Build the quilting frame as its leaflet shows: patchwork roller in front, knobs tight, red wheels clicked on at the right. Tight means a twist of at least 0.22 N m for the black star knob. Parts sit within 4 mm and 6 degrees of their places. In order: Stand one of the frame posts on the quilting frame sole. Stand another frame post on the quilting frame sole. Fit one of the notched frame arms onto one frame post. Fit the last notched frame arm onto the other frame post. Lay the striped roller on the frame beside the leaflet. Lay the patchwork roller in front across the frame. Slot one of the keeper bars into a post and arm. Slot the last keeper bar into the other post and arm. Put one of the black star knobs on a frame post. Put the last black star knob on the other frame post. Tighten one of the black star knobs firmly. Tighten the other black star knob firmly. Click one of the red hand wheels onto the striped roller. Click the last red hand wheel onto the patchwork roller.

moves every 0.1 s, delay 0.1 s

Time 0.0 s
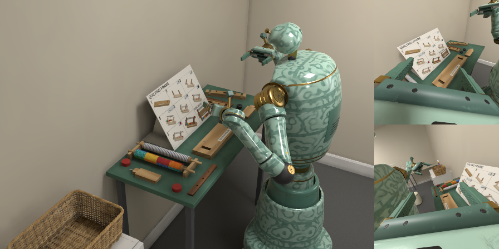C532 R580733773438507422422507563110e648793812 L531740671477529593592537511110e592774601

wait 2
L500501501501500499500
L498502503501501497500e494502501
L497503505501502496500e488506503
L496505508502503494500e485508505
L495507511502504492500e482509506
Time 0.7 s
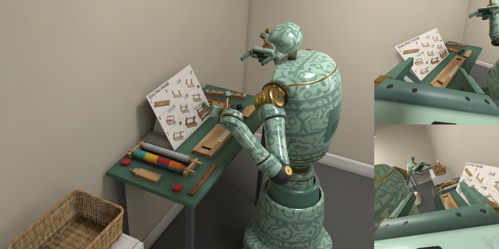C532 R580734773438507422422507563110e648793812 L530741672480529594594533510110e590775601

L494508513502505491500e478509507
L493509516502506489500e474510508
L493510519501506488500e470509511
L493511523499507487500e467508512
L494512526497508486500e464506513
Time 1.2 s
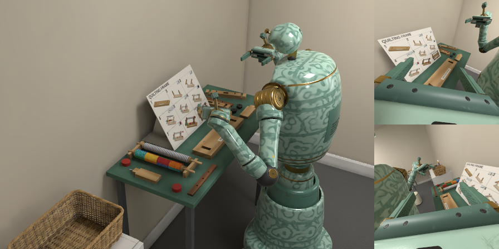C532 R580733773438507422422507563110e647793812 L526746681496528596599513501110e578781606

L495513527494508486500e462504514
L495514529492508485500e461501515
L496515530490508485500e461498516
L497517530487507486500e460495516
L498519528483505487500e461491516
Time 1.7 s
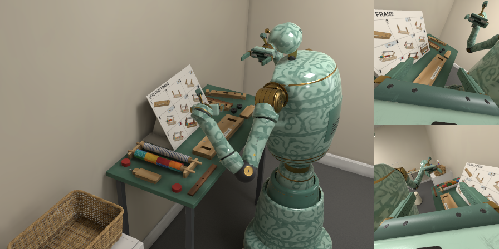C532 R580733773438507422422507563110e648793812 L524754696519538590598484485110e558782613

L497520526480504488500e461487516
R501499500 L496521522478502489500e463484515
L496523517476499490500e466481513
L494524512475497492500e469478511
L491524507474494494500e472476510
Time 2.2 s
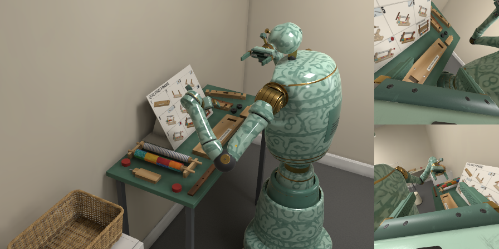C532 R580733774438507422422507563110e648793812 L522766708534563570591459493110e538775622

L488524501472491496500
L485523495472489498500
L483522489473487499500e481473504
L481520485475486500500e485473501
L480517481476485501500e488474500
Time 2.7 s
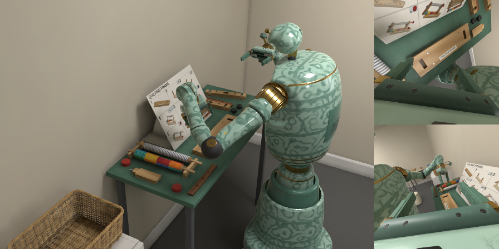C532 R580733774438507422422507563110e648793812 L514779707530588537585458531110e525762626

L479515477477484503500e491476498
L480512476479483504500e493478498
L481509475481483504500e495480497
L483507475483485504500e496482497
L485506476485486504500e498485496
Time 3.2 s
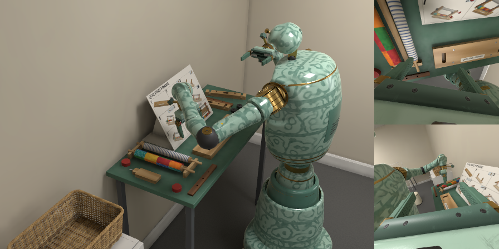C532 R580733774438507422422507563110e648793812 L504786694519598508572481567110e520749625

L486504478488487503500e499487497
L489502480490489503500e500489497
L492502484492491503500e500492497
L494501488494494502500e500494498
L496500492496496501500e500496498
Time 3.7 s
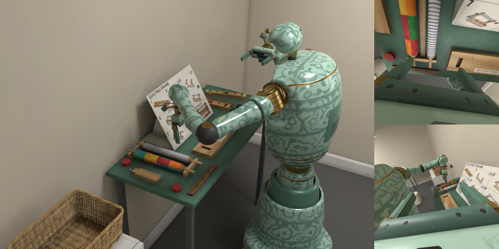C532 R580733773438507422422507563110e648793812 L498788684514599492557499582110e519743623

hold
L500500499
hold
hold
B500503501
B499510503
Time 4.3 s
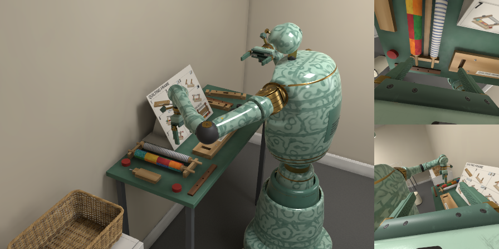C532 R580733773438507422422507563110e647793812 L497788682514599490555501584110e519742623

B497521505
B495532507
B494540510
B493545511
B493547512
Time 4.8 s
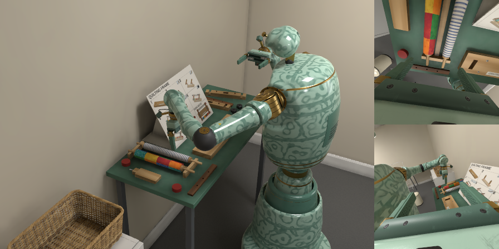C532 R573733761440507421421507561110e640793800 L492788668514599490553501585110e516742609

B494547511
B494543510
B495535509
B496526507
B498514504
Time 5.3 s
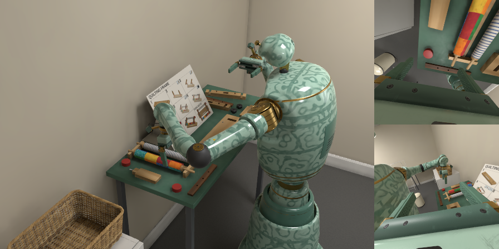C532 R561733737443507418419507558110e626793780 L484788641514599491550501587110e510742584

hold
hold
hold
hold
L484503508
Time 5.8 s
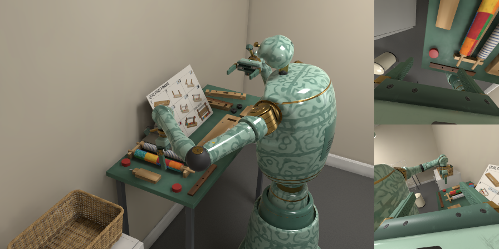C532 R560733734443507418418507557110e624793776 L483788637514599491549501587110e509742579

L468506518
L461508523e480500533
L460507522
L461506521
L461507521
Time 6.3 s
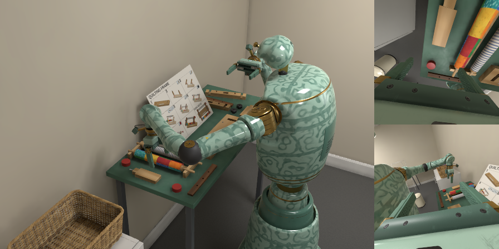C532 R559733734443507418418507557110e624793776 L468791645515598491549500587110e502742592

L461509522e486495541
L463511520500500502460
L473512514500500502460
L485513508500500501467
L494510503
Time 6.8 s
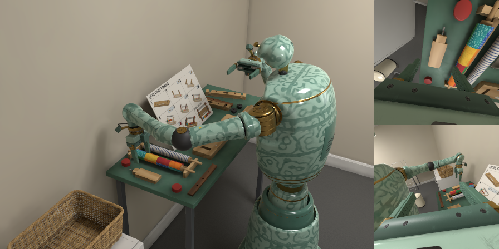C532 R559733734443507418418507557110e625793776 L450797656515598491549500587070e495741613

L498506501
L500503500
L500501500500500501500
hold
hold
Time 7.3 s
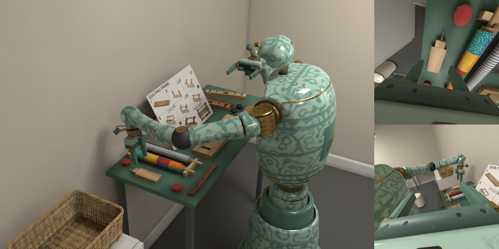C532 R560733734443507418418507557110e625793776 L448801656514599491549501587062e495743615

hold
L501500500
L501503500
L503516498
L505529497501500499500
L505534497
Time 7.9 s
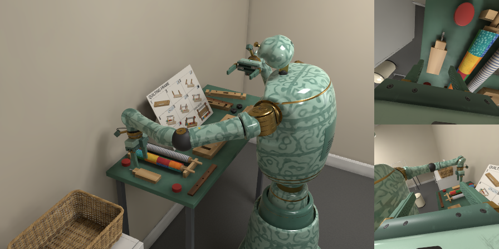C532 R560733734443507418418507557110e625793776 L449805656514599491549501587062e496744615

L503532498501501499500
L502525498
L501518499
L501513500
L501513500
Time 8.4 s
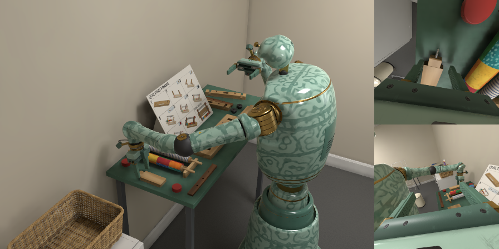C532 R560733734443507418418506557110e625793776 L450818655515598492549500587062e497752616

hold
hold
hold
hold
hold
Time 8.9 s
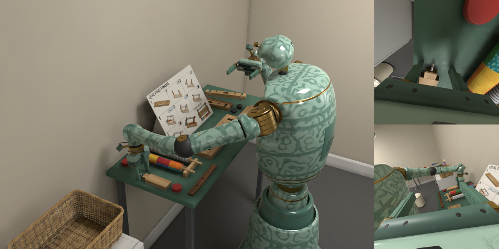C532 R560733734443507418418507557110e624793776 L450821655516598492550499587062e498753617

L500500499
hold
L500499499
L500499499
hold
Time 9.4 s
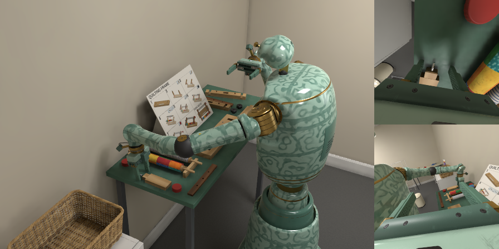C532 R560733734443507418418507557110e625793776 L450821655516598492549499587062e498753616

hold
L499481501
L499464501
L503456497498500497500
L510459490496501493500
L519467483495502491500
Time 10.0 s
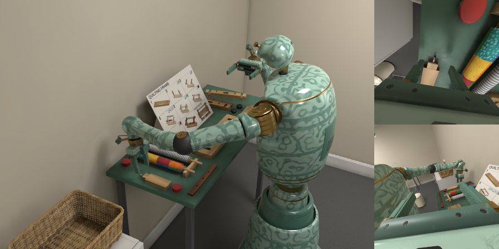C532 R560733734443507418418507557110e625793776 L450809654517598491550499587062e496747614

L526478477495502491500
L522493481496502493500
L513503488497501495500
L506508495
L502506498499500498500
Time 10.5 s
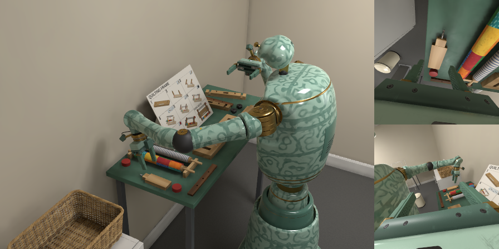C532 R560733733443507418418507557110e625793776 L459801646528595484552499585062e497741607

hold
L501501500
hold
hold
L500499500
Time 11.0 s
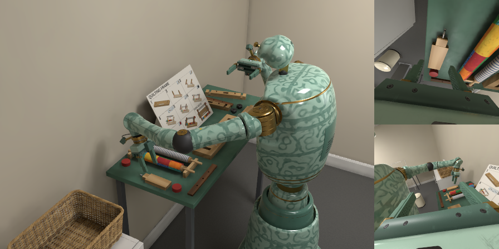C532 R560733734443507418418507557110e625793776 L460803646530594483552499585062e497742607

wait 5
L501499500
hold
hold
hold
L503514499e503512498
L506528498
L506532497
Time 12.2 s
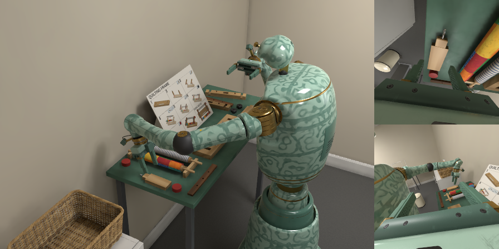C532 R560733734443507418418507557110e625793776 L461806646530594483552499585062e497743607

L505527498
L504520499
L502515499
L501511499501500501500
L501509499
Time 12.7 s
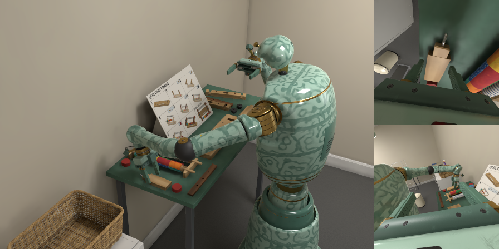C532 R560733734443507418418507557110e624793776 L463818645530594483552499585062e498751607

hold
hold
hold
L500500500500500500460
L500500500500500500460
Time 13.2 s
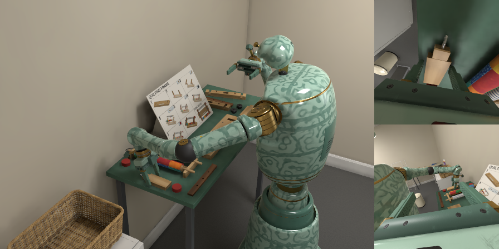C532 R560733734443507418418507557110e624793776 L463820645529594483552499585057e499752607

L500500500500500500460
L500500500500500500490
L500500500500500500490
L500499499500500500490
hold
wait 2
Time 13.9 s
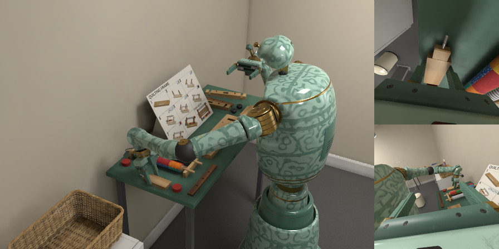C532 R560733734443507418418507557110e624793776 L463820644529594483552499585049e499752607

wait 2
L502481501502502499500
L503464502505504497500
L505462504509506496500
L508469507513509495500
L509473509514511494500
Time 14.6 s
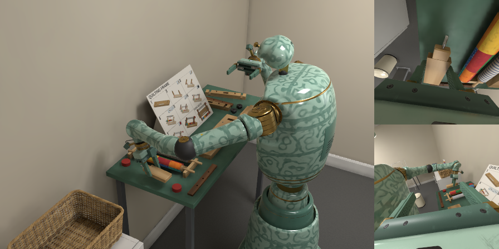C532 R560733734443507418418507557110e624793776 L464808646532594490558489581049e499747603

L511474510515511494500
L512475511515510496500
L514477512515510496500
L516480514515510497500
L518484517516510497500
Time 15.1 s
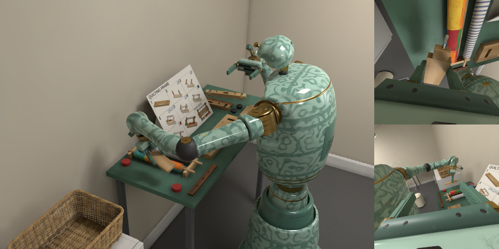C532 R560733734443507418418507557110e624793776 L470795652539592509570464561049e500743597

L520487518516510498500
L521490518515510498500
L522491519516510499500
L522493519516510499500
L522494519516509500500e507514494
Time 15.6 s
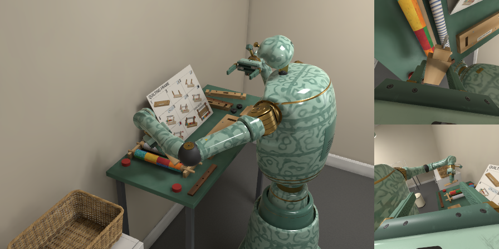C532 R559733734443507418418507557110e624793776 L480789662544586527579449535049e502746593

L523496520517509501500
L523497520517509501500
L522497520517508501500
L522497520517508502500
L522498520517508503500
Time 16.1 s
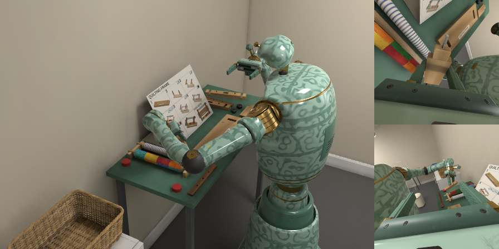C532 R559733734443507418418507557110e625793776 L492787673547576544583445505049e506752590

L522498520517507503500
L522498520517507504500
L522498519517507504500
L522498519517506504500
L522498520517506505500
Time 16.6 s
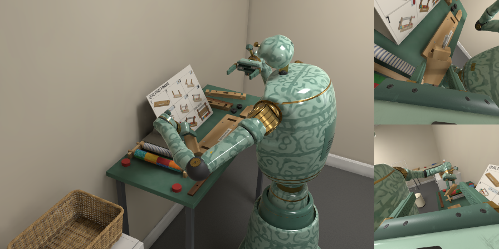C532 R560733734443507418418507557110e625793776 L503786683549564559586454478049e510759588

L522497520517506506500
L521497519517505506500
L522498519518504506500
L521497519517504507500
L521498519517504507500
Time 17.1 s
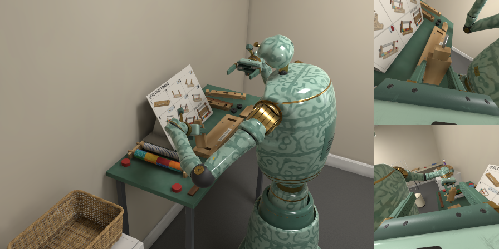C532 R560733734443507418418507557110e625793776 L515785694548549573588474459049e514767588

L520500518517503507500
L519504516516502507500
L512508510513502506500
L505511504509501504500
L501509500504500502500
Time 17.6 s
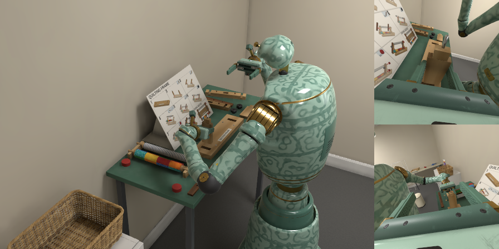C532 R560733734443507418418507557110e625793776 L523787701547534582587498451049e521777590

L501506500
L501503500
hold
L500500500
hold
hold
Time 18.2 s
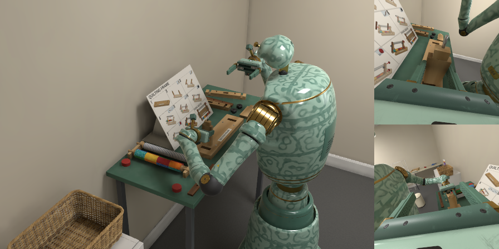C532 R560733734443507418418507557110e625793776 L523790701546533582587500451049e523779589

L498503500501500500500
L496507500
L496509500
L499509500
L500510500
L501511500
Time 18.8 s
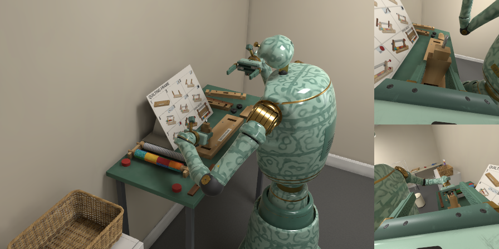C532 R559733734443507418418507557110e625793776 L521793702546532583587500451049e523780590

L501511499
L501512499
L500515501
L500511501
L501506501
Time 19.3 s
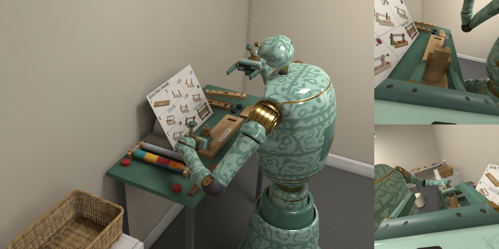C532 R559733734443507418418507557110e625793776 L521799701546533583587500452049e525781590

hold
hold
L501502500500500500513
hold
hold
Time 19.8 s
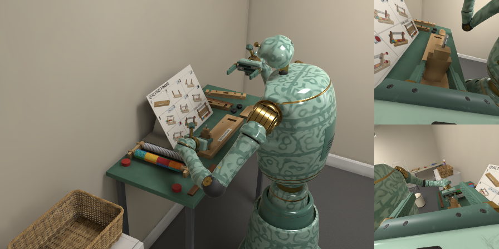C532 R560733734443507418418507557110e625793776 L522801701546533583587500452062e525782590

hold
R502502502501500500500 L499497498
R507515516505500497500 L491485487499499500500
R512528531510499495500 L482472474498499501500
R516534538512498494500 L474472468495499502500
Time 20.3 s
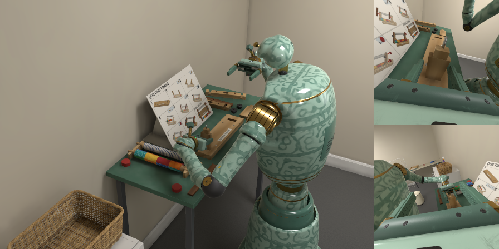C532 R561738738443513418418506557110e628792777 L519797698545533583588499452062e525780589

R517536539512498493500e540485513 L467479466492498503500
R516537539512499493500 L462484465491497504500
R516537539513499493500 L461487465491497504500
R516536540513498493500 L460489465491497504500
R516536541513498493500 L459489465490497504500
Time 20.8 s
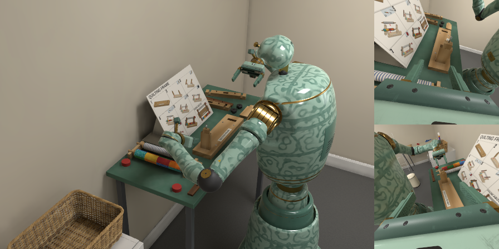C532 R570757759448536422417503556110e650784784 L501787680539548579590499456062e520764578

R516537541513498493500 L459490465490497504500
R517537541513498493500e522474510 L458491465490497504500
R517536541513498493500e518475509 L459491465491497504500
R517537542513498492460e515474510 L458490464491496504500
R517537540513498492460 L458490465490496505500
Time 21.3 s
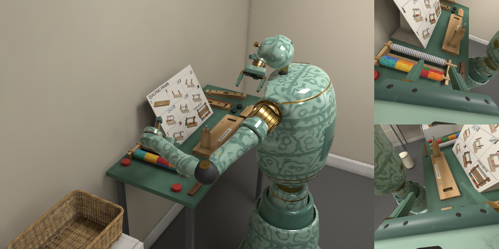C532 R579776780457558431415501553109e663771789 L479782661531563571592498462062e517753575

R517537540513498492467 L458490465490497505500
R517537541513498493500 L458490465490497504500
R516537539513498493500 L461491467491496504500
R512532528510498494500 L476494479494497503500
R508524517507499496500 L491498492
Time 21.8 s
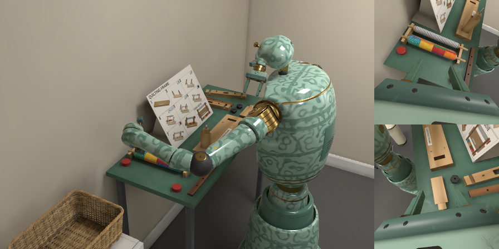C532 R587795801468576444413500550062e667759794 L458777643521575562595500468062e511746578

R504515508504500498500
R501508503
R500503500e498505499
R500501499
hold
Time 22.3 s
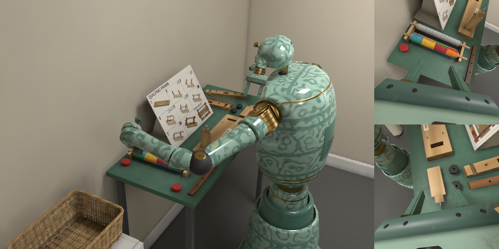C532 R589801804470579447413500549062e666758795 L458777643521576561595500468062e511745579

R500500500
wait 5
R501499499
hold
hold
hold
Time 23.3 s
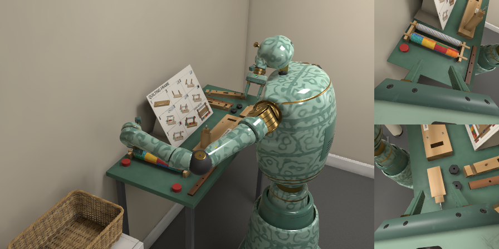C532 R589801804470580447413500549062e666759794 L458777643521576561595500468062e511745579

R497513494501499500500
R495526489
R495530488
R497527492501500499500
R498520495
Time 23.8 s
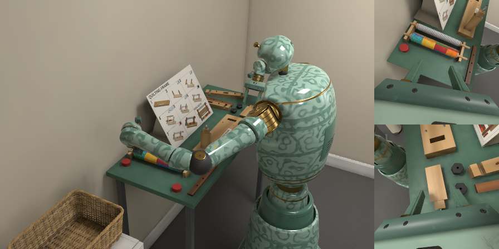C532 R587811800471580448412500548062e666763793 L458777643521576561595500468062e511745579

R499515497
R499511498
R499508499
R500504499
hold
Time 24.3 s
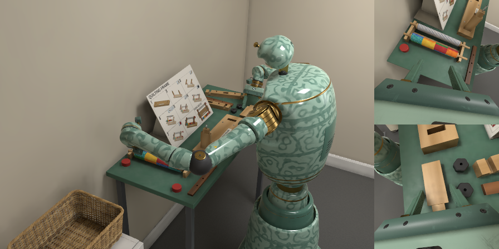C532 R586818799472581448412500548062e664766792 L458777643521576561595500468062e511745579

hold
hold
R500500500500500500460
R500500500500500500460
R500499500500500500460
R500500500500500500490
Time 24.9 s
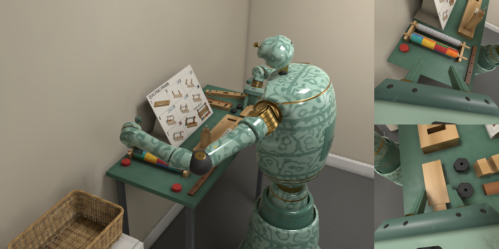C532 R586818798472581448413500548049e664766791 L458777643521576561595500468062e511745579

R500500500500500500490
R501499500500500500490
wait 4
R500500500
hold
hold
R500484499499503499500e501498500
R500471499497506497500e503493502
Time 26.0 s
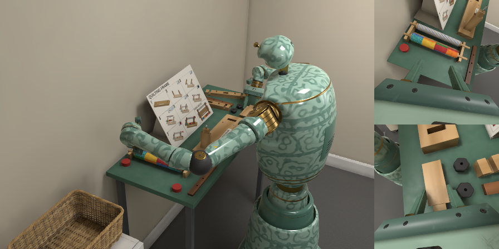C532 R586818798472581448412500548049e664766792 L458777643521576561595500468062e511745579

R499474498495509494500e501494503
R498484496493512492500
R496489496493514491500
R496490495493515491500
R496491494493515491500
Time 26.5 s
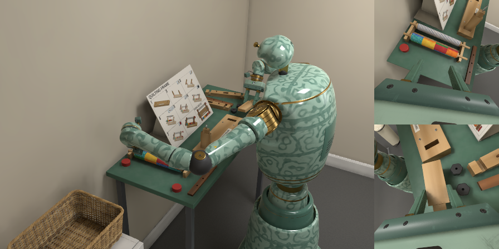C532 R585808797471579446424515563049e665765792 L458777643521576561595500468062e511745579

R496492494493514491500
R495492494492514491500
R495493494492514491500
R495493493493514491500
R495493493493514491500e496509497
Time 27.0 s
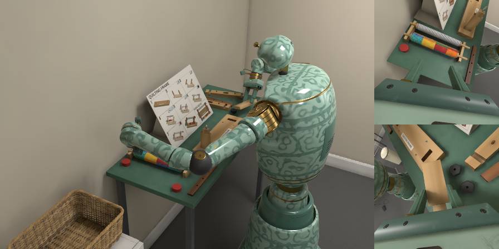C532 R582804794470577444447536577049e663767792 L458777643521576561595500468062e511745579

R495493493493514491500e495509497
R495493493492514491500e495507498
R494493493492514491500e495506498
R495494493493513490500e494507498
R494494493493513490500
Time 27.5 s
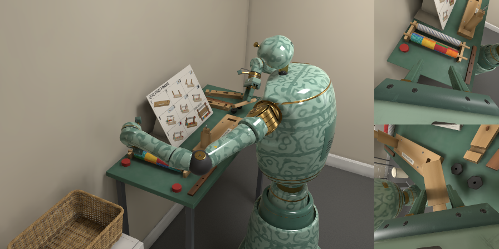C532 R579801791468575442476553581049e661771791 L458777643521576561595500468062e511745579

R494494493492513490500
R494494493492514490500
R494494493492514490500
R495494492492513490500
R495494492492513490500
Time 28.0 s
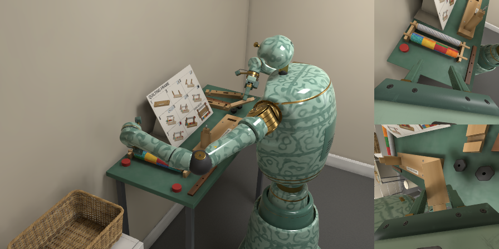C532 R576798787467573440508566575049e658774790 L458777643521576561595500468062e511745579

R494494493492513490500
R494494493492513490500
R494494493493513490500
R494494492492513490500
R494494492492513489500e491510495
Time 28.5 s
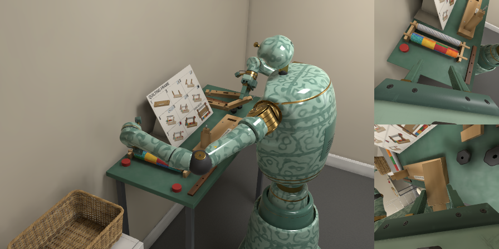C532 R573795783466570438537571560049e654778788 L458777643521576561595500468062e511745579

R494494493492513489500
R494494493492512490500
R495495493492512490500
R495494493492513489500
R494494493492513489500
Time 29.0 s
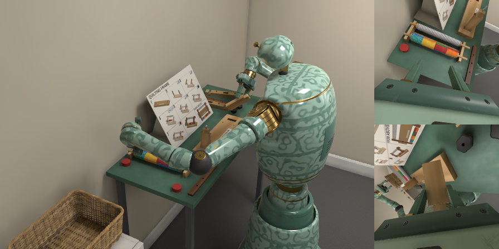C532 R570792779465568436563568537049e650782786 L458777643521576561595500468062e511745579

R494494492492512489500
R494494492491512489500
R494495493492512489500
R494495493492512489500e488509494
R494494492492512489500
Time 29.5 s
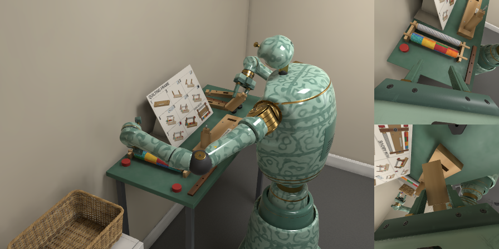C532 R566790775464566434582556511049e645785784 L458777643521576561595500468062e511745579

R494494492491512489500
R494495492491512489500
R494495493491512489500
R494495493492511489500e494502499
R494496492492511489500e494501499
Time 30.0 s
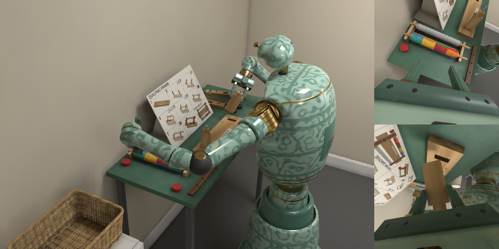C532 R563787771462563432591537484049e639789781 L458777643521576561595500468062e511745579

R494496492491511488500
R494497492491511488500
R495500493491511489500e497503496
R496504495492511489500
R499505497494509491500
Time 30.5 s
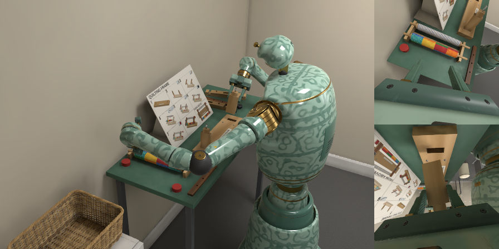C532 R559786767461561430591513461049e636791780 L457777643521576561595500468062e511745579

R500505499495506494500
R500503500498503497500
hold
R500499500500500500500
hold
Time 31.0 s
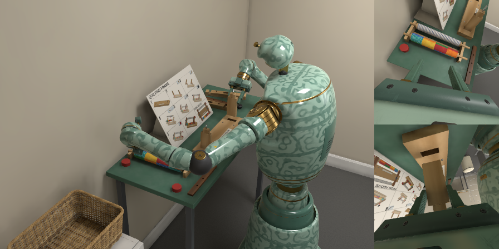C532 R559788767461560430587501451049e636792778 L458777643521576561595500468062e511745579

hold
R501502500
R501504500
hold
R500501499
hold
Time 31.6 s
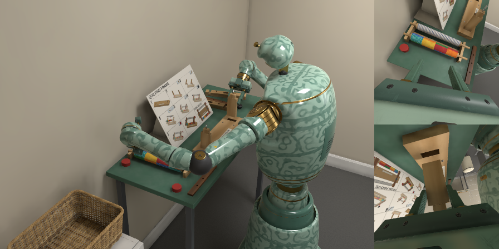C532 R559789767461560430587501452049e636792777 L458777643521576561595500468062e511745579

hold
hold
R502505502499500499500
R503510503
R503512502
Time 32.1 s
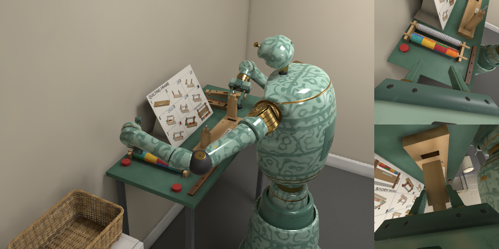C532 R559791767461559429587499452049e636793777 L458777643521576561595500468062e511745579

R501512501
R500511500
R500511500
R501511500
R501511500
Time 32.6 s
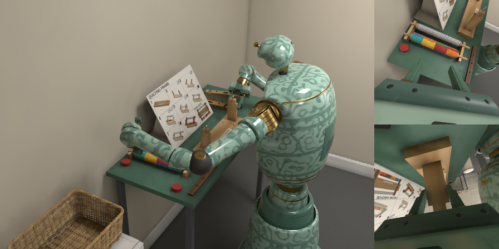C532 R560797768461559429587499452049e639794775 L458777643521576561595500468062e511745579

R500511500
R500511500
hold
R500503500
hold
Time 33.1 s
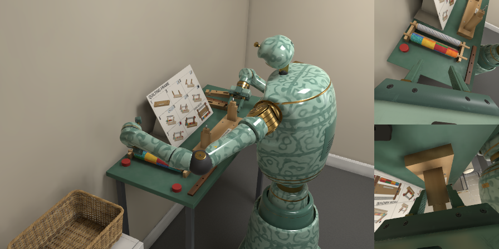C532 R560801768461559429588500452049e640794774 L458777643521576561595500468062e511745579

hold
R500503500500500499513
hold
L500499500
hold
R501497501501500501500
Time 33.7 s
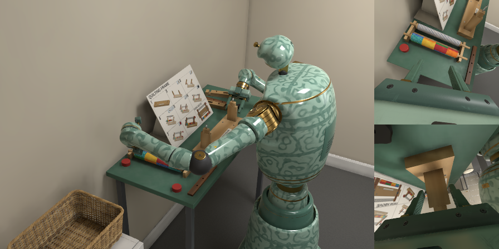C532 R559802768462559429588499452062e640794774 L457777643521576561595500468062e511745579

R505484509502499502500
R508472516504499503500e500489515
R505475517508497505500
R501486514511495508500
R497493513513493510500
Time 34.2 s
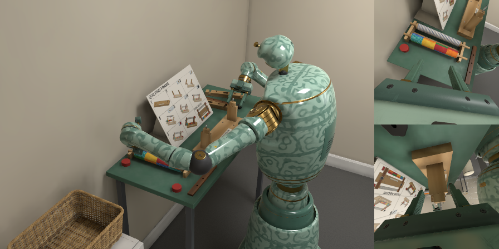C532 R561794773460562432588506454062e640791779 L458777643521576561595500468062e511745579

R495495514514493510500
R494497515515493509500
R493498515515493509500
R492500514515493509500
R492500515515493508500
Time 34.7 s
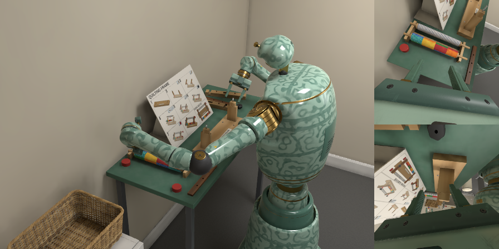C532 R559792780457571444590531470062e641786785 L458777643521576561595500468062e511745579

R492501514515492508500
R492501514515492507500
R491501514515492507500e496495506
R491502514515492506500e496496505
R491502514516492506500
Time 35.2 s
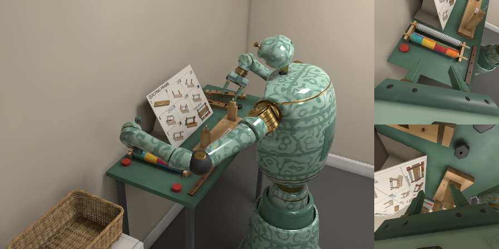C532 R554792788454578458587548495062e640782789 L458777643521576561595500468062e511745579

R492502514515491505500
R491502514515491505500
R491502514515491505488
R491502513516491504500
R492502514516491503500
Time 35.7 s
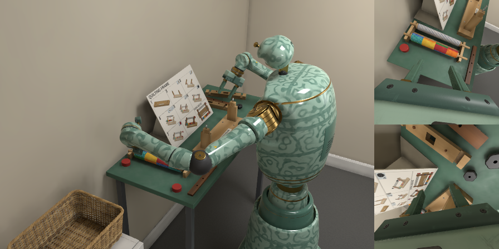C532 R549794796452583472581554524050e638778792 L457777643521576561595500468062e511745579

R492502514515491503500
R491502514515490503500
R491501514516490502500
R491501514516490501500
R492502513515491501500e498489507
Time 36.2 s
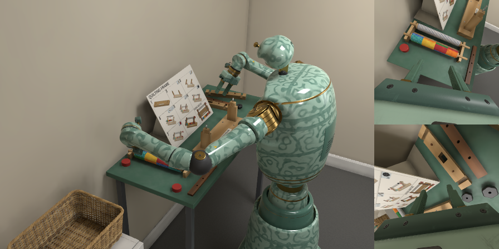C532 R544795803452587488571546553050e636774795 L458777643521576561595500468062e511745579

R492503513515491500500
R492502514516490500500
R491502513516490500500e496490506
R491503513515490499500e496488507
R493503514515490498500e495490506
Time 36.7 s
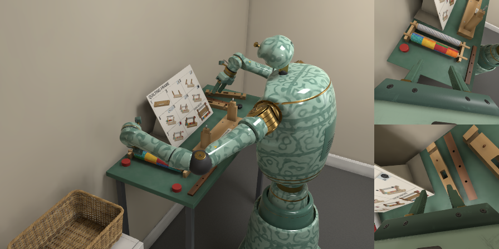C532 R539797810453588505559528576050e634769799 L457777643521576561595500468062e511745579

R493504513515490498500e494494504
R493506511515490497500e495494503
R496506507512492498500e498493503
R499505504509495499500e501495502
R501506501e501499501
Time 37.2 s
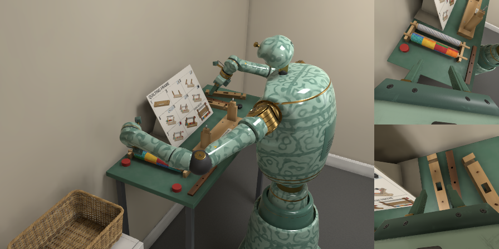C532 R536800816455587519545504589050e631764801 L457777643521576561595500468062e511745579

R500505500501499500500
R500503500
R500501500500500500500
hold
hold
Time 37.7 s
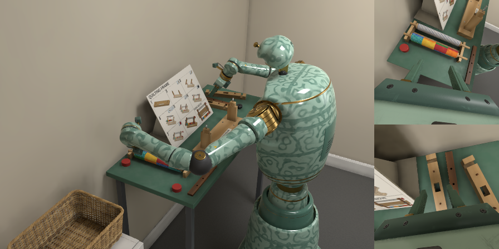C532 R536802817455587521543500590050e632764801 L458777643521576561595500468062e511745579

hold
R495513501
R490526503500500499500
R490531503e489510494
R494526502e494504497
R497519501
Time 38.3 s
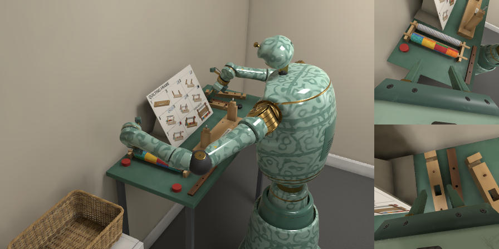C532 R533811818456587521543500590050e628768799 L457777643521576561595500468062e511745579

R498514501
R499510501
R500508500
R500504500
hold
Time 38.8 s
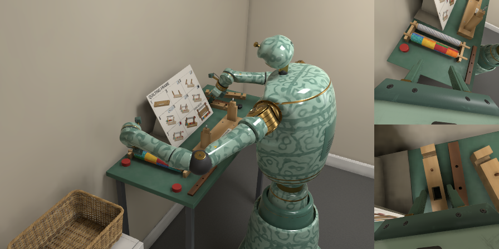C532 R531819818456587521543500590050e627770798 L457777643521576561595500468062e511745579

hold
hold
R500500500500500500460
R500500500500500500460
R501500500500500500460
R501499500
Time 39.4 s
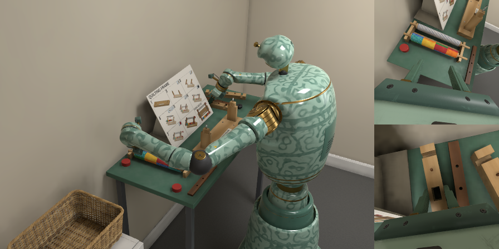C532 R531819818456587521543500590035e627770798 L458777643521576561595500468062e511745579

hold
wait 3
R502477498
R504454495
R508444490
R511446485
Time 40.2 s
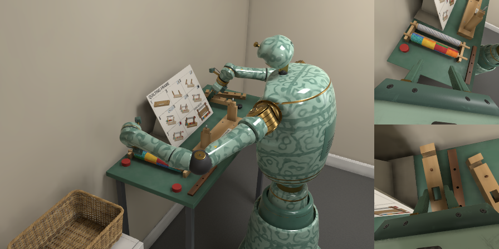C532 R532807817456587522543499590035e628766800 L457777643521576561595500468062e511745579

R512446482500501500500
R513447480
R514448479
R515449479499500499500
R515449480
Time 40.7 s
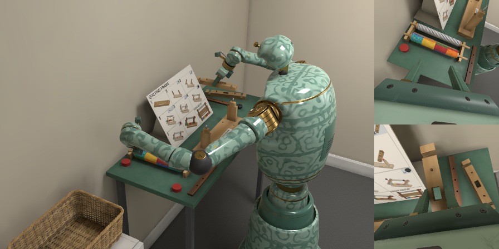C532 R539780808456587522544499590035e631754805 L458777643521576561595500468062e511745579

R515449479
R515449478500501500500
R515449476
R514451472
R512454467e485466502
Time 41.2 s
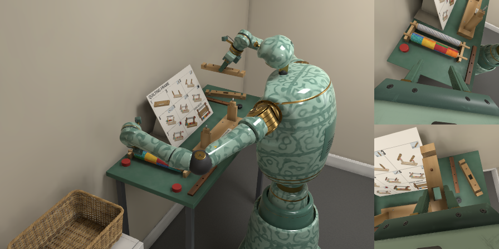C532 R546753796456587523545500589035e629741808 L458777643521576561595500468062e511745579

R510460461e486460501
R507466456500501500500e481459498
R505474451e476462495
R503481448e470465491
R500487445e466466488
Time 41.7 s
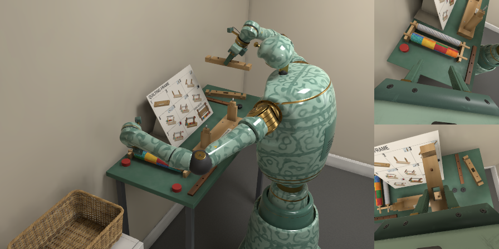C532 R549736774456587523546499589035e620722808 L458777643521576561595500468062e511745579

R498493443499500499500e461467484
R497497443e458470478
R496499443500500500500
R496500444e455476469
R495501444499500500500e457477464
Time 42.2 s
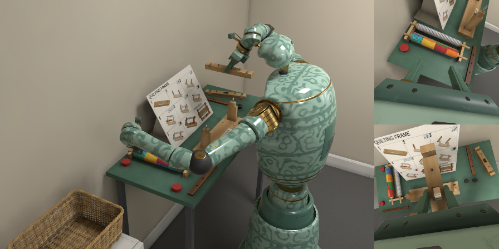C532 R548733745457587524547499588035e599705798 L458777643521576561595500468062e511745579

R494503443499501500500e455482459
R492506443e458484455
R488512446
R483519452
R478528460
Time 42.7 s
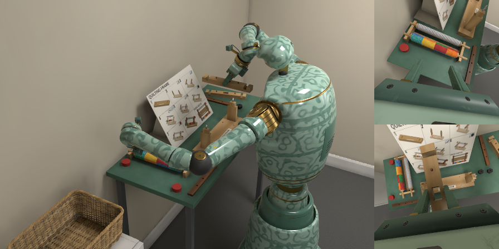C532 R543737716457587524548499588035e577696776 L458777643521576561595500468062e511745579

R475536469
R472541479499500501500e478522480
R470544487e484523486
R471547491e486526489
R474546493499501500500e488524490
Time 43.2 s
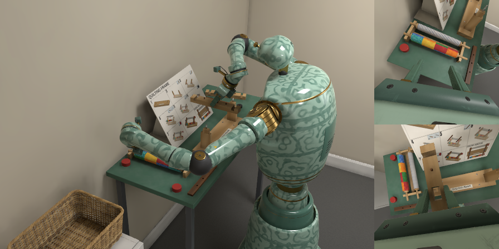C532 R528758704457587524548499588035e563705762 L458777643521576561595500468062e511745579

R482537496e492517492
R490528498
R497516499
R500509499e499501498
R501503500e501494499
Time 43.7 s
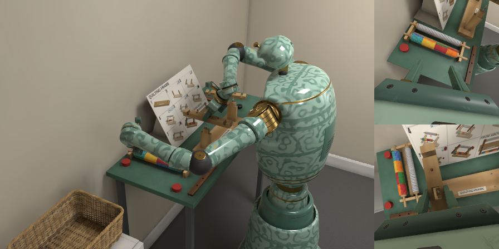C532 R521773702458587524549500587035e559714759 L457777643521576561595500468062e511745579

R500501500e501494499
hold
hold
hold
R499505500
R498512501500500501500
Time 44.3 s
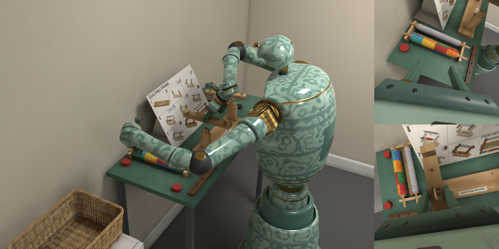C532 R521774702458587524549500587035e559713758 L457777643521576561595500468062e511745579

R498519501
R500522500e497510497
R501518499e498504497
R501512499500499500500e499500497
R501510500
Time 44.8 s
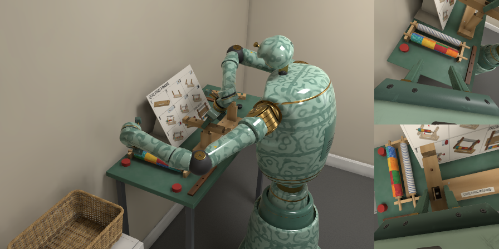C532 R520784703457587524549500587035e558717758 L457777643521576561595500468062e511745579

R501512500
R501513500
R501512500
R501507500
hold
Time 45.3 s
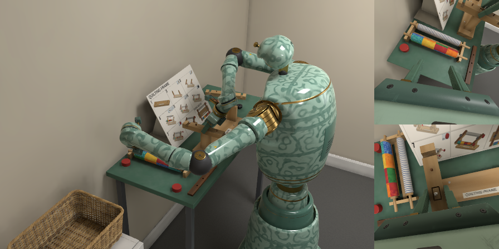C532 R520790702457587524549500587035e558720757 L457777643521576561595500468062e511745579

hold
R500502500500500500515
hold
hold
hold
R502496500
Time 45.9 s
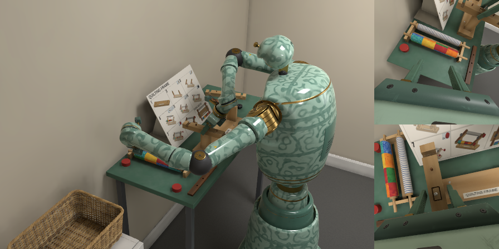C532 R520791702457587524548500587050e557720757 L457777643521576561595500468062e511745579

R505484498
R509470496
R511463495
R511464495
R507478497
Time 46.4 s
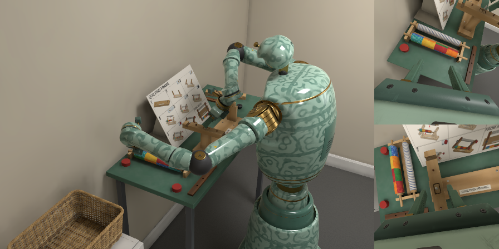C532 R524778701456587524548500588050e559713757 L458777643521576561595500468062e511745579

R502492498
hold
hold
R501499500 L501498500
R501494500e502492499 L501493500e500494500
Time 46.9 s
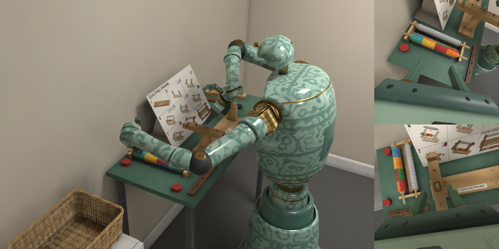C532 R525775700457587524548500587050e559710756 L457777643521576561595500468062e511745579

R501485500e505482498 L501485500e501484501
R501477500e508474497 L501477499500500501500e502476501
R502473500e509471497 L501472499e502472502
R501473500e509471497 L501473500e501473502
R500476500500500500500e507475497 L500476501e501475503
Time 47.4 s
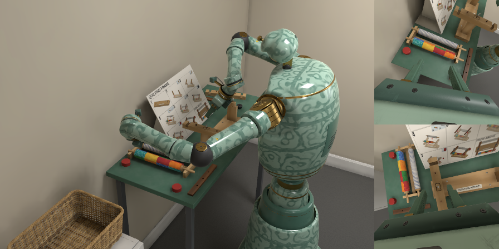C532 R525764700457587524549500587050e562700755 L458767642520576561595501468062e511736579

R500479500e506477498 L500479500e501476503
R500482500e506479498 L500482500e501476503
R500488501e504483498 L500488500500500500500e501480503
hold
hold
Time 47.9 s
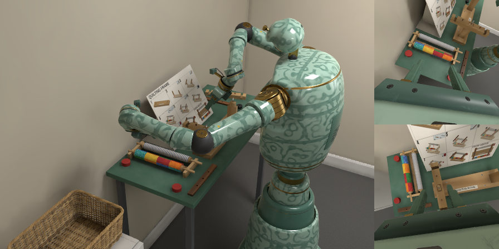C532 R525755700457587524549500587050e566688754 L458758643521576561595500468062e512724581

hold
L500498500500500500500
hold
L501499500 B499499500
B497493500
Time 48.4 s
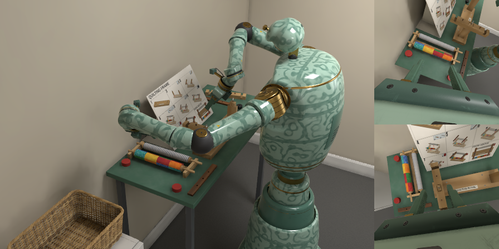C532 R525756700457587524549500587050e566687754 L457758643521576561595500468062e512723581

B493483500
B488471500
B485462500
B482456500
B480452500
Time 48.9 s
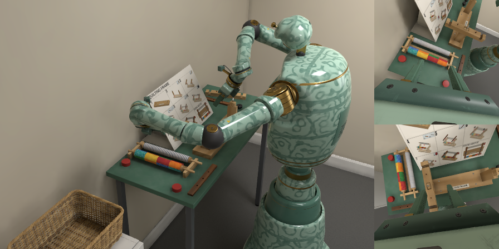C532 R536755709456587524549500587050e575687762 L469758652521576561595500468062e521723589

B480450501
B481453500
B482457500
R500500499500500499500 B486465500
B490474500
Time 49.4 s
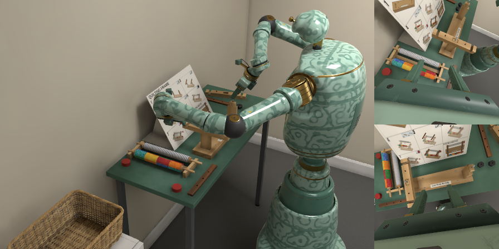C532 R557756726456587524548500587050e596687778 L489758668521576561595500468062e542723605

B494485500
hold
hold
hold
hold
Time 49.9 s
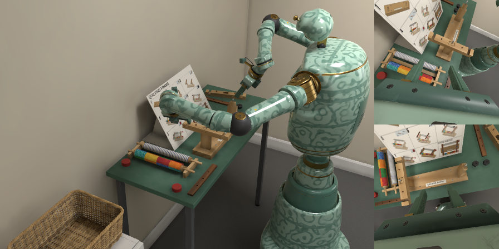C532 R561756729457587524548500587050e602687783 L493758671521576561595500468062e548723610

R501499501
hold
hold
hold
hold
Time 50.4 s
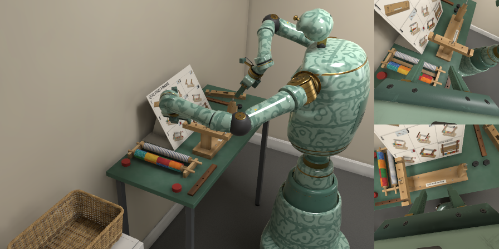C532 R561756729457587524548500587050e602687783 L493758671521576561595500468062e548723610

R501506520500499501500
R500513540500497501500
R500517550500497501500
R500517550500497501500
R500516548501497501500
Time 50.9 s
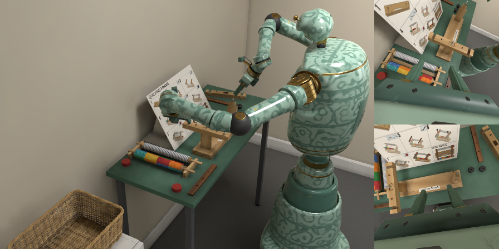C532 R561761745455587523545500589050e607690795 L493758672521576561595500468062e548723610

R500516547501497501500
R500516548500497501500
R501516549500497501500
R501516549501497501500
R500516548501497501500
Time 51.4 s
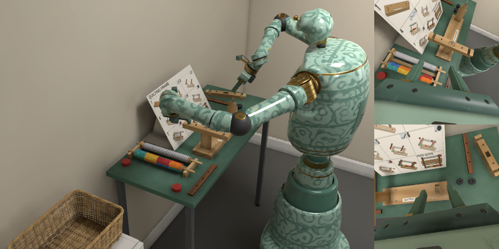C532 R561770771453586520540500592050e622697815 L493758671521576561595500468062e548723610

R499516548501497501500e533511524
R500516549501497502500e534511522
R500515549500497502500e532511518
R501517548500497501500e531512516
R500516549501497501500e527510512
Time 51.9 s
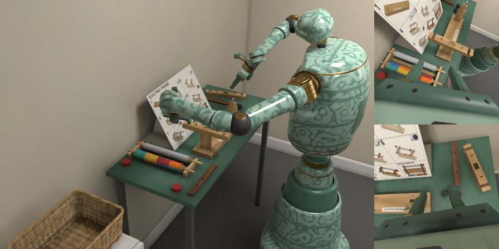C532 R560779797450584518534501594050e639703827 L494758671521576561595500468062e548723610

R500516548501497502500e525510510
R500516548501497502500e522510508
R500516548501497501500e518509506
R500516548500497501500e513509504
R499516549500497502500e510508503
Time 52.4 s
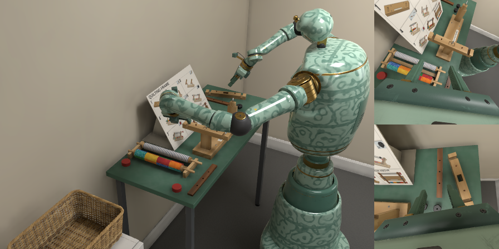C532 R560789823447583516529500596050e650709832 L493758671521576561595500468062e548723610

R500518548501497502500e504509501
R500519545501497501500
R500517533501498501500
R500516519
R500511508500499501500
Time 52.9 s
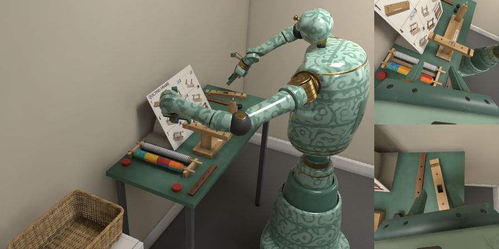C532 R560798844444582514524500597050e652714832 L493758671521576561595500468062e548723610

R500506502
R500503500
R500501499
hold
hold
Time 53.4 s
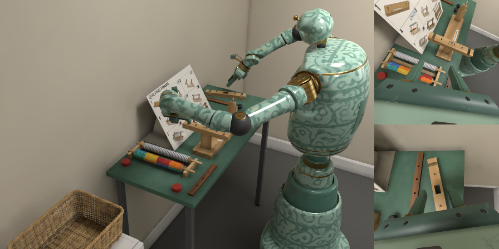C532 R560801845444582514523500597050e651716832 L493758671521576561595500468062e548723610

hold
R495514500
R491527500
R491531500
R493527501
R496521501
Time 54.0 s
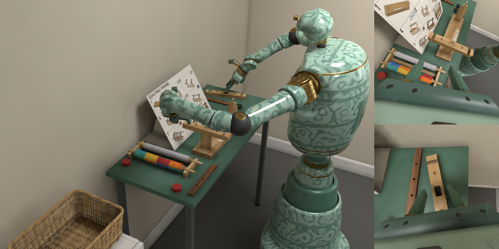C532 R557810845444582513523500597050e646722830 L493758671521576561595500468062e548723610

R497514501
R498510501
R499509500
hold
R500501500
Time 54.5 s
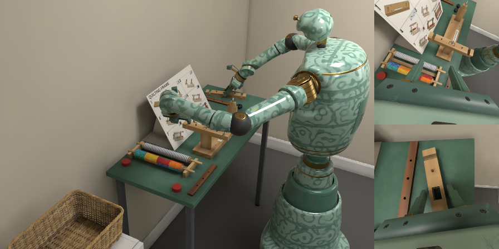C532 R556818846444582514523500597050e642728827 L493758671521576561595500468062e548723610

hold
hold
R501500500500501500460
R501500500500501500460
R500500500500500500465
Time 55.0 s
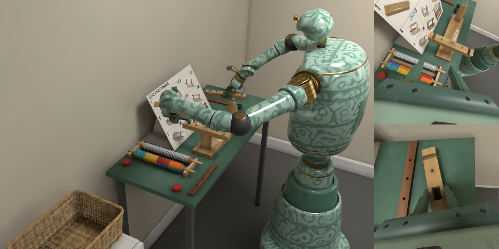C532 R556819846444582514524500597035e642728827 L493758671521576561595500468062e548723610

hold
hold
hold
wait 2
R501479495500501500500
R501459487500502500500e512470511
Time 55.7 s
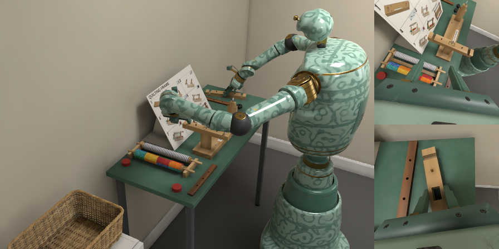C532 R556819846444582514524500597035e642729827 L493758671521576561595500468062e548723610

R501454474500503500500
R502461461500504500500
R501467455500504500500
R501470453500505500500
R501472451500505500500
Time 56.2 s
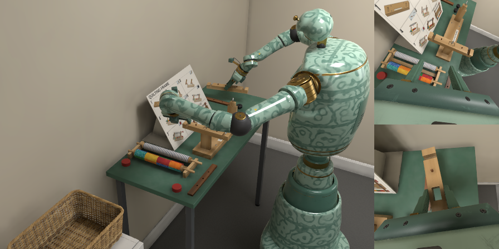C532 R556800831445582518530499596035e648717831 L493758671521576561595500468062e548723610

R501473450500505500500e487486496
R501474449500504500500e483486494
R502475450500504500500e478485491
R502475450500505500500
R502474449500505500500
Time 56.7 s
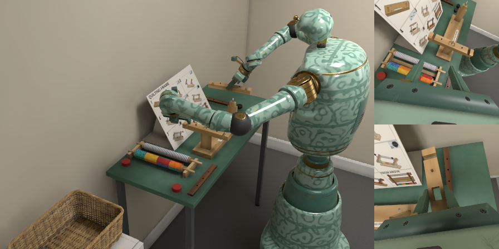C532 R557786806447582522538499593035e641710829 L493758671521576561595500468062e548723610

R501474449500505500500
R501475450500505500500
R502477449500505500500
R502480451500504500500e466483471
R502491463500503500500
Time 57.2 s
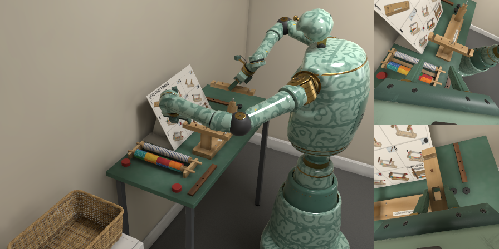C532 R557773779449582528547499588035e625703819 L493758671521576561595500468062e548723610

R501502478500502500500
R501507491
R500505497
R500503499
hold
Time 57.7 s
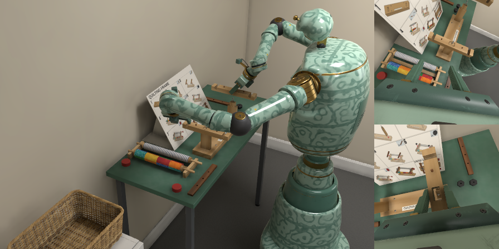C532 R558773768450582529549499587035e617701811 L493758671521576561595500468062e548723610

R501500500
hold
hold
hold
R500506500499500501500
R499513500
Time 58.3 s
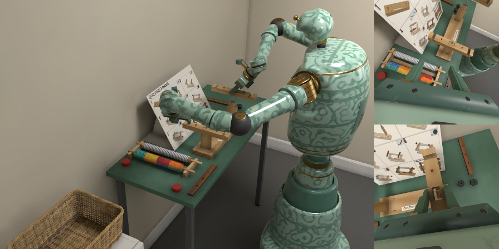C532 R558774768450582529549499587035e617702811 L493758671521576561595500468062e548723610

R500520500
R500523500
R501518499
R501512499
R501510500
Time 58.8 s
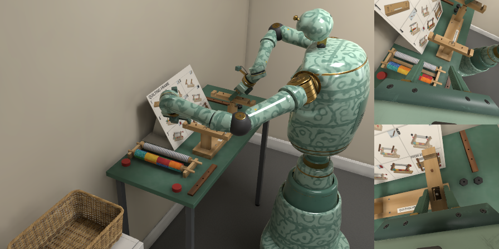C532 R557783768450582529549500587035e616709811 L493758671521576561595500468062e548723610

R500512500
R500513500e497505497
R501512500e496502496
R501507500e498500498
hold
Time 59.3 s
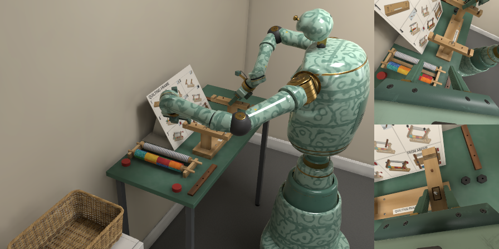C532 R557790768450581529549500587035e614712810 L493758671521576561595500468062e548723610

hold
hold
R500502500500500500515
hold
hold
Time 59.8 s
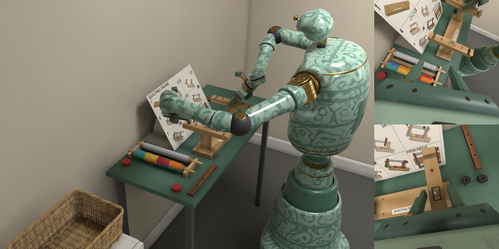C532 R557791768449581529549500587050e614712809 L493758671521576561595500468062e548723610

hold
R505488499499500500500 L499503502499496500500
R512469498498500500500 L496510506496489500500
R519462506495500500500 L494515508494485499500
R523471523490499500500 L494516509494483500500
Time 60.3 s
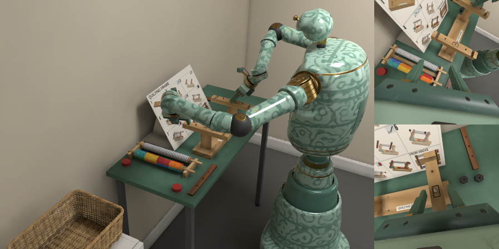C532 R560782768449582527549502587050e616708811 L492761673515578560598498478062e549724609

R524483537486498500500 L493517510495482500500
R524491545485499500500e572502542 L493517510495482500500
R522497546485499499500 L493516509496482500500
R520499545485498499500 L493517508496482501500
R521500546485499499500 L493517508497481501500
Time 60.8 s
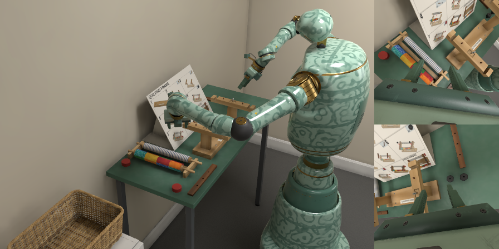C532 R572776788450586504547523585050e647706831 L488770678497584555599497511062e550728609

R521501547485499498500 L493516509498481501500
R521501547485499498500 L493515509498482501500
R520501547485499498500 L492517508498482501500
R520501545486498497500e528502498 L493516508499481502500
R521501546485498496500e520502498 L493516508500481502500
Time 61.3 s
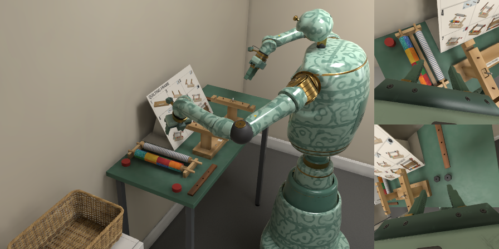C532 R583777813452585480547544576050e677710835 L484779682479586547590499543062e550733610

R521500545485498497500e510502499 L493515508500482502484
R521500545485498497500 L493517509501481502500
R520499545486498496500 L493515509501481503500
R521500545486498496500 L494516507502482503500
R516499536489498497500 L493516507502482503500
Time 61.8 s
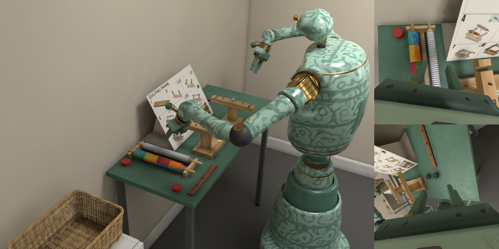C532 R594777838458580456549560563050e682711835 L481788687461584538571501571046e551738613

R507499517 L494517507503482503500
R501500503499500499500 L495514504503484504500
L497511501502488503500
L499508500501492502500
L500507500
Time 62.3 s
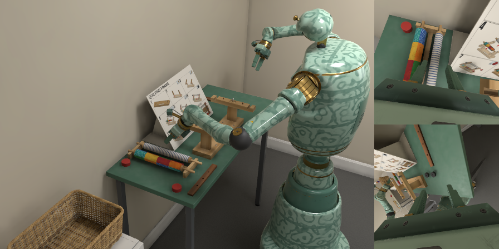C532 R597777845460577450549564559050e677713835 L478796689448581529549500587046e552745618

L500504500
L500502499
hold
hold
hold
L501500500
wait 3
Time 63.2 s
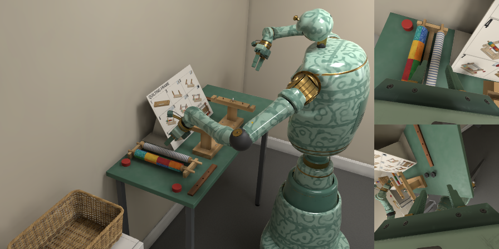C532 R597777845460577450549564559050e677712835 L478798689447580528547501588046e552747618

L497514501500500499500
L494529503
L494534503501501499500
L495530503
L496521502500500500500
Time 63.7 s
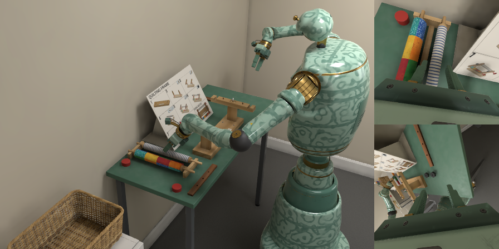C532 R597777845460577450549564559050e677712835 L476809690449581529548499588046e552751623

L498516501
L499512500
L499509501
L499504500
hold
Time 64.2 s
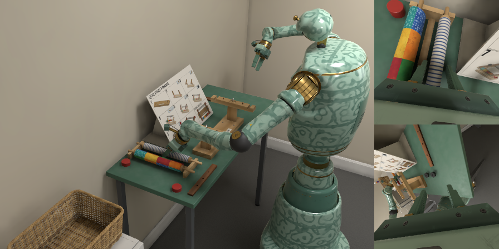C532 R597777845460577450549564559050e677712835 L475817691449581528548499588046e553754627

hold
hold
L500500500500500500460
L500500500500500500460
L500499500500500500469
hold
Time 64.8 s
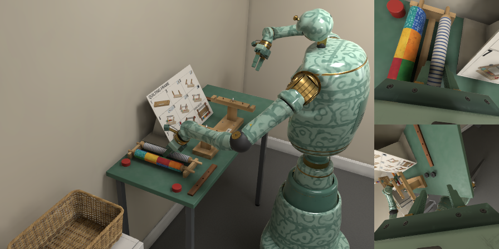C532 R597777845460577450549564559050e677712835 L474817691449581528548499588031e553755627

hold
L501499500
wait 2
L501479500501497499500
L502459501501493499500
L503451502502488498500
L504455504503484498500
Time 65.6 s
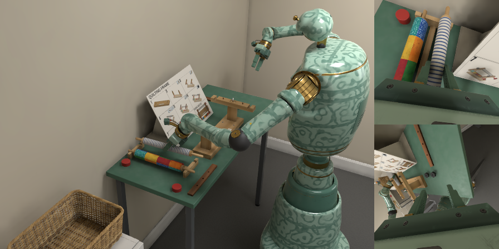C532 R597777845460577450549564559050e677712835 L475806691448581526542498591031e552752625

L505456506503482498500e488480501
L506457506503482498500e485475503
L507458507503482498500e483469504
L510459510504481498500e482465508
L512461513504481499500e483462510
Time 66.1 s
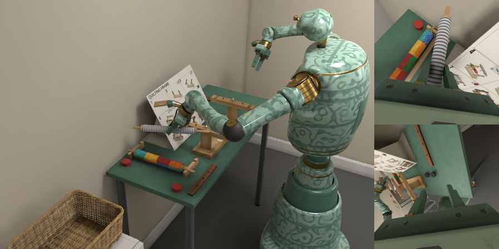C532 R597777845460577450549564559050e677713835 L478784695445582513511491599031e546741625

L515465517504481500500e484462516
L519471522503481500500e485464523
L522477526503481501500e486466530
L524483528504482501500e489471533
L525487529504482502500e492475536
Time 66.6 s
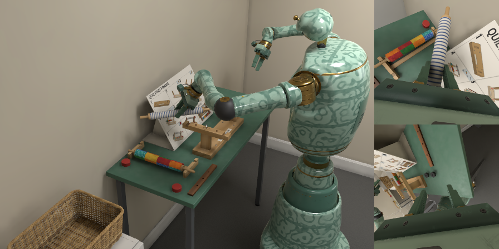C532 R597777845460577450549564559050e677712835 L487770706443582499477485596031e537722635

L526491530504482502500e494479542
L526495531504482503500e497483544
L526498531504482503500e501486545
L526499531504483504500e504485547
L527500531504483504500e507486548
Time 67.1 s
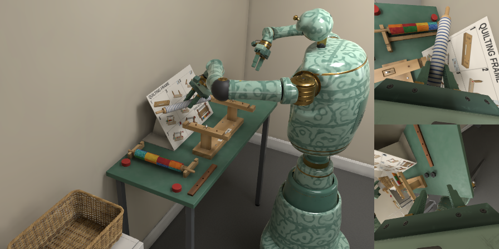C532 R597777845460577450549564559050e677712835 L501767723442580486447477582031e535712657

L526501531504483504500e511487549
L526503531505482505500e515489549
L525507530505483506500e519493549
L524514528504484506500e522500547
L520519524504485506500e523505544
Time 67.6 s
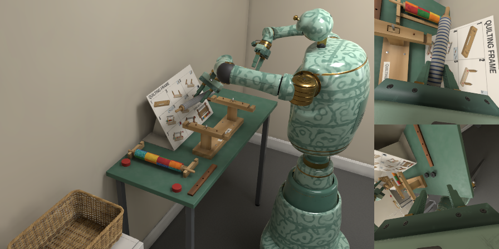C532 R597777845460577450549564559050e677712835 L514770739442576472427466559031e542706683

L513521515504488505500e517509530
L506518506503492504500e511508517
L502512500501496502500e506504508
L500506499e503501504
L500503500e501500501
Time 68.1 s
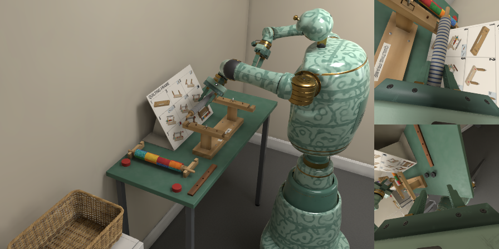C532 R597777845460577450549564559050e677712835 L519780744442573465421459545031e550709697

L500501500
hold
hold
hold
L501504502501500499500
L501509503502500499500
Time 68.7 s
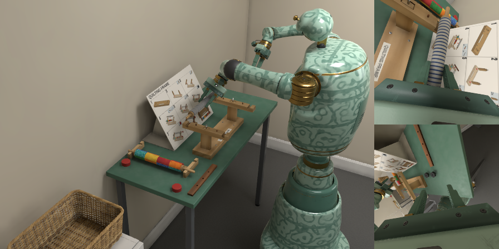C532 R597777845460577450549564559050e677712835 L519780744442574465421459545031e550709698

L501511502
L501510501
L501510500
L501511500
L500510500
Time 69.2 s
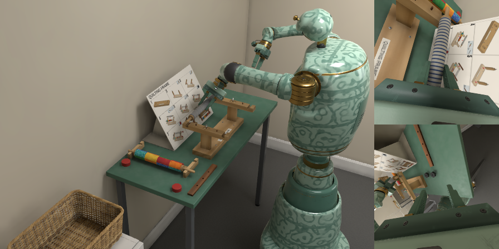C532 R597777845460577450549564559050e677712835 L519786745443575466420459544031e551713698

L500509500
L501509500
L501508500
L500505499
L500502499
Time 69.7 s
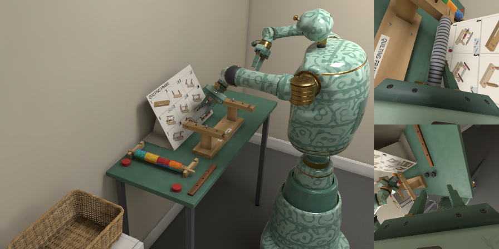C532 R597777845460577450549564559050e677712835 L519791745443575466420459544031e552718699

hold
hold
L501500500500500500515
hold
hold
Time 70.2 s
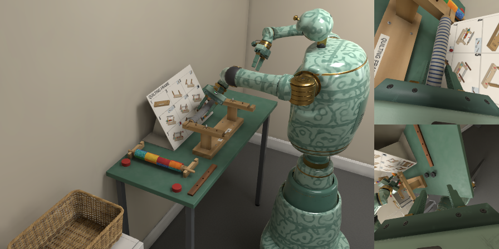C532 R597777845460577450549564559050e677712835 L519792745443575466420459544046e552718699

L500499499
L506489500500501499500
L517472502500503499500
L516466497499507497500
L503472484497512495500
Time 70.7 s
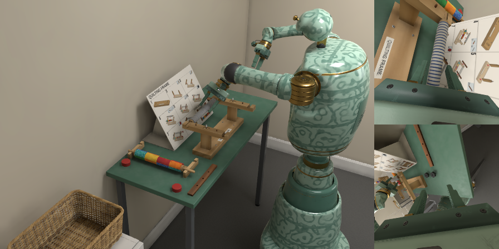C532 R597777845460577450549564559050e677712835 L524785746442575468422460547046e551714699

L488484473495515494500
L479493467495517494500
L475499465495517494500
L475500466495517495500
L474500466495518495500
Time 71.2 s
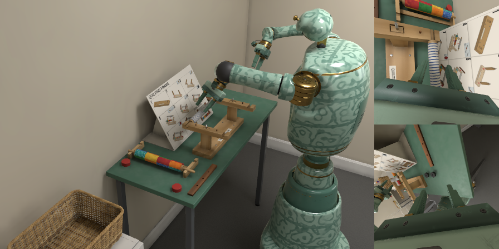C532 R597777845460577450549564559050e677712835 L515779731442579480435471571046e541703680

L475500466496517495500
L475500466496517496500
L474500466496518497500
L475501466496518497500
L475500466496518498500
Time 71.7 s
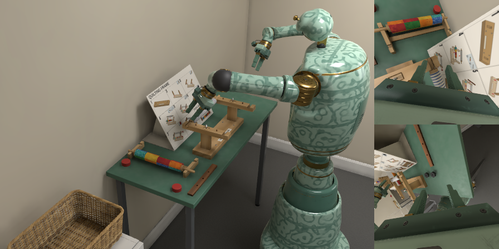C532 R597777845460577450549564559050e677712835 L502779714443582493461481590046e536701655

L475500466496518498500
L475501466496518498500
L475503466496518499508e507501463
L475504467496518500500e509500465
L475505467496519500500
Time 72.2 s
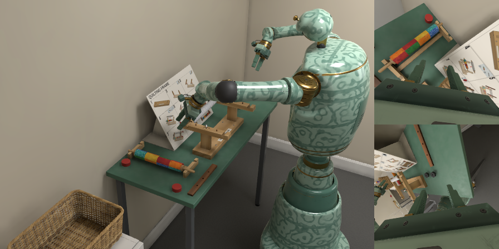C532 R597777845460577450549564559050e677713835 L488780696445584506493488599054e538702633

L476508467497519500500
L477513468497518501500e509516473
L478518470497518502500
L481524474497519502500
L483529478497519502500e503518493
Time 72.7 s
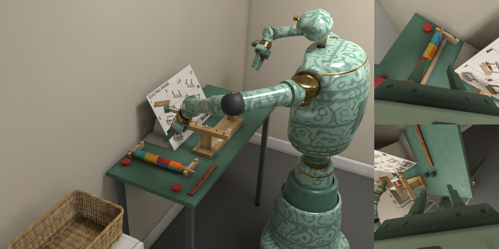C532 R597777845460577450549564559050e677713835 L475787679448583520527494596054e542707618

L488529484497516502500e502519497
L493524490498512502500
L497516496499508502500
L500510499
L501505501
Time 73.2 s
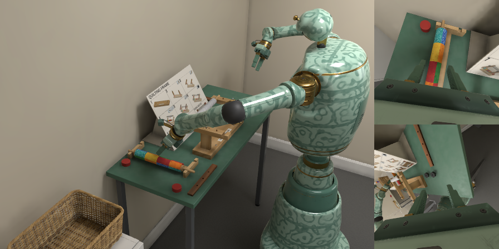C532 R597777845460577450549564559050e677712835 L470799673451582528548499588054e543715617

L500503500
L500501500
hold
hold
hold
L494516503
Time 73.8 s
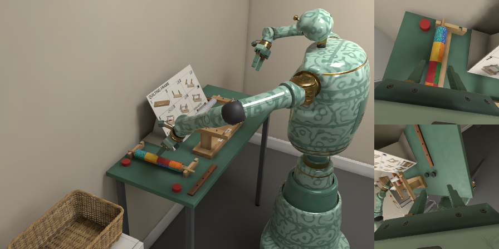C532 R597777845460577450549564559050e677712835 L471801673451582528548499588054e543716617

L489531507501499501500
L490533506
L494524503
L498516501
L499512501
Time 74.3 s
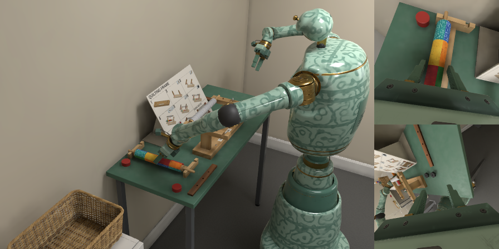C532 R597777845460577450549564559050e677712835 L467813675450582528547498588054e541724625

hold
L499502500
L500500499
hold
L501499500500500500460
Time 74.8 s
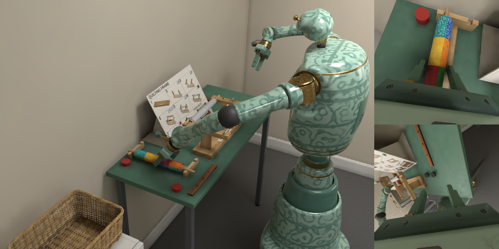C532 R597777845460577450549564559050e677712835 L466816676449581528547498588054e540726627

L500499500500500500460
L500499499500500500460
L500499500500500500490
L501499500500500500490
L501499500500500500490
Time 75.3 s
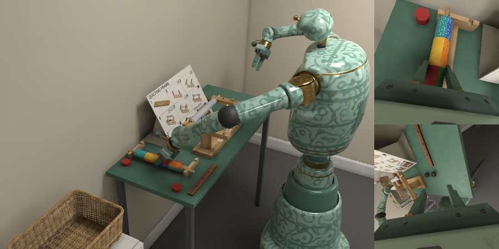C532 R597777845460577450549564559050e677712835 L466816676449581528547498588041e540726627

hold
hold
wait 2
L502477500500497500500
L504455500500493499500e501472483
L508445502501488498500e502466483
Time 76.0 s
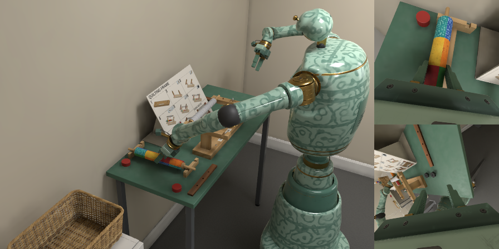C532 R597777845460577450549564559050e677712835 L467810676449582527544498590041e540724626

L513446504502484497500
L516446507502482496500
L519448508502482497500
L524451511502482498500
L529456513502481498500
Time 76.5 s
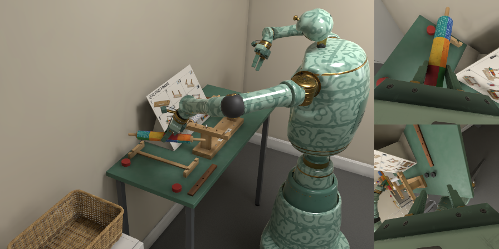C532 R597777845460577450549564559050e677712835 L475783679448584514517494598041e542709618

L535464517503481498500e499479506
L540471520503482499500e497481511
L544480521502482500500e495484516
L547486523502482500500e492485525
L548491524502481501500
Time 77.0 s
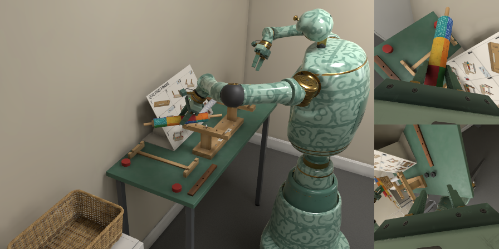C532 R597777845460577450549564559050e677713835 L495768689447585500483490598041e542699621

L549495524502481501500
L549498524502482501500
L549499524502482501500
L549499524502482502500
L550500525503482503500
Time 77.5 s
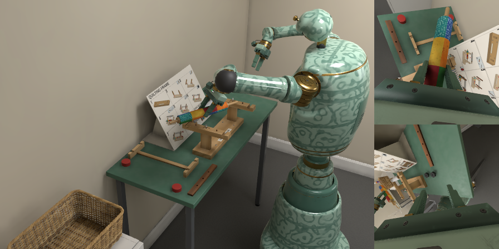C532 R597777845460577450549564559050e677713835 L520766701449584485452486586041e537694640

L550501525503482504500
L550502525502482504500
L548504524502482504500
L548508524502482504500
L547514522502483505500
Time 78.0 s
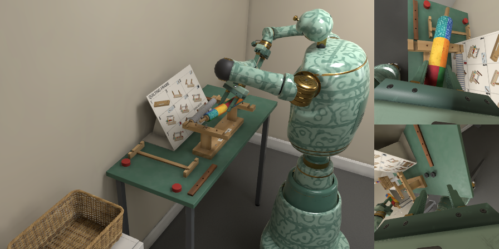C532 R597777845460577450549564559050e677713835 L545768714450581470427479565041e538696669

L543520520502484506500e519518551
L529522514502487505500e516514536
L515520507501492503500
L505514501501496501500
L501508499
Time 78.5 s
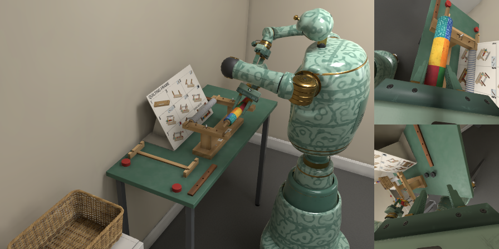C532 R597777845460577450549564559050e677712835 L561778722452578460416472547041e546704692

L500503500
L500501500
hold
hold
hold
L500507501
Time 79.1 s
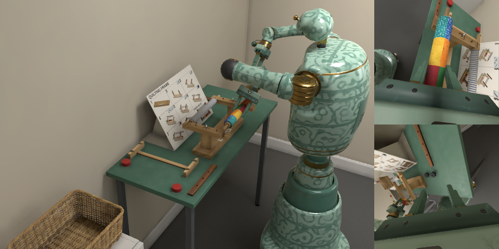C532 R597777845460577450549564559050e677712835 L561780722452578460416472546041e546706692

L500514503499501501500
L501515502
L501513501
L500513500
L500514499
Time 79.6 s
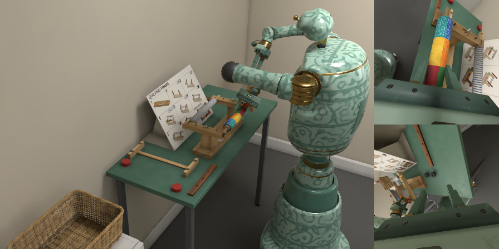C532 R597777845460577450549564559050e677712835 L561786723451578460416472547041e548710694

L500512499
L499509499
L500504500
hold
hold
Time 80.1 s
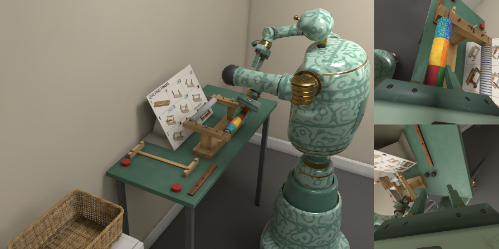C532 R597777845460577450549564559050e677712835 L561791722451577459416472547041e548714695

L499501500501500499513
hold
hold
hold
L502497500
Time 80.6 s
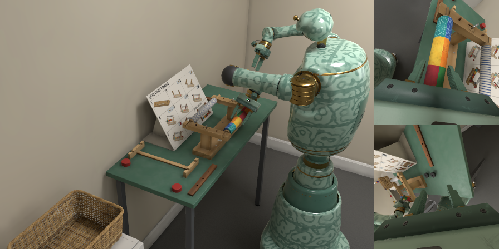C532 R597777845460577450549564559050e677712835 L561791722452578460416472547054e548714694

L509481503
L515465504500500499500
L507465491499500498500
L494474475499500496500
L481487463499500495500
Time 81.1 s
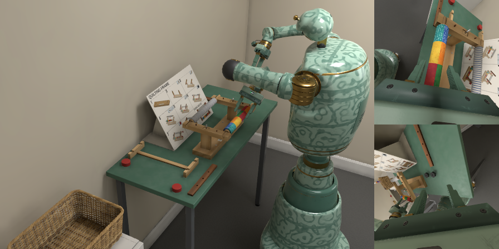C532 R597777845460577450549564559050e677712835 L565780722453578460416473547054e548707694

L474496458499500495500
L472500457498500496500
L472500457498500496500
L472500457498500495500
L473500457499500495500
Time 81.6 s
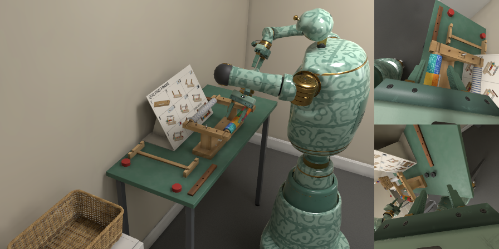C532 R597777845460577450549564559050e677712835 L552777701459582459414481548054e537702669

L473500457499500496500
L473500457499500496500
L472502457499500496500
L472504458499500496486
L473508457499500495500
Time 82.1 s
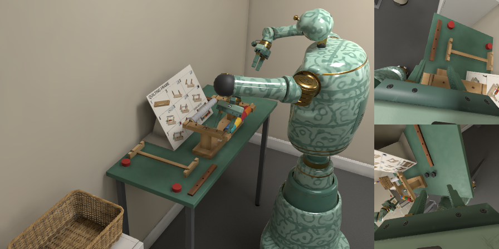C532 R597777845460577450549564559050e677712835 L537778678466584458413489548054e537699639

L474512458499500495500
L475520462499501496500
L477527467499501496500
L481535472499501496500
L485540477499500496500
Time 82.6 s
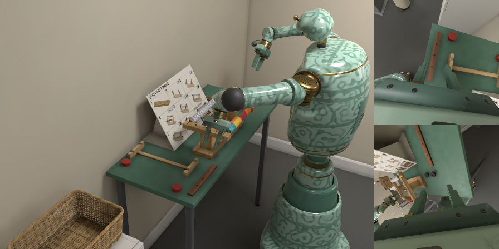C532 R597777845460577450549564559050e677712835 L523786658473587458413497549040e543704618

L491534485499500497500
L495525492
L498515498
L500508500501501500500
L501504501
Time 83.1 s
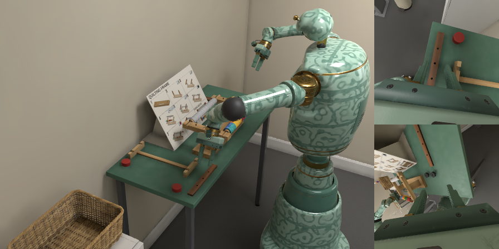C532 R597777845460577450549564559050e677712835 L519802650478587456413502549040e543712617

hold
L500500500500500500500
hold
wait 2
L499513496e499504502
L497527492501499501500e498510505
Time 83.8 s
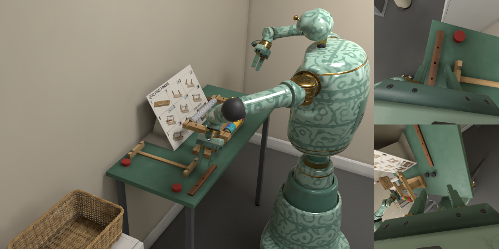C532 R597777845460577450549564559050e677712835 L519803650478587457413502550040e543712617

L497531492e499515504
L497526494501499501500e499515505
L498519497e499511504
L499513498
L500510499
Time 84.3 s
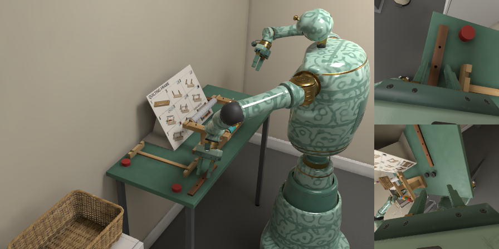C532 R597777845460577450549564559050e677712835 L517817647477588457412501548040e542719620

L500508498
L500504499
L500501500
hold
hold
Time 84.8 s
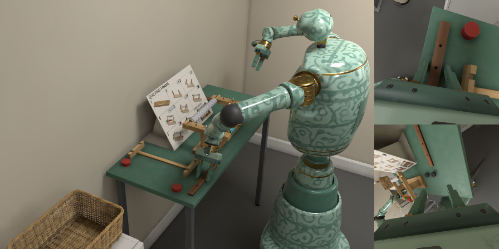C532 R597777845460577450549564559050e677713835 L517820647477588458412501548040e542721620

L501500499500500500460
hold
hold
L500499500
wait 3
L500481501500503500500
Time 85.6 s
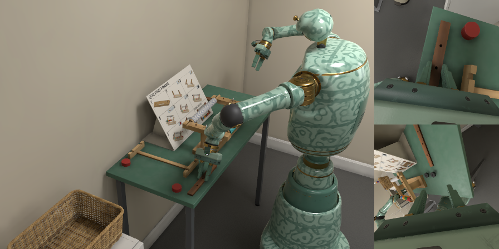C532 R597777845460577450549564559050e677713835 L517820647477588458412501548025e542721620

L500463501501506499500
L501458503502511497500
L501464504502515496500
L501466506502517496500
L501467507503517496500
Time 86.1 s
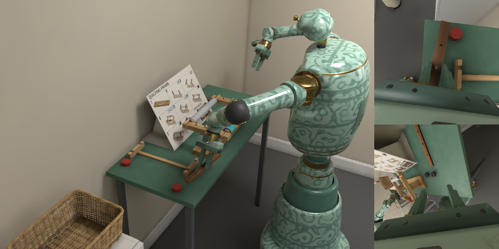C532 R597777845460577450549564559050e677713835 L517803648473590465423502564025e546712612

L501467508503518496500
L501467508502518497500
L500467509502518498500
L501468511502518499500
L501469514502518499500
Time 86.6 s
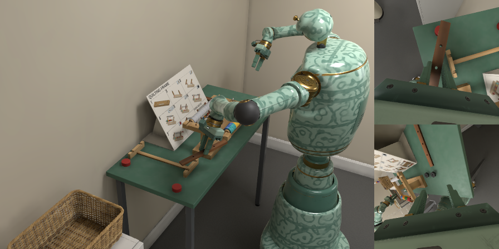C532 R597777845460577450549564559050e677713835 L517785653469593480448501586025e553706601

L502470518501518499500
L502473522501518500500
L503478526502517501500
L503484530502517501500
L503488533501518501500
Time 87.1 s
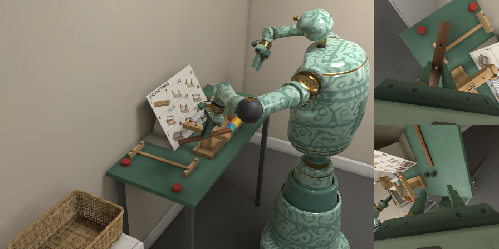C532 R597777845460577450549564559050e677713835 L518772664464593494479498598025e555703599

L504493535501519502500
L504497536502518502500
L505499536502518502500
L504499536501518503500
L504499536501518504500
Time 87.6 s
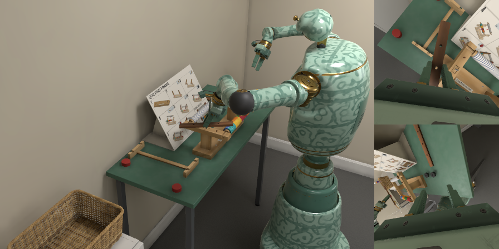C532 R597777845460577450549564559050e677713835 L520769683461592508512496599025e549700608

L504500535501518505500e489495521
L504502534501518505500e491497521
L504505532501517505500e490499520
L502509521501513504500
L501512509501509503500
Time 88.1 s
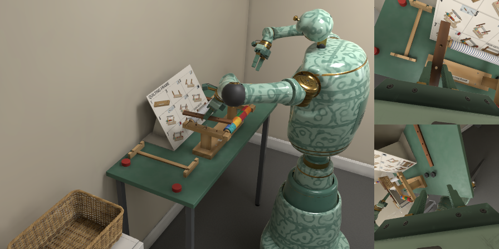C532 R597777845460577450549564559050e677713835 L522771701458588522543498590025e542698620

L501510501
L501507499
L500503500
L500502500500500500500
hold
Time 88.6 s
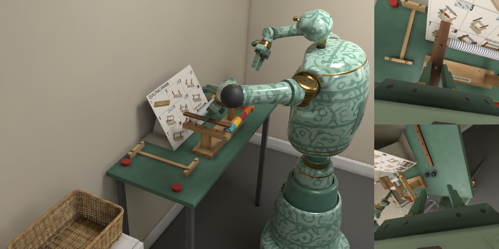C532 R597777845460577450549564559050e677713835 L522775702457587525548498588025e541701621

hold
hold
hold
L499507499500501500500
L498513499500502499500
L498514499
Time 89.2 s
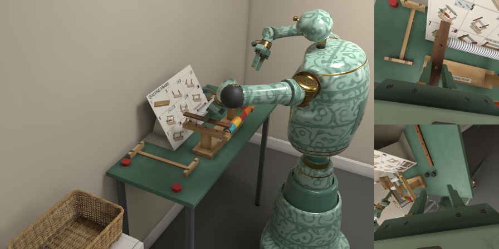C532 R597777845460577450549564559050e677713835 L522776702458587525548498588025e541701621

L499512499500501500500
L500511500
L501511500
L501511500
L501510500
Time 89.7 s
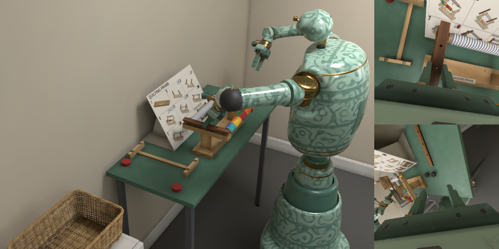C532 R597777845460577450549564559050e677713835 L521783702459587526550498587025e541705622

L500506500
hold
hold
hold
L500502499500500500515
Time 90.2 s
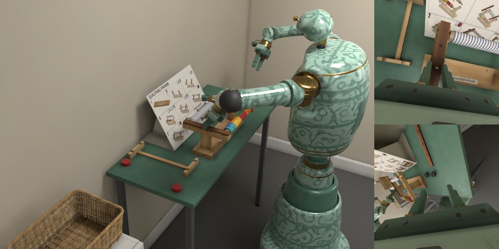C532 R597777845460577450549564559050e677713835 L522785702458587526550498587025e540707623

hold
L500501500
hold
R491503497504500501500 L503489498501500499500
R474510493511501503500 L508470494502500498500e508483485
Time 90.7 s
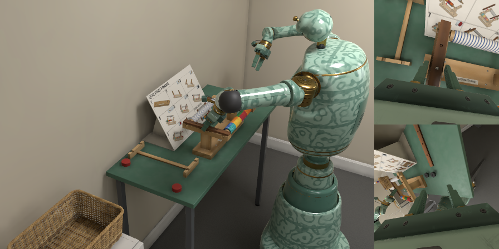C532 R597777845460577451549563559050e677713835 L522786702459587526550498587040e540707623

R462514489517502505500 L506463487504500495500
R459515487519502506500 L498472480507500490500
R459516488519502505500 L489487476509500485500
R458516489519502504500 L483496475510501484500
R457516489520503504500 L480501475510501484500
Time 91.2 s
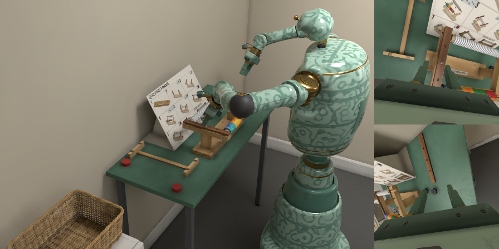C532 R577785839453585476547546575050e670713835 L520773693473589536548480585040e548703608

R458514489519503504500 L480504475510501484500
R458514489520502503500 L480506475509500483500
R458514489520502502500 L480506476509500483500
R458515489520502502490e450498484 L480505476508501483500
R459516489520502502500e450505480 L480504476508501483500
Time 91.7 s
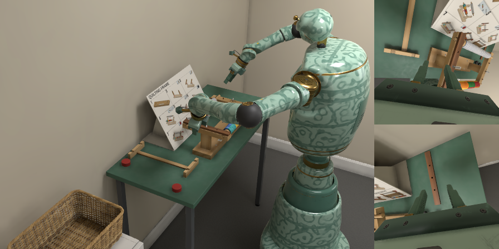C532 R555793833449586508548520585050e650712832 L509776680499586551538453580040e555708599

R466515491517502501500 L480504476508501483500
R478515495513502501500 L480504476507501483500
R489512498509501501500 L485502482506501487500
R496509500 L493500492
R500504501
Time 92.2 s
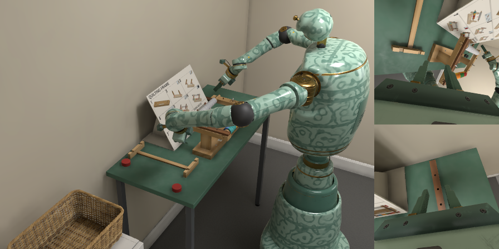C532 R542801830449581529549500587040e631717823 L499778668522575562524434572040e549711606

R501502501
hold
L500500499
hold
hold
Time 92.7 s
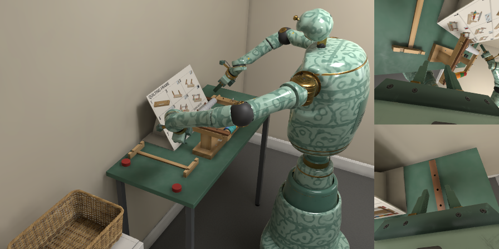C532 R542802830449581529549500587040e630718823 L499778668522576561524435572040e549711607

hold
R495513501500500499500
R491526503499500499500
R490530503
R493526503
R496520501500500500500
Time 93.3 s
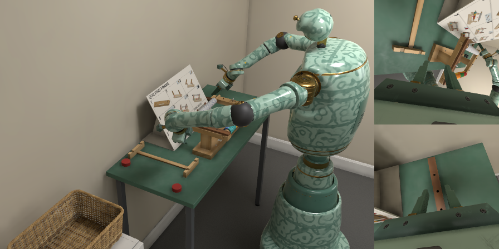C532 R539811831450582528549501587040e627725819 L499778668522576561524435572040e549711607

R498514501
R499510501
R500508501
R499504500
hold
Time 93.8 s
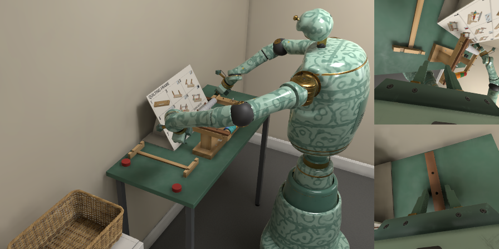C532 R538819832450582528549500587040e624731815 L499778668522576561524435572040e549711607

R500500500
hold
R501499500500500500460
hold
hold
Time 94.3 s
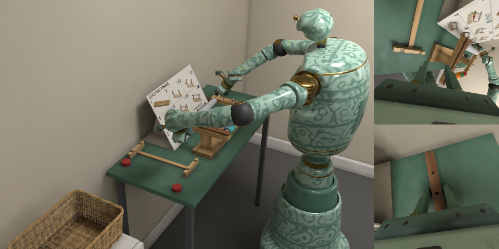C532 R538819832450582528549500587025e624731815 L499778668522576561524435572040e549711607

hold
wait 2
R501478499e502481508
R501456498e506465515
R503445495e509459516
R504446491
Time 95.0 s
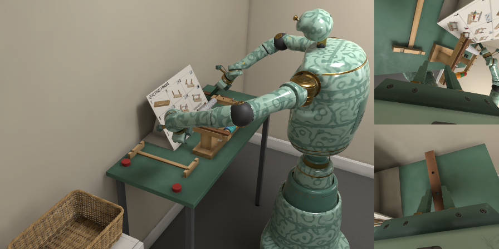C532 R538808831449581528549500587024e625724818 L499778668522576561524435572040e549711607

R504446489
R505447487
R507449482
R509452476e508465502
R511460469
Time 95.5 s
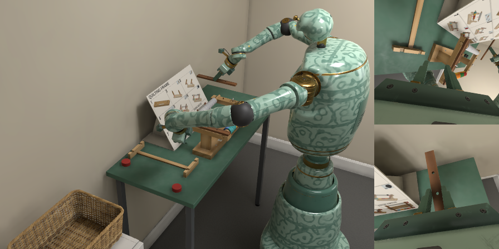C532 R540781824449581528549501587024e631706823 L499778668522576561524435572040e549711607

R513468461
R515478454
R517486450
R517493449
R517498450500500499500e483490485
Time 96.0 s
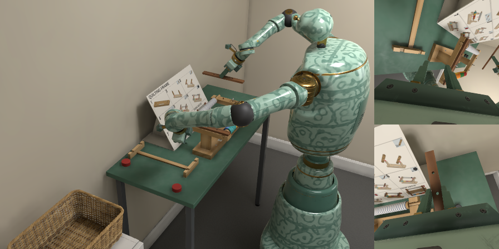C532 R548768802449582528549501587024e632693822 L499778668522576561524435572040e549711607

R517499449e480489482
R517500448
R518501448
R516503453
R511510467
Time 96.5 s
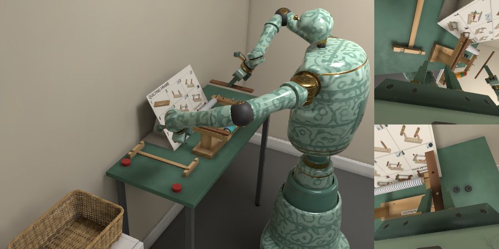C532 R556768775450582528549500587024e622689813 L499778668522576561524435572040e549711607

R506515483500500500500
R502513495
R501508499500500500500
R501504500
hold
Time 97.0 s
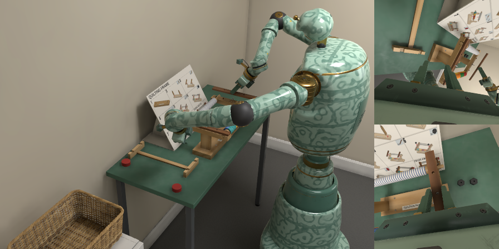C532 R558774768450582528550500587024e616692808 L499778668522576561524435572040e549711607

hold
hold
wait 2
R498507500
R497514500500500501500
R498515500
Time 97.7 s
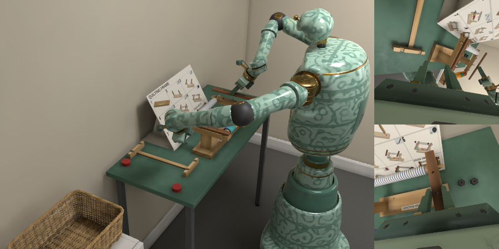C532 R558776768450582529550500587024e615693808 L499778668522576561524435572040e549711607

R500512499
R501511499e496506497
R501512500e498506500
R500511500e498507500
R500510500e498507500
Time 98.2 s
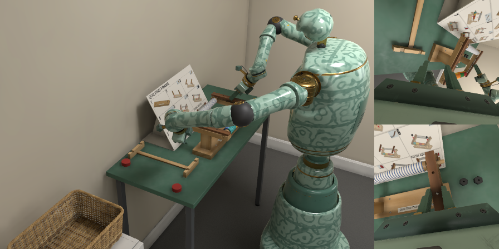C532 R557783768450582528550500587024e613698807 L499777668522576561524435572040e549711607

R501507500e499504500
hold
hold
hold
R500503500499499499515
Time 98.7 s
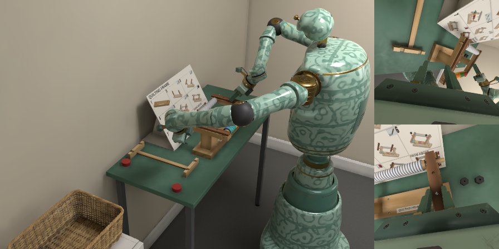C532 R558784768449581529550501587024e612700806 L499778668522576561524435572040e549711607

hold
R500501501500500500500
hold
R502496499
R507481497499501499500
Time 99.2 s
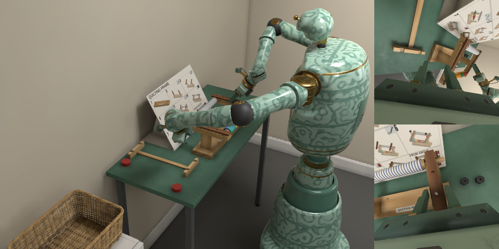C532 R558785768449582528549501587039e613700807 L499778668522576561524435572040e549711607

R512468497498501498500
R513475507494503494500
R511492520491505490500
R507508529490507488500
R504517530490507488500
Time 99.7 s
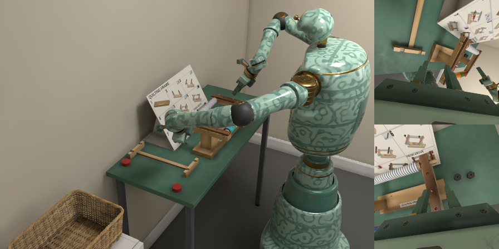C532 R563776773459589522554504584039e620694813 L499777668522576561524435572040e549711607

R502521529490507488500
R502522528491508488500e510512510
R502522528491508488500
R501522528492507488509
R502523527492507488500
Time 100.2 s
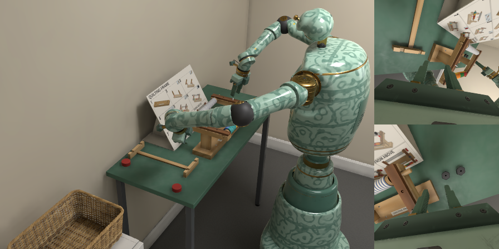C532 R564788788483598510566504575041e626702820 L499778668522576561524435572040e549711607

R502523524492508488500
R502521517494506490500
R501516508497504493500
R501510503499502497500
R501506500
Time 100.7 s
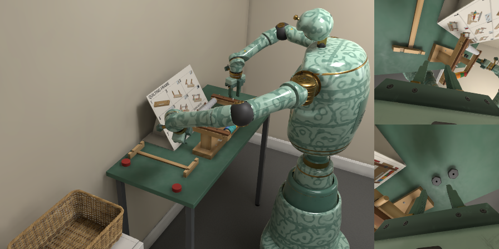C532 R564799797501600500574499567048e625710819 L499778668522576561524435572040e549711607

hold
R500501500
hold
hold
hold
R500515500
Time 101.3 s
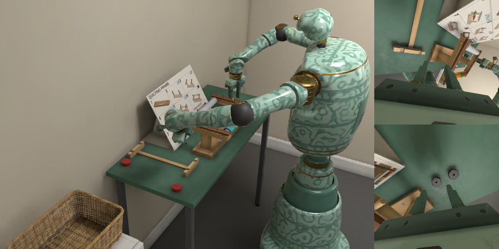C532 R564800797501600500574499567048e624712819 L499778668522576561524435572040e549711607

R499530499500499500500
R500534499
R500530499500499501500
R500522500
R501516500
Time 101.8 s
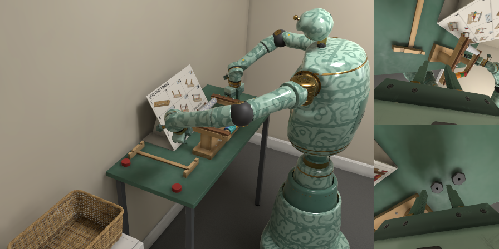C532 R564813797501600500573499568048e622720816 L499778668522576561524435572040e549711607

R500511500
R500509500
R500505500
hold
hold
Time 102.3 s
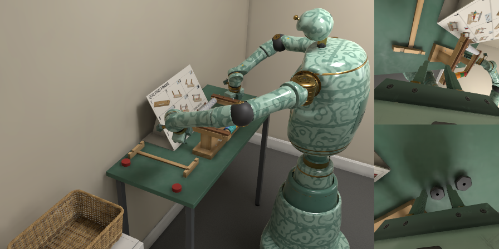C532 R564819797500600500573499568048e622724815 L499778668522576561524435572040e549711607

R500500500500500500460
R500500500500500500460
R501500500500500500465
hold
hold
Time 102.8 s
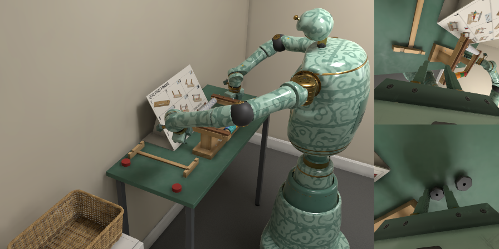C532 R564820797500600500573499568034e622724815 L499778668522576561524435572040e549711607

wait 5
R501477501 L500485500
R501454501 L500470500
R501442500 L501463499
R502443499 L502467499
R501443499 L501480500
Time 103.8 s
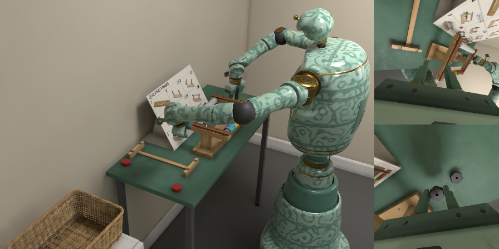C532 R564804797500600501573500568034e624715818 L499768668522576561524435572040e550708605

R500443500 L500492500
R501443500
R501446499
R501466499 L501500500
R501486500
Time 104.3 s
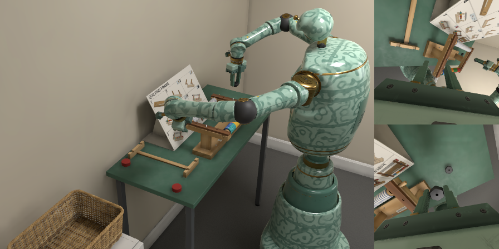C532 R564775797500600500573500568034e629698821 L499762668522576561524435572040e551706604

R500498500
hold
hold
hold
B501502500
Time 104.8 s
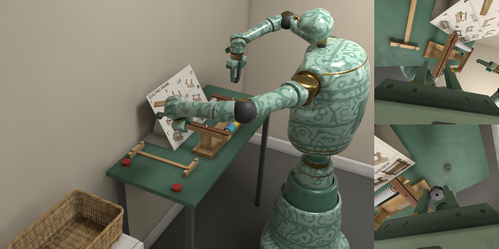C532 R564772797500600500573500568034e629696821 L499763668522576561524435572040e551706604

B502509500
B505520500
B508531500
B510540500
B512548500
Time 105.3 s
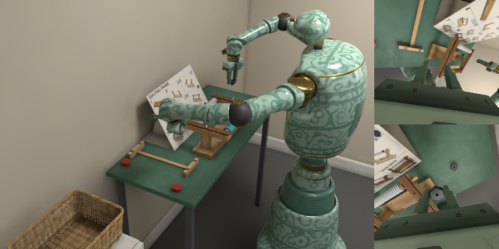C532 R557772790500600500573500568034e624696815 L492762661522576561524435572040e545706598

B513554499
B515559499
B516562500
B516563500
B515561500
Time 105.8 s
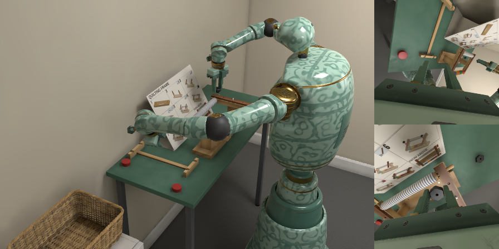C532 R536772767500600500573500568034e603696793 L470763638522576561524435572040e525706577

B514558500
B513553500
B512547500
B510539500
B507528500
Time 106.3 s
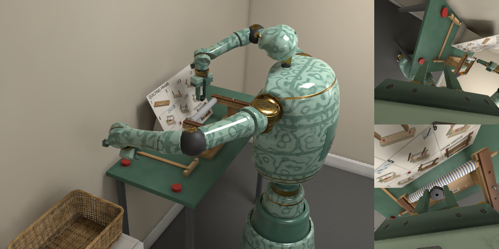C532 R516772746501600500573499568034e583696771 L451763617523576561524435572040e504706555

B504518500
hold
hold
hold
hold
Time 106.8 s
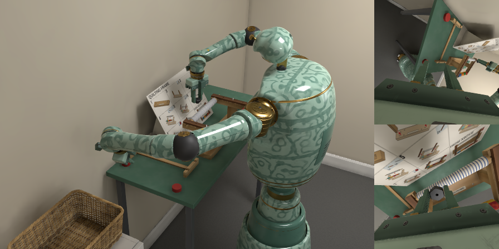C532 R512772741500600500573500568034e577696765 L447762613523576561524435572040e498706548

hold
R505498481500496500500
R510496463500492500500
R513495454500490500500
R512495454500490500500
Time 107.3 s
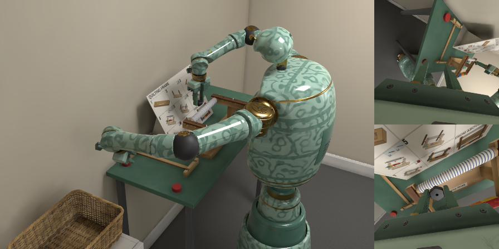C532 R514771732500600501568500573034e576695764 L447762613523576561524435572040e498706548

R512496455500491499500
R512496455500491499500
R512498455500490500500
R512502457499490500500
R509508470499493500500
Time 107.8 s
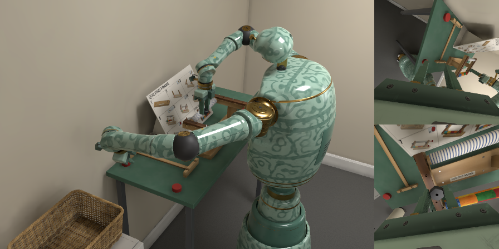C532 R520770708500600501554499584034e569693758 L447763613523576561524435572040e498706548

R504512485500495500500
R502510495
R501507498
hold
R500501500
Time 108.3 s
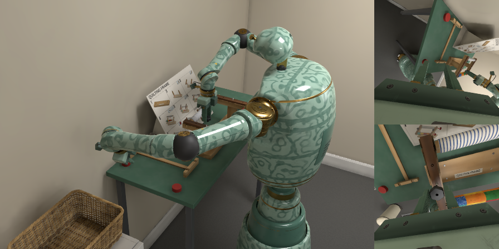C532 R522774701500600501549499587034e565695754 L447763613523576561524435572040e498706548

hold
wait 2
R499503502499500500500
R498507504
R498509503499500500500
R499508501
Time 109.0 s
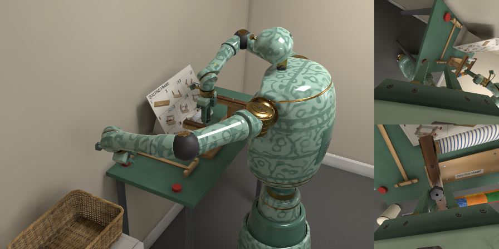C532 R521776702500600500549500587034e565697755 L447763613522576561524435572040e498706548

R500508500
R501509499
R501509500
R501507500
R500504500
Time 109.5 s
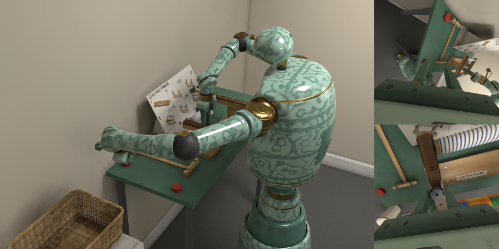C532 R521781702500600500549500587034e564700755 L447763613522576561524435572040e498706548

hold
hold
hold
R500502500499500500515
hold
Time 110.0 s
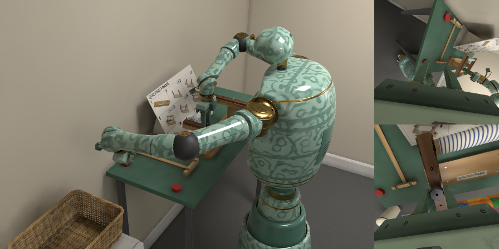C532 R521781702500600500549500587035e564700754 L447763613522576561524435572040e498706548

R500501500500500500500
hold
R501487500
R501466501500498500500
R505457508500494500500
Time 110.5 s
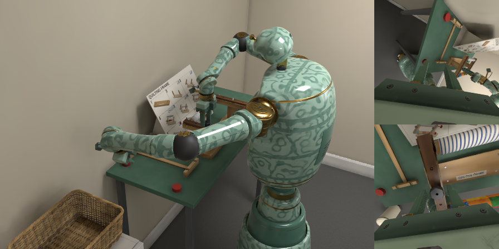C532 R521778702500600500548500587049e564699755 L447763613523576561524435572040e498706548

R511462519500487500500
R516475531500483499500
R520489540500482499500
R522497544500481499500
R522500543500481500500
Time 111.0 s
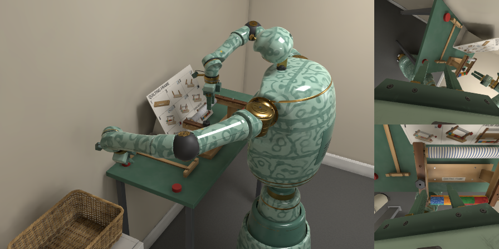C532 R528765717500600499524500597049e577689763 L447763613523576561524435572040e498706548

R522500543500481500500
R522500544500481499500e540495516
R522499545501481499500e539496513
R521499544501482499500
R521500544500482500500
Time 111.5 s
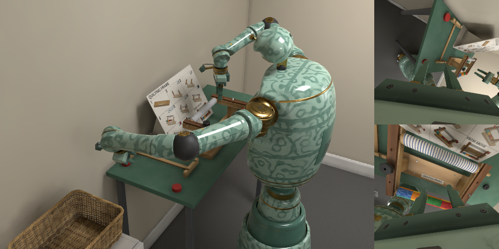C532 R539764740500600499489501599049e598688773 L447763613523576561524435572040e498706548

R522500544500481500500
R522500544501481500500e536511507
R521500544501481499500e532512505
R521500544501481499500e532515504
R521500544501482499500e528514502
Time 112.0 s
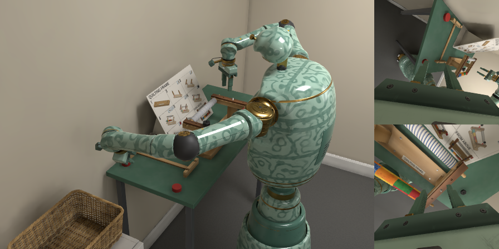C532 R551765763501600499456501590049e618692777 L447763613522576561524435572040e498706548

R522503544501482500500e527515501
R521505544500481500500e523513500
R521509543500481499500e518513500
R520514542501482499500e514513500
R519519540501482500500e511512499
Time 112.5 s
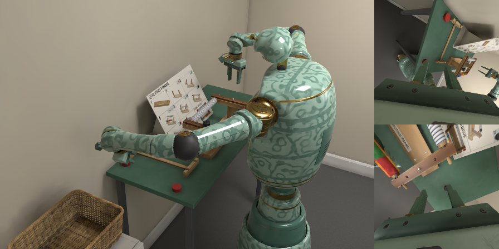C532 R562768786501600499428501569049e632700778 L447762613522576561524435572040e498706548

R518524538501481500500
R516531533501481500500
R513536527501481500500
R511541523500481500500
R509543521500481500500
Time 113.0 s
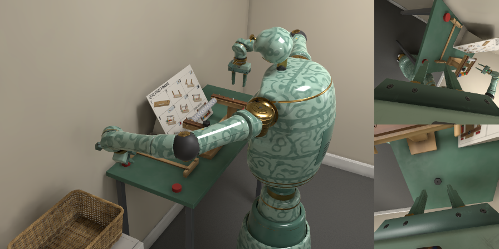C532 R571784803501600499409501540049e634706778 L447762613522576561524435572040e498707548

R507538517501484500500
R505529511501488500500
R502520505501492501500
R500511501
R500505500
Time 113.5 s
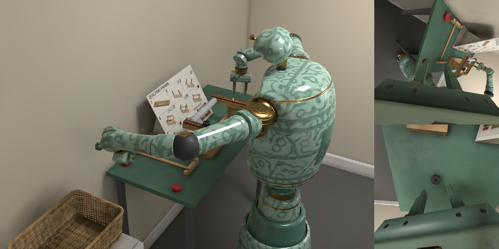C532 R574800810501600500402501519049e629710779 L447763613522576561524435572040e498707548

R500502500500500500500
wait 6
R500500499
hold
hold
hold
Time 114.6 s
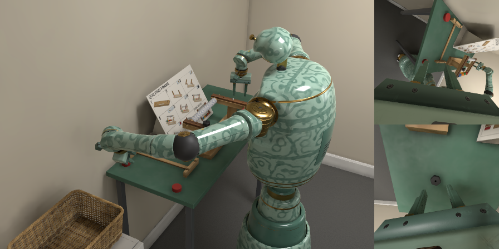C532 R574801810501600500402501518049e629711779 L447763613522576561524435572040e498707548

R501514498
R501529496
R501533496
R501529498
R501522499
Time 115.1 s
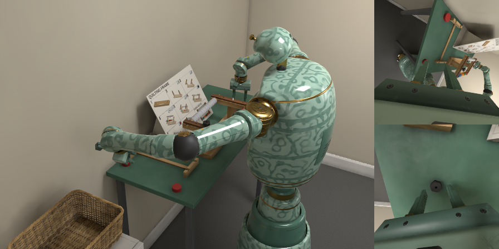C532 R574812808501600500402501518049e625715779 L447763613522576561524435572040e498707548

R501516499
R500511500
R500508500
R500505500
hold
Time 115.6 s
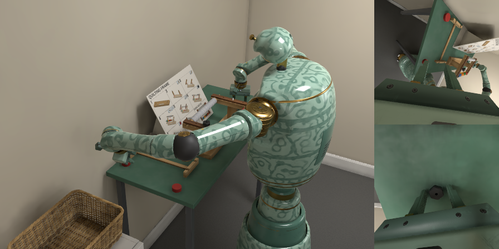C532 R574819808501600500402501518049e622719779 L447763613522576561524435572040e498707548

hold
hold
R500499500500501500460
R500499500500501500460
R500499500500500500460
R501500500500499500490
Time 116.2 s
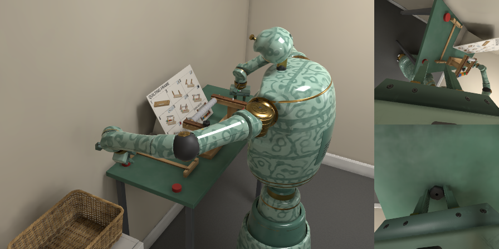C532 R574819808501600500402501519035e621719779 L447763613522576561524435572040e498707548

R501500500500500500490
R500499500500500500490
hold
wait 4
R500479497500498500500 L513500515495495498500
R499459492500494500500 L526501529491490495500
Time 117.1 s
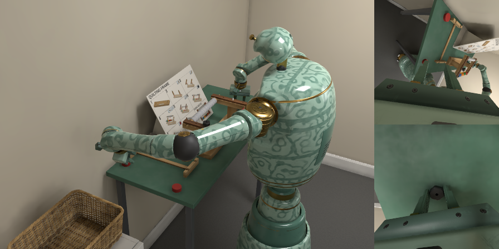C532 R574819808501600500402501519035e621719779 L447763613522576561524435572040e498707548

R496452483500489500500 L533500536489487495500
R492457474499485500500 L533501536489487495500
R489461468499484499500 L531501536489487495500
R488463465500483499500 L531501536490486495500e491490513
R488465463500483499500 L531501535490486496500e489486517
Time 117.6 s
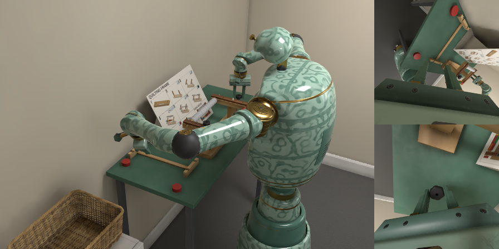C532 R570798798501600500400501498035e631710778 L462763631518584551502448586040e498704549

R489465463499483500500 L531500535490486496500e487487522
R488465462499483500500 L531500536490485496500
R487467462499483499500 L531500535490485497500
R487467461500482499500 L532500535490485498500
R488470462500483499500 L531500536491485498500
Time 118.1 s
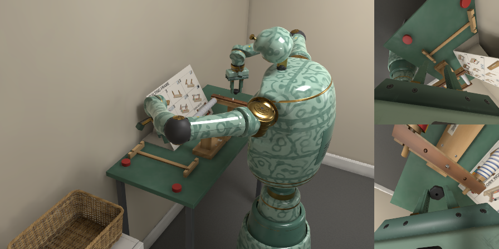C532 R563780779501600500405501468035e633705778 L479764650514591538476466591040e491698561

R491483471499487500500 L531500536491485498500
R494497481499491500500 L531500536491484498509e491483551
R497505491499495500500 L532500537491484499500
R500506497 L531500536492484500500
R501503500 L531500535492484500500
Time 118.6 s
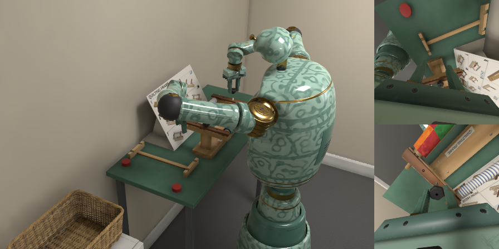C532 R559773767501600500414501449035e628702778 L495764669509597524450483585049e486690587

L531500536492484500500
R500500500 L532500536492485501500
L532501536493485501500
L531501536493484502500
L530502534493484502500
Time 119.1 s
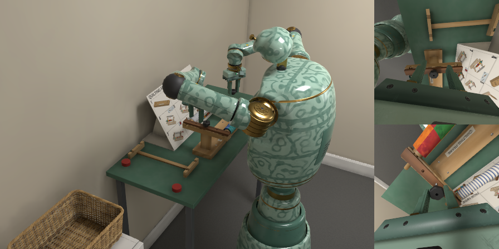C532 R559774767501600500414501449035e628702778 L512765688504599510428496569049e489686617

L524504526495488502500
L516506517497492501500
L507506508499496501500
L502505502
L500503500500500500500
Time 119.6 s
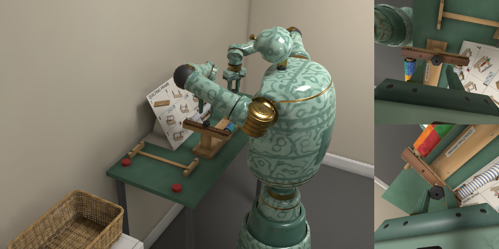C532 R559774767501600500414501449035e628702778 L523767700500600501416500554049e498688636

hold
L500500499
L500500499
hold
hold
R501508499 L501514503
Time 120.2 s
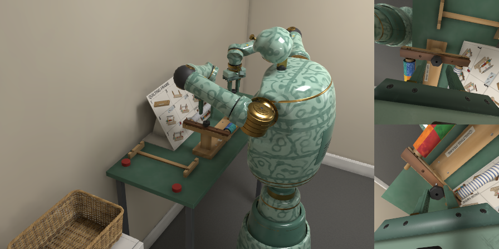C532 R559774767501600500414501449035e628702778 L523768700500600501416500554049e498688637

R502516499 L502527506
R501516500 L502528505
R500511500 L501520502e501510505
R500508499 L500514499e501505503
R500507499 L501510499
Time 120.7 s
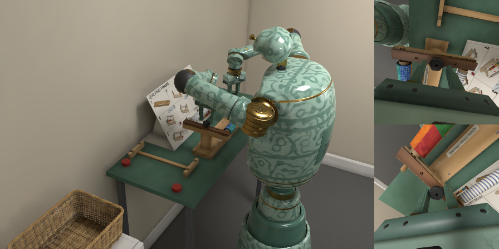C532 R559780767501600500414501449035e627704779 L523779702500600500416500554049e498695640

R500504500 L500506500
L500502500
hold
hold
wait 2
L499500500
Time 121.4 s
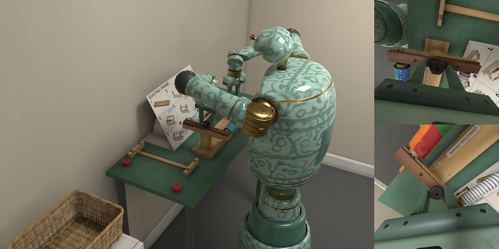C532 R559781766501600500414501449035e627705779 L524782702500600501416500554049e499696641

L499500501
R500503500
hold
hold
R500503500500502500500 L500500500500503500460
R500503500500508500500 L500500500500509500460
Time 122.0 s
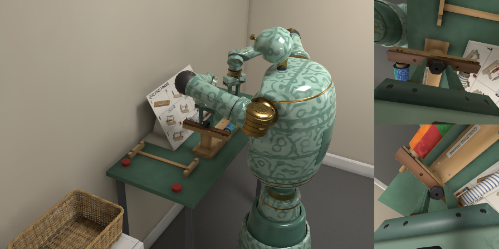C532 R559781766501600500414501449035e627705779 L523782702500600501416500554049e499696641

R500503500500524500500 L499500500500526500463
R500503500500541500500 L499500500499542500500
R500503500500549500500 L499500500499551500500
R501503501500550500500e500501500 L500500500499553500500
R501503500500550500500 L500500500499553500500
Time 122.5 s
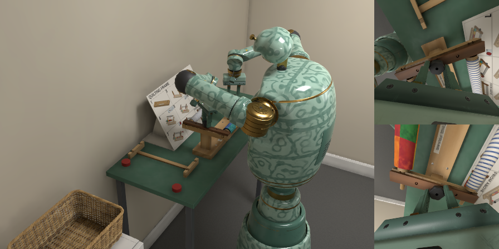C532 R559782766501600500400501507035e627706779 L523782702501600502465499594035e499695641

R501503500500551500500 L500500500498552501500
R501503500500551500500 L499501500498552501500
R502503500500551500500 L499501500498553501500
R502503500500551499500 L499501499498553500500
R502503499499550499500 L499501499498552501500
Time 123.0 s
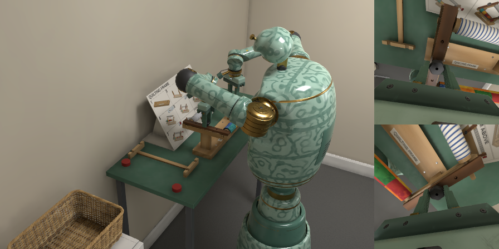C532 R559782766500600500445500583035e628707779 L523782702501600502558498582035e499694641

R501503499499551499500 L499501500498553501500
R502503499499551499500 L499501500498553501500
R502503499499551499500e499501500 L499501499499553501500
R502503498499551499500 L499501499499553501500
R501503498499551499500 L499501500499552502500
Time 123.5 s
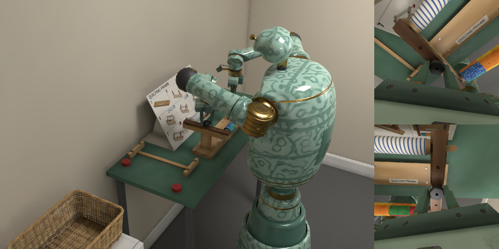C532 R559782767500600500532500595035e628709779 L523782702502600501600498499035e500693641

R501503498499552499500 L499501501499554502500
R501503498499550500500 L499501501499553501500
R501503497499551500500 L500501501499554501500
R501504497499551500500 L500501501500553501500
R501504497499550500500e499502500 L501501501500553501500
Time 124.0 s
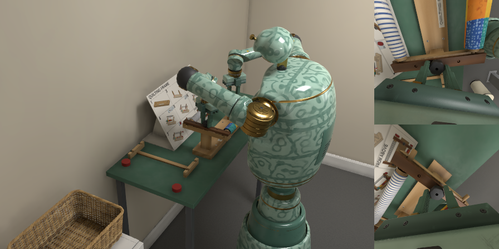C532 R559782767500600501595500531035e629711779 L523782702501600500556500417035e501692642

R501503498499551500500 L501501501499553500500
R500504498498551500500 L501501501499553500500
R500504498498551500500 L501501501498554500500
R500503497499551500500 L501501500498554500500
R500503497499550500500 L501501500498553500500
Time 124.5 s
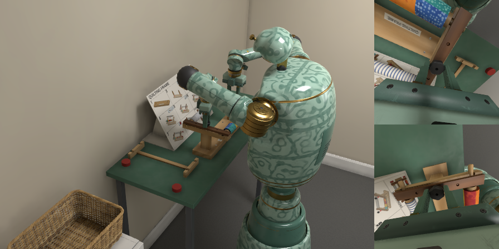C532 R559782767500600500582500443035e629712779 L523782702500600501463501407035e501691642

R500503498499551500500 L501501500498553501500
R500503498499551500500e500501500 L501501500498553501500
R500503498499547500500 L500501499498549501500
R500503498499530500500 L500501499498531501500
R500503499499512500500 L499501499499511501500
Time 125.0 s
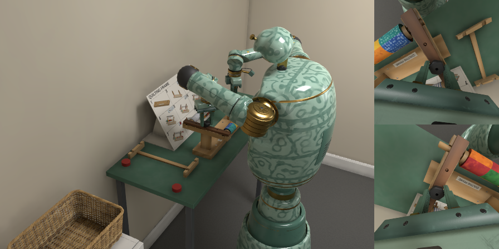C532 R559782767501600501510501400035e629714778 L523782702501600502404502473035e501691642

L499501499499502501500
hold
hold
R500503499499497500514 L499501500499497501514
R500503499499491500500 L499501500499491501500
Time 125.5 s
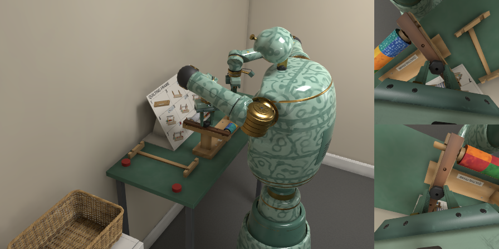C532 R560782767500600501505501400035e629714778 L523782702501600502403502477035e501691642

R500503499499473500500 L499501499500473501500
R500500499499455500500 L500500499501456501500
R501499499499446500500 L501499499501448501500
R500499500500445500500 L501499500501446500500
R500499500500444500500 L500500500501446500500
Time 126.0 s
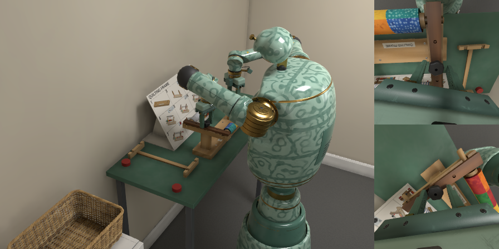C532 R560783766500600499567499425049e629714778 L523782702500600501437501423049e501691643

R500499500500444500500e497495500 L500500500501446500500
R500499499500444500500 L501499499501446500500
R500499500500445500500 L501499499502446500500
R501500500500445500500 L500500500502446500500
R500500500500444500500 L500500500501446500500e501499501
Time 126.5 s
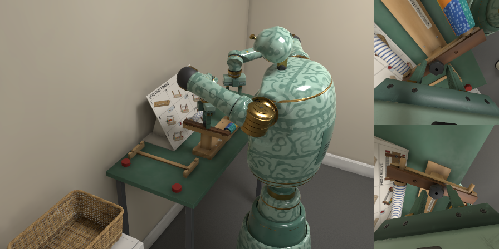C532 R559782766501600499598499518049e628712779 L523782702500600501531500405049e501692642

R500500499500445501500 L501500500501447500500
R501499499500444501500 L501499500501446500500
R501499500500444500500e498495500 L501500499501446500500
R500499500500445500500 L500500499501447500500
R500499500500445500500 L500500500502447501500
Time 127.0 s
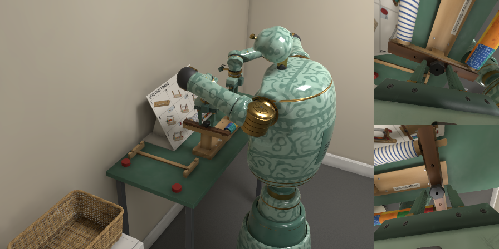C532 R559782766501600499536500593049e628710779 L523782702501600500596499473049e501693642

R501500499500444500500 L500499500502446501500
R500500499500445500500 L501499500501446500500
R500499500500445500500e497494500 L500500499501446500500
R500499500500444500500 L500500499501446500500
R500499500500444500500 L501499500501446500500
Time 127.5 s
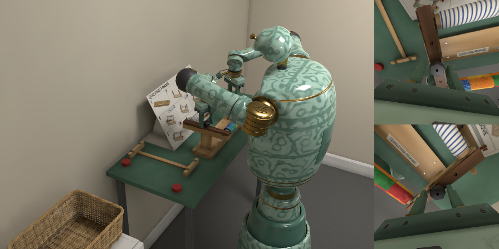C532 R559782766501600500439501579049e627708779 L523782702501600501575499566049e500694642

R501500499499445500500 L501499500501446500500
R501500500499444500500 L500500500501446500500
R500499500500445500500 L500500499501447500500e499500499
R500499500500444500500e496494500 L500499499501446500500
R500499500500444500500 L500499500501446500500
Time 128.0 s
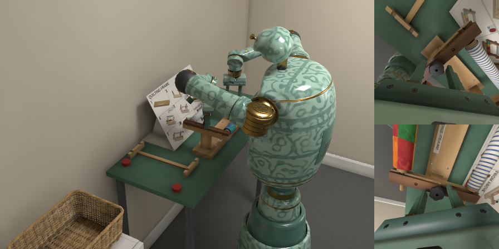C532 R559782766501600499401501489049e627707779 L523782702501600501486499599049e499695641

R500499500500445500500 L500499500501446500500
R501500499500445500500 L501500499501446500500
R500500500500448500500 L500500500501450500500
R500499500500463500500 L500500500501464500500
R500499500500481500500 L501500500501482500500
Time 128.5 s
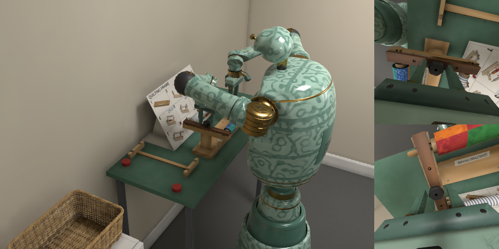C532 R559782766501600500453500412049e627704779 L523782702501600501412500547049e498697641

R501499499500492500500 L501499499500493500500
hold
hold
L500500500
R500500500500501500460 L500500500500501500460
R500500500500503500460 L500500500500503500460
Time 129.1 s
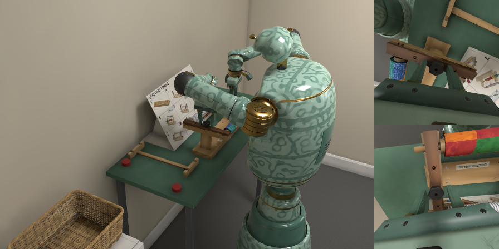C532 R559782766501600500463500407049e627704779 L523782702501600501407500537049e498697640

R500500499500509500465e497498500 L501500499500509500460
R500500499500526500500 L500500499500526501490
R500500499500543500500 L500500499499543500490
R501500500500552500500 L500500500499551500490
R501500500500553500500 L500500500499552500500
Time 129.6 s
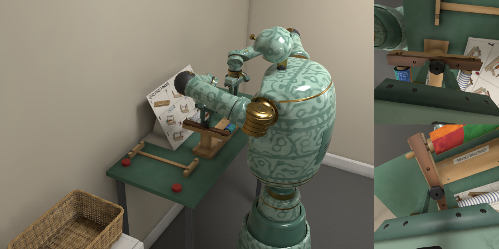C532 R559782766501600500432500426034e626704779 L523782702501600501427500568035e498696641

R501500500500554499500 L499500499499552500500
R501500499500554499500e497502500 L499501499498552501500
R501501499500554499500 L499501499498553501500
R501501499500554499500 L500501499498554501500
R501501499499553499500 L499501499498553500500
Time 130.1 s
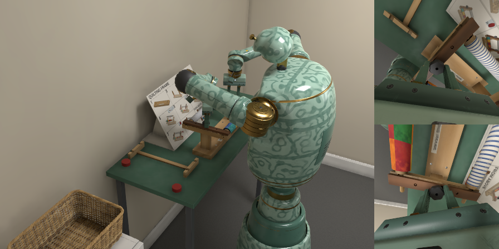C532 R559782766500600500401500516034e627706779 L523782702501600502514498599035e499695641

R501501499499553499500 L499501499498553501500
R501501499499554499500 L499501499498553501500
R501501499499554499500e498502500 L499501499498553501500
R501501498499554499500 L499501499498552501500
R501501498499553499500 L499501499499552501500
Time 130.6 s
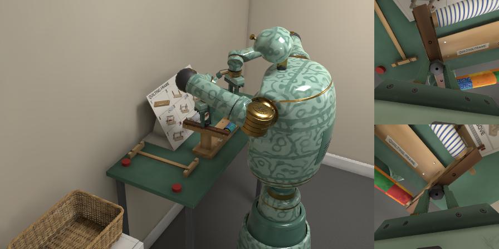C532 R559782767500600500458500591034e628708779 L523782702502600501590498544035e500694641

R501501498499553499500 L499501499499552501500
R501501498498553500500 L499501499499553502500
R501501498498553500500e501501500 L499501500499553502500
R501501498499553500500 L499501500499553501500
R500502498499553500500 L499501500499553501500
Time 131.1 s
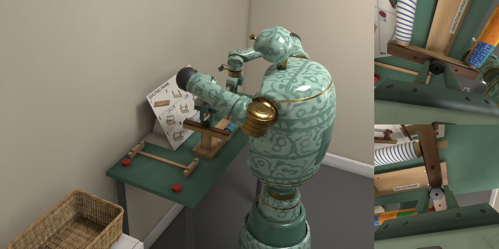C532 R559782767500600500552500585034e628710779 L523782702502600501587499451035e500693642

R500502498499554500500 L499501500499553501500
R500502498499554500500 L500501500499553501500
R500502499499554500500 L500501500499553501500
R500502499499553500500 L500501500499553500500
R500502498499554500500e500501500 L500501499499554500500
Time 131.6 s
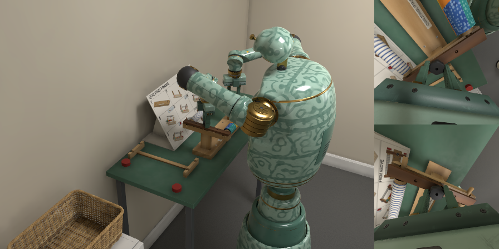C532 R559782767501600500600499504034e629712779 L523782702500600501510501401035e501692642

R500502498499554500500 L500501499498553500500
R500502499500553500500 L500501499498552501500
R500502499500553500500 L500501499498552501500
R500502499499550500500 L500502498498550501500
R500502499499531500500 L499502498498531501500
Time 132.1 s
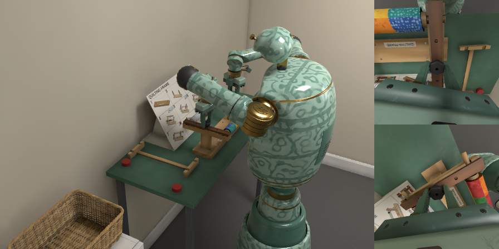C532 R559782767501600500559500419034e629713779 L523782702501600502423502436035e501691642

L499501498498512502500
R500502499499502500500
hold
hold
R500502499500497500515 L499501499499496501514
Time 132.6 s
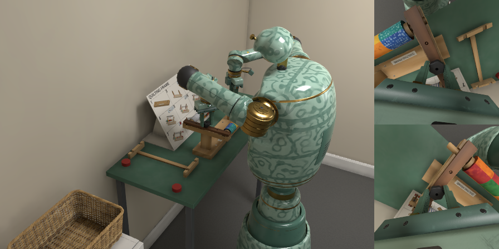C532 R559782767500600500534500406034e629714778 L523782702501600502408502460035e501691642

R500502499499491500500 L499501499499490501500
R500501499499473500500 L499501499500474501500
R500499500500457500500 L500500499500458501500
R500499500500449500500e497495500 L501499499501450501500
R500500499500448500500 L500499500501448501500
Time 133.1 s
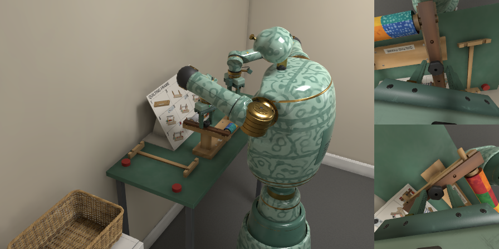C532 R559783766500600500565500424049e629714778 L523783702501600501428501430049e501692642

R500499499500447500500 L500500500501448500500
R501499500500447500500 L501500500501448500500
R500499500500447500500 L500499499501448500500
R500500500500447500500e500493501 L500499499502448500500
R500500499500447500500 L501500500502448500500e500499500
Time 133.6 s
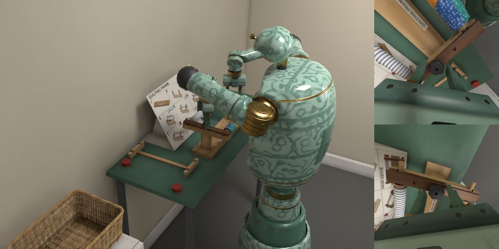C532 R559783766501600499599499510049e629712779 L523783702500600500515500401049e501692642

R500499499500447500500 L501500500501447500500
R501499500500447500500 L500499500501447500500
R501499500500447500500 L500499499501447500500
R500499499500447500500 L501500499501448500500
R500500499499447500500 L501500500501448500500
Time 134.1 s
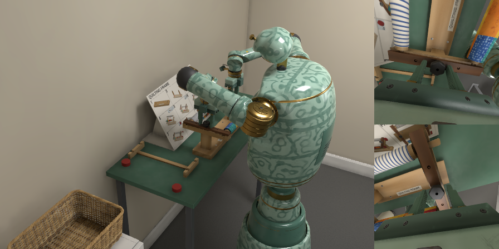C532 R560783766501600500548500588049e628710779 L523783702501600500590499456049e500692642

R500500500499448500500 L500499500501449500500
R500499500500447500500e498494500 L500499500501448501500
R501499500500447500500 L501500499501448501500
R501499500500448500500 L501500499502448500500
R501500500500448500500 L500500500502448500500
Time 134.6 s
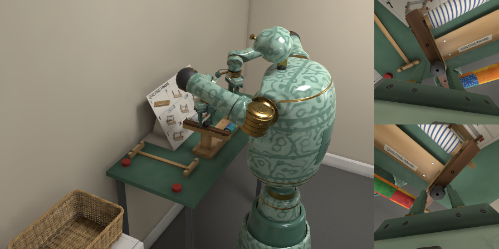C532 R559783766501600499455501589049e627708779 L523783702501600500588499548049e500693642

R500499499500448500500 L499499500501448500500
R500499499499447500500 L500499500501448500500
R500500500499447500500e497495500 L501500500501448500500
R500500500500448500500 L501500500501449500500
R500499500500448500500 L500499499501449500500
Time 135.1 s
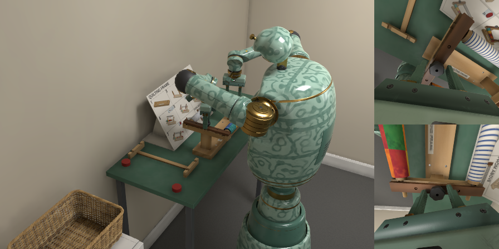C532 R559783766501600499401501512049e627706779 L523783702501600501511499599049e499695641

R501499499500447500500 L500499499501448500500e500500500
R500499500500447500500 L500500500501448500500
R500499500500448500500 L501500500501448500500
R500500500500451500500 L500500500501451500500
R500500499500465500500 L500499500501466500500
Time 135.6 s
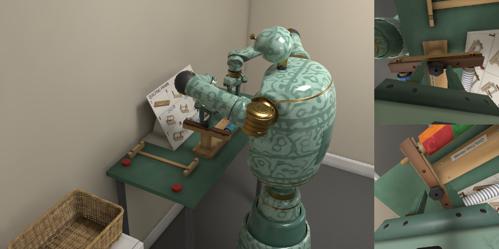C532 R559783766501600500433500425049e626704779 L523783702500600501425500566049e498696641

R501499499500482500500 L501499499500482500500
R501499500500493500500 L501500499500493500500
hold
hold
hold
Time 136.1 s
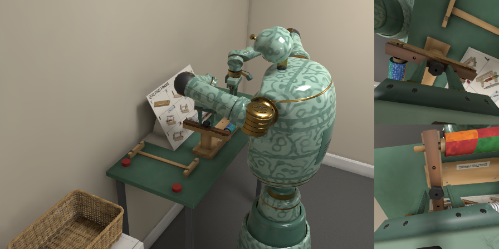C532 R560783766501600500463500407049e627704779 L523783702500600501407500537049e498697640

R500500499500503500460 L500499500500503500460
R500500499500509500460e497498500 L500499500500509500460
R500500500500526500460 L500500500500526500463
R500500500500543500490 L500500499499542500500
R501500500500552500490 L500500499499551500500
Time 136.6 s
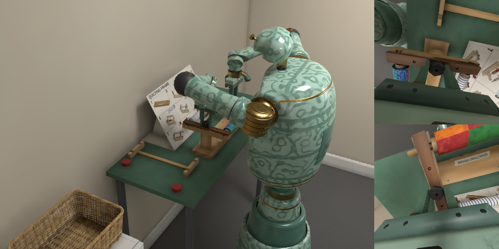C532 R559783766501600500440500420035e626704779 L523783702501600501420500560035e498697640

R501500500500554500490 L500500500499553500500
R501500499500554499500 L500500499499554500500
R501500499500554499500e497501500 L500500499498553501500
R501500499500554499500 L500500499498553501500
R501500499500553499500 L501500499498552501500
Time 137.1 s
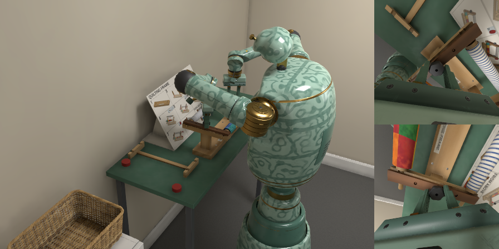C532 R559783766500600500400500506035e627706779 L523783702501600502504498600035e499695641

R501500499500553499500 L500500499498552500500
R501500499499554499500 L500500499498553500500
R501500499499554499500 L500500498498553501500
R501500499499554499500 L500500498498553501500
R502500498499553499500e499501500 L499500499498553501500
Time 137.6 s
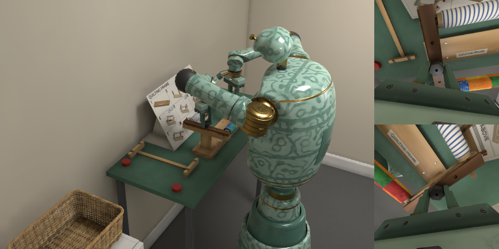C532 R559783767500600500449500586035e628708779 L523783702502600502585498553035e499694641

R502500498499554499500 L499500499498553501500
R501501498499554499500 L499500499498553502500
R501501498499554500500 L499500499499553502500
R501501498499554500500 L499501499499553502500
R500501498499553500500 L499501499499553502500
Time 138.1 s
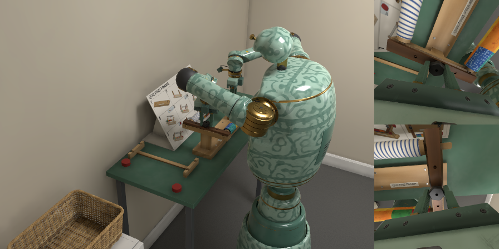C532 R559783767500600501543499590035e628710779 L523783702502600501592498461035e500693642

R500501498499554500500 L499501500499553501500
R500501499499553500500e500501500 L499501500499553501500
R500501499499554500500 L499501500499554501500
R500501498499553500500 L499501500499553501500
R500501498499553500500 L499501500499552500500
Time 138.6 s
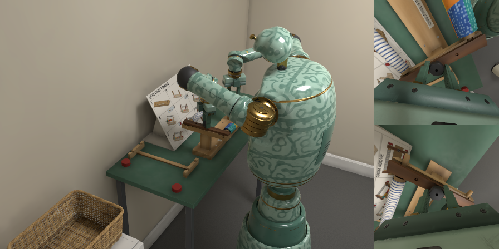C532 R559783767501600500599499514035e628711779 L523783702501600501519501402035e501692642

R500501499499554500500 L499501499499553500500
R500501499499554500500 L499501499498553501500
R500501499500553500500e500501500 L499501499498553501500
R500501499500553500500 L500501499498553501500
R500501499500550500500 L499501499498550501500
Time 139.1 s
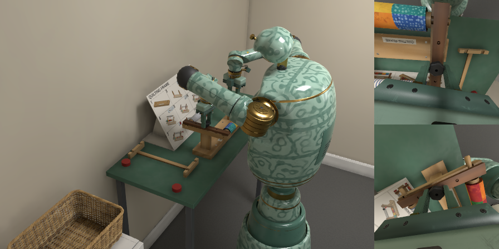C532 R559783767500600500567500425035e629713779 L523783702501600502430502429035e501692642

R500501499500532500500 L499501499498531501500
hold
L499501499499502502500
hold
hold
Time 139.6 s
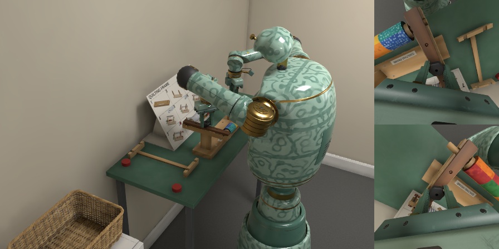C532 R559783766500600500534500406035e629714778 L523783702501600502408502460035e501691642

R500501499499497499514 L499501500499496501515
R500501499499491499500 L499501500499490501500
R500501500500474500500 L499501499499474501500
R500499500500457500500 L500499499500458501500
R501499500500449500500 L501499500501450501500
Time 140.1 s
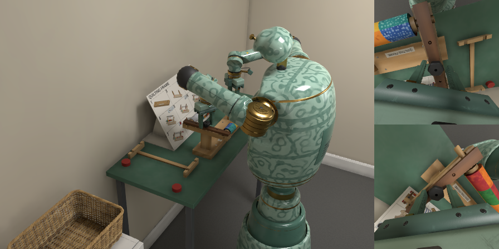C532 R559783766501600500557499418049e629714778 L523783702501600501422501437050e501692642

R500499499500448500500e500494501 L500499500501449501500
R500499500500447500500 L500500500501448500500
R500499500500447500500 L500500499501448500500
R500499499500448500500 L500499499502448500500e501498501
R501500499500447500500 L501499500502448500500
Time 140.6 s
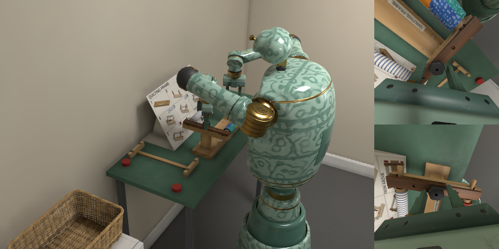C532 R559783766501600500600499500049e628712779 L523783702500600500506500400050e501693643

R500500500500447500500 L501499500501448500500
R500500500499448500500 L500500499501448500500
R500499500499447500500 L500500499501448500500
R500499500500447500500e498494500 L501500499501448500500
R500499499500448501500 L501499500501448500500
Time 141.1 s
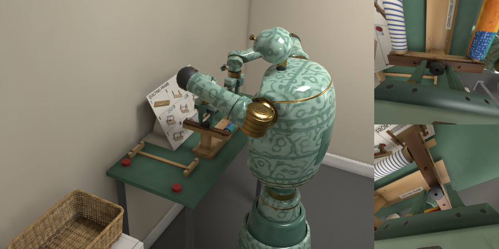C532 R559783766501600499556500583049e628711779 L523783702501600500585499447050e501692642

R500499499500447501500 L501499500502448500500
R501500500500448500500 L500500500502449500500
R500499500500447500500 L500500500501448500500
R500499500500447500500 L500500500501448500500
R501500500500447500500e497495500 L501499500501448501500
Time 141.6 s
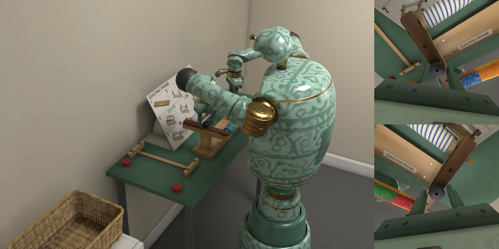C532 R559783766501600499464501593049e628709779 L523783702501600501592498539050e500693642

R501500500500447500500 L501499499501447500500
R500499499500448500500 L500499499501448500500
R500499499500448500500 L500500500501449500500
R500499500500448500500 L500500500501449500500
R501499500500447500500e499493500 L500500500501448500500
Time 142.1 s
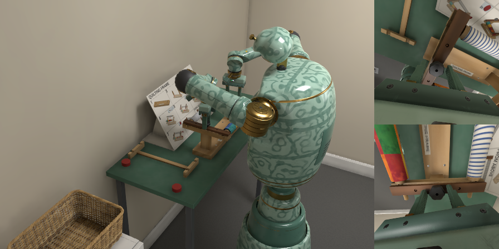C532 R559783766501600500403501523049e627707779 L523783702501600501522499598050e499695641

R501500500500447500500 L500499499501447500500
R500499499500447500500 L500499499501448500500e500500500
R500499499500448499500 L501500500501449500500
R500499500500447499500 L501500500501448500500
R500500500500450500500 L500500500501450500500
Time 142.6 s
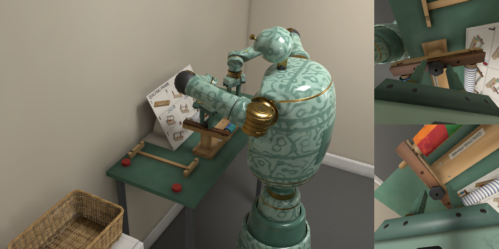C532 R559783766501600500426501433049e626704779 L523783702501600501432500574050e499696641

R500500500500465500500 L500499500501465500500
R501499500500482500500 L501499499500482500500
R501499500500493500500 L501499499500493500500
hold
L500500500
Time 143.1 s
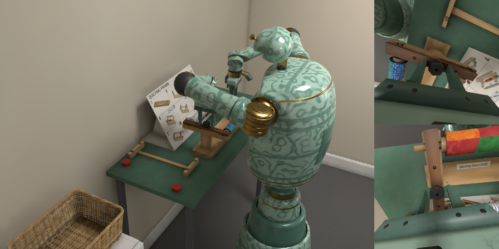C532 R559783767501600500463500407049e626703779 L523783702500600501407500537050e498697640

hold
R500500499500501500460 L500500500500501500460
R500500499500503500460 L501500499500503500460
R500499500500509500460 L501500499500509500460
R500499500500526500500 L500500499499526500490
R501500500500544500500 L500500500499543500490
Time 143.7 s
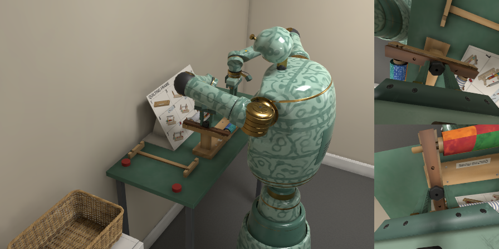C532 R559783766501600500453500412035e626704779 L523783702500600501411500546035e498697640

R501500500500552500500 L500500500499551500490
R501500500500553500500 L500500499499553500500
R500500499500554499500e498501500 L500500499498553500500
R501500499500554499500 L500500499498553501500
R501500499500553499500 L500500499498553501500
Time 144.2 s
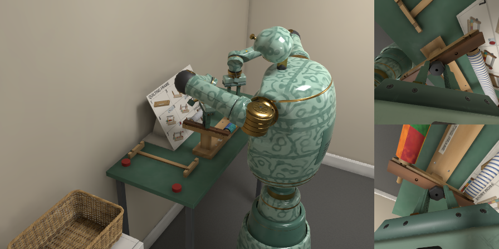C532 R559783766500600500401500486035e627706779 L523783702501600502484498599035e499695641

R501500500500554499500 L500500499498554500500
R501500500500553499500 L500500499498552500500
R501500499500554499500 L500500498498553501500
R501500499499554499500 L500501498498553501500
R502500499499554499500e499502500 L499501499498553501500
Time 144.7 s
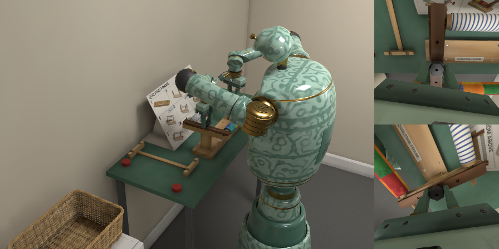C532 R559783767500600500434500575035e628708779 L523783702502600502573497568035e499694641

R502500499499554499500 L499501499498553501500
R501500499499553499500 L499501499498552502500
R501500498499553499500 L499501499498553502500
R501501498499553499500 L498501499499553502500
R501501498499553500500e500501500 L498501499499553501500
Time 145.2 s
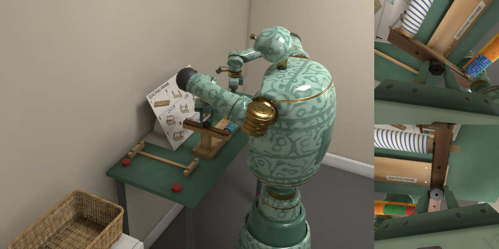C532 R559783767500600500526500596035e628710779 L523783702502600500597498477035e500693642

R501501499499554500500 L499501500499553501500
R500501499499554500500 L499501500499554502500
R500501499499554500500 L499501500499553501500
R500501499499554500500 L499501500499553501500
R500501499499554500500 L499501500499553501500
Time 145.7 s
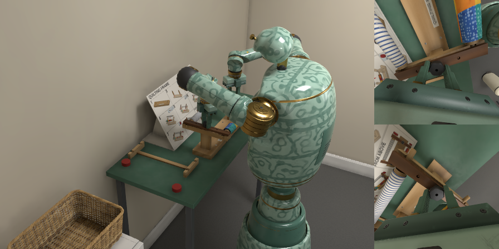C532 R560783767500600500595500531035e629711779 L523783702501600500536500407035e501692642

R500501499500553500500 L500501500499553501500
R500501499500553500500e500501500 L500501499498553500500
R500501499500554500500 L499501499498553500500
R500501499500555500500 L499501499498554501500
R500501499500554500500 L499501499498553501500
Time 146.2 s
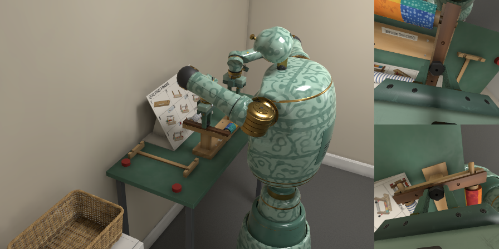C532 R560783767500600500579500438035e629713779 L523783702501600502444502417035e501692642

R500501500500550500500 L499501499498550501500
R500501500500532500500 L499501499498532501500
hold
hold
hold
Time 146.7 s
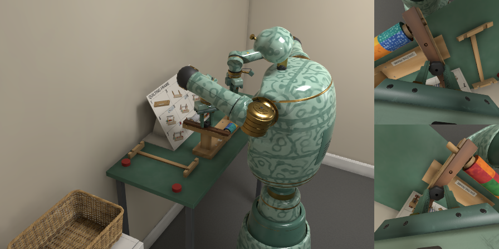C532 R560783767500600500531500405035e629715778 L523783702502600502408502462035e501692642

R500501500500497500514 L499501499499497502515
R500501500500491500500 L499501499499491502500
R500500500500474500500 L499501499500474501500
R500499499500456500500e499493501 L500499500501457501500
R500499499500448500500 L500499500501449500500
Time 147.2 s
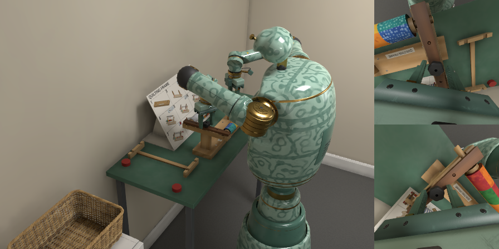C532 R560784767500600500555499417049e629715778 L523784702500600501421501439050e501692642

R500499499500447500500 L500499500501448500500
R500499500500447500500 L500499500501448500500
R501499500500447500500 L501500499501447500500
R501500500500447500500 L501500499501447500500e501499501
R500500499500446500500 L500500499501447500500
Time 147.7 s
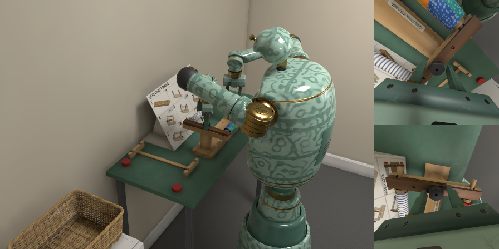C532 R560784767501600499600499498049e629712779 L523784702500600500504500400050e501693642

R500499499500447500500 L500499500501447500500
R500499500500447500500 L500499500501447500500
R500500500500447500500e498494500 L501500499501448500500
R500500500500446500500 L501500499502448500500
R501499499500447500500 L500500500502448501500
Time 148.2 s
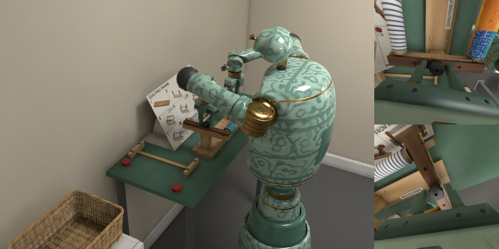C532 R559784767501600499557500582049e628711779 L523783702501600500584499446050e501693642

R501499499500447500500 L500500500501447500500
R500499500499447500500 L501499500501448500500
R500500500499446500500 L501499500501447500500
R500499500500447501500 L501499500501448500500
R501499500500447501500e499494500 L500500499501448500500
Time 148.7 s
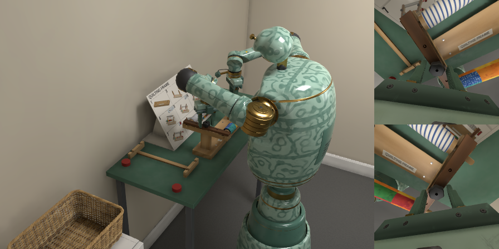C532 R560784767501600499464501593049e628709779 L523783702501600501592499539050e500694642

R501499500500447500500 L500500499501447500500
R500499499500447500500 L500500500501447500500e500500500
R500499499500447500500 L500499500501448501500
R501500500500447500500 L501499500501447501500
R500500500500447500500 L501500499501447500500
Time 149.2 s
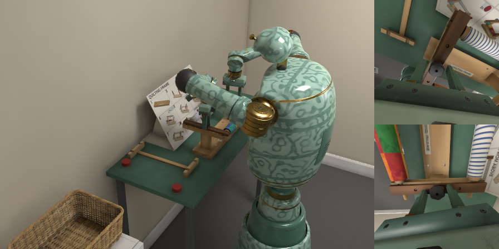C532 R560783767501600500403501523049e627706779 L523783702500600501521499598050e499694642

R500499500500447500500 L500500500501447500500
R500499499500446500500 L500499500501447500500
R501500500500447500500 L500499500502448500500
R501500500500447500500e497493500 L500499499502447500500
R500499499500450499500 L500500499501451500500
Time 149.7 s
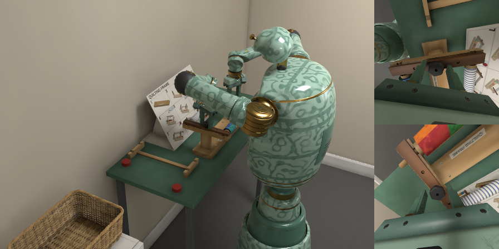C532 R560784767500600500427500432049e627705779 L523783702500600501431499573050e498696641

R499499499500464500500 L501500500500465500500
R501500500500482500500 L501500500500482500500
R501500500500494500500
L500499499
R500499500500500500500 L500499499500500500500
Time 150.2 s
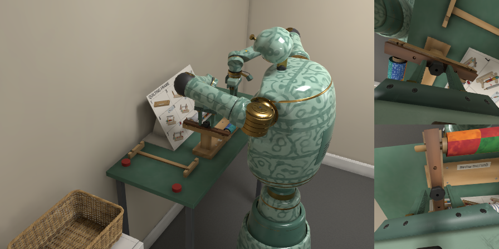C532 R560783767501600500463500407049e626703779 L523783702500600501407500536050e498698641

hold
hold
L500500500
hold
R500499499500500500492 L500500500500500500492
hold
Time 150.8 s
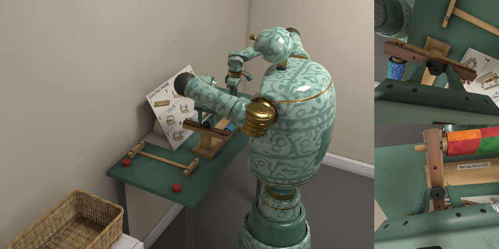C532 R560783767501600500463500407049e626703779 L523783702500600501407500536050e498698641

R500500499500500500492 L501499499500500500492
hold
R500500500500500500492 L500499500500500500492
hold
R500500500500508500500 L500499500500508500500
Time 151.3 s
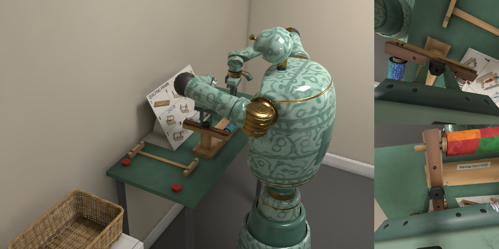C532 R560783767501600500463500407035e626703779 L523783702500600501407500536035e498698641

R500500500500523500500 L500499500500523500500e502494501
R500500500500537500500 L500499500500537500500
R501500500500548500500 L500500500499547500500
R501500500501552500500 L500500499499551500500
R500500500501553499500 L500500499499552500500
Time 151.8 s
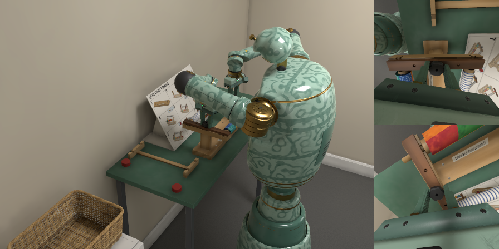C532 R560783767501600499424500435035e627705779 L523783702501600501434499575035e499696641

R500500500500553499500 L500500499498552501500
R501500500500553499500 L500500499498553501500
R501500500500554499500e499502500 L500500499498553500500
R501500499500553499500 L500500499498553500500
R501500499500553499500 L500500499498553501500
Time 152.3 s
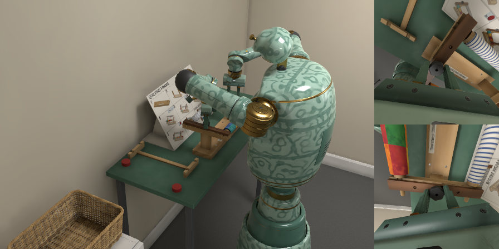C532 R559783767500600499404501527035e627707779 L523783702501600502525498597035e499695641

R502500499500553499500 L500500499498553501500
R502500499500554499500 L499500499498553501500
R501500499500554499500e498502500 L499500499498553501500
R501500499499553499500 L499500499499552501500
R501501499499553499500 L499500499499553501500
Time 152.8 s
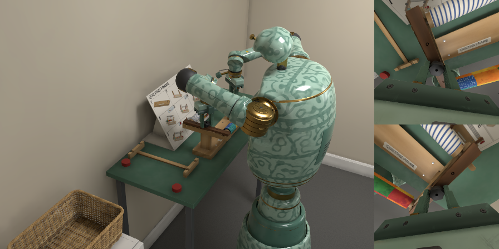C532 R559783767500600500468500595035e628709779 L523783702502600501594498534035e500694642

R501501499499554499500 L499500499499553501500
R501501499500554499500 L499500500499553502500
R501501499500553500500e500501500 L499500500499553502500
R501501499500553500500 L499500500499554501500
R500501499500554500500 L499500500499554501500
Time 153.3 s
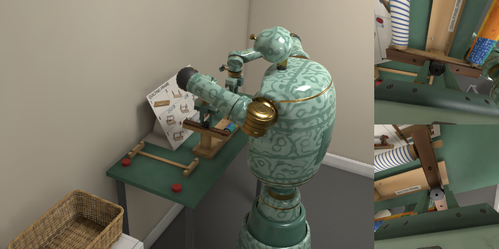C532 R560783767500600500561500580035e628711779 L523783702501600501582499443035e500693642

R500501499500554499500 L500500500499553501500
R500501499500554500500 L500500500499553501500
R501501499500553500500 L500500500498553500500
R501501499500554500500e501500500 L499500499498554500500
R500501499499555500500 L499500499498554500500
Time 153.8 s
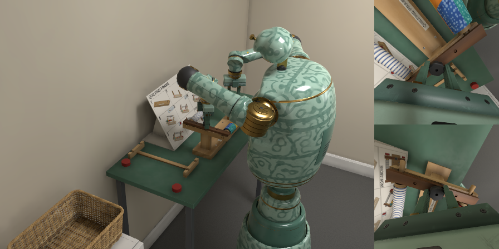C532 R560783767500600500600500495035e629713779 L523783702501600501499501400035e501692643

R500501500499555499500 L500500499498554501500
R500501500500555499500 L500500500498554501500
R500501500500547500500 L500500499498547500500
R501500499500533500500 L500500499499533500500
R501500499500521500500 L500500499499521500500
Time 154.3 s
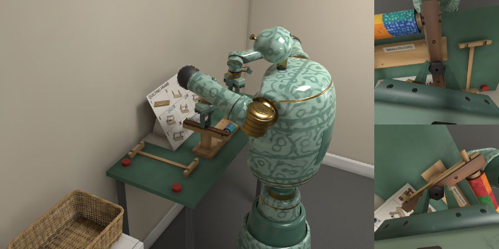C532 R559784767500600500555500416036e629714778 L523783702500600501419501441035e501692643

R500500499500514500500 L500500499500514501500
R500500499500508500500 L500500499500508501500
R500500499500505500500 L500500499500505500500
L500500499499503500500
hold
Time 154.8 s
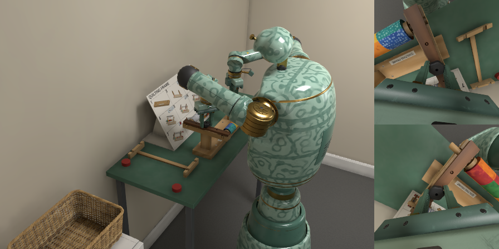C532 R560784767500600500534500406035e629714778 L523784702500600501408501460035e501692643

hold
R500500500499498500490 L499500499500499500490
R500500500499496500515 L499500499500497500514
L499500499500497501500
R499500500500499500500
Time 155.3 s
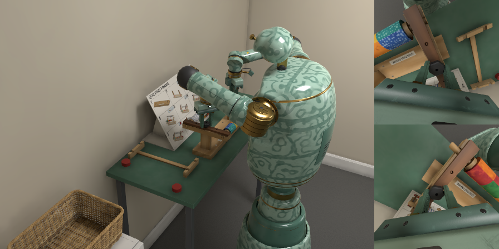C532 R560784767500600499536499407046e629714778 L523784702501600501409501459044e501692643

hold
R500499500500496500500 L501496500
R500499500500477500500 L500478499500499500500
R501499500500456500500 L499462497501496499500
R501499499500445500500e498495500 L496464491503491498500
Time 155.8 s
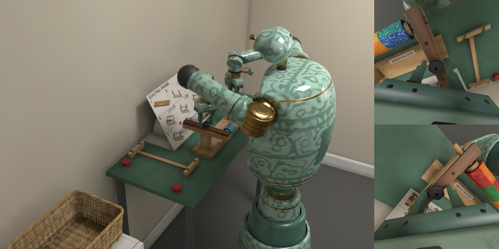C532 R559784767501600499549499413049e629714778 L523780702500600501410500457049e501689642

R500500499500443500500 L494476484504486498500
R499500499500444500500 L491487480504483498500
R500500499500443500500 L489492478504482497500
R501499500500443501500 L488495478505482497500
R500495500500447501500e499494500 L489496477505483496500
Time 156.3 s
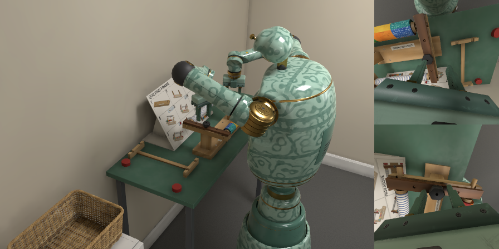C532 R559784767501600499600499497049e628713779 L519768694502600508423507436049e496681628

R500478499500467500500e501489500 L490497476504483496500
R498459496500485501500e505485500 L489498475504482496500
R493457483498490503500 L489499476504483496500
R486468468497486504500 L489499476504483495500
R479482458496484505500 L488499477503483494500
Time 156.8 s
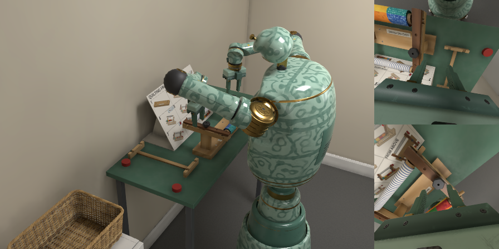C532 R558771764498600498586502551049e629707779 L512767682505598517448517416049e489681610

R476493453496483506500 L488500476503483494500
R476499450496483506500 L488500476504483495500
R475500449496483506500 L489500476504483494500
R475500450497484507500 L489500476503483494500e501505465
R475500450497484508500 L489501476503483493500
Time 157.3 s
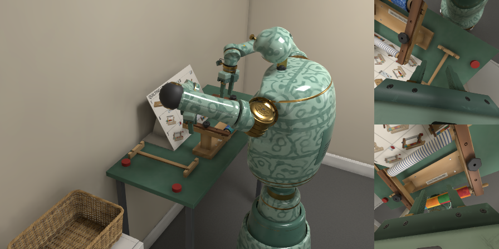C532 R546766740490599490566514574049e615706779 L506766669509596526479527406049e487685590

R476499450497484508500e462501493 L489500477503483493500
R475499449497483508500e460501491 L490500476503483493500
R475499450498483508500 L489500476503484493500
R475500450498484509500 L489500477502484492500
R475499451498485509500 L489500478502484492500
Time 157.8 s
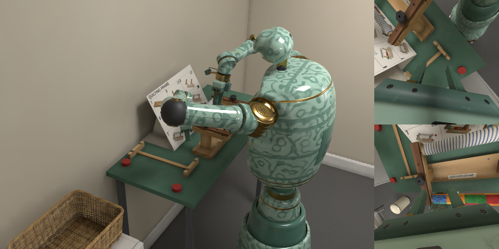C532 R532766714481597482538524590049e594707775 L500767657512593535513533407049e489690570

R475499450498484509500 L489500477502484491500e512520463
R475499450499484510500 L489500476503484491500
R475500450500484510506 L489500476502484491500
R475500450500485510500 L489500477502484491500
R475501450500485511500 L489500477502484491500
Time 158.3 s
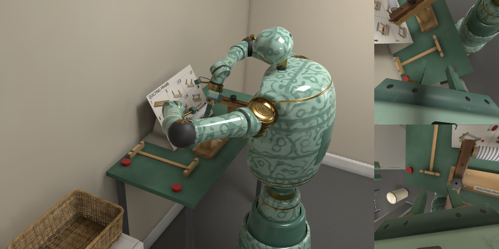C532 R519766688473593474506529596049e573710763 L493767644515589542544532416049e496699552

R475503450500485511500 L489500477502485490500
R475506451500485511500e471506467 L489500477502485490500
R476511453501485511500 L489499477502485490500
R477517455501486512500 L489499477502485489500
R478524457501486512500 L489500477501486489500
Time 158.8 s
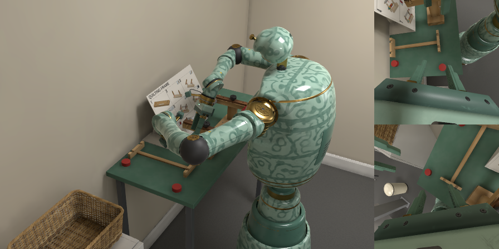C532 R506768662464587466474525593055e556713746 L487767632518584551571524434049e506705539

R479530460501486512500 L489500477501486489500
R482535466502487512500 L489499478501486489500
R485540470502487513500 L489499478501486488500
R486543473502487513500 L489500477501486488500
R487543476503487513500 L489500478501487489500
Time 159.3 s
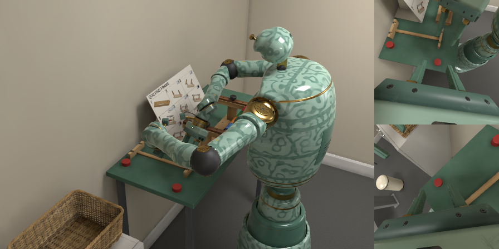C532 R496785642456580459447513584055e549726729 L481766619521579558590509456049e514710533

R491535483502490510500 L494499487501492493500
R495527490501493507500
R498517497501497504500
R500509500 L500500501
R500504501
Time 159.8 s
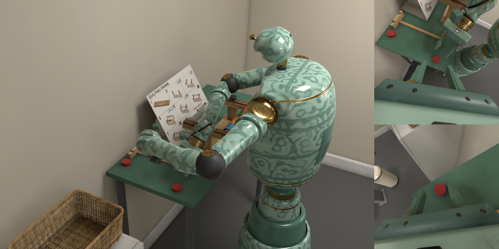C532 R492801634452575455433501574055e549737721 L478766613522576562595499468049e517711530

R500502501
hold
hold
hold
R493516495500500501500e500508489
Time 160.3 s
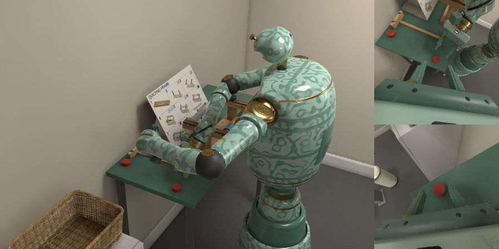C532 R492803634451575455433501574055e550738720 L478767613522576561595499468049e517711531

R487531491e502517478
R489532492e504519479
R494524496e505514485
R497518498e504510490 L501499500
R498512498e503507493
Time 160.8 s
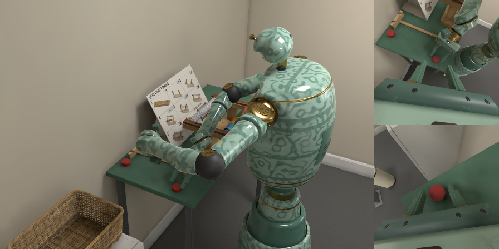C532 R487816631451574455433501574055e551745712 L478766613521576561595499468049e517711531

R499506499e502504497
Re501501499
hold
hold
R500500500499500500460
R500500500499500500460
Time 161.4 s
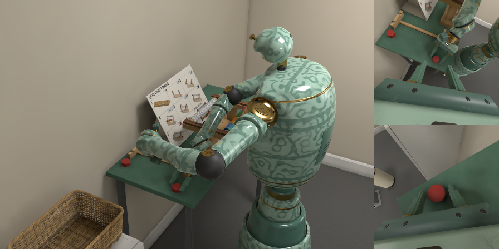C532 R487818631451574455433500574055e551747710 L478766613521576561595499468049e517711530

R500499501500500500460
R501499500500500500490
R501500500500500500490
R500500500500500500490
hold
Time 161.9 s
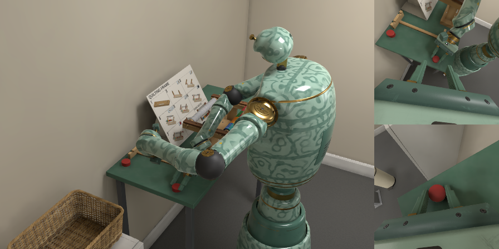C532 R487818631451574454433501574041e552747710 L478767613522576561595499468049e517711530

hold
hold
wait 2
R502477502499502500500
R503456505497505498500
R505447511494508496500e494474528
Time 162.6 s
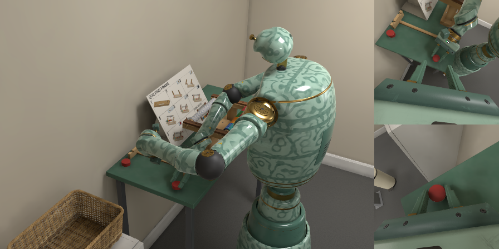C532 R487812632450574455435502576041e551746712 L478767613522576561595499468049e517711530

R506448516492511495500e498476531
R507449519491513495500e502480532
R508449521491513495500e504482532
R509450523491512495500e506482531
R509451524490512494500e508482531
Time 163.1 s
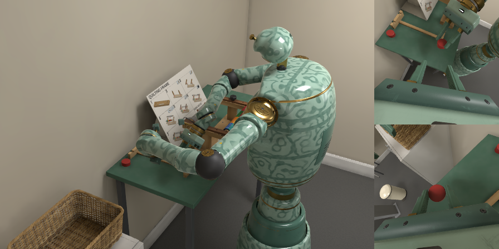C532 R491785641446571455453519586041e551735728 L478767613522576561595499468049e517711530

R510454526490513494500e510483530
R511456530490513495500e514484532
R513459534490512495500
R515463538490512494500
R516470543490512494500
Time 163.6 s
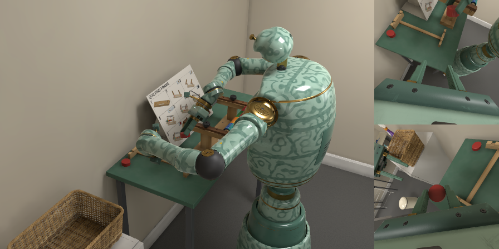C532 R496762657443568455475538589041e557726745 L478766613522576561595499468049e517711530

R517477546490512495500
R518484548490512495500
R518489549489512494500e544501534
R519494550489512494500e548501532
R519497551489512494500
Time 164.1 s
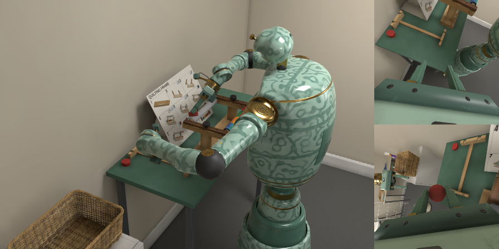C532 R505752681440566455499556583041e576725764 L478766613521576561595499468049e517711530

R519499550489511494500
R519499551489511495500
R519499551489511495500
R519499551489511495500
R519500550489511494500
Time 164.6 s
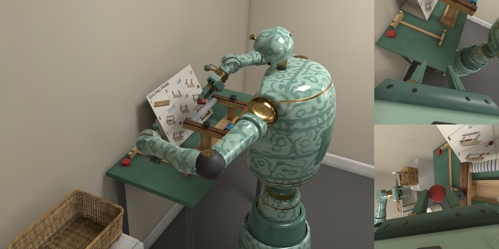C532 R515752708436563455521570568041e605726776 L478766613521576561595499468049e517711530

R519500550489511494500e550487505
R519499550489511495500
R519499551489511495500
R519500551488511495500
R518500551488510494500
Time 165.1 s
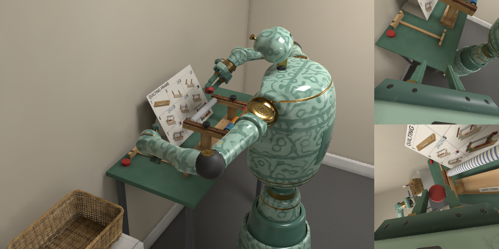C532 R526752735433560456541579546041e630721778 L478766613521576561595499468049e517711530

R518501550488510494500
R518502550488510495500
R518506549488510495500
R518510549488510495500
R517516547488510495500
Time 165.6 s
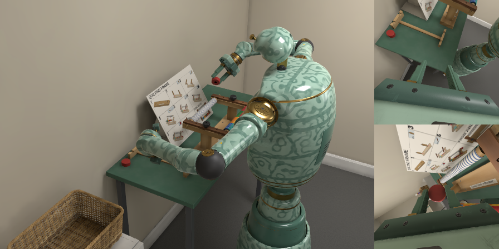C532 R535754762430556456555582518041e644716775 L478766613521576561595499468049e517711530

R517521546488510495500
R515527542488510495500
R514532539488510494500
R512537534488510494500
R511541531488510495500
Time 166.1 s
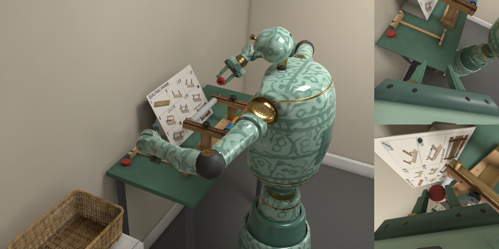C532 R544767785428553456563577489041e645718775 L478766613521576561595499468049e517711530

R510544528488510495500
R508543525488509495500
R502532513491507496500
R497520501494505497500
R496509494497503498500
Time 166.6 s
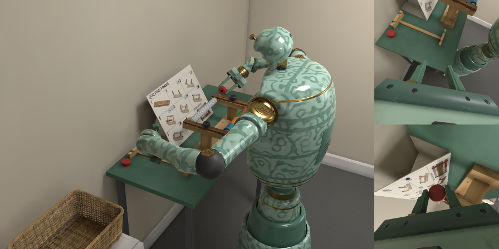C532 R547787796425550457565567465041e636729775 L478766614521576561595499468049e517711530

R498503494499501499500
R499500497
R499499499
hold
R500499499
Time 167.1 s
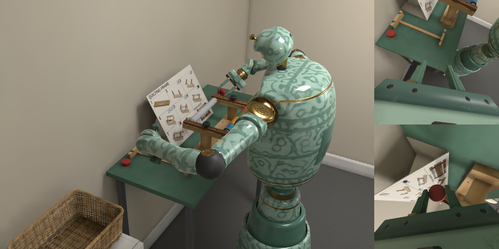C532 R546789795425550457565566463041e636730775 L478766613521576561595499468049e517711530

hold
hold
R500503497
R500505494
R499504492e501497501
R498500493
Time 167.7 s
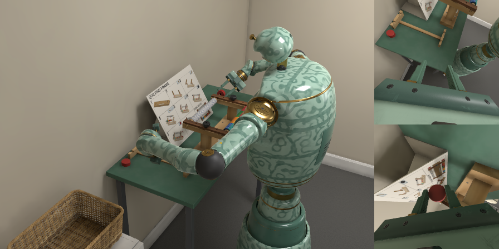C532 R546790793425550457565566463041e636730775 L478767613522576561595499468049e517711530

R496499492
R495499491
R494499489
R495499489
R495500491
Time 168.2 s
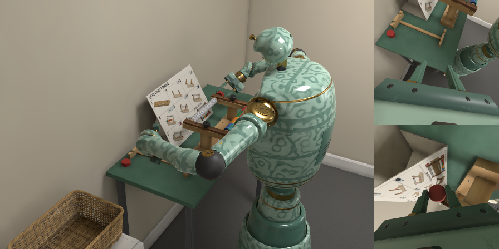C532 R543790788425550457565566463041e637729775 L478766613521576561595499468049e517712530

R496499492
R496499491
R495499489
R493500487
R493500485
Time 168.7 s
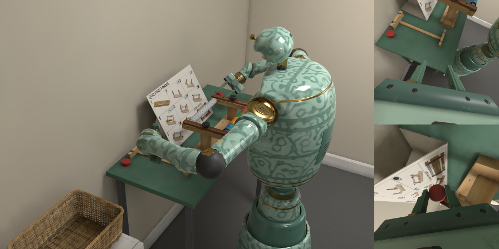C532 R542790787424551459565566463041e638728775 L478766614522576561595499468049e517712531

R493500485
R494500487
R497500491
R499500496
R502500502
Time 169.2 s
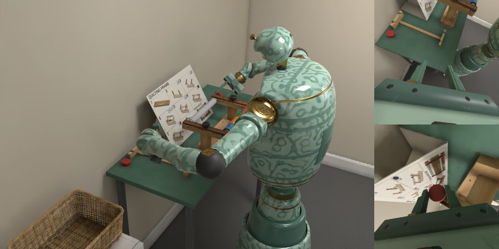C532 R542790786424551459565566463041e638728775 L478766614521576561595499468049e517712531

R504500505
R504500506
hold
hold
hold
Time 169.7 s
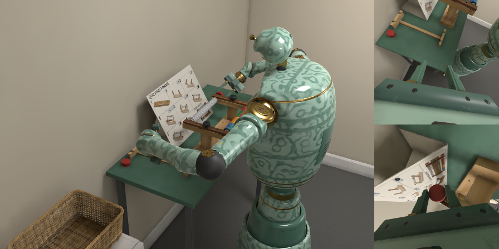C532 R543790788425550457565566463040e637729775 L478766613521576561595499468049e517712530

R501500501
hold
hold
R500500498
R499500496501500500515
hold
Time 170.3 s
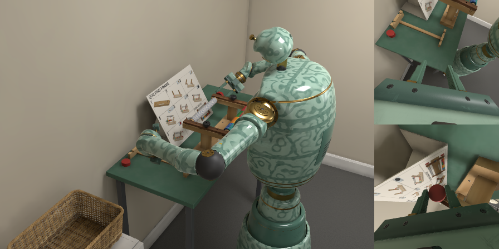C532 R543790788425550457565566463040e637729775 L478767613522576561595499468049e517712530

hold
R500499500
R502498500 L499501502500499500500
R512490502502498500500 L489507515499493501500
R522482505505495500500 L479514528499486501500
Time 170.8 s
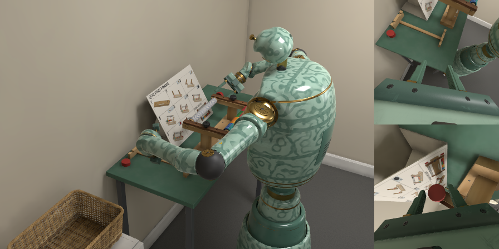C532 R543790787425551458565566463055e638729775 L477767614521576561595499468049e517712531

R520483505509492500500 L475518535499483501500
R512490502512488500500 L474518536499483502500
R507492500513486501500 L473518536500482502500
R504492501513486501500 L473518536501482502500
R501492501513486501500 L473517536502482502500
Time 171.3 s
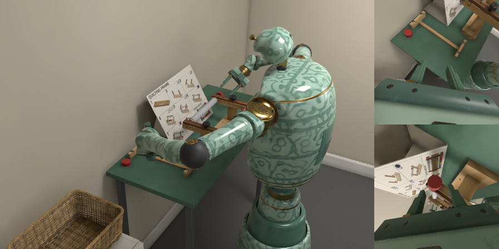C532 R551783789432558455569571486055e642723775 L465776631503577563600500496049e504708542

R498493500512485501500 L473517535503482503500
R496494499512485501500 L473517535503481503500
R494495499512485501500 L473517535503481502500e479507536
R493496499512484501500 L472517536504482502500e482513535
R493496499511484501500 L473517535505482502507
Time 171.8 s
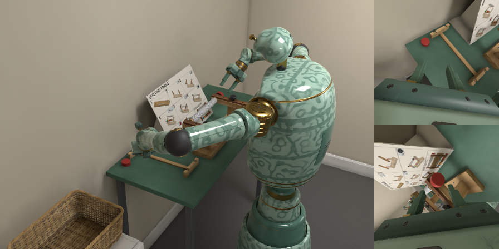C532 R550780789443567452567571521055e638722776 L451785650480575563596502528049e492709559

R493497499510484501500 L473516536505483503500
R493496499510484501500 L473516536506482503500
R493497499509484501500 L473518535507482503500
R494497499508484501500 L475519532507483503500
R496498499505490501500 L482517523505487502500
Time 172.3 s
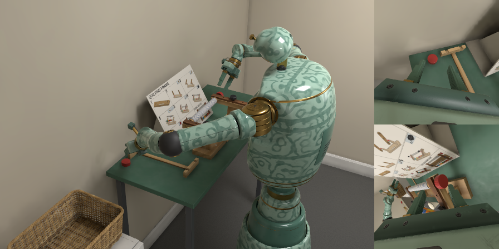C532 R546778789457575450554566552055e629723777 L437795669459568561583500555056e486724577

L489515513504490502500
L495510505
L498507501
hold
L500502500
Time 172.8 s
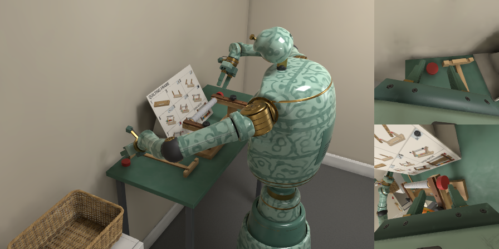C532 R545778788460577450549564560055e627723778 L431802675450564558575499567056e487736585

hold
hold
hold
L496512502
L491525505
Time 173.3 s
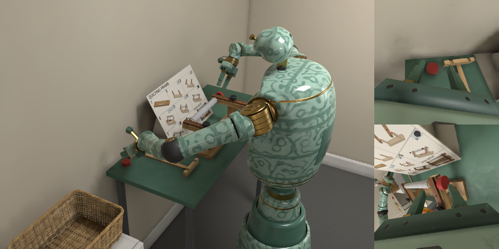C532 R545778788460577450549564560055e627723778 L431803675450564558574499567056e488736585

L491529507
L493525506e505513520
L496520503e504510516
L498513502e504508511
L499510502e503506508
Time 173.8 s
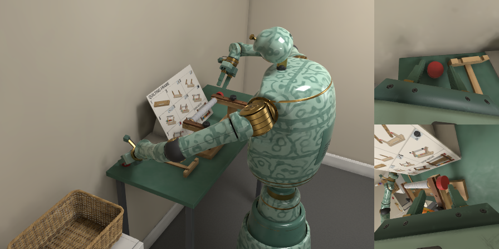C532 R545778789460577450549564560055e627723778 L427816678450564558574499567056e490743595

L499508501e502505507
L499505501e502503504
Le501501502
hold
hold
L500499500500500500460
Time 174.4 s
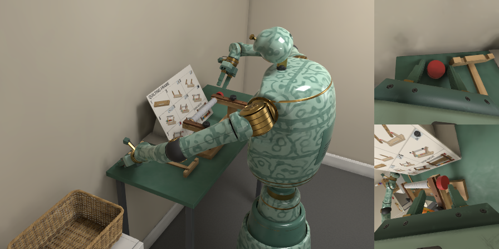C532 R545778789460577450549564560055e627723778 L427819678449564558574499567056e491745598

L501499500500500500460
L501499500500500500460
L500499499500500500490
L500499499500500501490
L500500500500500501490
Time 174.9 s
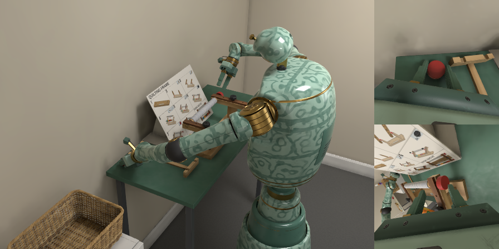C532 R545778789460577450549564560055e627723778 L427819679450564558574499567041e491745598

L500500500
hold
hold
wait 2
L504478498498500500500
L510457496495501501500e487469476
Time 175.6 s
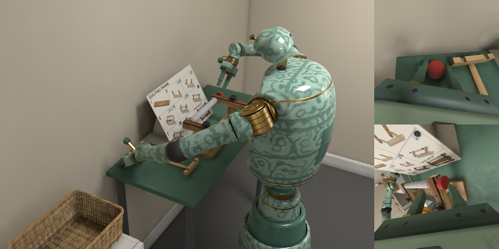C532 R545778789460577450549564560055e627723778 L427819678449564557574499567041e491745598

L520450492491502503500e486461473
L529455490487503504500e489461478
L535458489485504504500e491461482
L537460487484504503500
L539461486484505503500
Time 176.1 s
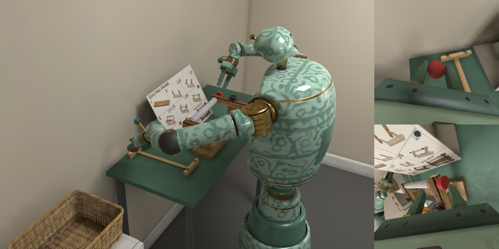C532 R545778789460577450549564560055e627723778 L440795674447571547577517561041e485728586

L540461486483505502500
L540463487483504502500
L540463487484505502500
L540463487484505501500e500459507
L538464487484505501500
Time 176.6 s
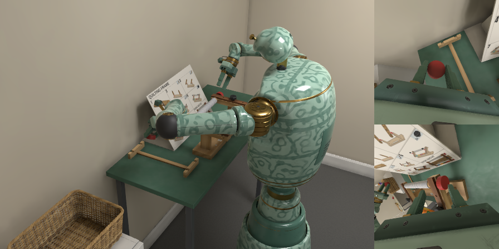C532 R545778789460577450549564560055e627723778 L461774668448580530581536546041e484709583

L531470489487504500500
L522479492490502500500
L513487495494501500500
L507493498497501500500
hold
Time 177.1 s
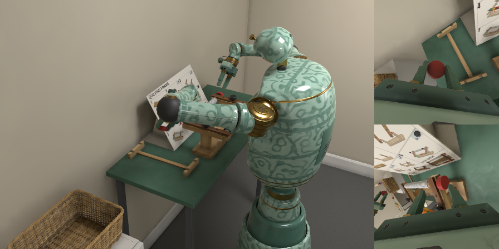C532 R545778789460577450549564560055e627723778 L473763664448583519583544535041e485694587

L502498500
hold
hold
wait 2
B500496500
B499491500
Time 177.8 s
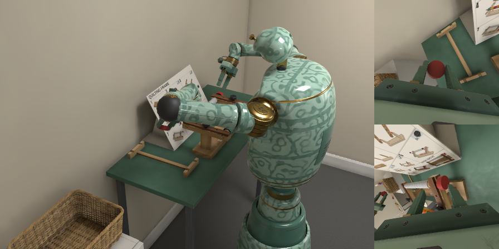C532 R545778789460577450549564560055e627723778 L474762664449584519583544534041e485693587

L501499501499500500500 B498486500
B497482500
B497477500
B496472500
B496468500
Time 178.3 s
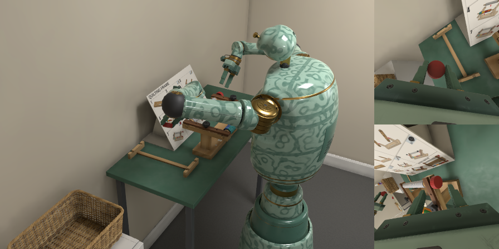C532 R550778795460577450549564560055e632723784 L478762670449584518583544534041e490693594

B495464500
B495461500
B495458500
B494454500
B493452499
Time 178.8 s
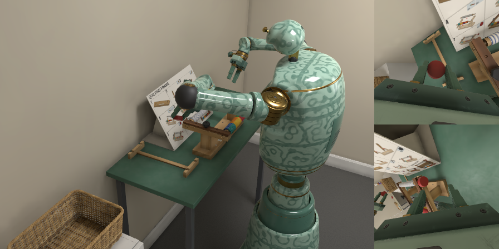C532 R561778810460577450549564560055e643723800 L490762686449584518583544534041e501693609

B493450499
B493448500
B493445500
B493445500
B493445500
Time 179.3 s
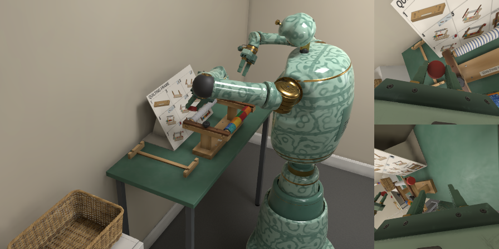C532 R578778832460577450549564560055e660723822 L506762708449584518584544534041e518693631

B493445500
B493445500
B493446500
B493447500
B493449499
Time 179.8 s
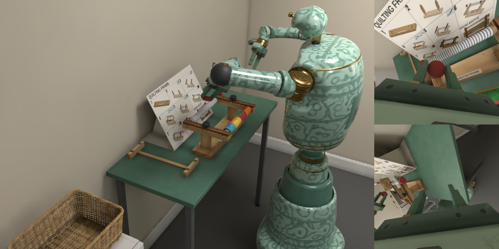C532 R596778856460577450549564559055e677723845 L524762732449584518583544533041e535693655

B493451499
B494453500
B494455500
B494459500
B495462500
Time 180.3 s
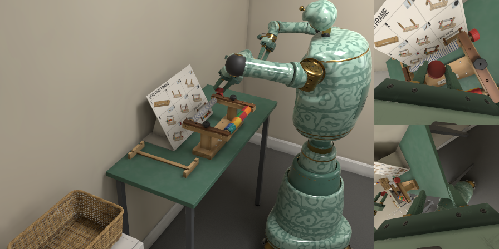C532 R612778877460577450549564559055e693723866 L540762753449584518583544533041e551693676

L500500498 B496466500
B496471500
B497474500
B497479500
B498483500
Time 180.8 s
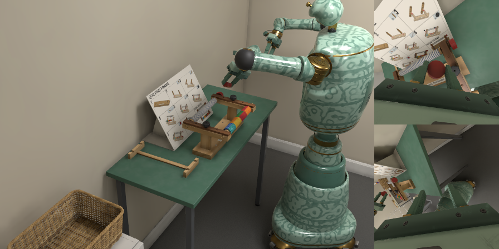C532 R622778891460577450549564559055e704723880 L550762766449584518583544533041e561693690

B498488500
B499493500
hold
hold
L509508500493503502500
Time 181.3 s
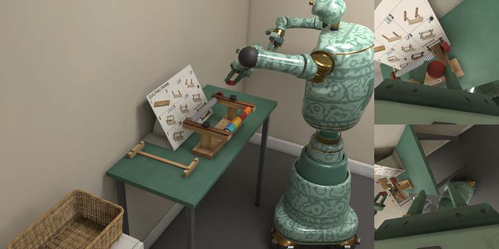C532 R625778896460577450549564559055e707723884 L554762771449584518583544533041e565693694

L519515502486505504500
L524518504483506505500
L524518504483506504500
L523518503483507503500
L523518502483506502500
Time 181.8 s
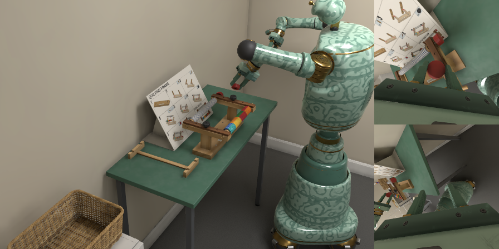C532 R625778896460577450549564559055e707723884 L563770772445583504583554515041e565691711

L524518503482506502500
L524518503482506502500
L524517503483506501500
L524517503483506500500
L524518503482506499500
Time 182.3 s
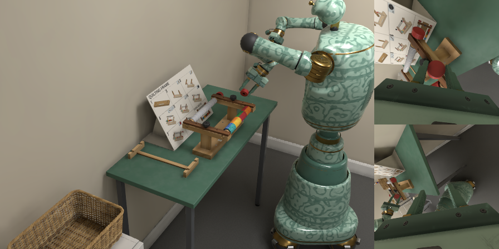C532 R625778895460577450549564559055e707723884 L575779774441580485581557487041e572693735

L524518502482505499500
L524519501482505499500
L521518499484505498500
L512512494487503498500
L503505490491502498500
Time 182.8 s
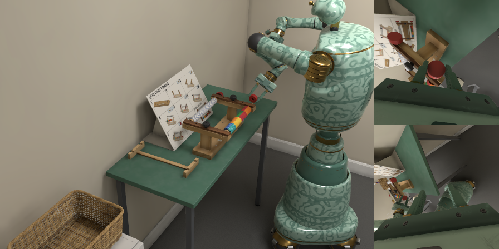C532 R625778895460577450549564559055e707723884 L588790774440573466579547461041e583701754

L498502490
L497500493
L498500496
hold
L500500499
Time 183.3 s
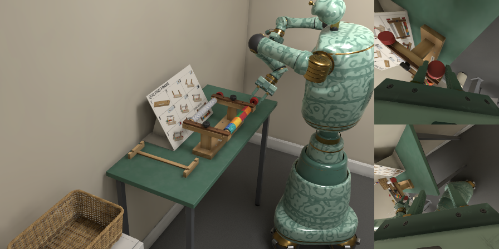C532 R625778895460577450549564559055e707723884 L588791771441571462579542456041e583702755

L500499499
hold
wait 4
L501500500
L502500500
hold
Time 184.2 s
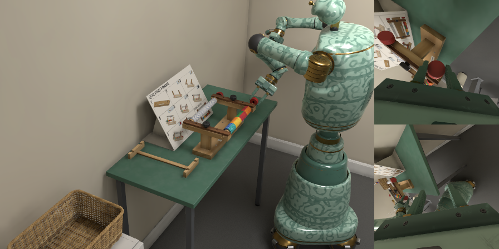C532 R625778895460577450549564559055e707723884 L588791770441571462579542456041e583702755

hold
hold
L497500492499500501500
L495500485498500501500
L494500484498500501500
L494499488
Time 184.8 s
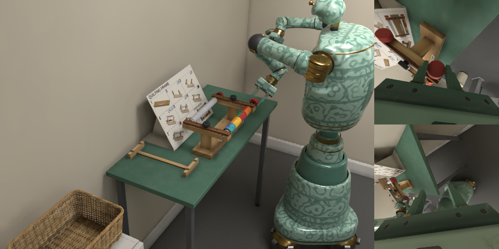C532 R625778895460577450549564559055e707723884 L587791767440570461579542455041e582701754

L495499490
L496499491
L495500491
L495500491
L495500490
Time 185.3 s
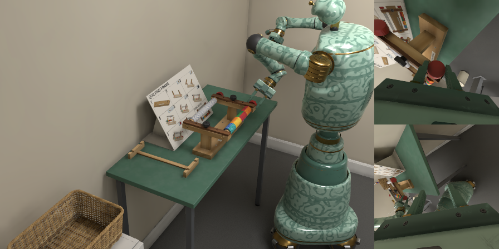C532 R625778895460577450549564559055e707723884 L584791762440569460579542455041e580700751

L494500489
L494500489
L495501491
L497501495
L500501500
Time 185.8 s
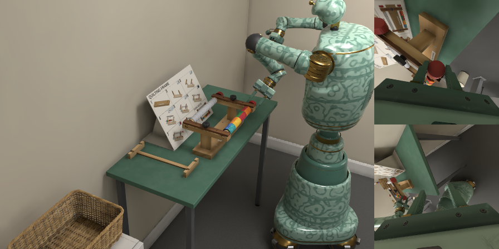C532 R626778896460577450549564559055e707723884 L584791761440570461579542455041e579700749

L502501504
L504500506
L504500506
L503500504
L501500502
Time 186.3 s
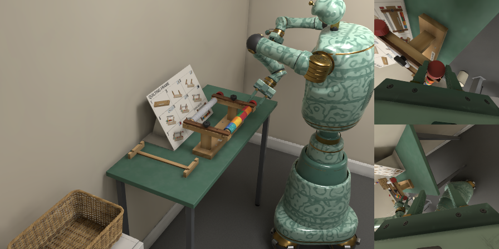C532 R625778895460577450549564560055e707723884 L585791763440569460579542455041e580700751

hold
hold
hold
L499500499
L498500497
hold
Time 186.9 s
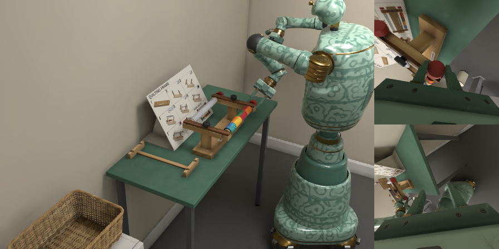C532 R625778895460577450549564559055e707723884 L585791763440569460579542455041e580700751

L499500498500500500521
hold
hold
hold
hold
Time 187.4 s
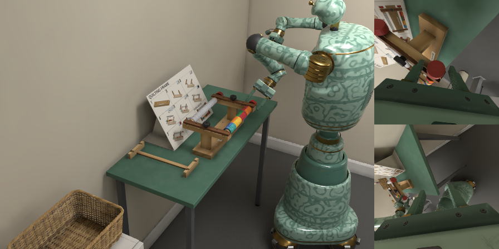C532 R625778895460577450549564559055e707723884 L584791762440569460579542455062e580700751

hold
L502497500
L512483503
L523466506e509479505
L526457506e508473502
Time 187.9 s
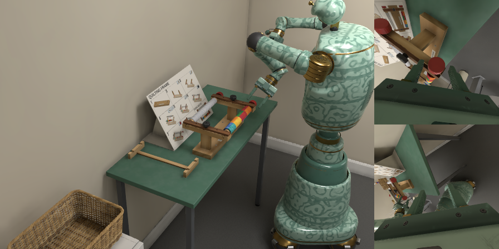C532 R625778895460577450549564559055e707723884 L587787763440570460579542455062e581698751

L523455505
L519453504
L516454503
L511468501
L505484500
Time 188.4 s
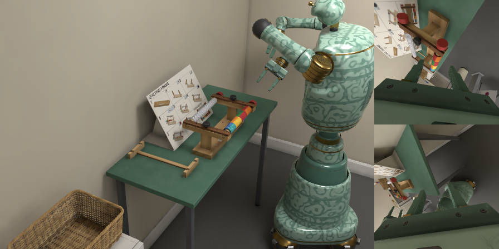C532 R625778895460577450549564559055e707724884 L598763766440570461579542455062e586682751

L501495500
L500498500
hold
hold
hold
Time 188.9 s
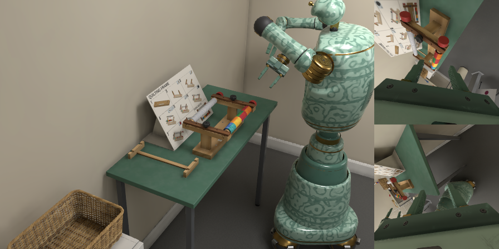C532 R625778895460577450549564559055e707724884 L598761766440569460579542455062e587679750

hold
hold
hold
hold
hold
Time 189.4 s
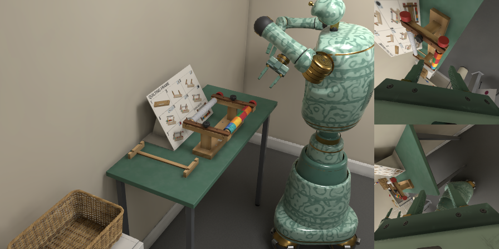C532 R625778895460577450549564559055e707724884 L598761766440569460579542455062e587679750

hold
hold
hold
hold
hold
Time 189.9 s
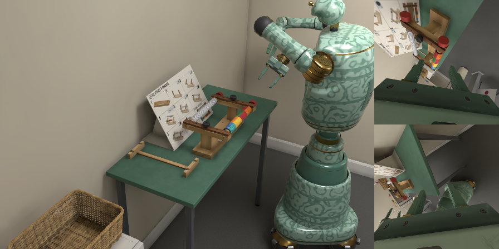C532 R625778895460577450549564559055e707724884 L598761766440569460579542455062e587679750

done
